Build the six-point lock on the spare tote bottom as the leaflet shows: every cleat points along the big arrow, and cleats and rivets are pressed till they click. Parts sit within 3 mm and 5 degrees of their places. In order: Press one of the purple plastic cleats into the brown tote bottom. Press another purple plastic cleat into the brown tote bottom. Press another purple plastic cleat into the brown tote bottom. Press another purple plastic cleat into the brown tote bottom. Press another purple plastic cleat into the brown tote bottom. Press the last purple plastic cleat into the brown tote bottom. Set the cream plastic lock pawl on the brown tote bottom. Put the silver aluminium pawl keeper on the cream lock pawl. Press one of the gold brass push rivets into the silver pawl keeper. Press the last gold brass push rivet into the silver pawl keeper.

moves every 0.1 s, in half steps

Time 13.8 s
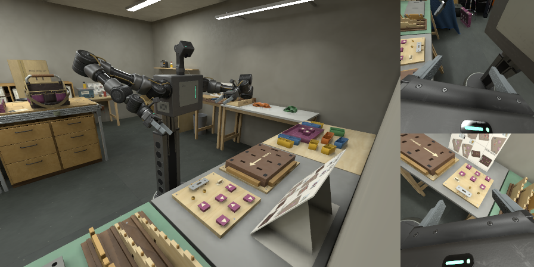C520 R463577453576557468490462408110e360501488 L532559559421548463463510592110e598551643

hold
R500496500 L500496500
R500484500e500484500 L500484500e500486500
R500470500e500468500 L500470500e500468500
R500454500e501456502 L500454500e500456500
R499448503e498450505 L499448503e502452499
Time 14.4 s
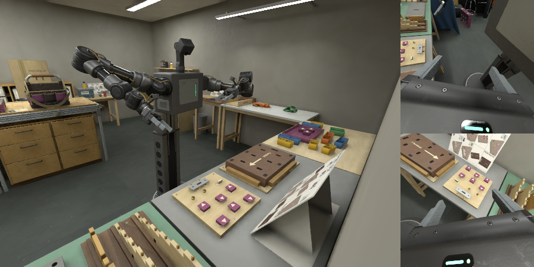C520 R463571453576557468490462408110e360496488 L532554559421548463463510592110e598546642

R501446502e498450505 L498446501e501452497
R500454500e500454500 L500454500e500456500
R500458500e500456500 L500458500e500458500
R500458500e500458500 L500460500e500458500
R500460500e499460498 L500460500e500458500
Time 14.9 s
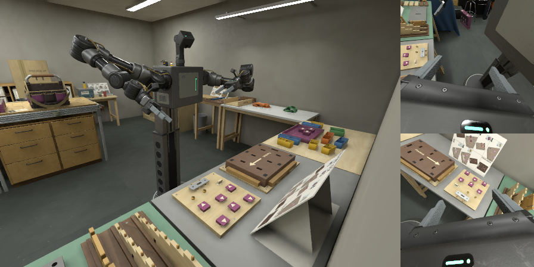C520 R463560453576557468490462408110e360484489 L532543559421548463463510592110e599534642

R500456500e499458498 L500456500e500456500
R500454500e500454500 L500454500e500454500
R500454500e500456500 L500456500e500456500
R500458500e499458498 L501458502e501458502
R500466500e501464493 L501466502e499462503
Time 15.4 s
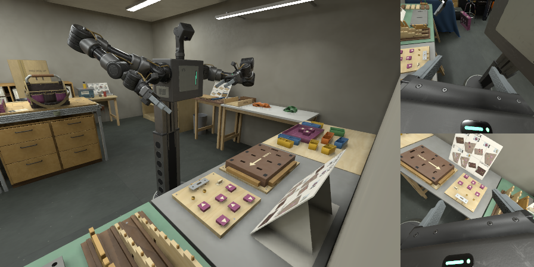C520 R463548453576557468490462408110e359473489 L532531559421548463463510592110e598523642

R500480500e501476493 L500480500e499474503
hold
R500500500 L500500500
hold
hold
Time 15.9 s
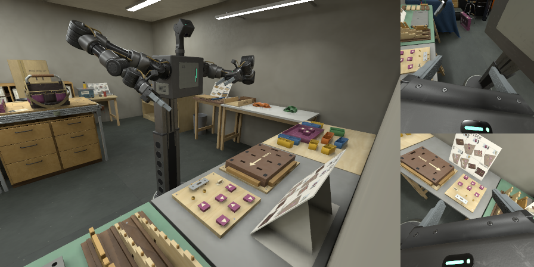C520 R463546453576557469491462408110e360471487 L532529559421549463463510592110e598520643

hold
B500500498
B500500492
B500500482
B500500473
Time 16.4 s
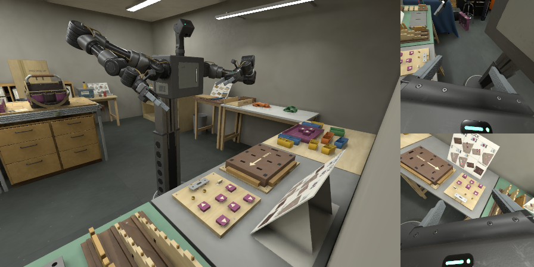C520 R459546453575557466488462409110e357471490 L531529557420548466466510594110e599520640

R497500499 B500500464
R496500500 L496498498 B500500457
B500500449
B500500441
B500500435
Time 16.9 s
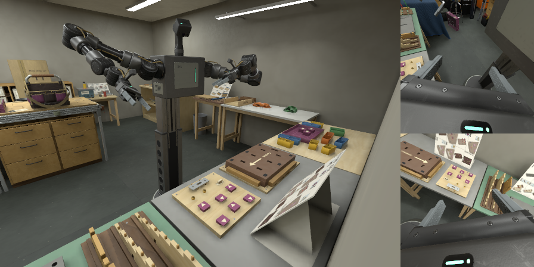C520 R435546454569557455474462412110e340470507 L523528545415548478481510598110e603520615

R497500499 B500500430
B500500425
L498500501 B500500420
R498498501 B500500418
B500500415
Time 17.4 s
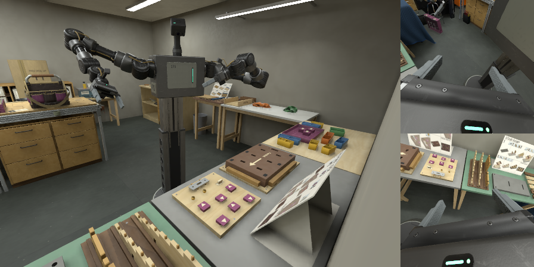C520 R391546466552557436448462423110e318470541 L502528527413548505511510599110e601520574

L500500500 B500500413
B500500413
B500500414
B500500415
B500500417
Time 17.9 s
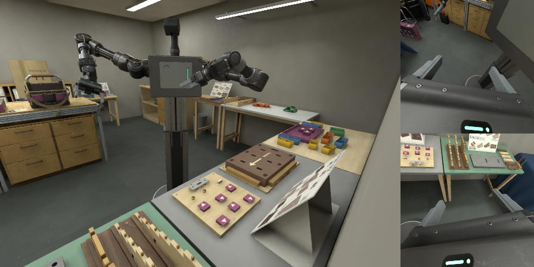C520 R352546491531557423428462443110e306470585 L476529515418549531541510591110e585520530

R501500502 B500500420
B500500424
B500500431
B500500435
B500500442
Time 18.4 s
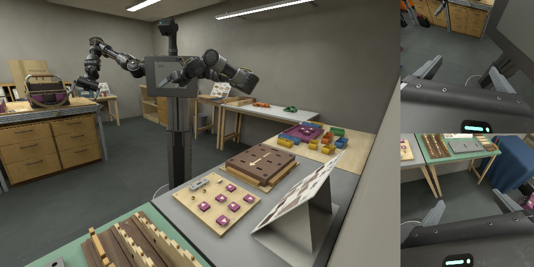C520 R329546518512557418416462461110e306470625 L455529512428549549561510579110e561520498

L503500501 B500500449
R502498499 B500500458
R503498498 B500500466
B500500474
R503500498 B500500483
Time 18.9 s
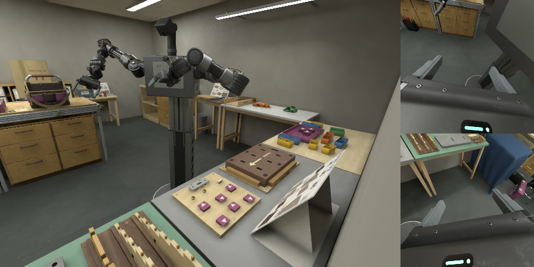C520 R318546537500557418411462474110e311470646 L442528513436549559571510569110e545520483

R502500496 L503500498 B500500492
B505500502
B516500512
B531501522
B544501531
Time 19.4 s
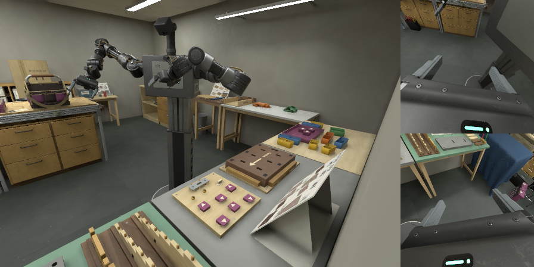C520 R318545526502556417412461472110e309471637 L443528506434549557569511571110e545520479

B553502537
R501504486 B561502542
L502500496 B565503545
B565503545
L505498504 B561502543
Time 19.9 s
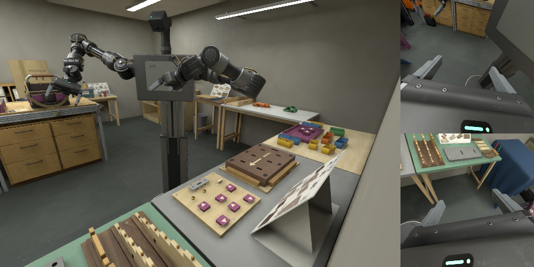C520 R327546473515557419418462458110e300471584 L453529472426549546558510581110e558520464

B554502536
B544501530
B532501523
B518501512
R498496513 L497496511
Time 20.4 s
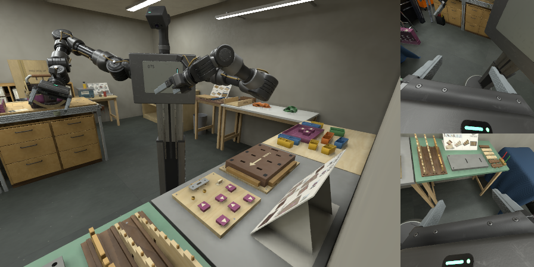C520 R335546444521557421421462451110e299471549 L461529454422548541551510586110e568520455

R496496514
hold
L499500503
hold
hold
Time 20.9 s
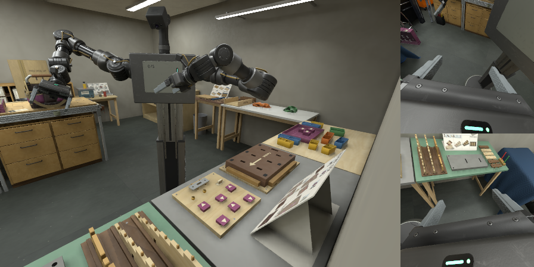C520 R334546446521557420421462452110e299471550 L460528456422549540551510585110e567520455

hold
R500498504
hold
hold
hold
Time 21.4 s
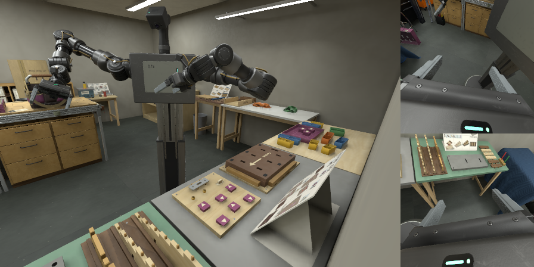C520 R334546447521557420421462452110e299471550 L460528457422549540551510585110e567520455

L520522482502490495460
L540544468503480489460
L559562457505472484460
L566570451505468481464
L571576446504466479500
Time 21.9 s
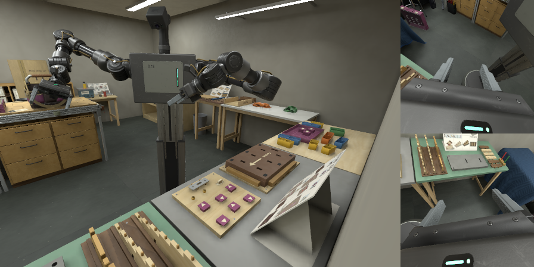C520 R335546447521557420421462452110e299471550 L472541447422556527534502594056e575522461

L568578445504466479500
L570578444506466478500
L568576445506466478500
L571576446504464479500
L572576448504464479500
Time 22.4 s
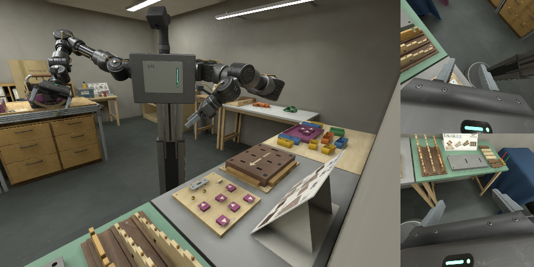C520 R335546447521557420421462452110e299471550 L489560433428569507504495600056e583524469

L573578447504464479500
L574578444506466478500
L571576446506466478500
L573576447506464478500
L573576447503464477500
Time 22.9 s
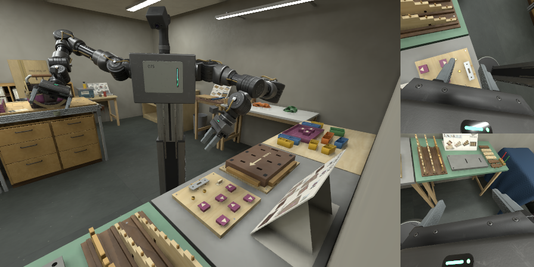C520 R335546446521557420421462452110e299471550 L507580420442581491473491596056e585527473

L574574449504466479500
L574576449504466479500
L573576447504464479500
L573576447503464477500
L572574448504466479500
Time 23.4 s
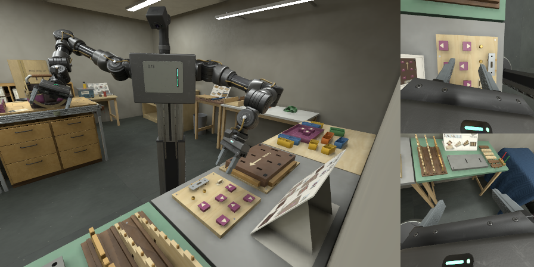C520 R335546447521557420421462452110e299471550 L526599407462590480445495583056e584531473

L567574453504468479500
L560572459504470482500
L541570470502480487500
L524564482501488493500
L507550492
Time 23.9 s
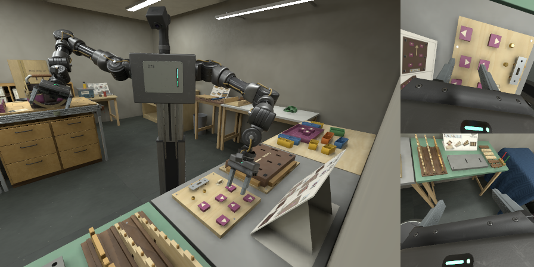C520 R335546447521557420421462452110e299471550 L537615399475594478431499572056e578537469

L502532496
L498516501
L498508501
hold
hold
hold
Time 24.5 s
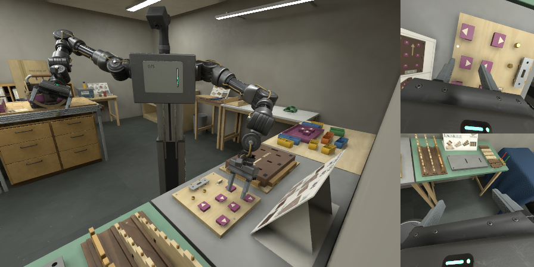C520 R335546447521557420421462452110e299471550 L537620399476594477430500572056e577539469

L500520500
L501540502
L500560504
L500566504
L499560503
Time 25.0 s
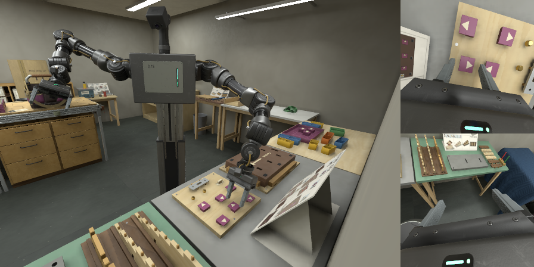C520 R335546447521557420421462452110e299471550 L537632400476594477430500572056e575544469

L501546502
L502528499
L500516500
L498506501
hold
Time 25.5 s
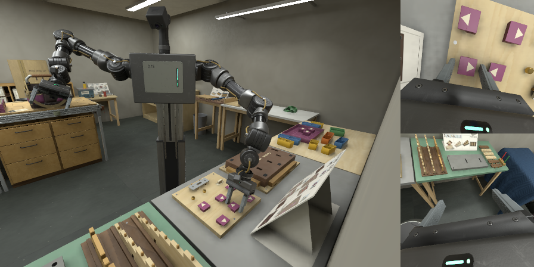C520 R335546447521557420421462452110e299471550 L537637400476594477431500572056e572547469

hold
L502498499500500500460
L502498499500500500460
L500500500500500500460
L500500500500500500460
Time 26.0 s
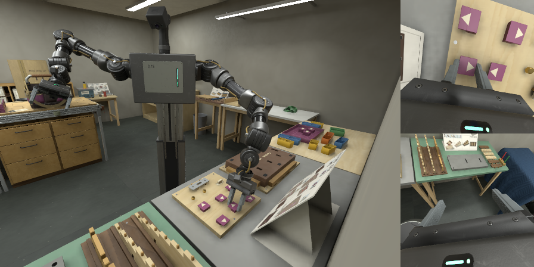C520 R335546447521557420421462452110e299471550 L537637400476594477430500572037e572547469

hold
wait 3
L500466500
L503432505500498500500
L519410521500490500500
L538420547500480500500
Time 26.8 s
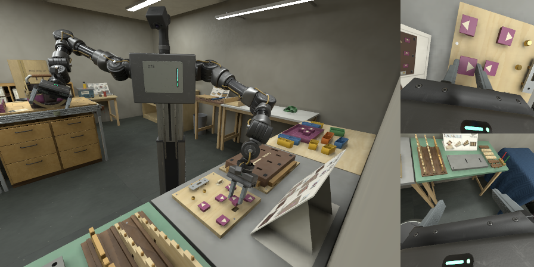C520 R335546446521557420421462452110e299471550 L538629400476594476430500571037e577542471

L559442568500470500500
L571472584501462502500
L577490592501458502500
L578494593501458502500
L576494593500460500500
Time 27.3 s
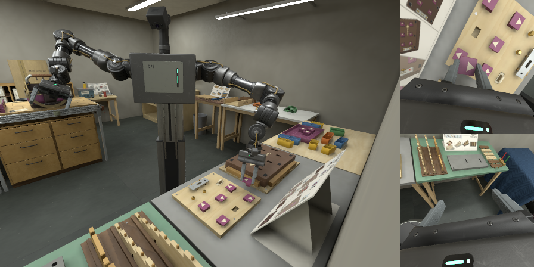C520 R335546446521557420421462452110e299471550 L555618421485594470410500544037e595536493

L576494593500460500500
L576494593500458500500
L577494592500458500500
L578494593500458500500
L578494593501458502500
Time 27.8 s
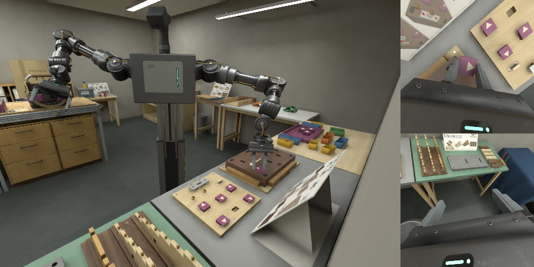C520 R335546447521557420421462452110e299471550 L575616443497594466401500510037e605525516

L577494594501458502500
L576494593500460500500
L576494593502460499500
L579494595502458499500
L578494593500458500500
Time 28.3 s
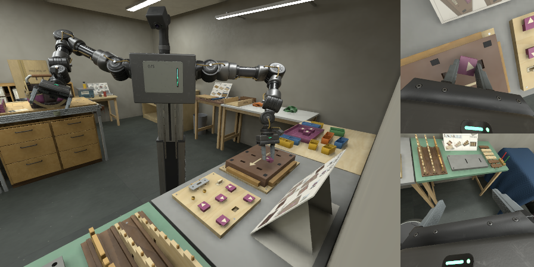C520 R335546447521557420421462452110e299471550 L594615467508594468403500474037e608508532

L577494594500458500500e496440553
L578492596500458500500e493444548
L577492594500460500500
L573496592500462500500
L567500586500464500500
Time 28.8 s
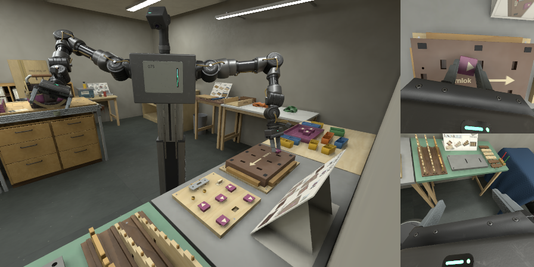C520 R335546447521557420421462452110e299471550 L613613490519594473418499442037e606495543

L554518566501470497500
L534538543502480499500
L515544519
L506536506500498500500
L500520500
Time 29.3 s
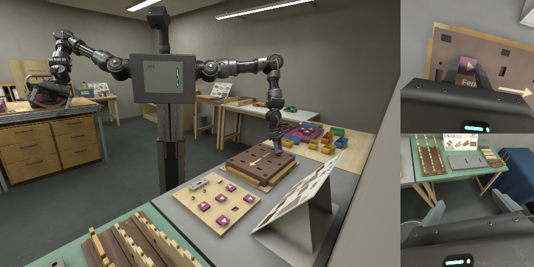C520 R335546447521557420421462452110e299471550 L621620500523594476428500430037e607497542

hold
hold
hold
hold
L500504500
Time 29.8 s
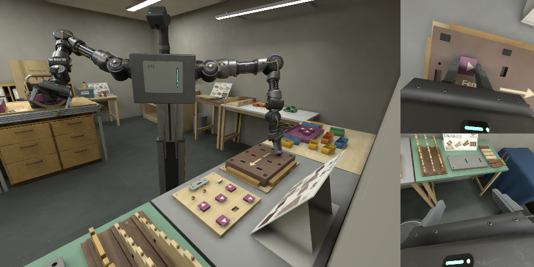C520 R335546447521557420421462452110e299471550 L621622500523594476428500431037e607498542

L499510498
L498510501
L500508500
L498506501
hold
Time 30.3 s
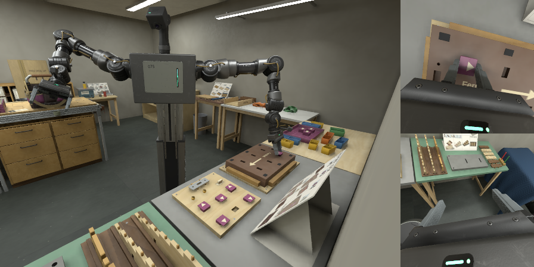C520 R335546447521557420421462452110e299471550 L621624500523594476428500431037e607499541

L497504499
L499504498
L502506499
L502508499
L502512499
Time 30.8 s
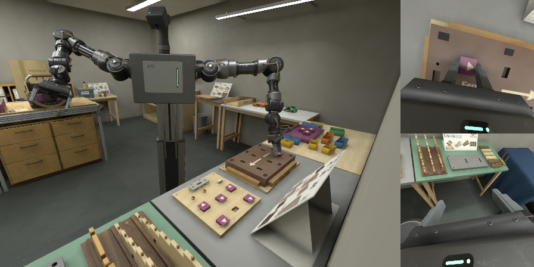C520 R334546447521557420421462452110e299471550 L621624500523594476428500431037e607500540

L500512500
L501508502
L498504501
hold
L500506500
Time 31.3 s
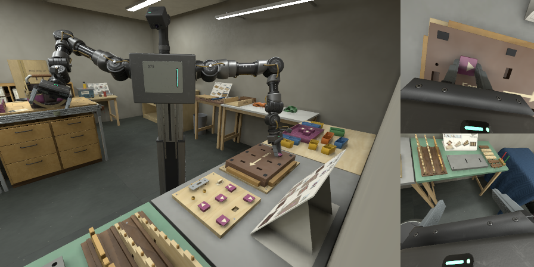C520 R334546447521557420421462452110e299471550 L621626499523594476428500431037e607501540

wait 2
L500512500
L500518500
L500522500
L500526500
hold
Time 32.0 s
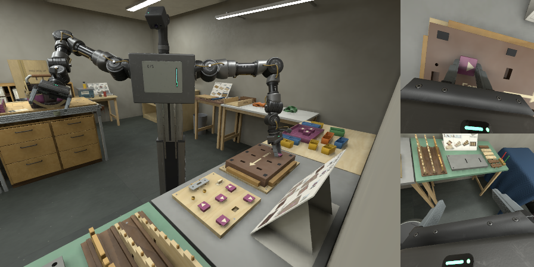C520 R334546447522556420421462452110e299471550 L621626499524594476428500430037e607502539

L500522500
L500510500
L500500500
L500496500
L500494500
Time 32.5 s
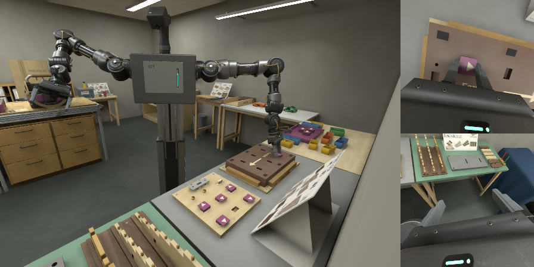C520 R335546446521557420421462452110e299471550 L621626499523594476428500431037e607501540

hold
hold
hold
hold
hold
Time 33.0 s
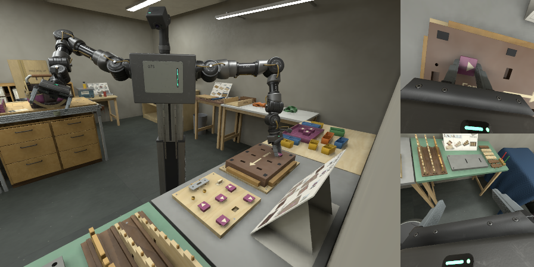C520 R335546446521557420421462452110e299471550 L621626499524594476428500431037e607501540

L498500501
L498502501500500500515
hold
hold
hold
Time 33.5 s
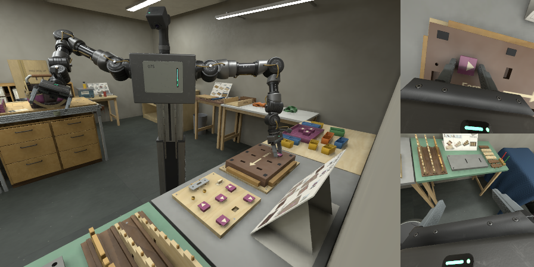C520 R335546447521557420421462452110e299471550 L621626499524594476428500431052e607501540

L500496500
L499468498
L491442492501500502504
L465440471
L436460444
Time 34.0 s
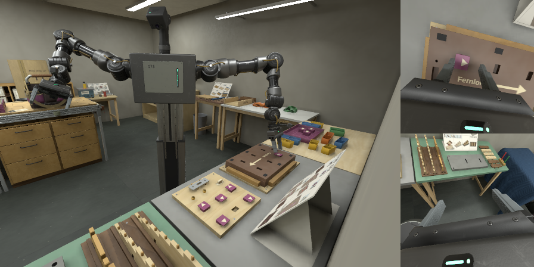C520 R335546447521557420421462452110e299471550 L617616496523594476428500431056e606495542

L416482426
L414498422
L413504420501500502500
L413504420
L412504421
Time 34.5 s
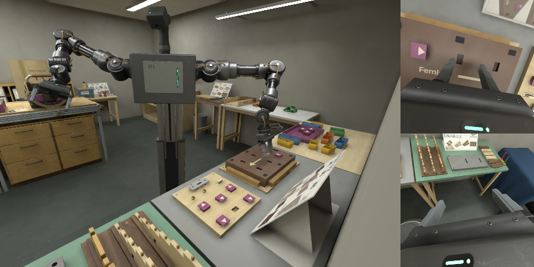C520 R335546446521557420421462452110e299471550 L595616477522595476428500431056e608506534

L412504421
L411502420503500501500
L413502420e477584395
L413504420
L412504421
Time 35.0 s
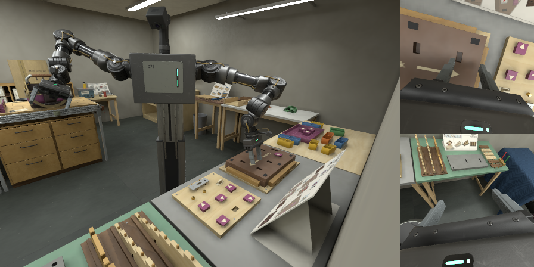C520 R335546446521557420421462452110e299471550 L573616457522595477428500431056e604527512

L411504424501500502500e448544376
L410504422e444516369
L412502421e436496366
L413504423503500501500e430488372
L416504426e426478381
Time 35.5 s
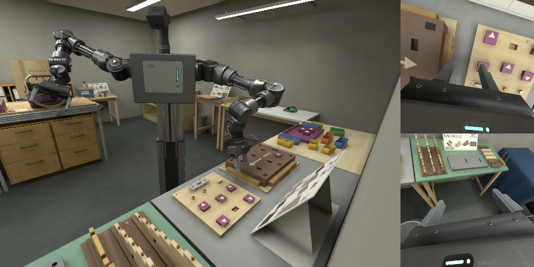C520 R335546446521557420421462452110e299471550 L551617438521595478428500431056e589532481

L425510432e427472396
L446526453e439480424
L468542472e457492453
L487546489e476504477
L496536498e490512494
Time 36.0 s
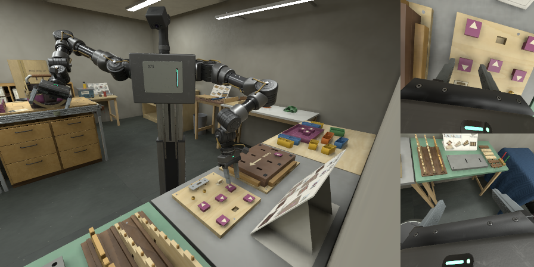C520 R334546446521557420421462452110e299471550 L540624429521595479428500431056e576528463

L501520502
hold
hold
hold
hold
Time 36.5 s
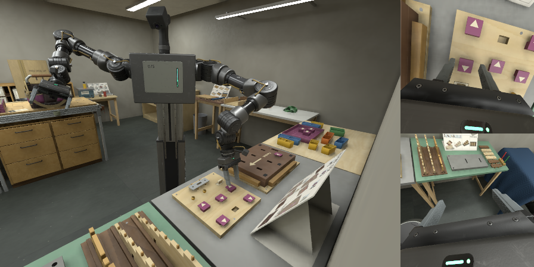C520 R334546446521557420421462452110e299471550 L540627429521595478428500431056e576530464

L500520500
L500538500
L498548501
L500540500
L501528502
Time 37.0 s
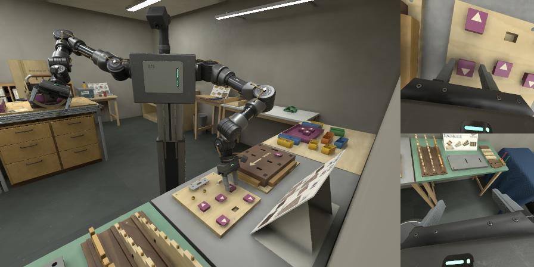C520 R335546446521557420421462452110e299471550 L540635429521595479428500431056e574535464

L501516502
hold
L500502500
hold
L500500500500500500460
L500500500500500500460
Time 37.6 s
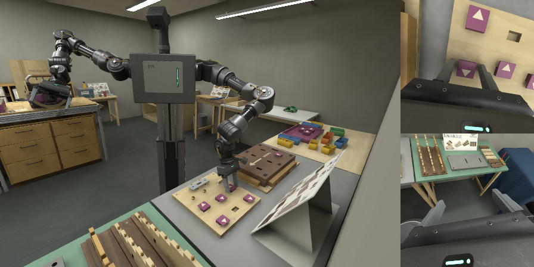C520 R335546446521557420421462452110e299471550 L540637429521595478428500431052e574536464

L500500500500500500460
L500500500500500500460
L500500500500500500490
L500500500500500500490
L500500500500500500490
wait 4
L500466500
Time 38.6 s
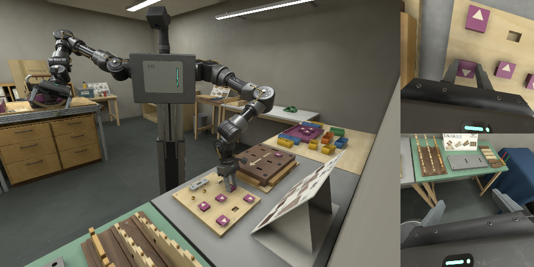C520 R335546446521557420421462452110e299471550 L540637429521595479428500431039e574536464

L503432505500498500500
L516412521500488500500e524442502
L533418546500478500500e529428507
L548442565502468499500e531428510
L556472579502462499500e531454522
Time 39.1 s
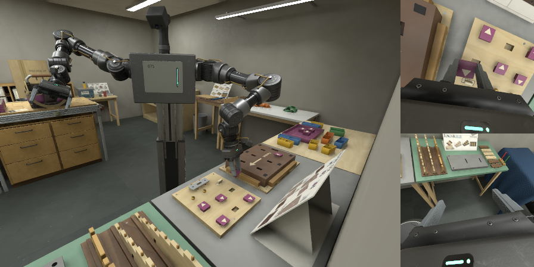C520 R334546447521557420421462452110e299471550 L547619439524595482440500420039e580522466

L562490585502458499500e540478537
L563494586502456499500
L562494585502458499500
L558494586500458500500
L557494585500458500500
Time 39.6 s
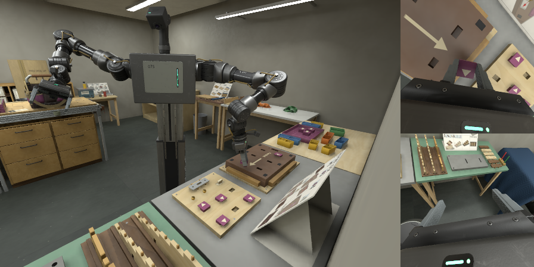C520 R335546446521557420421462452110e299471550 L562617460529595491472499404039e590519478

L557494585500458500500
L559494584503460501500
L558494586501460502500
L557494585500458500500
L557494585500458500500
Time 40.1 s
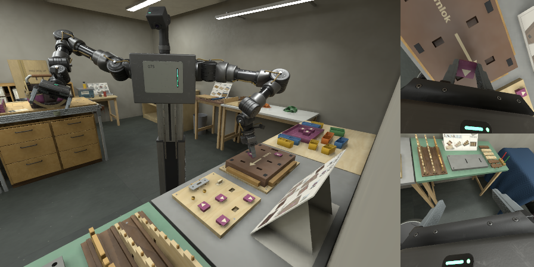C520 R335546446521557420421462452110e299471550 L577616480530596502508500400039e601517499

L556492583502458499500
L557492585502458499500
L556492583500460500500
L557494585500460500500
L556494583500458500500
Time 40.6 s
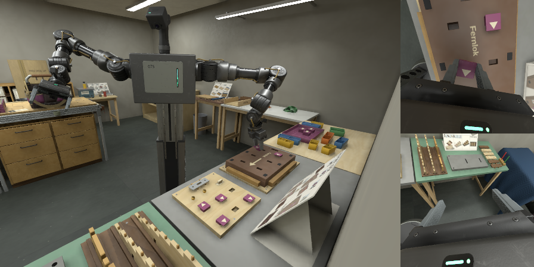C520 R335546446521557420421462452110e299471550 L591614501527596513542500409039e607513524

L556494583500458500500
L553494581500460500500
L549500574500464500500
L540518558501472497500
L526536538502482499500e496504518
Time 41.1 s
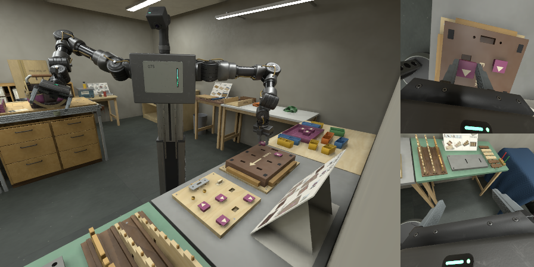C520 R335546447521556420421462452110e299471550 L603616519522595520567500426039e607509546

L514542520500490500500e499508494
L505534504
L500520500
hold
hold
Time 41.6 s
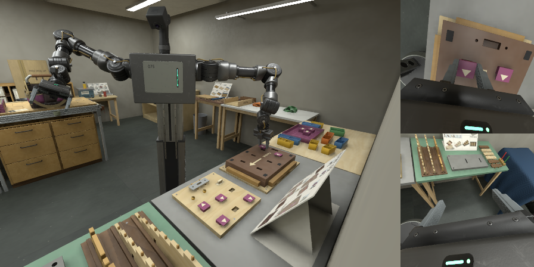C520 R335546446521557420421462452110e299471550 L604622520521595521570500428039e607510544

hold
hold
L500506500
L501510502
L499512503500502500500
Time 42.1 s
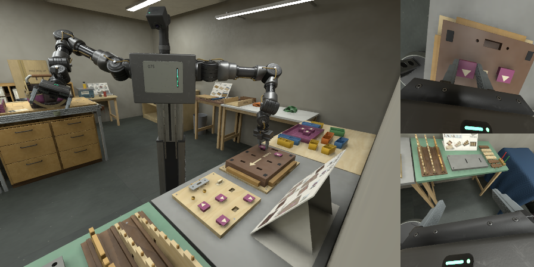C520 R335546446521557420421462452110e299471550 L604623520521595521570500428039e607510543

L499508503
L499506498
L501504497e501498486
L501504497
L503506501
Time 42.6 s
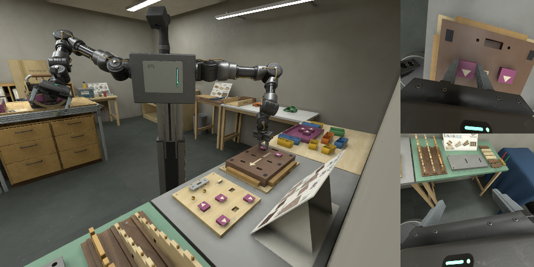C520 R334546446521557420421462452110e299471550 L604624520522595521569500428039e607510541

hold
L501510502
L501514502
L501518502
L501520502
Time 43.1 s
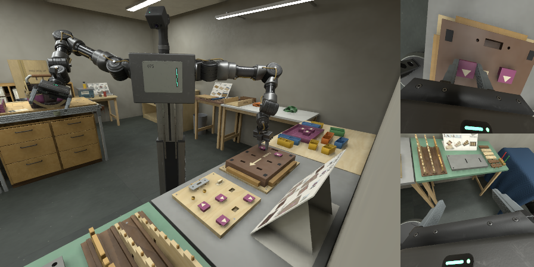C520 R334546447522557420421462452110e299471550 L604624520522595521569500428039e607510541

hold
L501522502
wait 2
L501510502
L501502502
L501496502
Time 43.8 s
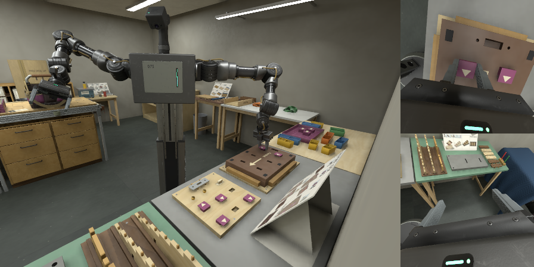C520 R334546446521557420421462452110e299471550 L604624520522595520569500428039e607510541

L501492502
hold
hold
L497498499
hold
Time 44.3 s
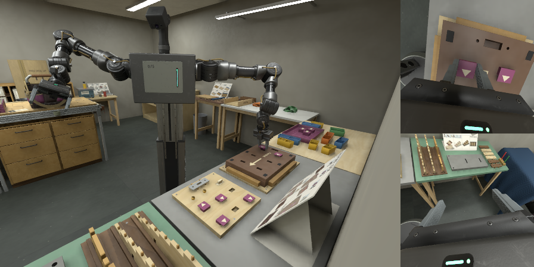C520 R334546447521557420421462452110e299471550 L604623520521596520569500428039e607510542

hold
hold
L499502498
L499504498
L499506498
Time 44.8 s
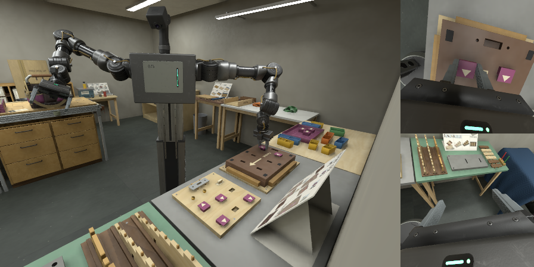C520 R335546447521557420421462452110e299471550 L604623520521596520569500428039e607510542

L502506499
L503504501
L502504503
L498506504
L497506502
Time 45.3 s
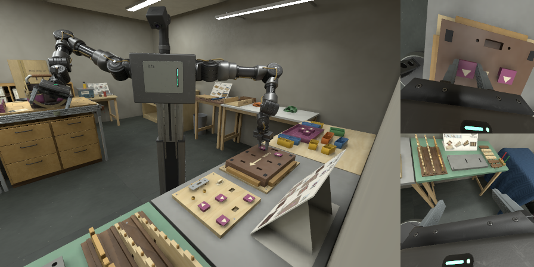C520 R335546447521557420421462452110e299471550 L604624520521596520569500428039e607510541

L496506500
L497508499
L502508499
L502508499
hold
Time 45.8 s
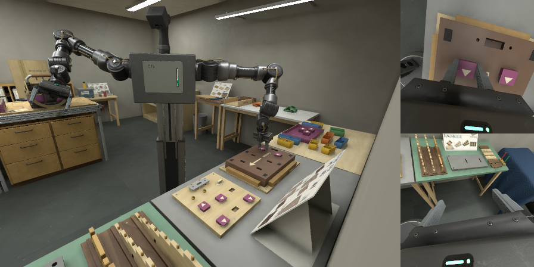C520 R334546447521557420421462452110e299471550 L604626520521595521569500428039e607511539

L500506500
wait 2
L500512500
L500518500
L500522500
L500524500
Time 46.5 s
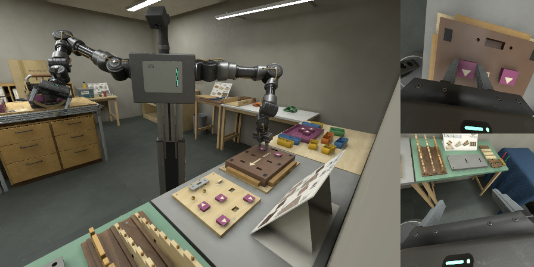C520 R334546447522557420421462452110e299471550 L604626520522595521569500428039e607511539

hold
L500522500
L500512500
L500500500
L500496500
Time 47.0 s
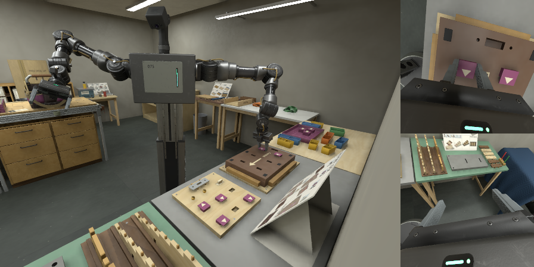C520 R334546447521557420421462452110e299471550 L604626520522595521569500428039e607511539

L500494500
hold
L498494501500498500500
hold
hold
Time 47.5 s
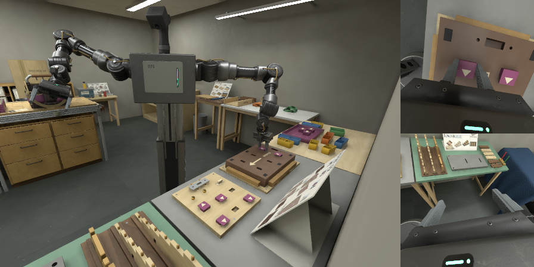C520 R335546447521557420421462452110e299471550 L604626520522595521569500428039e607511539

L499498498
L499500498
L497502499
L498502501500500500513
hold
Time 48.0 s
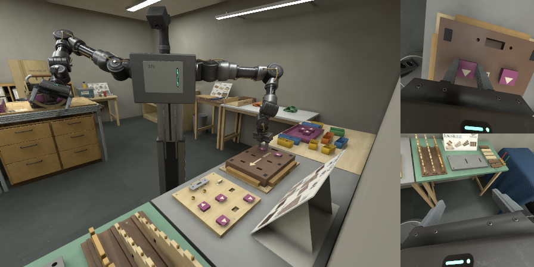C520 R335546447521557420421462452110e299471550 L604626520522595521569500428043e607511539

hold
hold
L499484498
L498452497
L483438478500510500504
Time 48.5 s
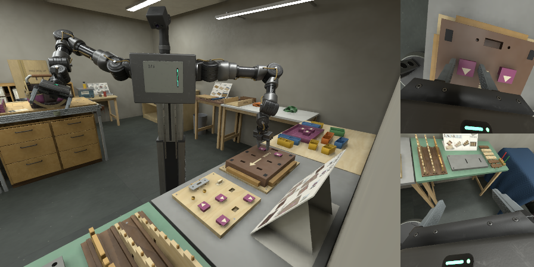C520 R335546446521557420421462452110e299471550 L604624520521595521569500428052e607509542

L460448447500522500500
L442472418500534500500
L434490404502540499500
L432502401502542499500
L429504400500540500500
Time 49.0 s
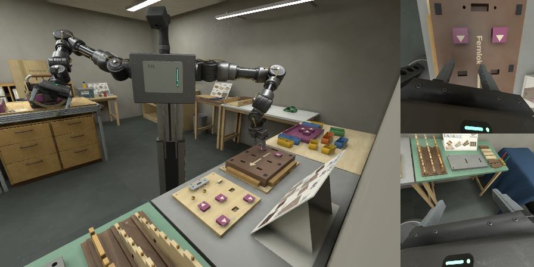C520 R335546446521557420421462452110e299471550 L591615502527595514547500412056e607514526

L429504403500540500500
L427502404500540500500e472524369
L427502404500542500500e461506363
L430500402500540500500e453488364
L430502402500540500500e443488371
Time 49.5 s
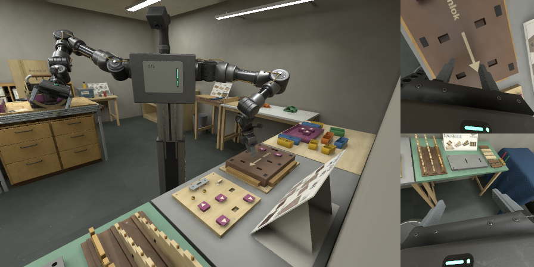C520 R335546447521557420421462452110e299471550 L573616478530595504514500401056e599518493

L429502400500540500500e435486378
L430502404500540500500e433490393
L429500403500542500500e434496409
L428502405500542500500e438502423
L427502404499542503500e439498433
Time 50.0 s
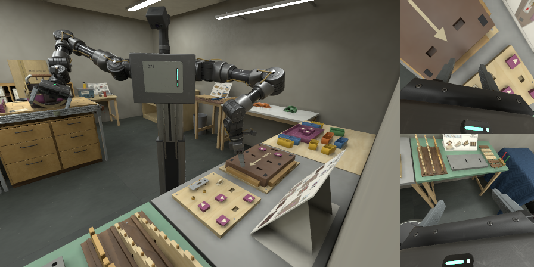C520 R335546447521557420421462452110e299471550 L555616453530595494478501402056e583516467

L427502404499540503500
L429502403500540500500
L428502405500540500500
L428502405498540501500
L428504405498540501500
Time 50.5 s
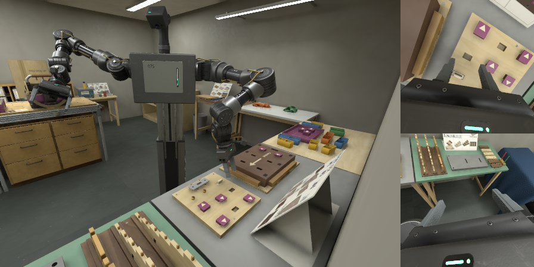C520 R335546446521557420421462452110e299471550 L536617429525596485446501416056e567516454

L434506411498538501500
L445518428498530501500
L462536450498520501500
L481546474500512500500
L495542491
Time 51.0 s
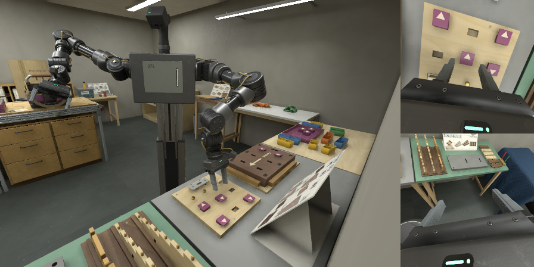C520 R334546446521557420421462452110e299471550 L524623414521596480428501430056e555521447

L502526499
L503512501
hold
hold
L499520503
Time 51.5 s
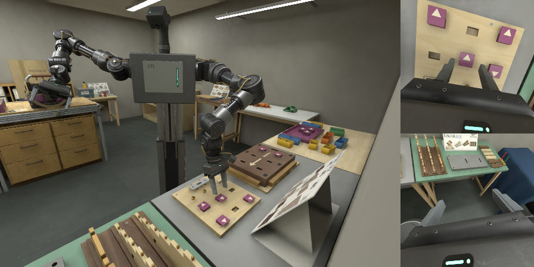C520 R335546447521557420421462452110e299471550 L524627413521596479428500431056e555523448

L501538502498502501500
L502548503
L503540501
L501528502
L497516499
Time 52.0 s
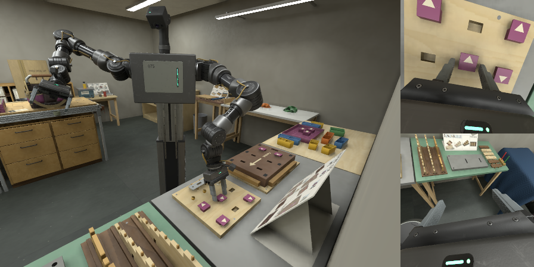C520 R335546446521557420421462452110e299471550 L524636414520596478427500431056e553530449

hold
L500502500
hold
L503500501500500500460
L500500500500500500460
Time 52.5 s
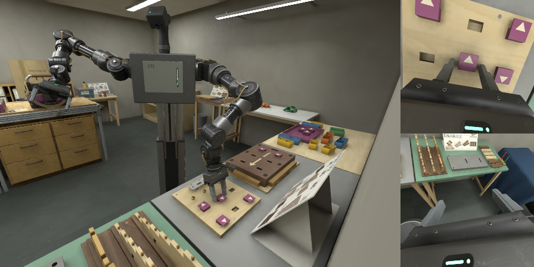C520 R335546446521557420421462452110e299471550 L524637414520596478427500431056e553531449

L500500500500500500460
L500500500500500500460
L500500500500500500460
hold
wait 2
L500466500
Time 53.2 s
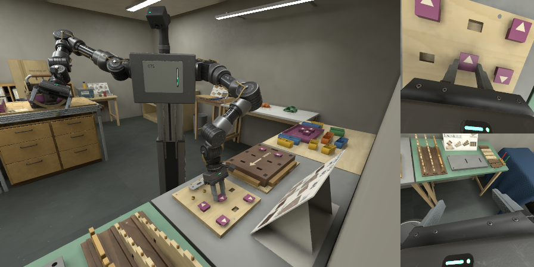C520 R335546446521557420421462452110e299471550 L524637414520596478427500431039e553531449

L502434503500502500500
L510412517500512500500
L521420537502524499500
L530442549502534499500
L534470556502538499500
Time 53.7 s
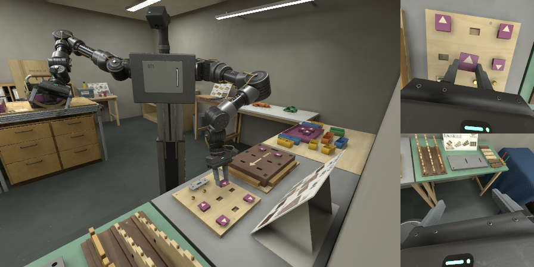C520 R334546446521557420421462452110e299471550 L527620419517595476418500442039e564519452

L536488560500540500500e572482549
L535494558500540500500e569486553
L534494559500540500500
L532494560501540502500
L535494561501542502500
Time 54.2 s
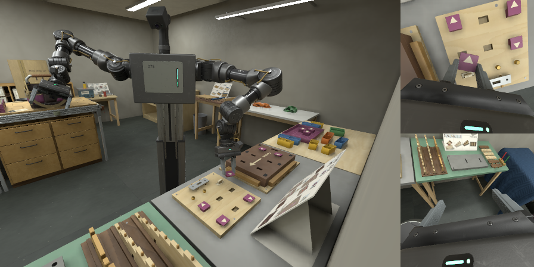C520 R335546446521557420421462452110e299471550 L536617434508595471404500474039e581516466

L535494561500542500500
L535494561500540500500
L534494559500540500500
L532494560501540502500
L533492562500542500500e555502609
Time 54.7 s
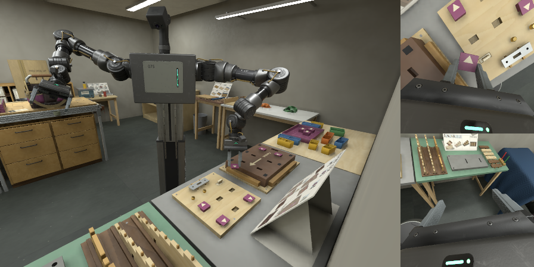C520 R335546446521557420421462452110e299471550 L545616449498596471400500509039e597516488

L535492561500542500500
L536494563500542500500
L535494561500540500500
L533494562500540500500
L532494560500540500500
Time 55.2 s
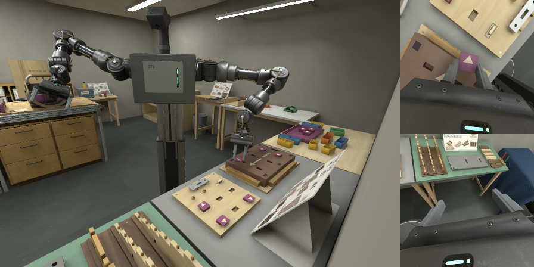C520 R335546447521557420421462452110e299471550 L553614464488596473409500542039e606515513

L535494561500542500500
L534496559500540500500
L532502556501536502500
L523520544501528502500
L518538531500520500500
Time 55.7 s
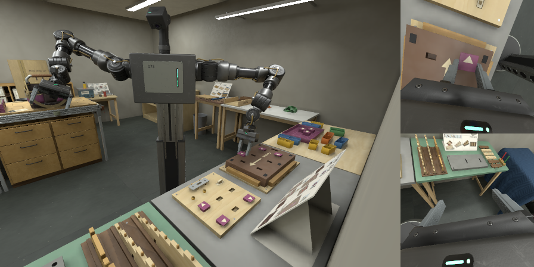C520 R335546447521557420421462452110e299471550 L561615478479595478427500569039e608512532

L509542516
L503534505500504500500
L500518500
L500508500
hold
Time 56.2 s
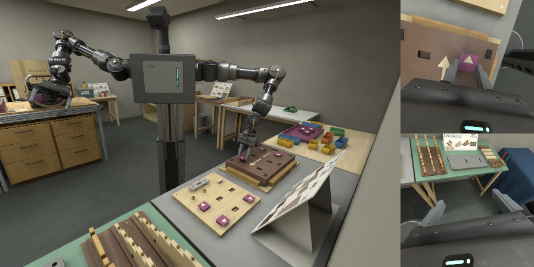C520 R335546446521557420421462452110e299471550 L562622480478595479431500572039e608513530

hold
hold
L499504498
L501510497
L501510497502498499500
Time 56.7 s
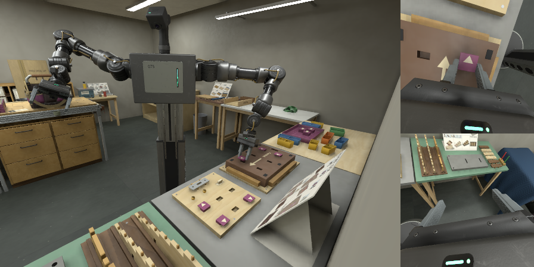C520 R335546446521557420421462452110e299471550 L562623480479595479431500572039e608514529

L502508499
L501506502
hold
L498504501
L498504501
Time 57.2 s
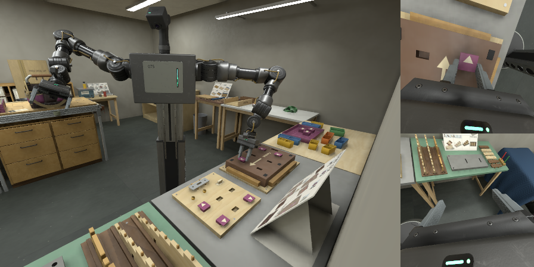C520 R335546447521557420421462452110e299471550 L562624480479596480430500571039e608514528

L498506501
L499506498
L500508500
L500508500
L500508500
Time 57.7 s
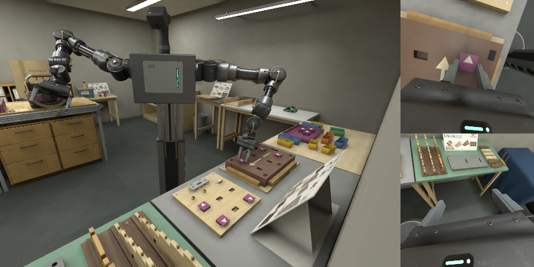C520 R335546447521557420421462452110e299471550 L562626480479596480430500571039e607515526

hold
hold
hold
L500512500
L500518500
L500522500
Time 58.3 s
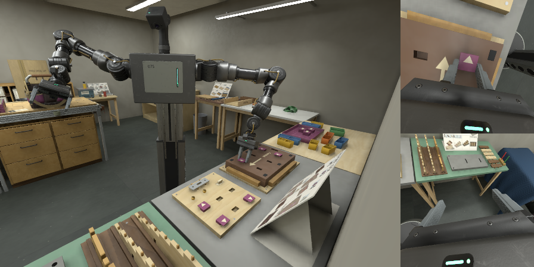C520 R334546447521556420421462452110e299471550 L562626480479596479430500571039e607515526

L500524500
L500524500
L500522500
L500512500
L500500500
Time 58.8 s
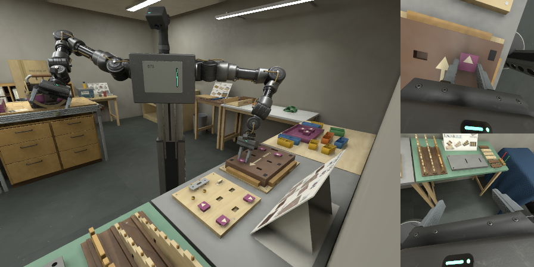C520 R334546447522556420421462452110e299471550 L562626480479595479430500571039e607515526

L500496500
L500494500
hold
hold
hold
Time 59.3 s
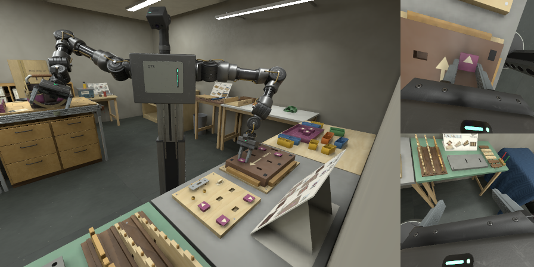C520 R335546447521557420421462452110e299471550 L562626480478595479430500571039e607515527

hold
hold
L500500500
L500502500499500498513
hold
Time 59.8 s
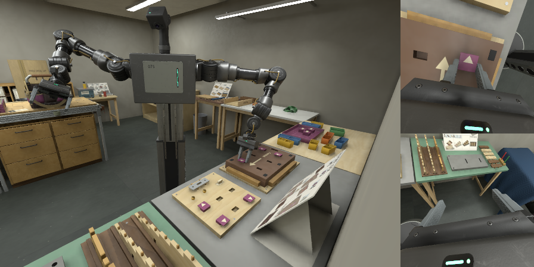C520 R335546446521557420421462452110e299471550 L562626480479595479430500571039e607515527

hold
L500500500
L500496500
L499468498
L494440490500500500504
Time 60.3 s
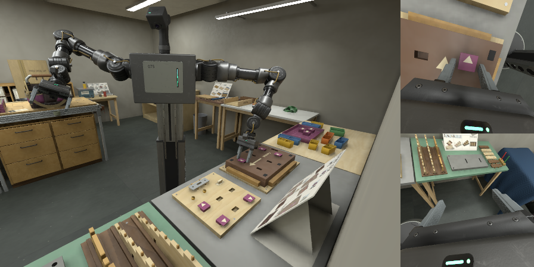C520 R335546446521557420421462452110e299471550 L562625480479596479430500571052e608514528

L471440461
L449462430
L435486406
L432498396
L433504398
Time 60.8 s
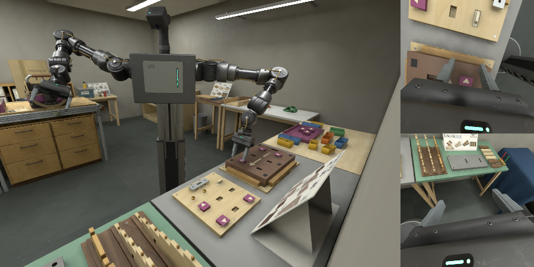C520 R335546447521557420421462452110e299471550 L552615465479595479430500571056e605516512

L432502401498500501500
L431502403
L430500402
L432502401498500501500
L432502401
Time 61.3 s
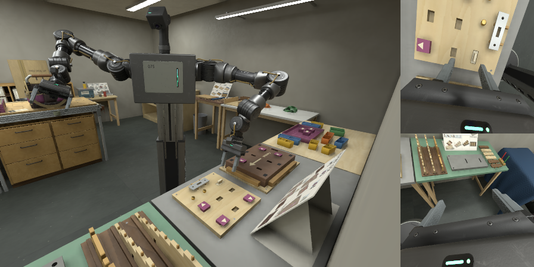C520 R335546447521557420421462452110e299471550 L533616438478595478430500571056e594520483

L432504401e431506403
L432502401498502501500e427502408
L432502401
L433502402498500501500
L435504406
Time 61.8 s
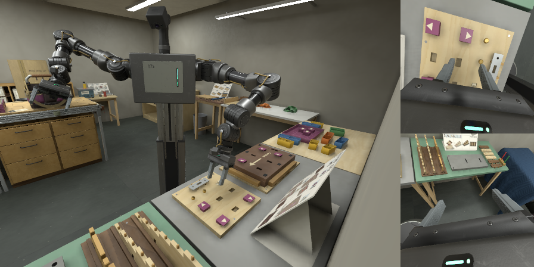C520 R335546447521557420421462452110e299471550 L518617416477595478431500572056e575522461

L440510414
L456526435498500501500
L474542462
L491546484
L498536497
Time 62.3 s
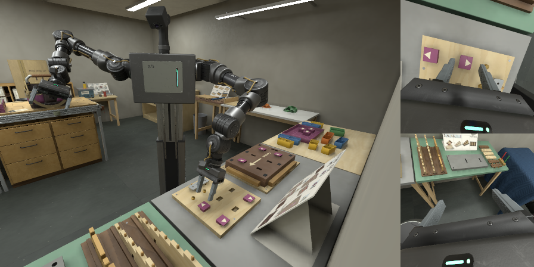C520 R334546446521557420421462452110e299471550 L506623399477595478430499572056e561527452

L503520501
hold
hold
hold
hold
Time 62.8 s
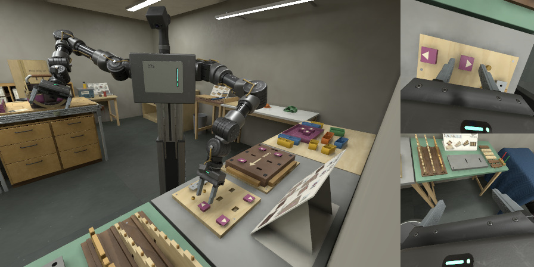C520 R335546446521557420421462452110e299471550 L506627399477595478430500572056e561529452

L501518502
L501538502
L501548502
L500542500
L500528500
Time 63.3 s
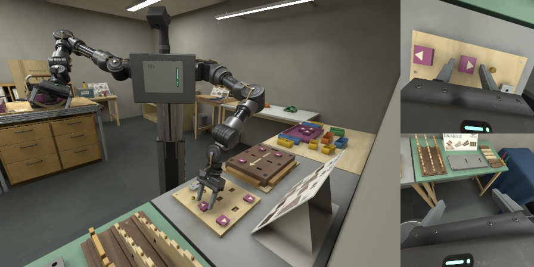C520 R335546446521557420421462452110e299471550 L506634399477595478430500572056e558534452

L498516501
hold
hold
hold
L502500499500500500460
L500500500500500500460
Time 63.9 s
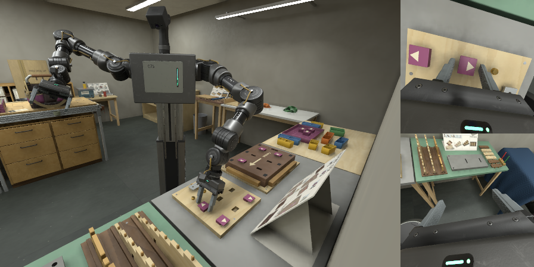C520 R335546446521557420421462452110e299471550 L506637399477595478430500572056e558536452

L500500500500500500460
L500500500500500500460
L500500500500500500462
hold
hold
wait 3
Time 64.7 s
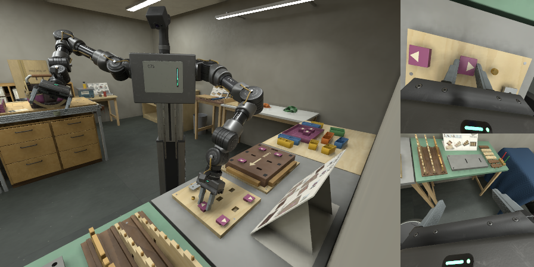C520 R335546446521557420421462452110e299471550 L506637399477595478430500572037e557536452

L501466502
L505432504500498500500
L523410517500488500500
L544418537500478500500e564444528
L567442556500470500500
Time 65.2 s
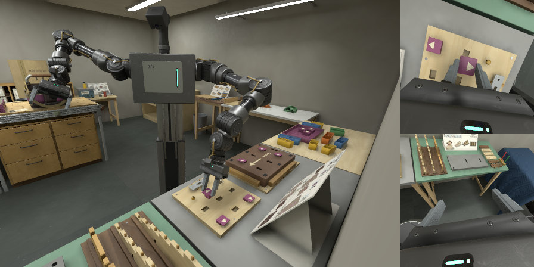C520 R334546446521557420421462452110e299471550 L512620404479594475424500564037e566526455

L580472567500464500500
L585490573503460501500
L585494573501458502500
L587494572500458500500
L585494573500458500500
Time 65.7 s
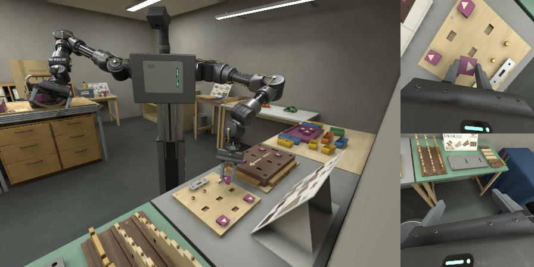C520 R335546446521557420421462452110e299471550 L533617422489594469406500534037e585523472

L585494573502458499500
L585494573502458499500
L585494573500460500500
L586494575500460500500e543482584
L586494575500458500500e539480586
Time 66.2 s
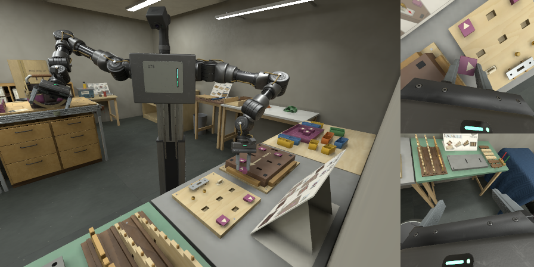C520 R335546446521557420421462452110e299471550 L555616440500595467400500499037e599520493

L586494575500458500500e536478588
L586494575500458500500
L584494574502460499500
L586494575502460499500
L586494575500458500500
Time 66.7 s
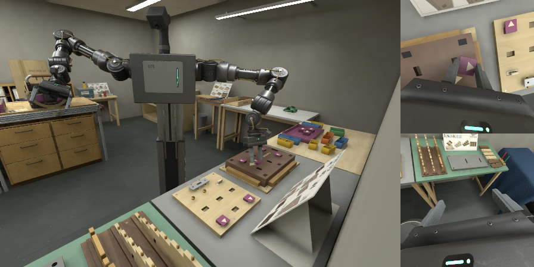C520 R335546447521557420421462452110e299471550 L574614457510595469405500468037e606515515

L587494577500458500500
L585494576500458500500
L583494573502460499500
L576500569502462499500
L557520553500472500500
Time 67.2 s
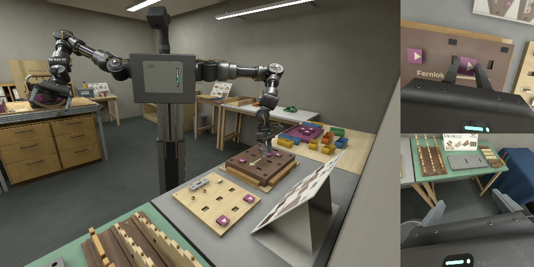C520 R335546447521557420421462452110e299471550 L595613475520595475423500437037e608510536

L538538534499482498500
L521542516
L507534505
L500520500500500500500
hold
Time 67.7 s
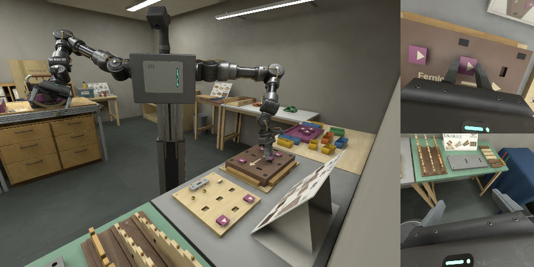C520 R335546446521557420421462452110e299471550 L600621479523595477428500430037e608511536

L498500501
hold
hold
L500506500
L500510500
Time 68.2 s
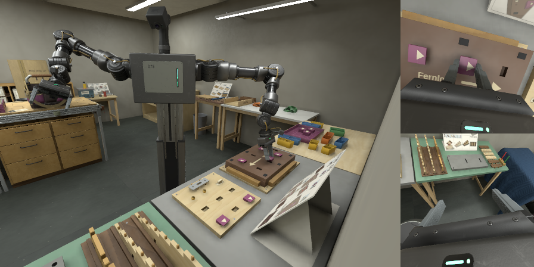C520 R335546447521557420421462452110e299471550 L600622480523595477428500430037e608511535

L500512500
L501508502
L499506503
L498504501
L499504498
hold
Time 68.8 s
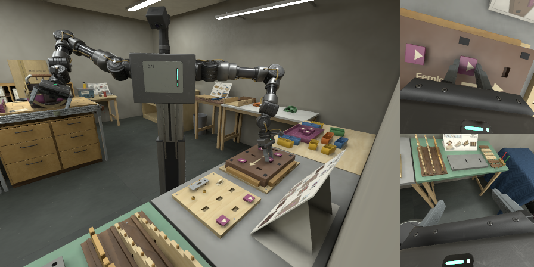C520 R335546447521557420421462452110e299471550 L600624480523594477428500430037e608512534

L499508498
L501510497
L502512499
L501508502
L498506501
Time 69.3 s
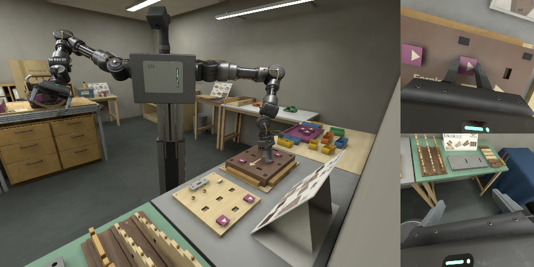C520 R335546446521557420421462452110e299471550 L600625479523595477428500430037e608513533

L498506501
hold
hold
L500512500
L500518500
L500522500
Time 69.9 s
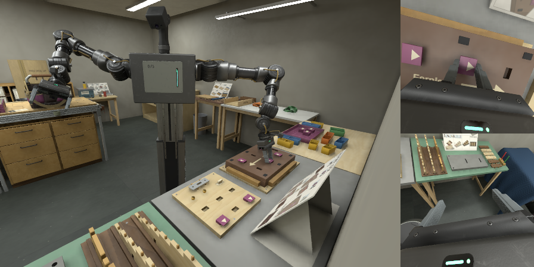C520 R334546447521556420421462452110e299471550 L600626480524594476428501430037e608513532

L500524500
hold
L500522500
L500510500502500503500
L500500500
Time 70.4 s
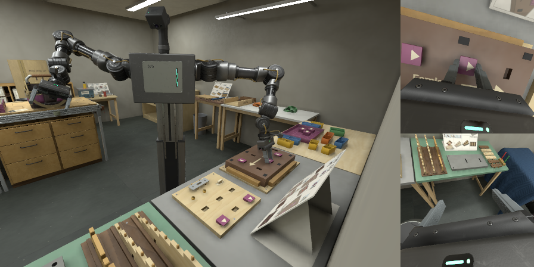C520 R334546447522556420421462452110e299471550 L600626480524594476428500430037e608513532

L500496500
L500494500
L498494501
hold
hold
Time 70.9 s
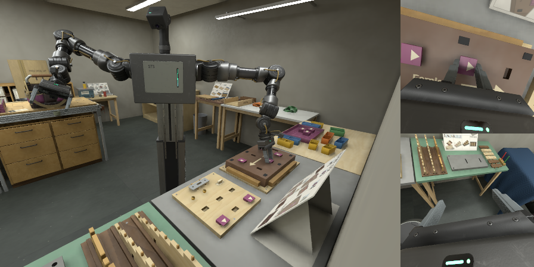C520 R335546446521557420421462452110e299471550 L600626479523594476428500430037e608512533

hold
hold
L498498501
L498500501503500501515
L498500501
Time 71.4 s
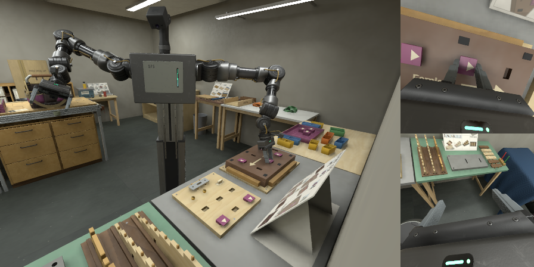C520 R335546446521557420421462452110e299471550 L600626479523594476428500430037e608513533

hold
hold
L500496500
L499472498
L493444492500500500504
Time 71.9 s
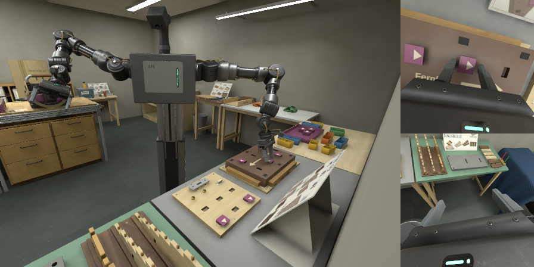C520 R335546446521557420421462452110e299471550 L600624479522595477428500430052e608512534

L476442465
L455460436
L441484412
L438498402e493524382
L438506404503500501500
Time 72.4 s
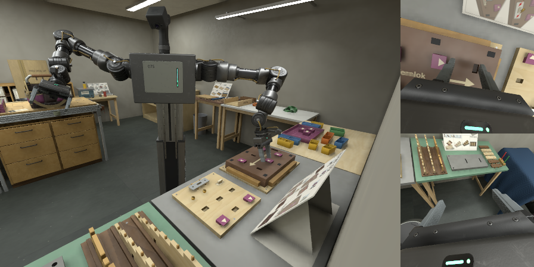C520 R335546446521557420421462452110e299471550 L588615462522595477428500430056e607514521

L438502404
L436504408
L436502408
L435504406501500502500
L436504403
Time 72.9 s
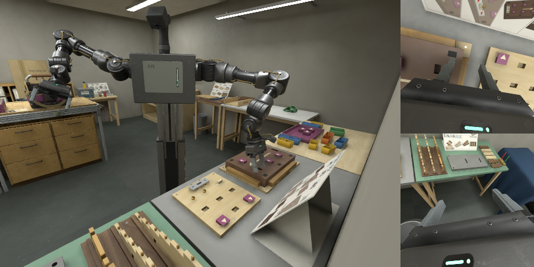C520 R335546447521557420421462452110e299471550 L572616438522595478428500430056e598519491

L437504405
L437504405
L438506411e436506412
L447512422
L462528446500500500500
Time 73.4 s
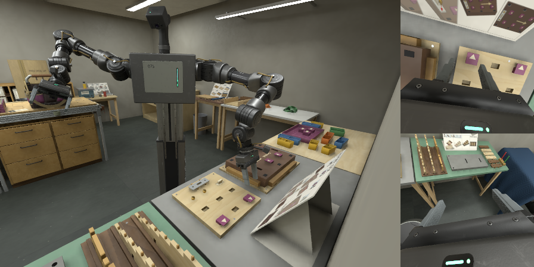C520 R334546446521557420421462452110e299471550 L557618417521595478428500430056e583522469

L478544469
L493546488
L501534497
L501518502
L498506501
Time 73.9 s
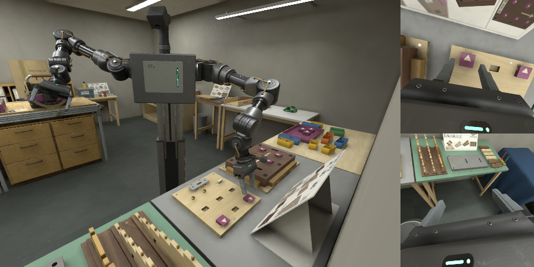C520 R335546446521557420421462452110e299471550 L555627414521595478428500430056e578527465

hold
hold
hold
L503518501
L503538501500502500500
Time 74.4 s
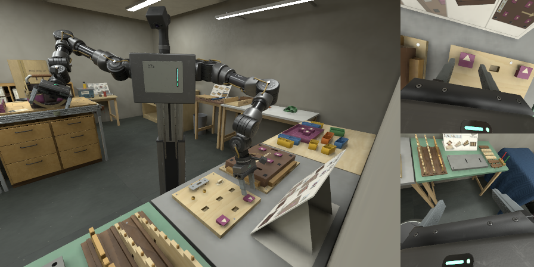C520 R335546447521557420421462452110e299471550 L555629414521595478428500430056e578528465

L501548502
L499540498
L500528500
L501516502
L500506500
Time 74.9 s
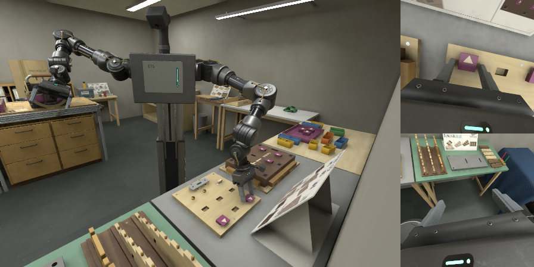C520 R335546446521557420421462452110e299471550 L555637414521595478428500431056e576533465

hold
hold
L500500500500500500460
L500500500500500500460
L500498500500500500460
L500498500500500500460
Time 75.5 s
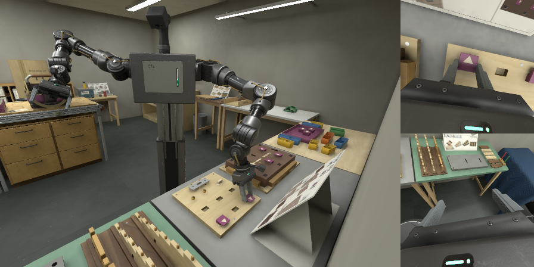C520 R335546446521557420421462452110e299471550 L555637414521595478428500431040e575533465

L500500500500500500460
hold
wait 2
L501466502
L501432506500502500500
L507412521500512500500
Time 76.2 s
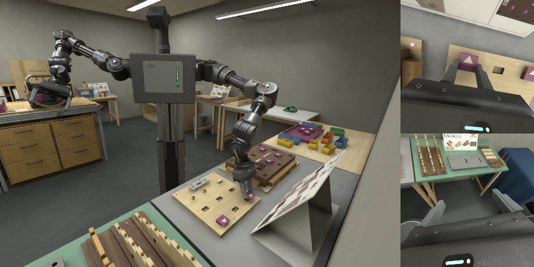C520 R335546446521557420421462452110e299471550 L555633414521595478428500431039e578530466

L513418543500524500500e553442541
L522442563500532500500
L524470574501538502500
L527490579501540502500
L525494576500540500500
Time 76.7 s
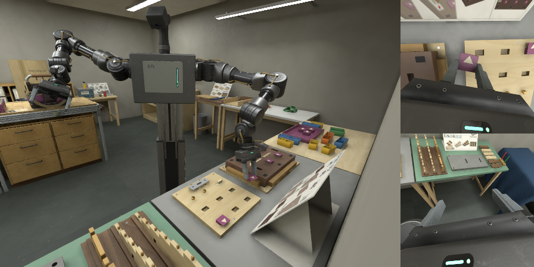C520 R335546447521557420421462452110e299471550 L560618429514595473411500453039e592521481

L525494576500540500500
L523492577500542500500
L524492578501542502500
L524494578501542502500
L525496580500540500500
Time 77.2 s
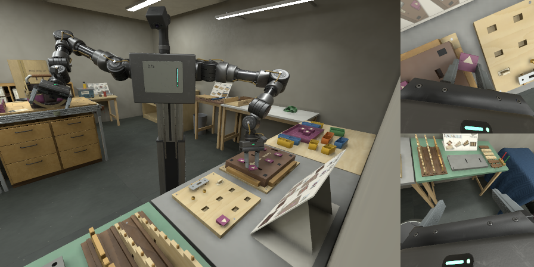C520 R335546447521557420421462452110e299471550 L566616448504595470401500487039e603517505

L525494580500540500500
L524494578500540500500
L523492577500542500500
L523494577500542500500
L524494578501542502500
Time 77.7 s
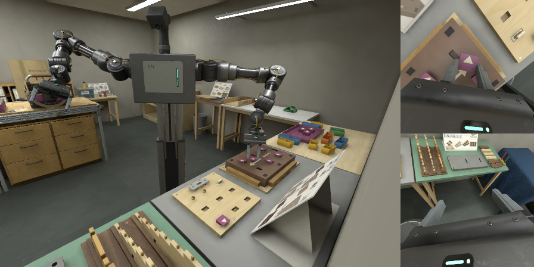C520 R335546446521557420421462452110e299471550 L572615466495595470402501519039e608512529

L525494580501542502500
L525494580500540500500e493478589
L524494578500540500500e491480581
L525494580500540500500e488484576
L525494576500540500500
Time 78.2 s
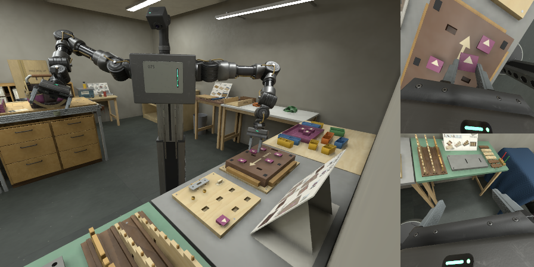C520 R335546447521557420421462452110e299471550 L579613487484595475416500555039e606507550

L522502571500536500500
L518520556500528500500
L513538539500520500500
L506542519
L503534505502504499500
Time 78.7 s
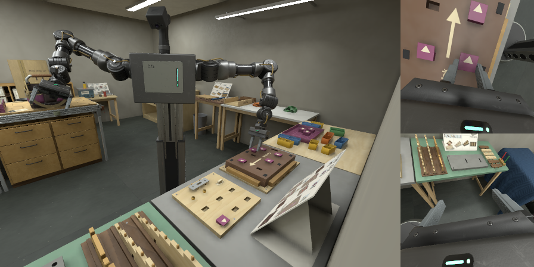C520 R335546447521557420421462452110e299471550 L583618499478595478430500571039e605505555

L500520500
hold
hold
hold
hold
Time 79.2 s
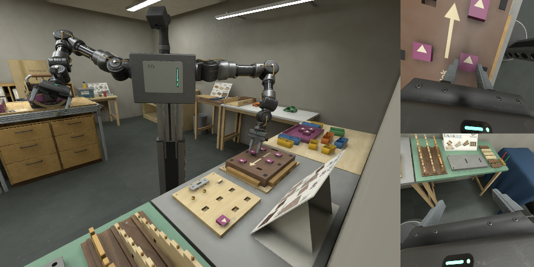C520 R335546447521557420421462452110e299471550 L583621500479595479430500572039e605506552

L502506499
L501510497
L499512498
L499508498
L500506500
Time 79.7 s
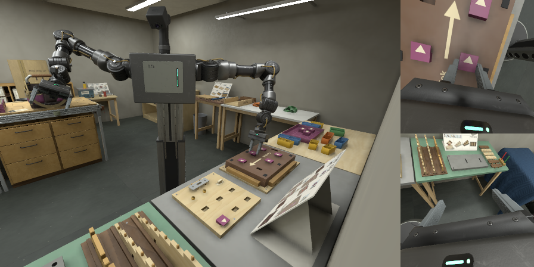C520 R335546446521557420421462452110e299471550 L583623499479595479430500572039e606507551

L501504502
L499504503
L498504501
L497504499
L497506499
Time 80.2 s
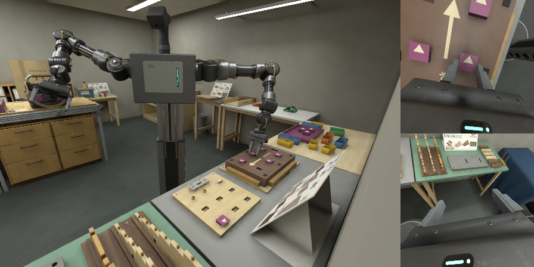C520 R335546446521557420421462452110e299471550 L583624499479595479430500572039e606507550

L500508500
L500508500
L500508500
hold
hold
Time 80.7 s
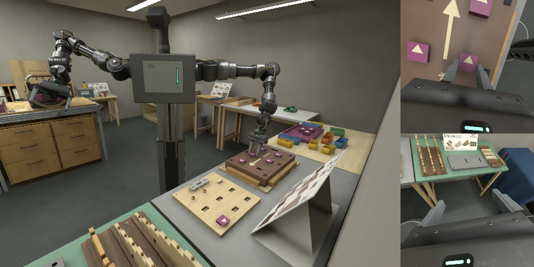C520 R335546447521557420421462452110e299471550 L583626499479595479430500572039e606507549

L500506500
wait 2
L500512500
L500518500
L500522500e509504474
L500524500e507506471
Le504506475
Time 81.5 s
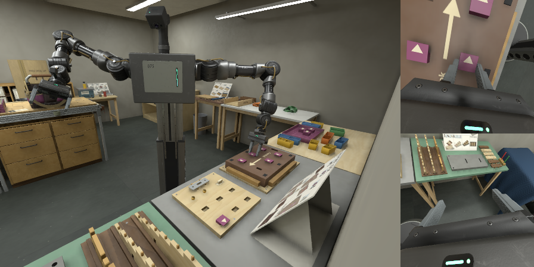C520 R334546447522556420421462452110e299471550 L583626500478595478430500572039e607507547

L500522500
L500510500
L500500500
L500496500
L500494500
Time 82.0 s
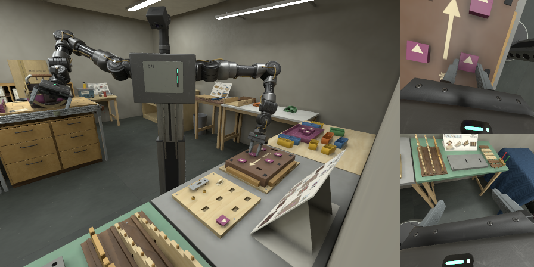C520 R335546446521557420421462452110e299471550 L583626499478595479430500572039e606507547

hold
hold
hold
hold
L500500500500500500500
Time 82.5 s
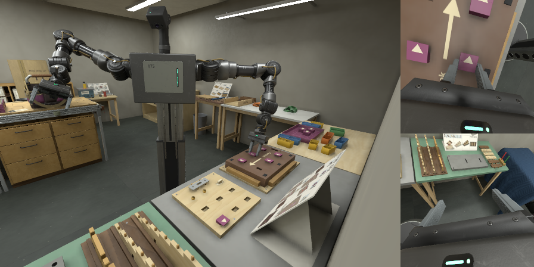C520 R335546446521557420421462452110e299471550 L583626499478595479430500572039e606506547

L500502500500500500513
hold
L498500501
hold
L500496500
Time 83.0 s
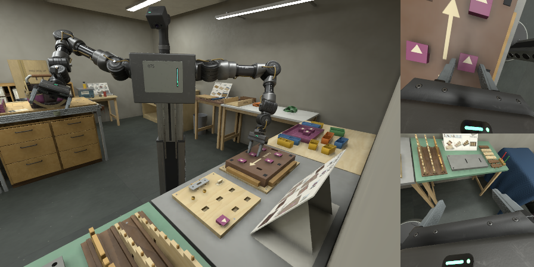C520 R335546446521557420421462452110e299471550 L583626499478595479430500572052e607507547

L499468498
L494440490500496500504
L478440457499484498500
L461460423500470500500
L449484398500462500500
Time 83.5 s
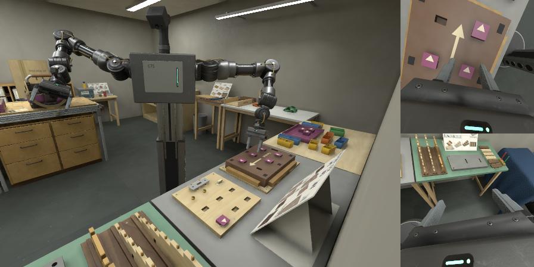C520 R334546447521556420421462452110e299471550 L577615490481595476421500561056e606504549

L449498391500460500500
L447504387498460501500
L448502392498460501500
L445500395499460498500
L445500395499458498500
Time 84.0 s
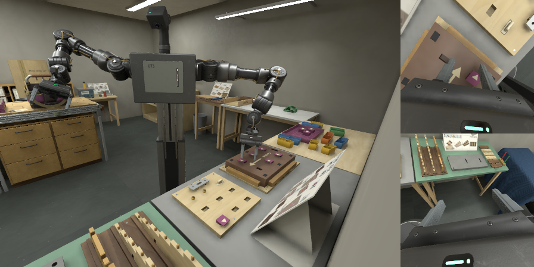C520 R335546447521557420421462452110e299471550 L564615463491595470405501531056e607514524

L446500393497458499500
L448502392498458501500
L448504392500460500500e457526363
L449502393500460500500e445518363
L448500396499460498500
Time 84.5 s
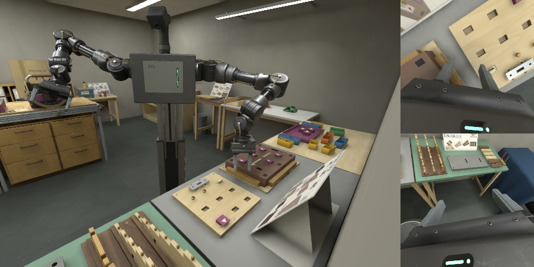C520 R335546446521557420421462452110e299471550 L551616436501595468400500496056e598522492

L446500397499458498500
L446502397499458498500
L447502394498460501500
L448502396498460501500
L449502398499460498500
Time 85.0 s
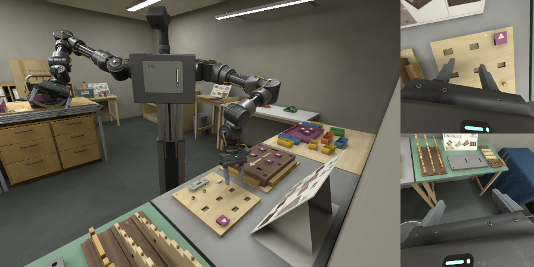C520 R335546446521557420421462452110e299471550 L537617410512595470408500462056e578526465

L446502397499458498500e390506411
L446502397499460498500e383506419
L448502401497462499500e383506431
L453508409497464499500
L468526435498474501500
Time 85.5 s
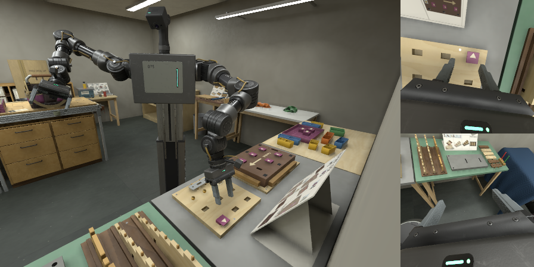C520 R334546446521557420421462452110e299471550 L525618388521594475423500436056e549528446

L482544460500484500500
L496548484
L501536493
L503522501
hold
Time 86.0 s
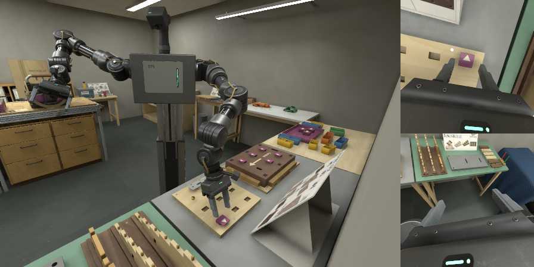C520 R335546446521557420421462452110e299471550 L523627383523594476428500431056e538534444

hold
hold
L503520501
L503538501500502500500
L501548502
L500540500
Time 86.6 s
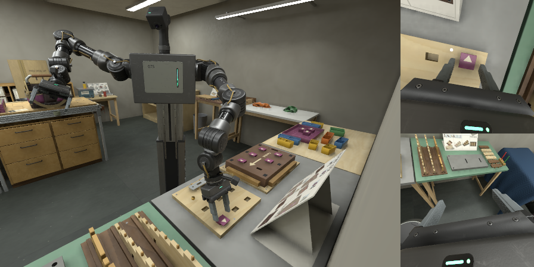C520 R335546446521557420421462452110e299471550 L523632383523594476427500431056e536538444

L498528501
L500516500
L500506500
hold
hold
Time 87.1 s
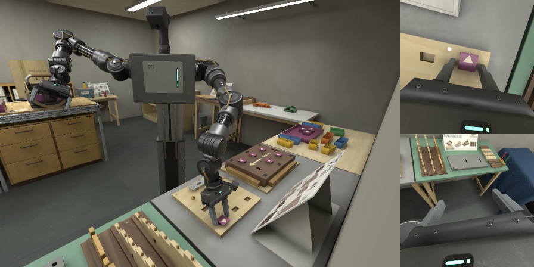C520 R335546447521557420421462452110e299471550 L523637383523594476427500431056e534540445

L500500500500500500460
L500500500500500500460
L500500500500500500460
L501500502500500500460
L501500502500500500460
hold
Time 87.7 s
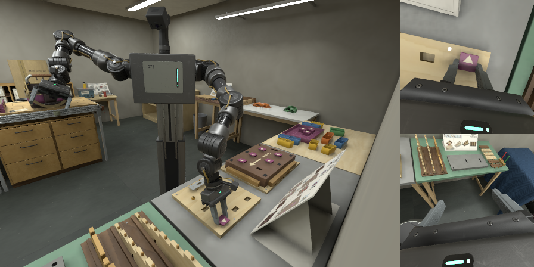C520 R335546446521557420421462452110e299471550 L523637383523594476427500431039e534540445

hold
hold
L500466500
L504434502500502500500
L516412516498512501500
L529418539500522500500
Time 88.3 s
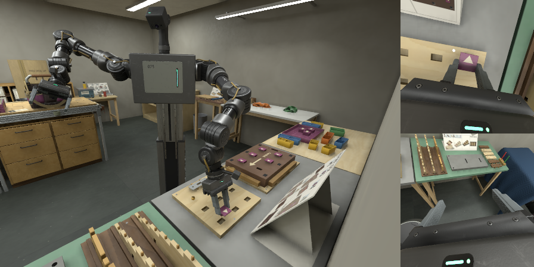C520 R334546446521557420421462452110e299471550 L525624385522594474424500435039e542534445

L543440556500532500500
L551468565501538502500
L555488572503542501500
L552492572500542500500e601478565
L549494571500540500500
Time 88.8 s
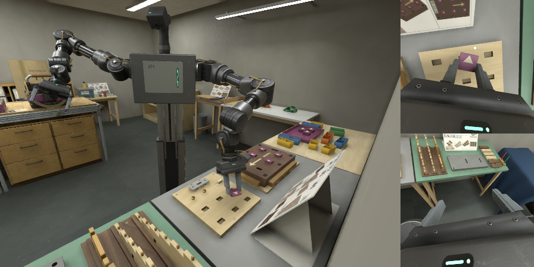C520 R335546446521557420421462452110e299471550 L537618401513594468407500463039e568526457

L550494573501540502500
L552494572501540502500
L553494573500542500500
L553494573500542500500
L553494573500542500500
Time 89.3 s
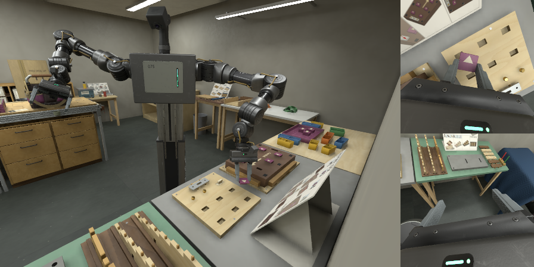C520 R335546446521557420421462452110e299471550 L549616417502594466400501495039e589522477

L552494572501540502500
L550494573501540502500
L549494571500540500500
L553494573500542500500
L553494573500542500500
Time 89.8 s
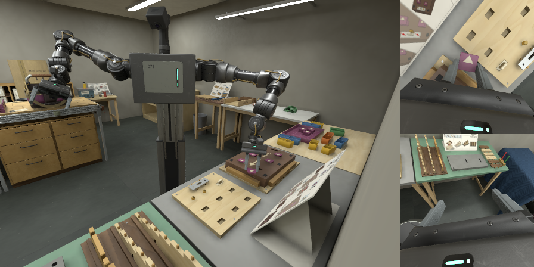C520 R335546446521557420421462452110e299471550 L562615435490594468404500529039e602518500

L551494574500540500500
L551494574500540500500
L550494573500540500500
L550496568500540500500
L545502564500536500500
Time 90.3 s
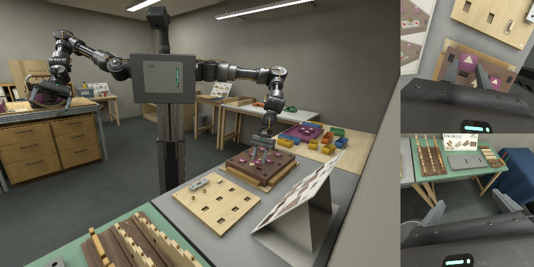C520 R335546447521557420421462452110e299471550 L575613453480594473420501560039e607514521

L538520550502528499500
L524538535502518499500
L512542516501510502500
L506534506500504500500
L500520500
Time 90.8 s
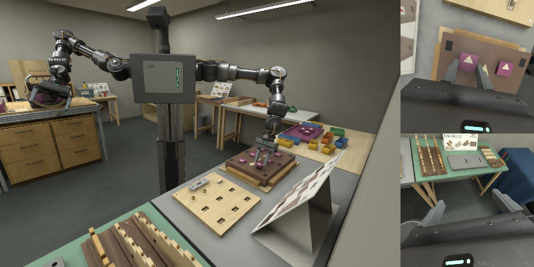C520 R335546446521557420421462452110e299471550 L581620461476594477430500572039e607514524

hold
hold
hold
hold
L500504500
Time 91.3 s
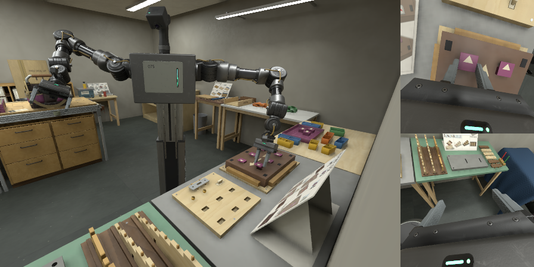C520 R335546447521557420421462452110e299471550 L580621461476594477430500572039e607515523

L499510498
L499512498
L502508499
L501506502
hold
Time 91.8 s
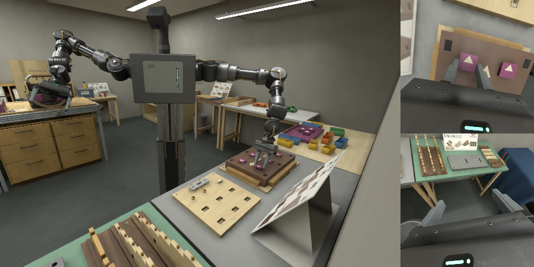C520 R335546446521557420421462452110e299471550 L580624461476594477430500572039e607516522

L499504503
L498504501
L497506499
L497506499
L500508500
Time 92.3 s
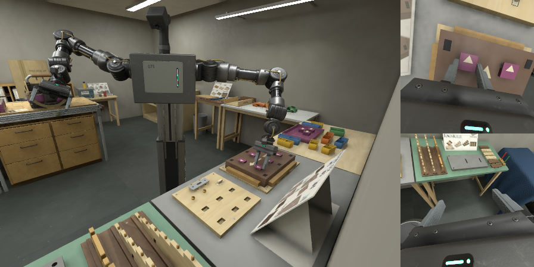C520 R335546446521557420421462452110e299471550 L580625461477594477430500572039e607516521

L500508500
L500508500
L500506500
hold
hold
L500512500
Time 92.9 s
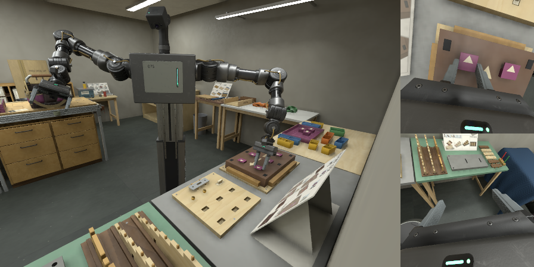C520 R334546447521557420421462452110e299471550 L580626461476594476430500572039e607516521

L500518500
L500522500
L500526500
hold
L500522500
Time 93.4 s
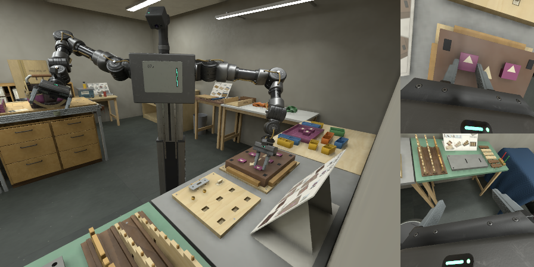C520 R334546447522556420421462452110e299471550 L580626461476594476430500572039e607517521

L500510500
L500500500
L500496500
L500494500
hold
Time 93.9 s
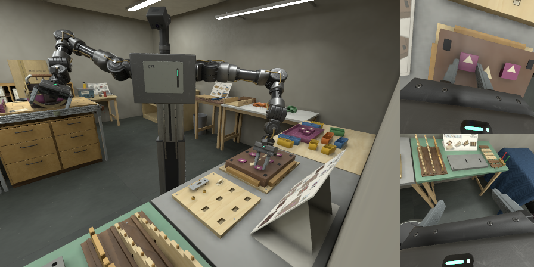C520 R335546446521557420421462452110e299471550 L580626461476594476430500572039e607516521

hold
hold
hold
L500498500
L498500501502500499513
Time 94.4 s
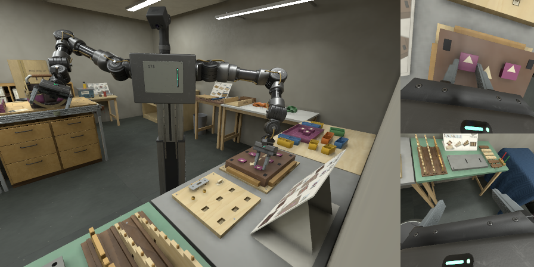C520 R335546446521557420421462452110e299471550 L580626461476594476430500572039e607516521

L498500501
L498500501
hold
L500496500
L500470500
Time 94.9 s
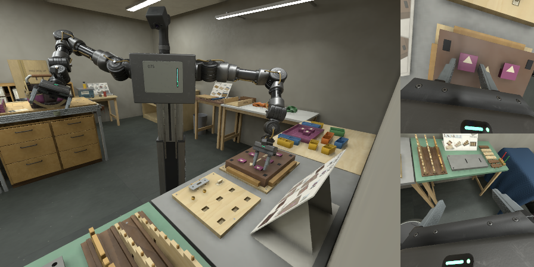C520 R335546447521557420421462452110e299471550 L580625461476594477430500572052e607516521

L492444498500500500476
L460442486
L426460475502502499500
L401482464e494508441
L395496461e488510422
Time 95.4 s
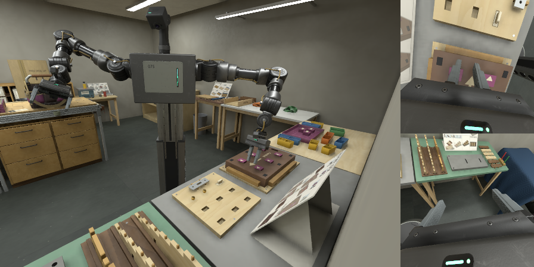C520 R335546447521557420421462452110e299471550 L565615456477595477431500572028e607515519

L395504461502500499500
L394506463
L392504464502500499500
L392504464502500499500
L400508465
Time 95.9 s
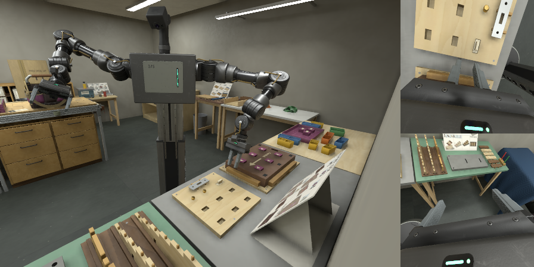C520 R335546447521557420421462452110e299471550 L539616447478595479431500572028e600520496

L408516467502500499500e452524408
L434530477e459526431
L463544487e468528456
L487546498
L498534501
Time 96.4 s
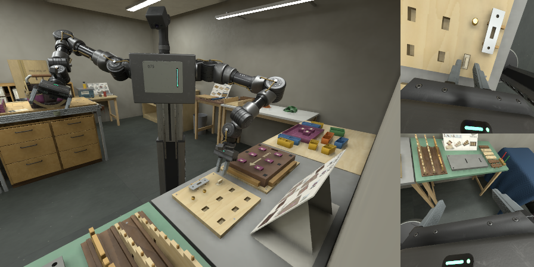C520 R335546446521557420421462452110e299471550 L527625443478595479430500572028e591526481

L501516502
L500506500
hold
hold
hold
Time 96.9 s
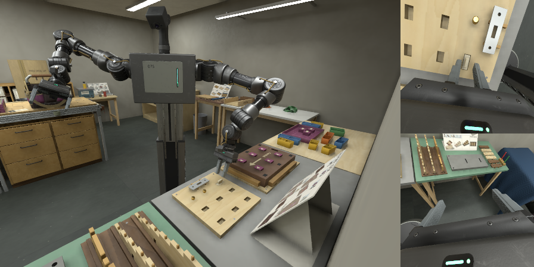C520 R334546446521557420421462452110e299471550 L527626443478595479430500572028e591528481

L503518501
L503536501
L501546502
L500542500
L500528500
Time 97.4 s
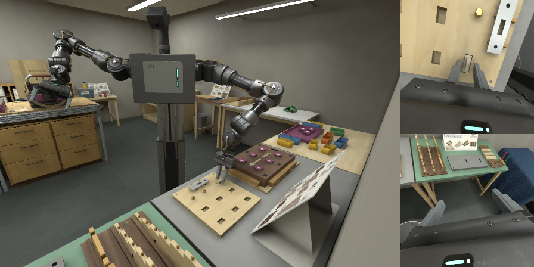C520 R335546446521557420421462452110e299471550 L527635443478595479430500572028e589532480

L500516500
hold
hold
hold
L500500500500500500472
hold
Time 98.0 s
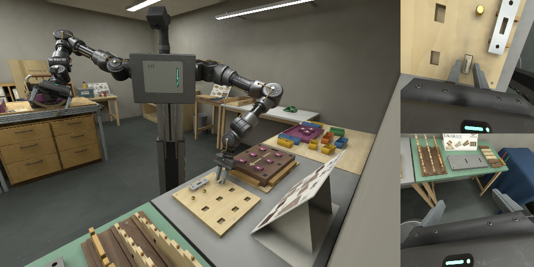C520 R335546446521557420421462452110e299471550 L527636443478595479430500572028e589534480

hold
hold
hold
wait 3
L500466500
L504432502500498500500
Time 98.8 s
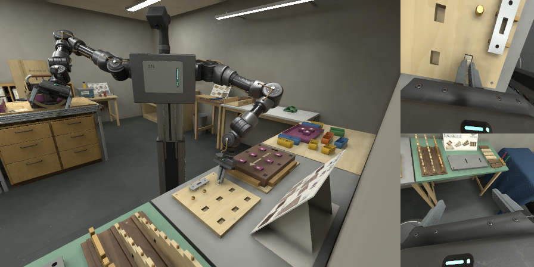C520 R335546446521557420421462452110e299471550 L527635443478595479430500572008e589533481

L522410515500490500500
L543416535500480500500
L566440555500470500500
L580470567500464500500e549464594
L589490571500458500500
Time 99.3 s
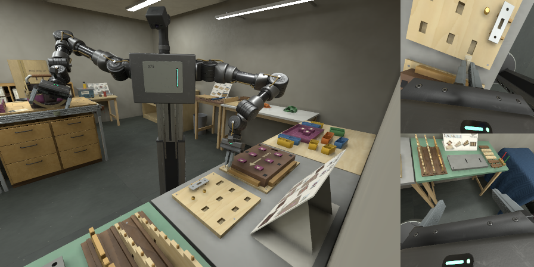C520 R334546447521557420421462452110e299471550 L539617452483595475418500558008e600521496

L589494571500458500500
L589494571502458499500
L590494573502458499500
L589492571500458500500
L587494572500458500500
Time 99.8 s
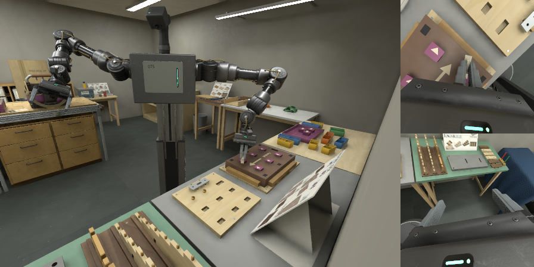C520 R335546446521557420421462452110e299471550 L559616468492595471404500528008e607515524

L589494571500458500500
L589494571500460500500
L589494571500460500500
L588494574500458500500e485468596
L589492576500458500500
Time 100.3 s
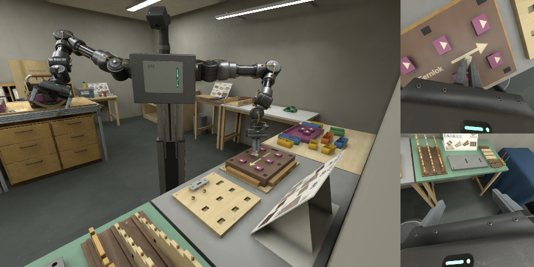C520 R335546446521557420421462452110e299471550 L581614486502595470400500492008e606506549

L588492574499458498500
L591494575499458498500
L587494572500458500500
L590494573500458500500e477480557
L590494573502458499500e476484555
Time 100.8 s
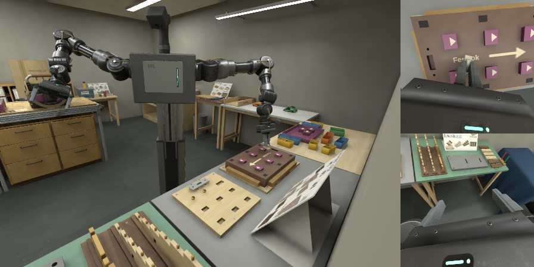C520 R335546447521557420421462452110e299471550 L606613506514595473411500454008e601499566

L584494572502460499500
L578500568500464500500
L560518553500472500500
L540538535500480500500
L520542514
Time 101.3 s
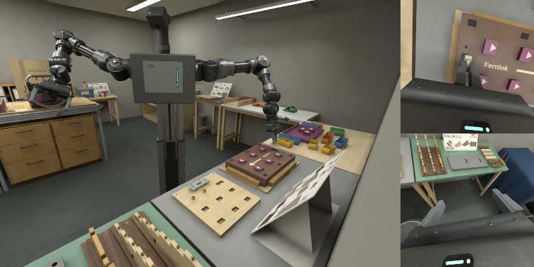C520 R335546447521557420421462452110e299471550 L622614520520595477426500433008e598499572

L509536504
L502520499
hold
hold
hold
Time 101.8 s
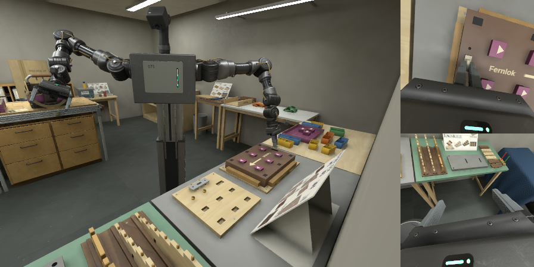C520 R335546447521557420421462452110e299471550 L624620521521595478428500431008e600501569

hold
L500506500
L498512501
L498512501
L501508502
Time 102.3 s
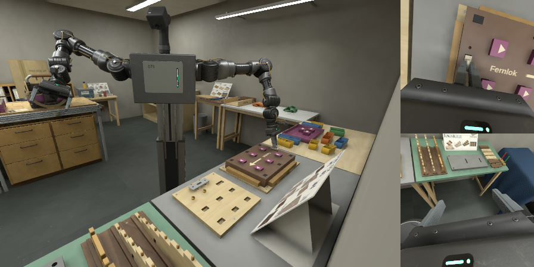C520 R335546446521557420421462452110e299471550 L624622521521595478428500431008e600502569

L501506502
L498506501
L497506499
L497508499
L497512499
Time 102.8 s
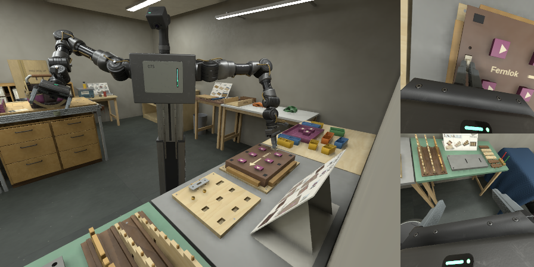C520 R335546447521557420421462452110e299471550 L624623521521595478428500431008e600503568

L500510500e502510496
L500510500e499510503
L500508500e500506500
hold
hold
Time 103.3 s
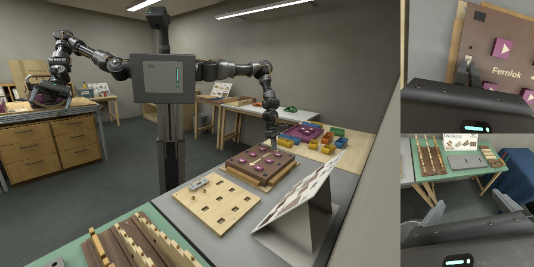C520 R334546447521557420421462452110e299471550 L624625521521595478428500431008e601505567

hold
L500502500500500500514
L500494500500500500540
L496468498500502500540
L487440489500504500538
L454444468500516500500
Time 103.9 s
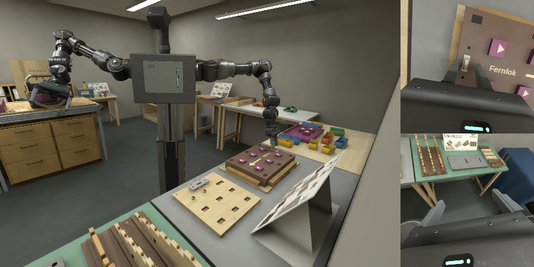C520 R335546446521557420421462452110e299471550 L623620520521595478427500431045e599501570

L423464445500528500500e502488495
L404486428500536500500e510506478
L402496425500536500500e515516466
L401502427500536500500
L399502428500538500500
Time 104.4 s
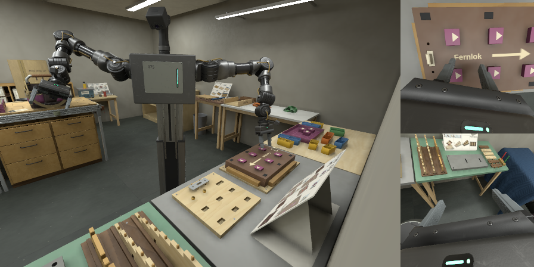C520 R335546446521557420421462452110e299471550 L601615504514595473411500454054e602502564

L399500428500538500500
L397500428501538502500
L399500428501536502500
L399500428498536501500
L399500428498536501500
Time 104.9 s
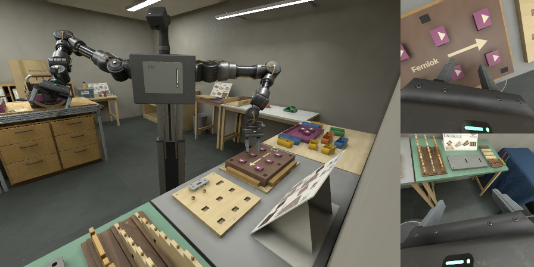C520 R335546446521557420421462452110e299471550 L575615487505595470401500485054e607509544

L399500428500538500500
L402500429500538500500e498536375
L399500428500536500500
L399498428500536500500
L396500430501538502500
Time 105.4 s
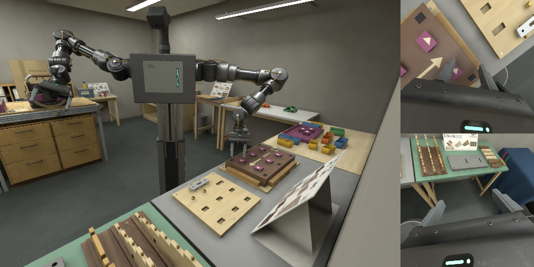C520 R335546447521557420421462452110e299471550 L550615469495595470401500517054e605518512

L398500429500538500500
L399500428500536500500
L400500430500536500500
L399500431500536500500e432510380
L399500431500538500500e424502387
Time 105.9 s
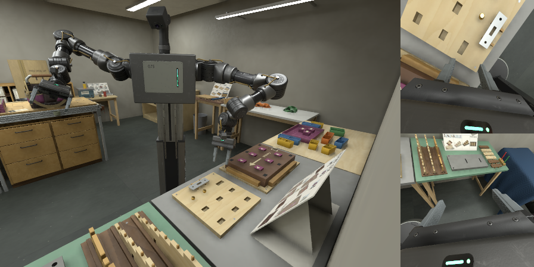C520 R335546446521557420421462452110e299471550 L525615452486595473412500547054e591523480

L401498432500538500500
L404500433500536500500
L414506441500532500500
L434526457500524500500
L460542474500514500500
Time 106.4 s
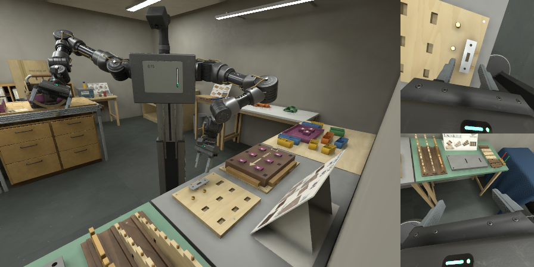C520 R334546446521557420421462452110e299471550 L502617437479595478429500570054e573525460

L484546488498506501500
L497536495
L503520501
L501508502
hold
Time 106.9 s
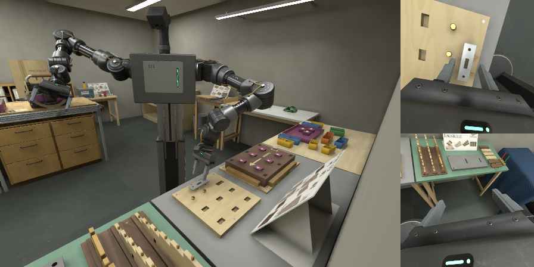C520 R335546447521557420421462452110e299471550 L500625435478595478430500572054e571530460

hold
hold
L501518502
L501536502
L501546502
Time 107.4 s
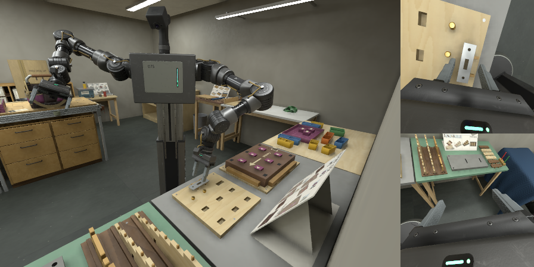C520 R335546447521557420421462452110e299471550 L500628436478595478430500572054e570533460

L502540499
L503530501e494514501
L500516500
L500506500
hold
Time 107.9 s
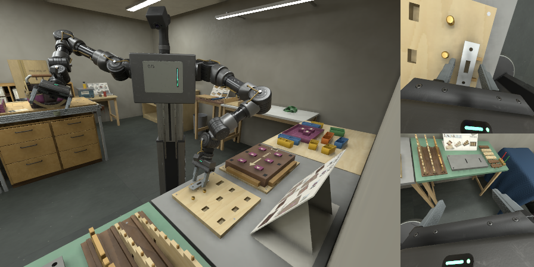C520 R335546446521557420421462452110e299471550 L500635435478595478430500572054e569536461

hold
L501500502501500502460
L500500500501500502460
L500500500500500500460
L500500500500500500460
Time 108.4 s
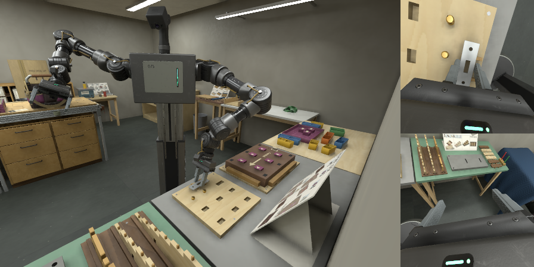C520 R335546446521557420421462452110e299471550 L500635436478595478430500572033e569536461

L500500500500500500467
L500500500
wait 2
L501468502
L505436504500498500500
L521412513500492500500
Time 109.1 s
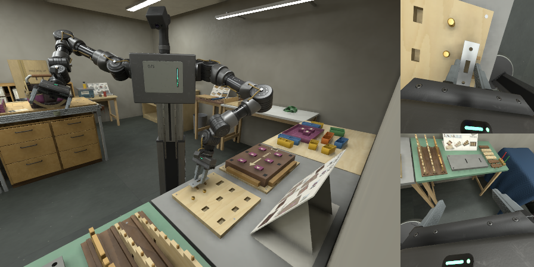C520 R335546446521557420421462452110e299471550 L501629436478595478430500572033e571533461

L542416529502484499500
L568442547502476499500
L587472561500468500500
L599492568500464500500e578484585
L601494569500464500500
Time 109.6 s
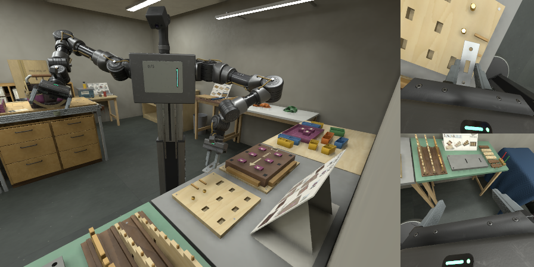C520 R335546446522557420421462452110e299471550 L518617447483595474416500555033e586524473

L598494567500464500500
L596494567502464499500
L598494567502464499500
L598494567500464500500
L599496568500464500500
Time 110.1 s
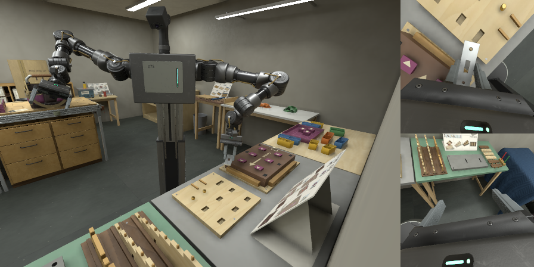C520 R334546446521557420421462452110e299471550 L539615462491595471404500530033e602520502

L599494568500466500500
L598494567500466500500
L598494567500464500500
L596494567499464498500
L597494569499464498500
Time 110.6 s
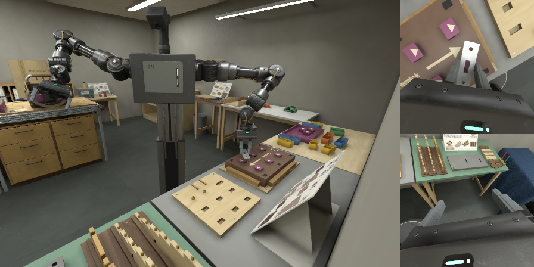C520 R335546447521557420421462452110e299471550 L567614480501595469400500496033e608511534

L597494569500464500500e489464614
L596496567500464500500e480470606
L596496567500466500500
L597494569500466500500
L597494569500464500500
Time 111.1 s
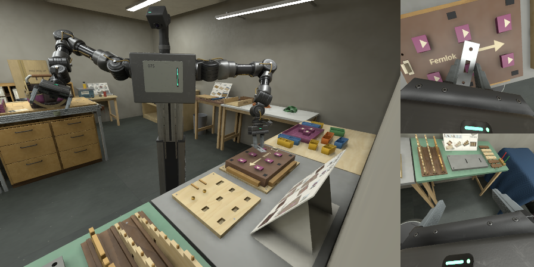C520 R335546447521557420421462452110e299471550 L591613497510595471406500466033e603503560

L598494567499464498500e476478562
L597494569501464497500e477484552
L597494569502464499500e476486551
L593496567500466500500
L585502560500470500500
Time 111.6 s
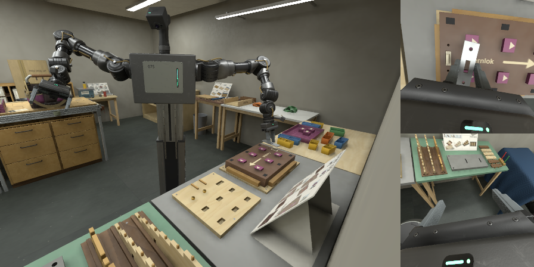C520 R335546447521557420421462452110e299471550 L615611514518595476421500439033e598499573

L561520543500478500500
L539538528502484499500
L518540511
L506532503
L500518500
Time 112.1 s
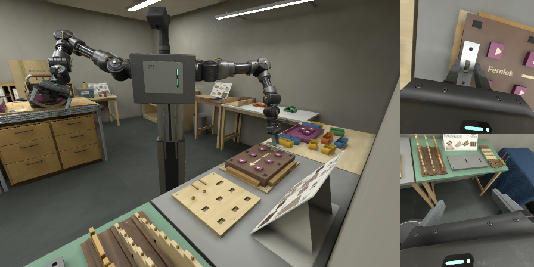C520 R335546446521557420421462452110e299471550 L625619520522595478428500430033e599502571

hold
hold
hold
hold
L499506498497500499500
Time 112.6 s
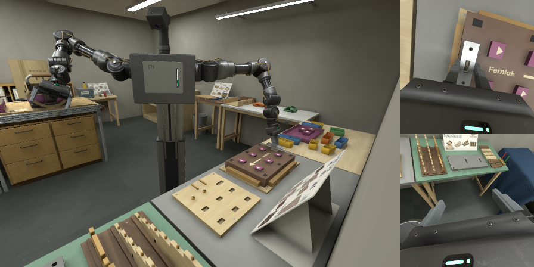C520 R335546447521557420421462452110e299471550 L624620520522595478428501430033e599502571

L498510501496498498500
L498512501496498498500
L498510501
L498510501e499508503
L500508500
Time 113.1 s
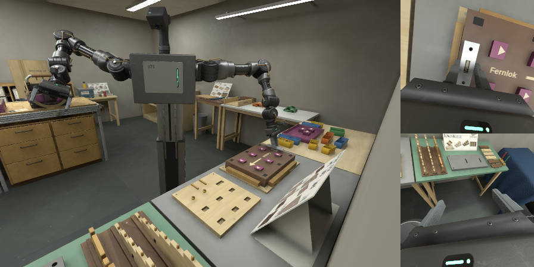C520 R335546447521557420421462452110e299471550 L624622521523594477429500430033e599504571

L500510500
L500512500
L499512498
L500512500
L500510500
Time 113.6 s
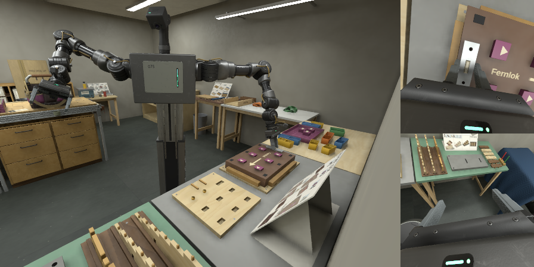C520 R335546447521557420421462452110e299471550 L624625520523594477429500430033e600506569

L500508500
L500504500
hold
hold
L500502500500500500513
L500500500
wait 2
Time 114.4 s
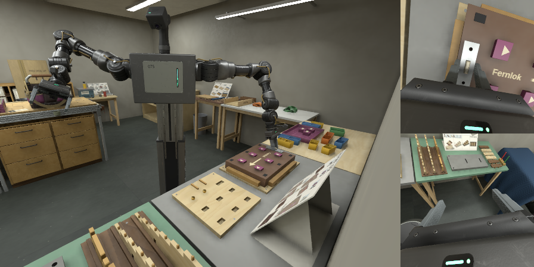C520 R335546447521557420421462452110e299471550 L624626520523595477429500430033e600506569

hold
hold
L499482498
L495454496
L476442482500504500486
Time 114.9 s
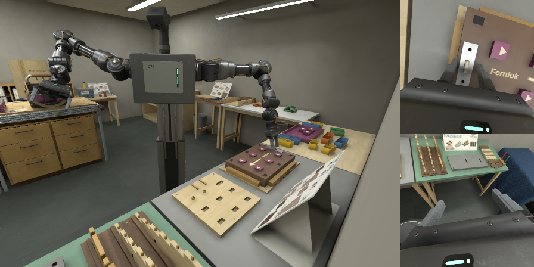C520 R335546446521557420421462452110e299471550 L624624520523595477429500430046e599504570

L448452456500506500500e494482510
L424474435500510500500
L414490422500510500500
L413500423501512502500
L413502423501510502500
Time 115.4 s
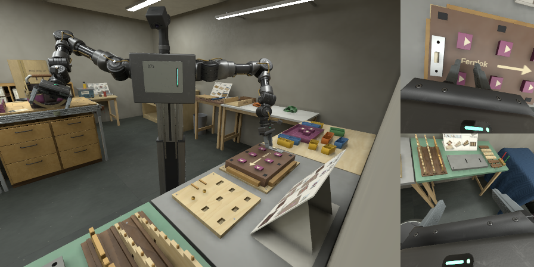C520 R335546447521557420421462452110e299471550 L606616505521595475424500435032e602503565

L412502426500510500500
L411500424500510500500
L411500424500510500500
L411500424500512500500
L411502424501512502500
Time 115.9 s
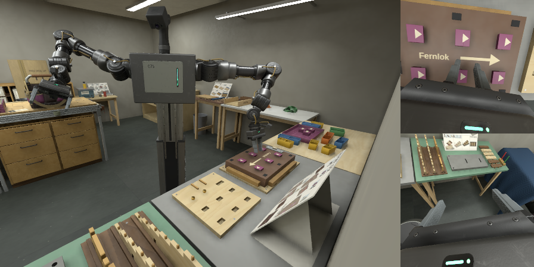C520 R335546447521557420421462452110e299471550 L586616489519595474419500441032e607510541

L414500425501510502500
L413500423500510500500
L411500424500510500500e477530343
L411500424500510500500
L413498423502510499500
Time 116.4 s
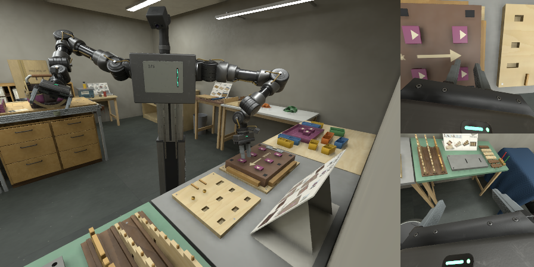C520 R335546447521557420421462452110e299471550 L564616470516595472414499449032e604518505

L411502424502512499500
L411500424500510500500
L410500427501510502500
L412500426500510500500e415500383
L414500425502510499500
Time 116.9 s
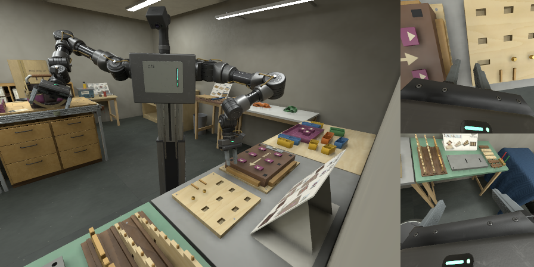C520 R335546446521557420421462452110e299471550 L540616450513595471409500458032e586521472

L411500424500512500500
L412500426500510500500
L412500426500510500500
L416500428500510500500
L420504433501510502500
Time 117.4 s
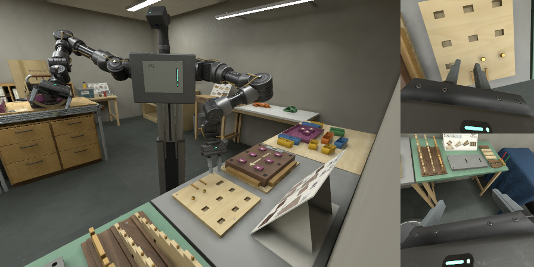C520 R335546446521557420421462452110e299471550 L520616433511595471406500466032e564521453

L435518447501508502500
L457536465500506500500e456522479
L478546482
L494540494
L502526499
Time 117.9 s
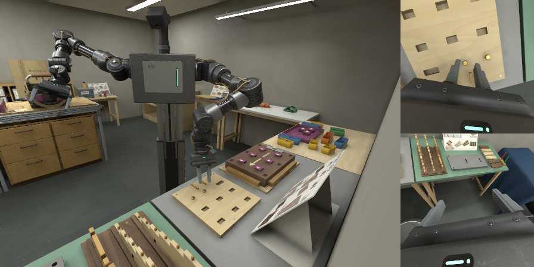C520 R334546446521557420421462452110e299471550 L507624423510595471404501471032e554527448

hold
L500502500
hold
hold
L500520500
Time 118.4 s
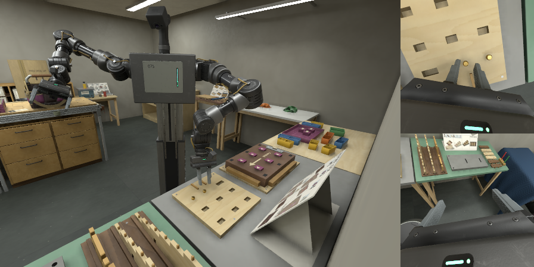C520 R334546446521557420421462452110e299471550 L507626423509595471404500471032e554528448

L501538502
L501548502
L500540500
L500530500
L500516500
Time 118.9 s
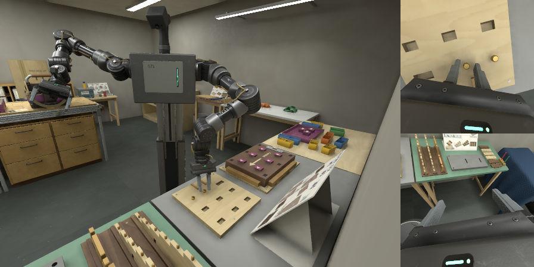C520 R335546446521557420421462452110e299471550 L508635423509595471404500471032e553534450

hold
L501502502
L501500502500500500468
hold
hold
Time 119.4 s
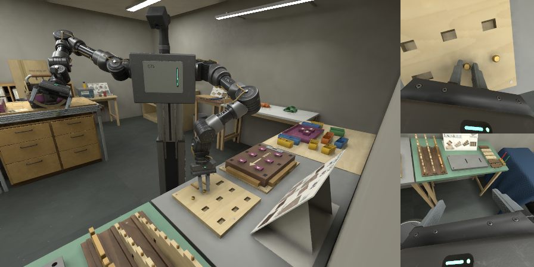C520 R335546446521557420421462452110e299471550 L508636423509595471404500471015e553535450

L500500500
hold
hold
L500468500
L504432502
L517408513498498501500e525432495
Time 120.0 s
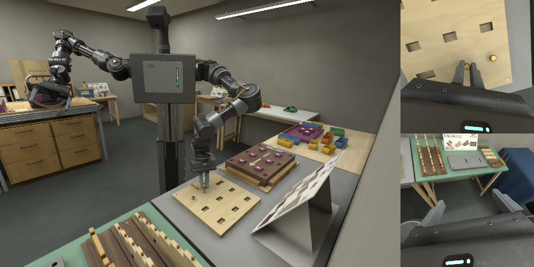C520 R335546446521557420421462452110e299471550 L508630423509595470404500471014e554531449

L534408531500494500500
L557432555502488499500
L575462572502484499500
L586486582500484500500
L590494585500484500500
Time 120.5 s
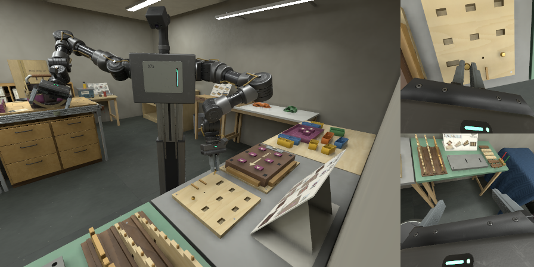C520 R334546447522557420421462452110e299471550 L520616434511595471407500463014e568521455

L590496585502482499500
L588494586502482499500
L585494585500484500500
L585494585500484500500e578490593
L587496584500482500500
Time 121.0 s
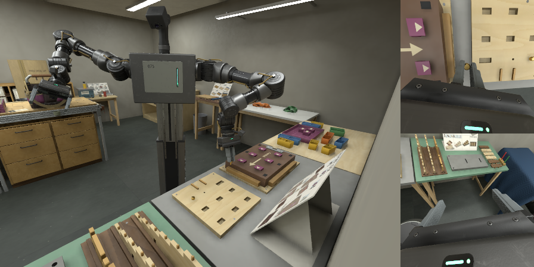C520 R334546446521557420421462452110e299471550 L544614457516595473414500449014e588520474

L587496584500482500500
L587496584500484500500
L588494586500484500500
L585494585500484500500
L585494585500482500500
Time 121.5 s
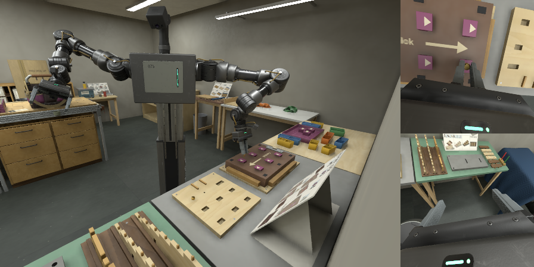C520 R335546446521557420421462452110e299471550 L566613478519595476422500437014e605516511

L587494584500482500500
L587494584500484500500
L587494584500484500500e484466670
L587492584500484500500
L584494583498482501500
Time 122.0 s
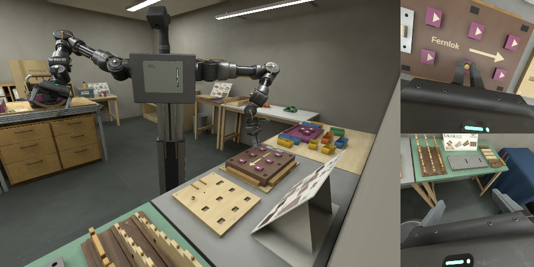C520 R335546446521557420421462452110e299471550 L587611499523595479433500426014e605508554

L585494585500484500500
L587494584500484500500e456480608
L586494582499484498500
L583496582499482498500
L575500575500484500500
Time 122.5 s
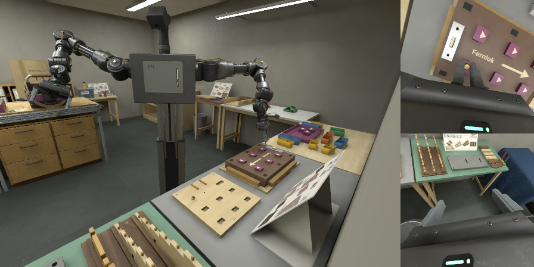C520 R335546447521557420421462452110e299471550 L609610519526595482444500417014e595502579

L558518557502488499500e482502529
L536538535e496522509
L517544513e503530498
L507536505500498500500
L500518500
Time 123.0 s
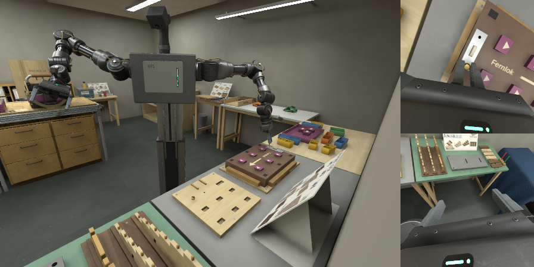C520 R335546447521557420421462452110e299471550 L617617528527595484448500414014e593506582

L498506501
hold
hold
hold
L500506500
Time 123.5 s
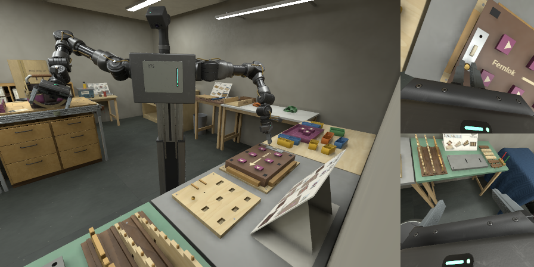C520 R335546447521557420421462452110e299471550 L617618528527595484449500414014e593506582

L498510501
L498512501
L498508501
L500508500
L500506500
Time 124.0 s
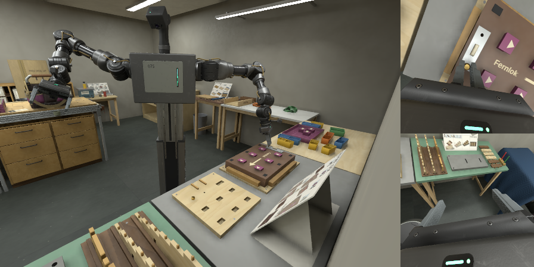C520 R335546447521557420421462452110e299471550 L617621528527595484449500414014e594508581

L501506497
L501508497
hold
L503506501
L501504502
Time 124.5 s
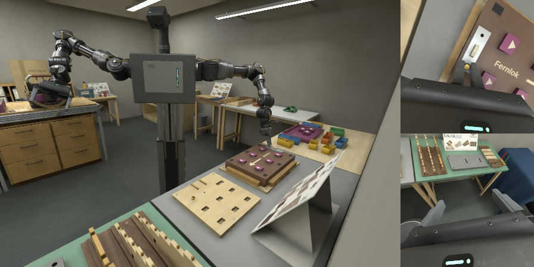C520 R335546446521557420421462452110e299471550 L617622528527595484449500414014e594509581

L499506503
hold
L498506501
L498508501
L500508500
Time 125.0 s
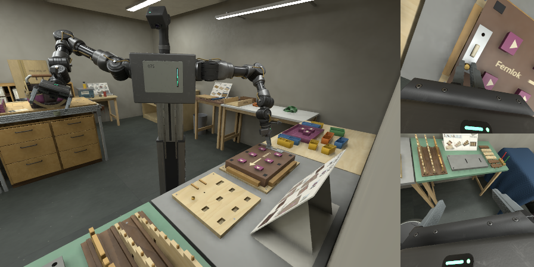C520 R335546446521557420421462452110e299471550 L617624528527595484449500414014e594510580

L500506500
L500506500
hold
hold
L500512500
L500516500
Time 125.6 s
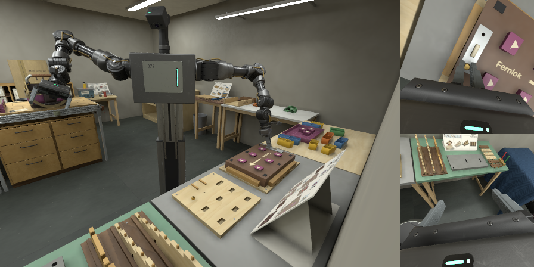C520 R334546447521557420421462452110e299471550 L617624528527595484449500414014e594510580

L500518500
L498520501
hold
L498518501
L498508501
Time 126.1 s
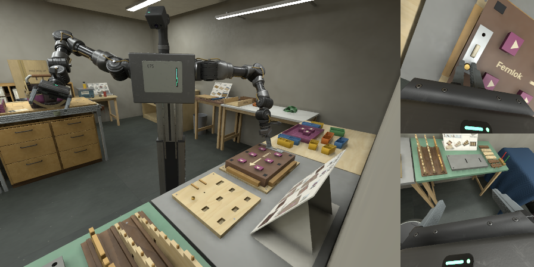C520 R334546447522557420421462452110e299471550 L618624528529594484449500414014e594510580

L498498501
L498494501
hold
hold
hold
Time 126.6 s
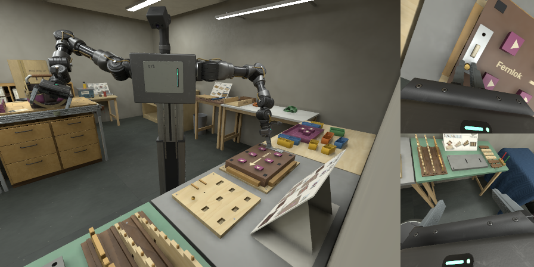C520 R335546447521557420421462452110e299471550 L618624528527595484449500414014e595509580

hold
hold
L498500501
L498504501500500500513e498508504
hold
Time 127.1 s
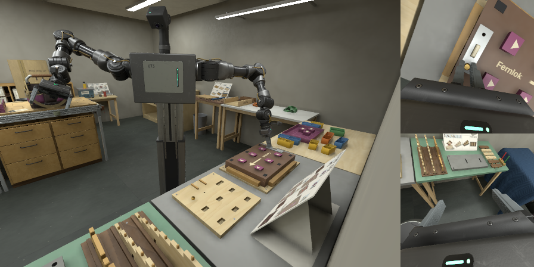C520 R335546446521557420421462452110e299471550 L617625528527595484449500414018e594510580

hold
hold
L502496499
L499468498
L491440492500502500505
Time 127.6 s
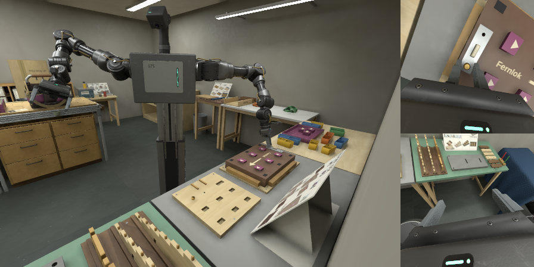C520 R335546446521557420421462452110e299471550 L617624528527595484449500414027e594509581

L466438469500508500500
L439458441500512500500e513488479
L421482421500516500500
L418496413500518500500
L417504414500518500500
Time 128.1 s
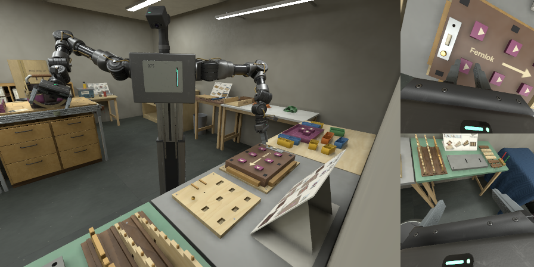C520 R334546447521557420421462452110e299471550 L603613514525595482440500420032e598506574

L414502413498516501500
L413502416498516501500
L413500416500518500500
L413502416500518500500
L412502414500518500500
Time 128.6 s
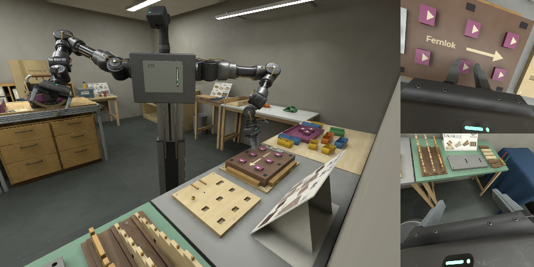C520 R335546447521557420421462452110e299471550 L581614493522595477429500429032e607510543

L412504414500516500500
L414502413500516500500
L415502415500516500500
L413502416500518500500
L413502416500518500500
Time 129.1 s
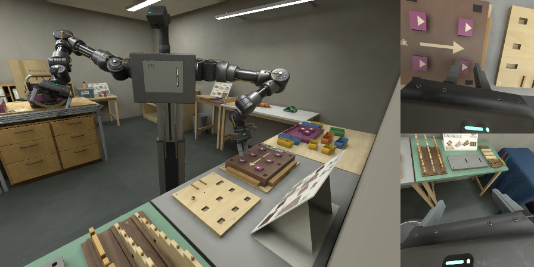C520 R335546446521557420421462452110e299471550 L560615472519595474420499441032e602518499

L413502416500516500500
L412502414500516500500
L412502414500518500500e412498377
L413502416500518500500e414492393
L413500416499518498500
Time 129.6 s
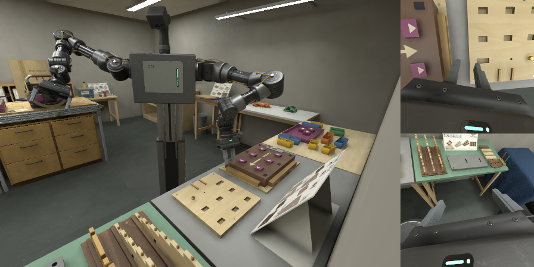C520 R335546446521557420421462452110e299471550 L540615453515595472412499452032e581519467

L414500418500516500500
L414500418500516500500
L414502418500518500500
L414502418500518500500
L414502418498516501500
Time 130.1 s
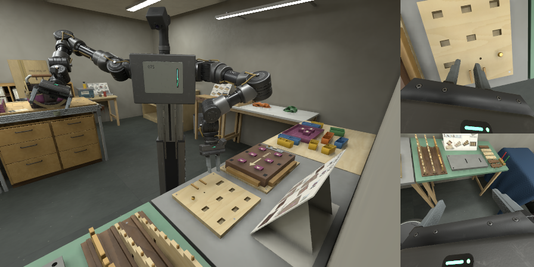C520 R335546446521557420421462452110e299471550 L516616431511595470406500467032e562519451

L414502418498516501500e423502461
L416504421498516501500e428508467
L426508427500516500500e435516475
L447528447500512500500e453528485
L468544468
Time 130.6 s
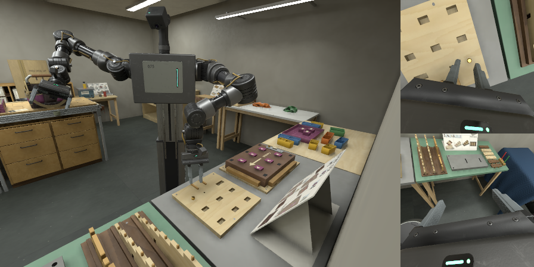C520 R334546446521557420421462452110e299471550 L496618412507595469402500479032e545523443

L489546488
L499536498498502501500
L501518502
L501508502
L500500500
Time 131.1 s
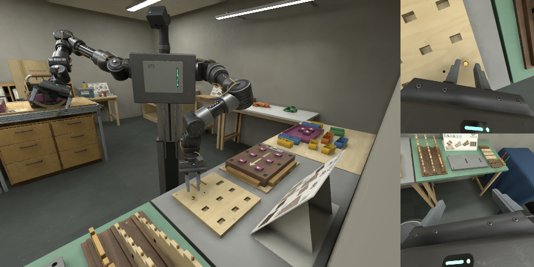C520 R335546446521557420421462452110e299471550 L495626411506595468402500481032e542528443

hold
hold
L500518500
L500538500
L501548502
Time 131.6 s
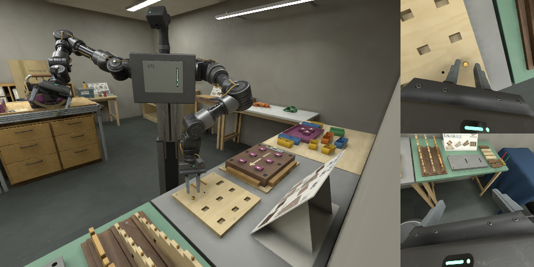C520 R335546447521557420421462452110e299471550 L495629411506595468402500481032e542530444

L502542499
L502528499
L501516502
L500506500
hold
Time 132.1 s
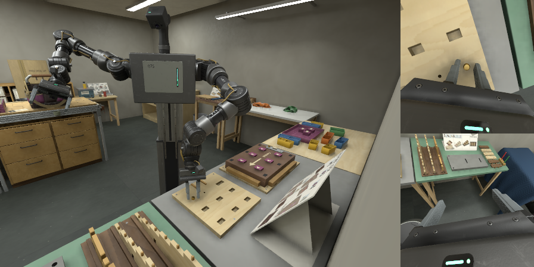C520 R335546446521557420421462452110e299471550 L495636411506595468402500481032e541535445

hold
L500500500500500500468
hold
hold
hold
hold
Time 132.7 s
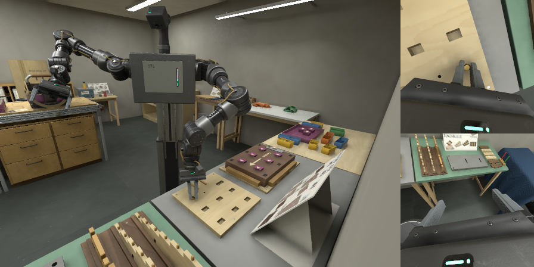C520 R335546446521557420421462452110e299471550 L495636411506595468402500481015e541535445

hold
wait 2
L500466500
L502434503
L516408512500496500500e527432491
L535410529500492500500
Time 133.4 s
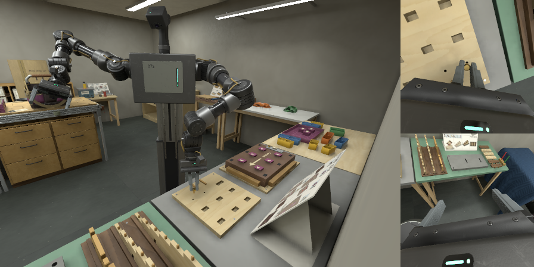C520 R335546446521557420421462452110e299471550 L497623412506594468402500479015e544528444

L562432545500488500500
L582462559502486499500
L594484568502484499500
L596492572500484500500
L596498572500484500500
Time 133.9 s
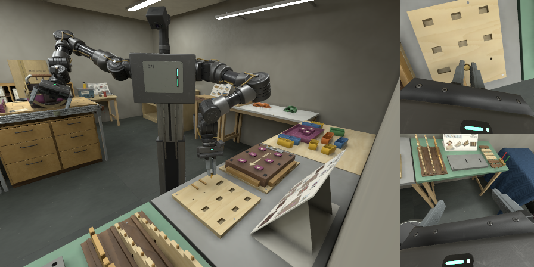C520 R335546446521557420421462452110e299471550 L515615425510594468405499469015e562520451

L594498573502482499500
L594496573502482499500e578490561
L594494573500484500500e580486572
L596496572500484500500
L593496571500484500500
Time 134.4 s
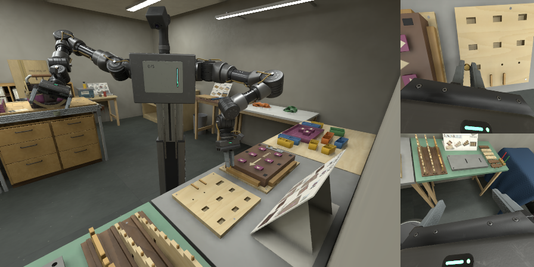C520 R334546446521557420421462452110e299471550 L538614443514594470410499456015e583518468

L594496573500482500500
L593496571500484500500
L593496571502484499500
L593494571502484499500
L593494571500482500500
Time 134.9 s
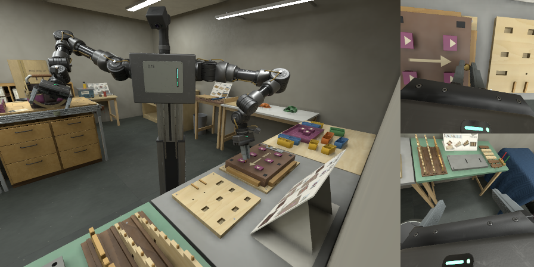C520 R335546446521557420421462452110e299471550 L562613461518595473418500443015e601517497

L593496571500482500500
L594496573500484500500
L593494571499484498500
L593494571499484498500
L593494574500484500500e494480635
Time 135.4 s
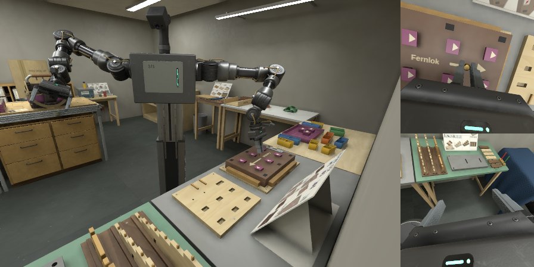C520 R335546447521557420421462452110e299471550 L588612480523594477428500431015e608512532

L594494573498484501500e485482631
L591496570498482501500e480488615
L594496573500482500500e478490602
L592494569500484500500
L592496572501484497500
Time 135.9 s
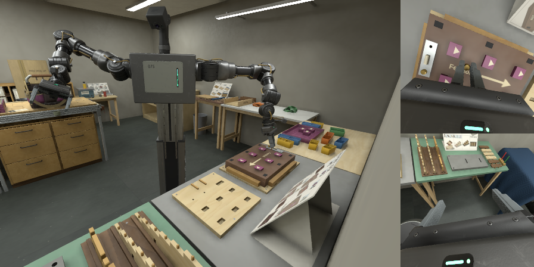C520 R335546447521557420421462452110e299471550 L609611496525595479437499422015e603508560

L592494572499484498500
L589496567500484500500
L581502562500486500500e485500538
L559522547502488499500
L537538529
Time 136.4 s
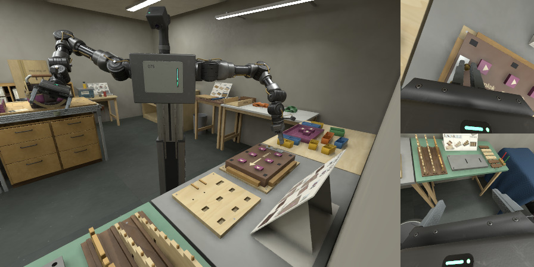C520 R335546447521557420421462452110e299471550 L630613513528595483448500414015e599507571

L518542511
L506534503
L500518500
L498506501
hold
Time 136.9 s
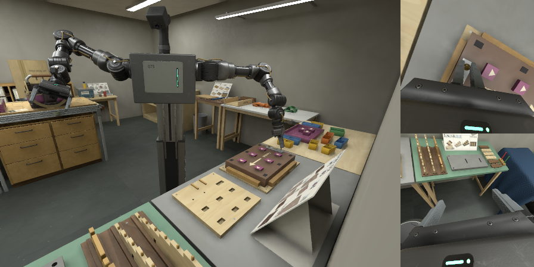C520 R335546446521557420421462452110e299471550 L632619513528595483448500414015e600509568

hold
hold
L498506501
L498510501500498500500
L498510501
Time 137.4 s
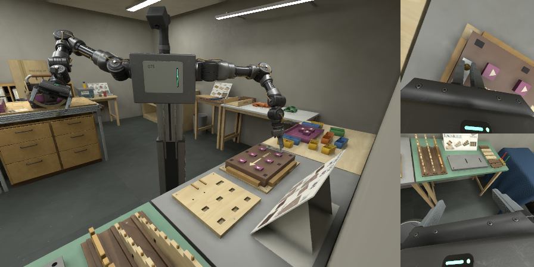C520 R335546446521557420421462452110e299471550 L632620513528594483449500414015e600509568

L498508501
L498508501
L500508500
L501506497
L502508499
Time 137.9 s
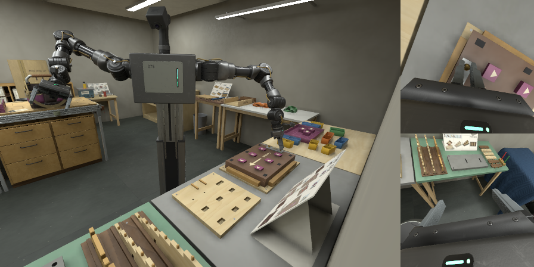C520 R335546447521557420421462452110e299471550 L632622513528594483449500414015e601510567

L502506499
L502506499
L500504500
L499504503
L499504503
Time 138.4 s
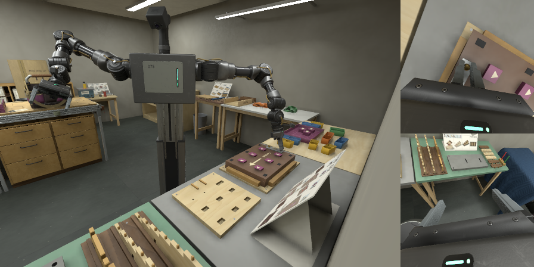C520 R335546446521557420421462452110e299471550 L632623513528594483449500414015e601510566

L498506501
L498508501
L500510500
hold
L500506500
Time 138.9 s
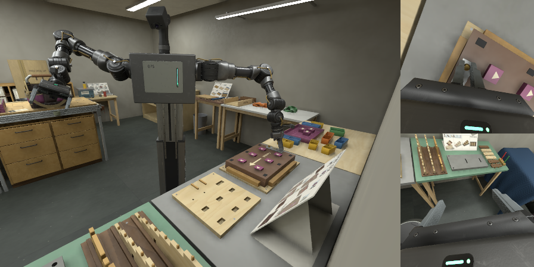C520 R334546447521557420421462452110e299471550 L632624513529594483449500414015e602511565

hold
hold
L500512500e500508500
L500516500
L500518500
L498520501
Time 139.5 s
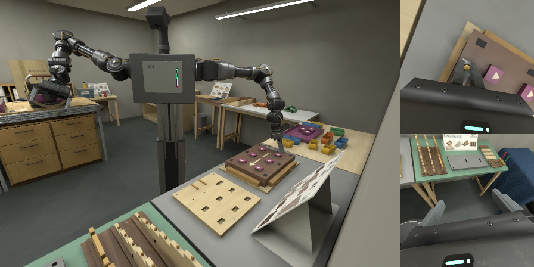C520 R334546447522556420421462452110e299471550 L632624513529594483449500414015e602512565

hold
L498518501
L498508501
L498498501
L498496501
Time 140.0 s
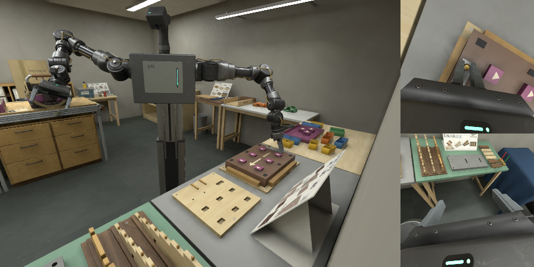C520 R334546446521557420421462452110e299471550 L632624513529594483449500414015e601511565

L498494501
hold
hold
hold
hold
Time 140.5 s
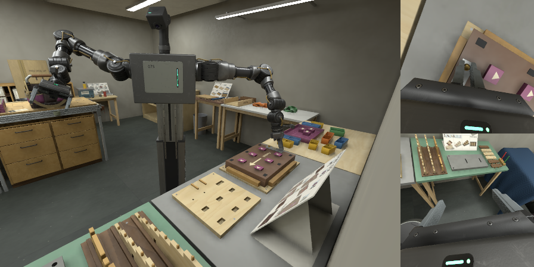C520 R335546446521557420421462452110e299471550 L632624513528595484449500414015e602511565

L498500501
L498504501498500501513
hold
hold
hold
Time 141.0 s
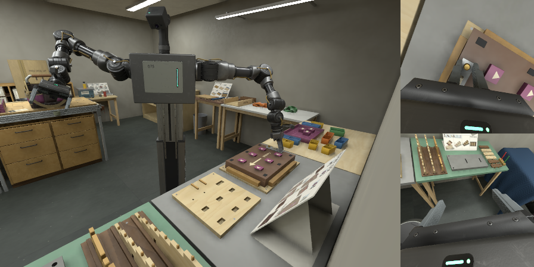C520 R334546447521557420421462452110e299471550 L631625513528594483449500414028e602511565

L502498499
L500474500
L496446500500500500540
L485422502500500500540e484472544
L475414500500500500540e479470544
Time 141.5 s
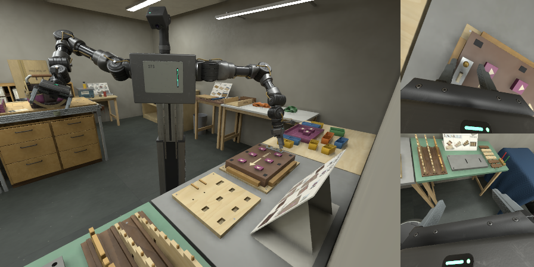C520 R335546446521557420421462452110e299471550 L631616513528595483449499414056e600508570

L468416500502500499540e481474539
L465426499502500499540e483474530
L469440499
L474452499
L481464499
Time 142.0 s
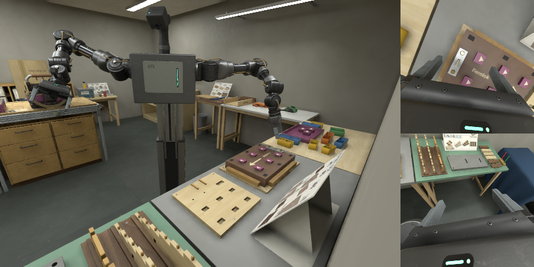C520 R335546446521557420421462452110e299471550 L623598513528594484449500414110e596501578

L486474499
L493486499
hold
hold
hold
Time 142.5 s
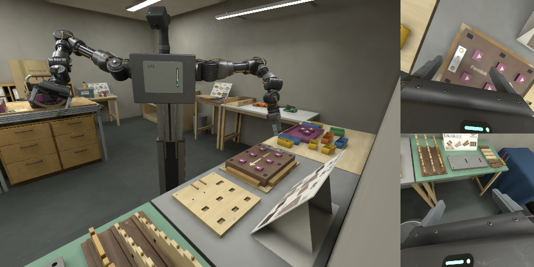C520 R335546447521557420421462452110e299471550 L621595513528595484449500414110e595499578

hold
hold
hold
hold
hold
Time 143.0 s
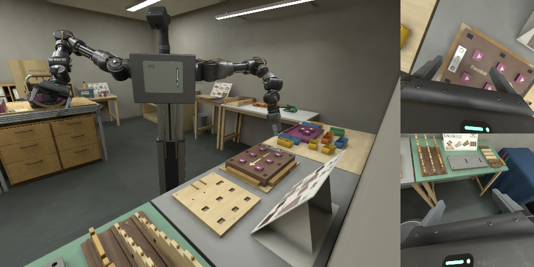C520 R335546447521557420421462452110e299471550 L621595513528595484449500414110e595499578

hold
hold
hold
hold
hold
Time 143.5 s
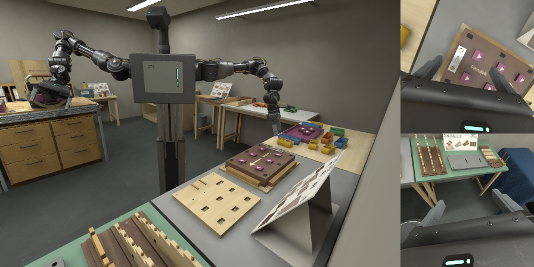C520 R335546447521557420421462452110e299471550 L621595513528595484449500414110e595499578

done
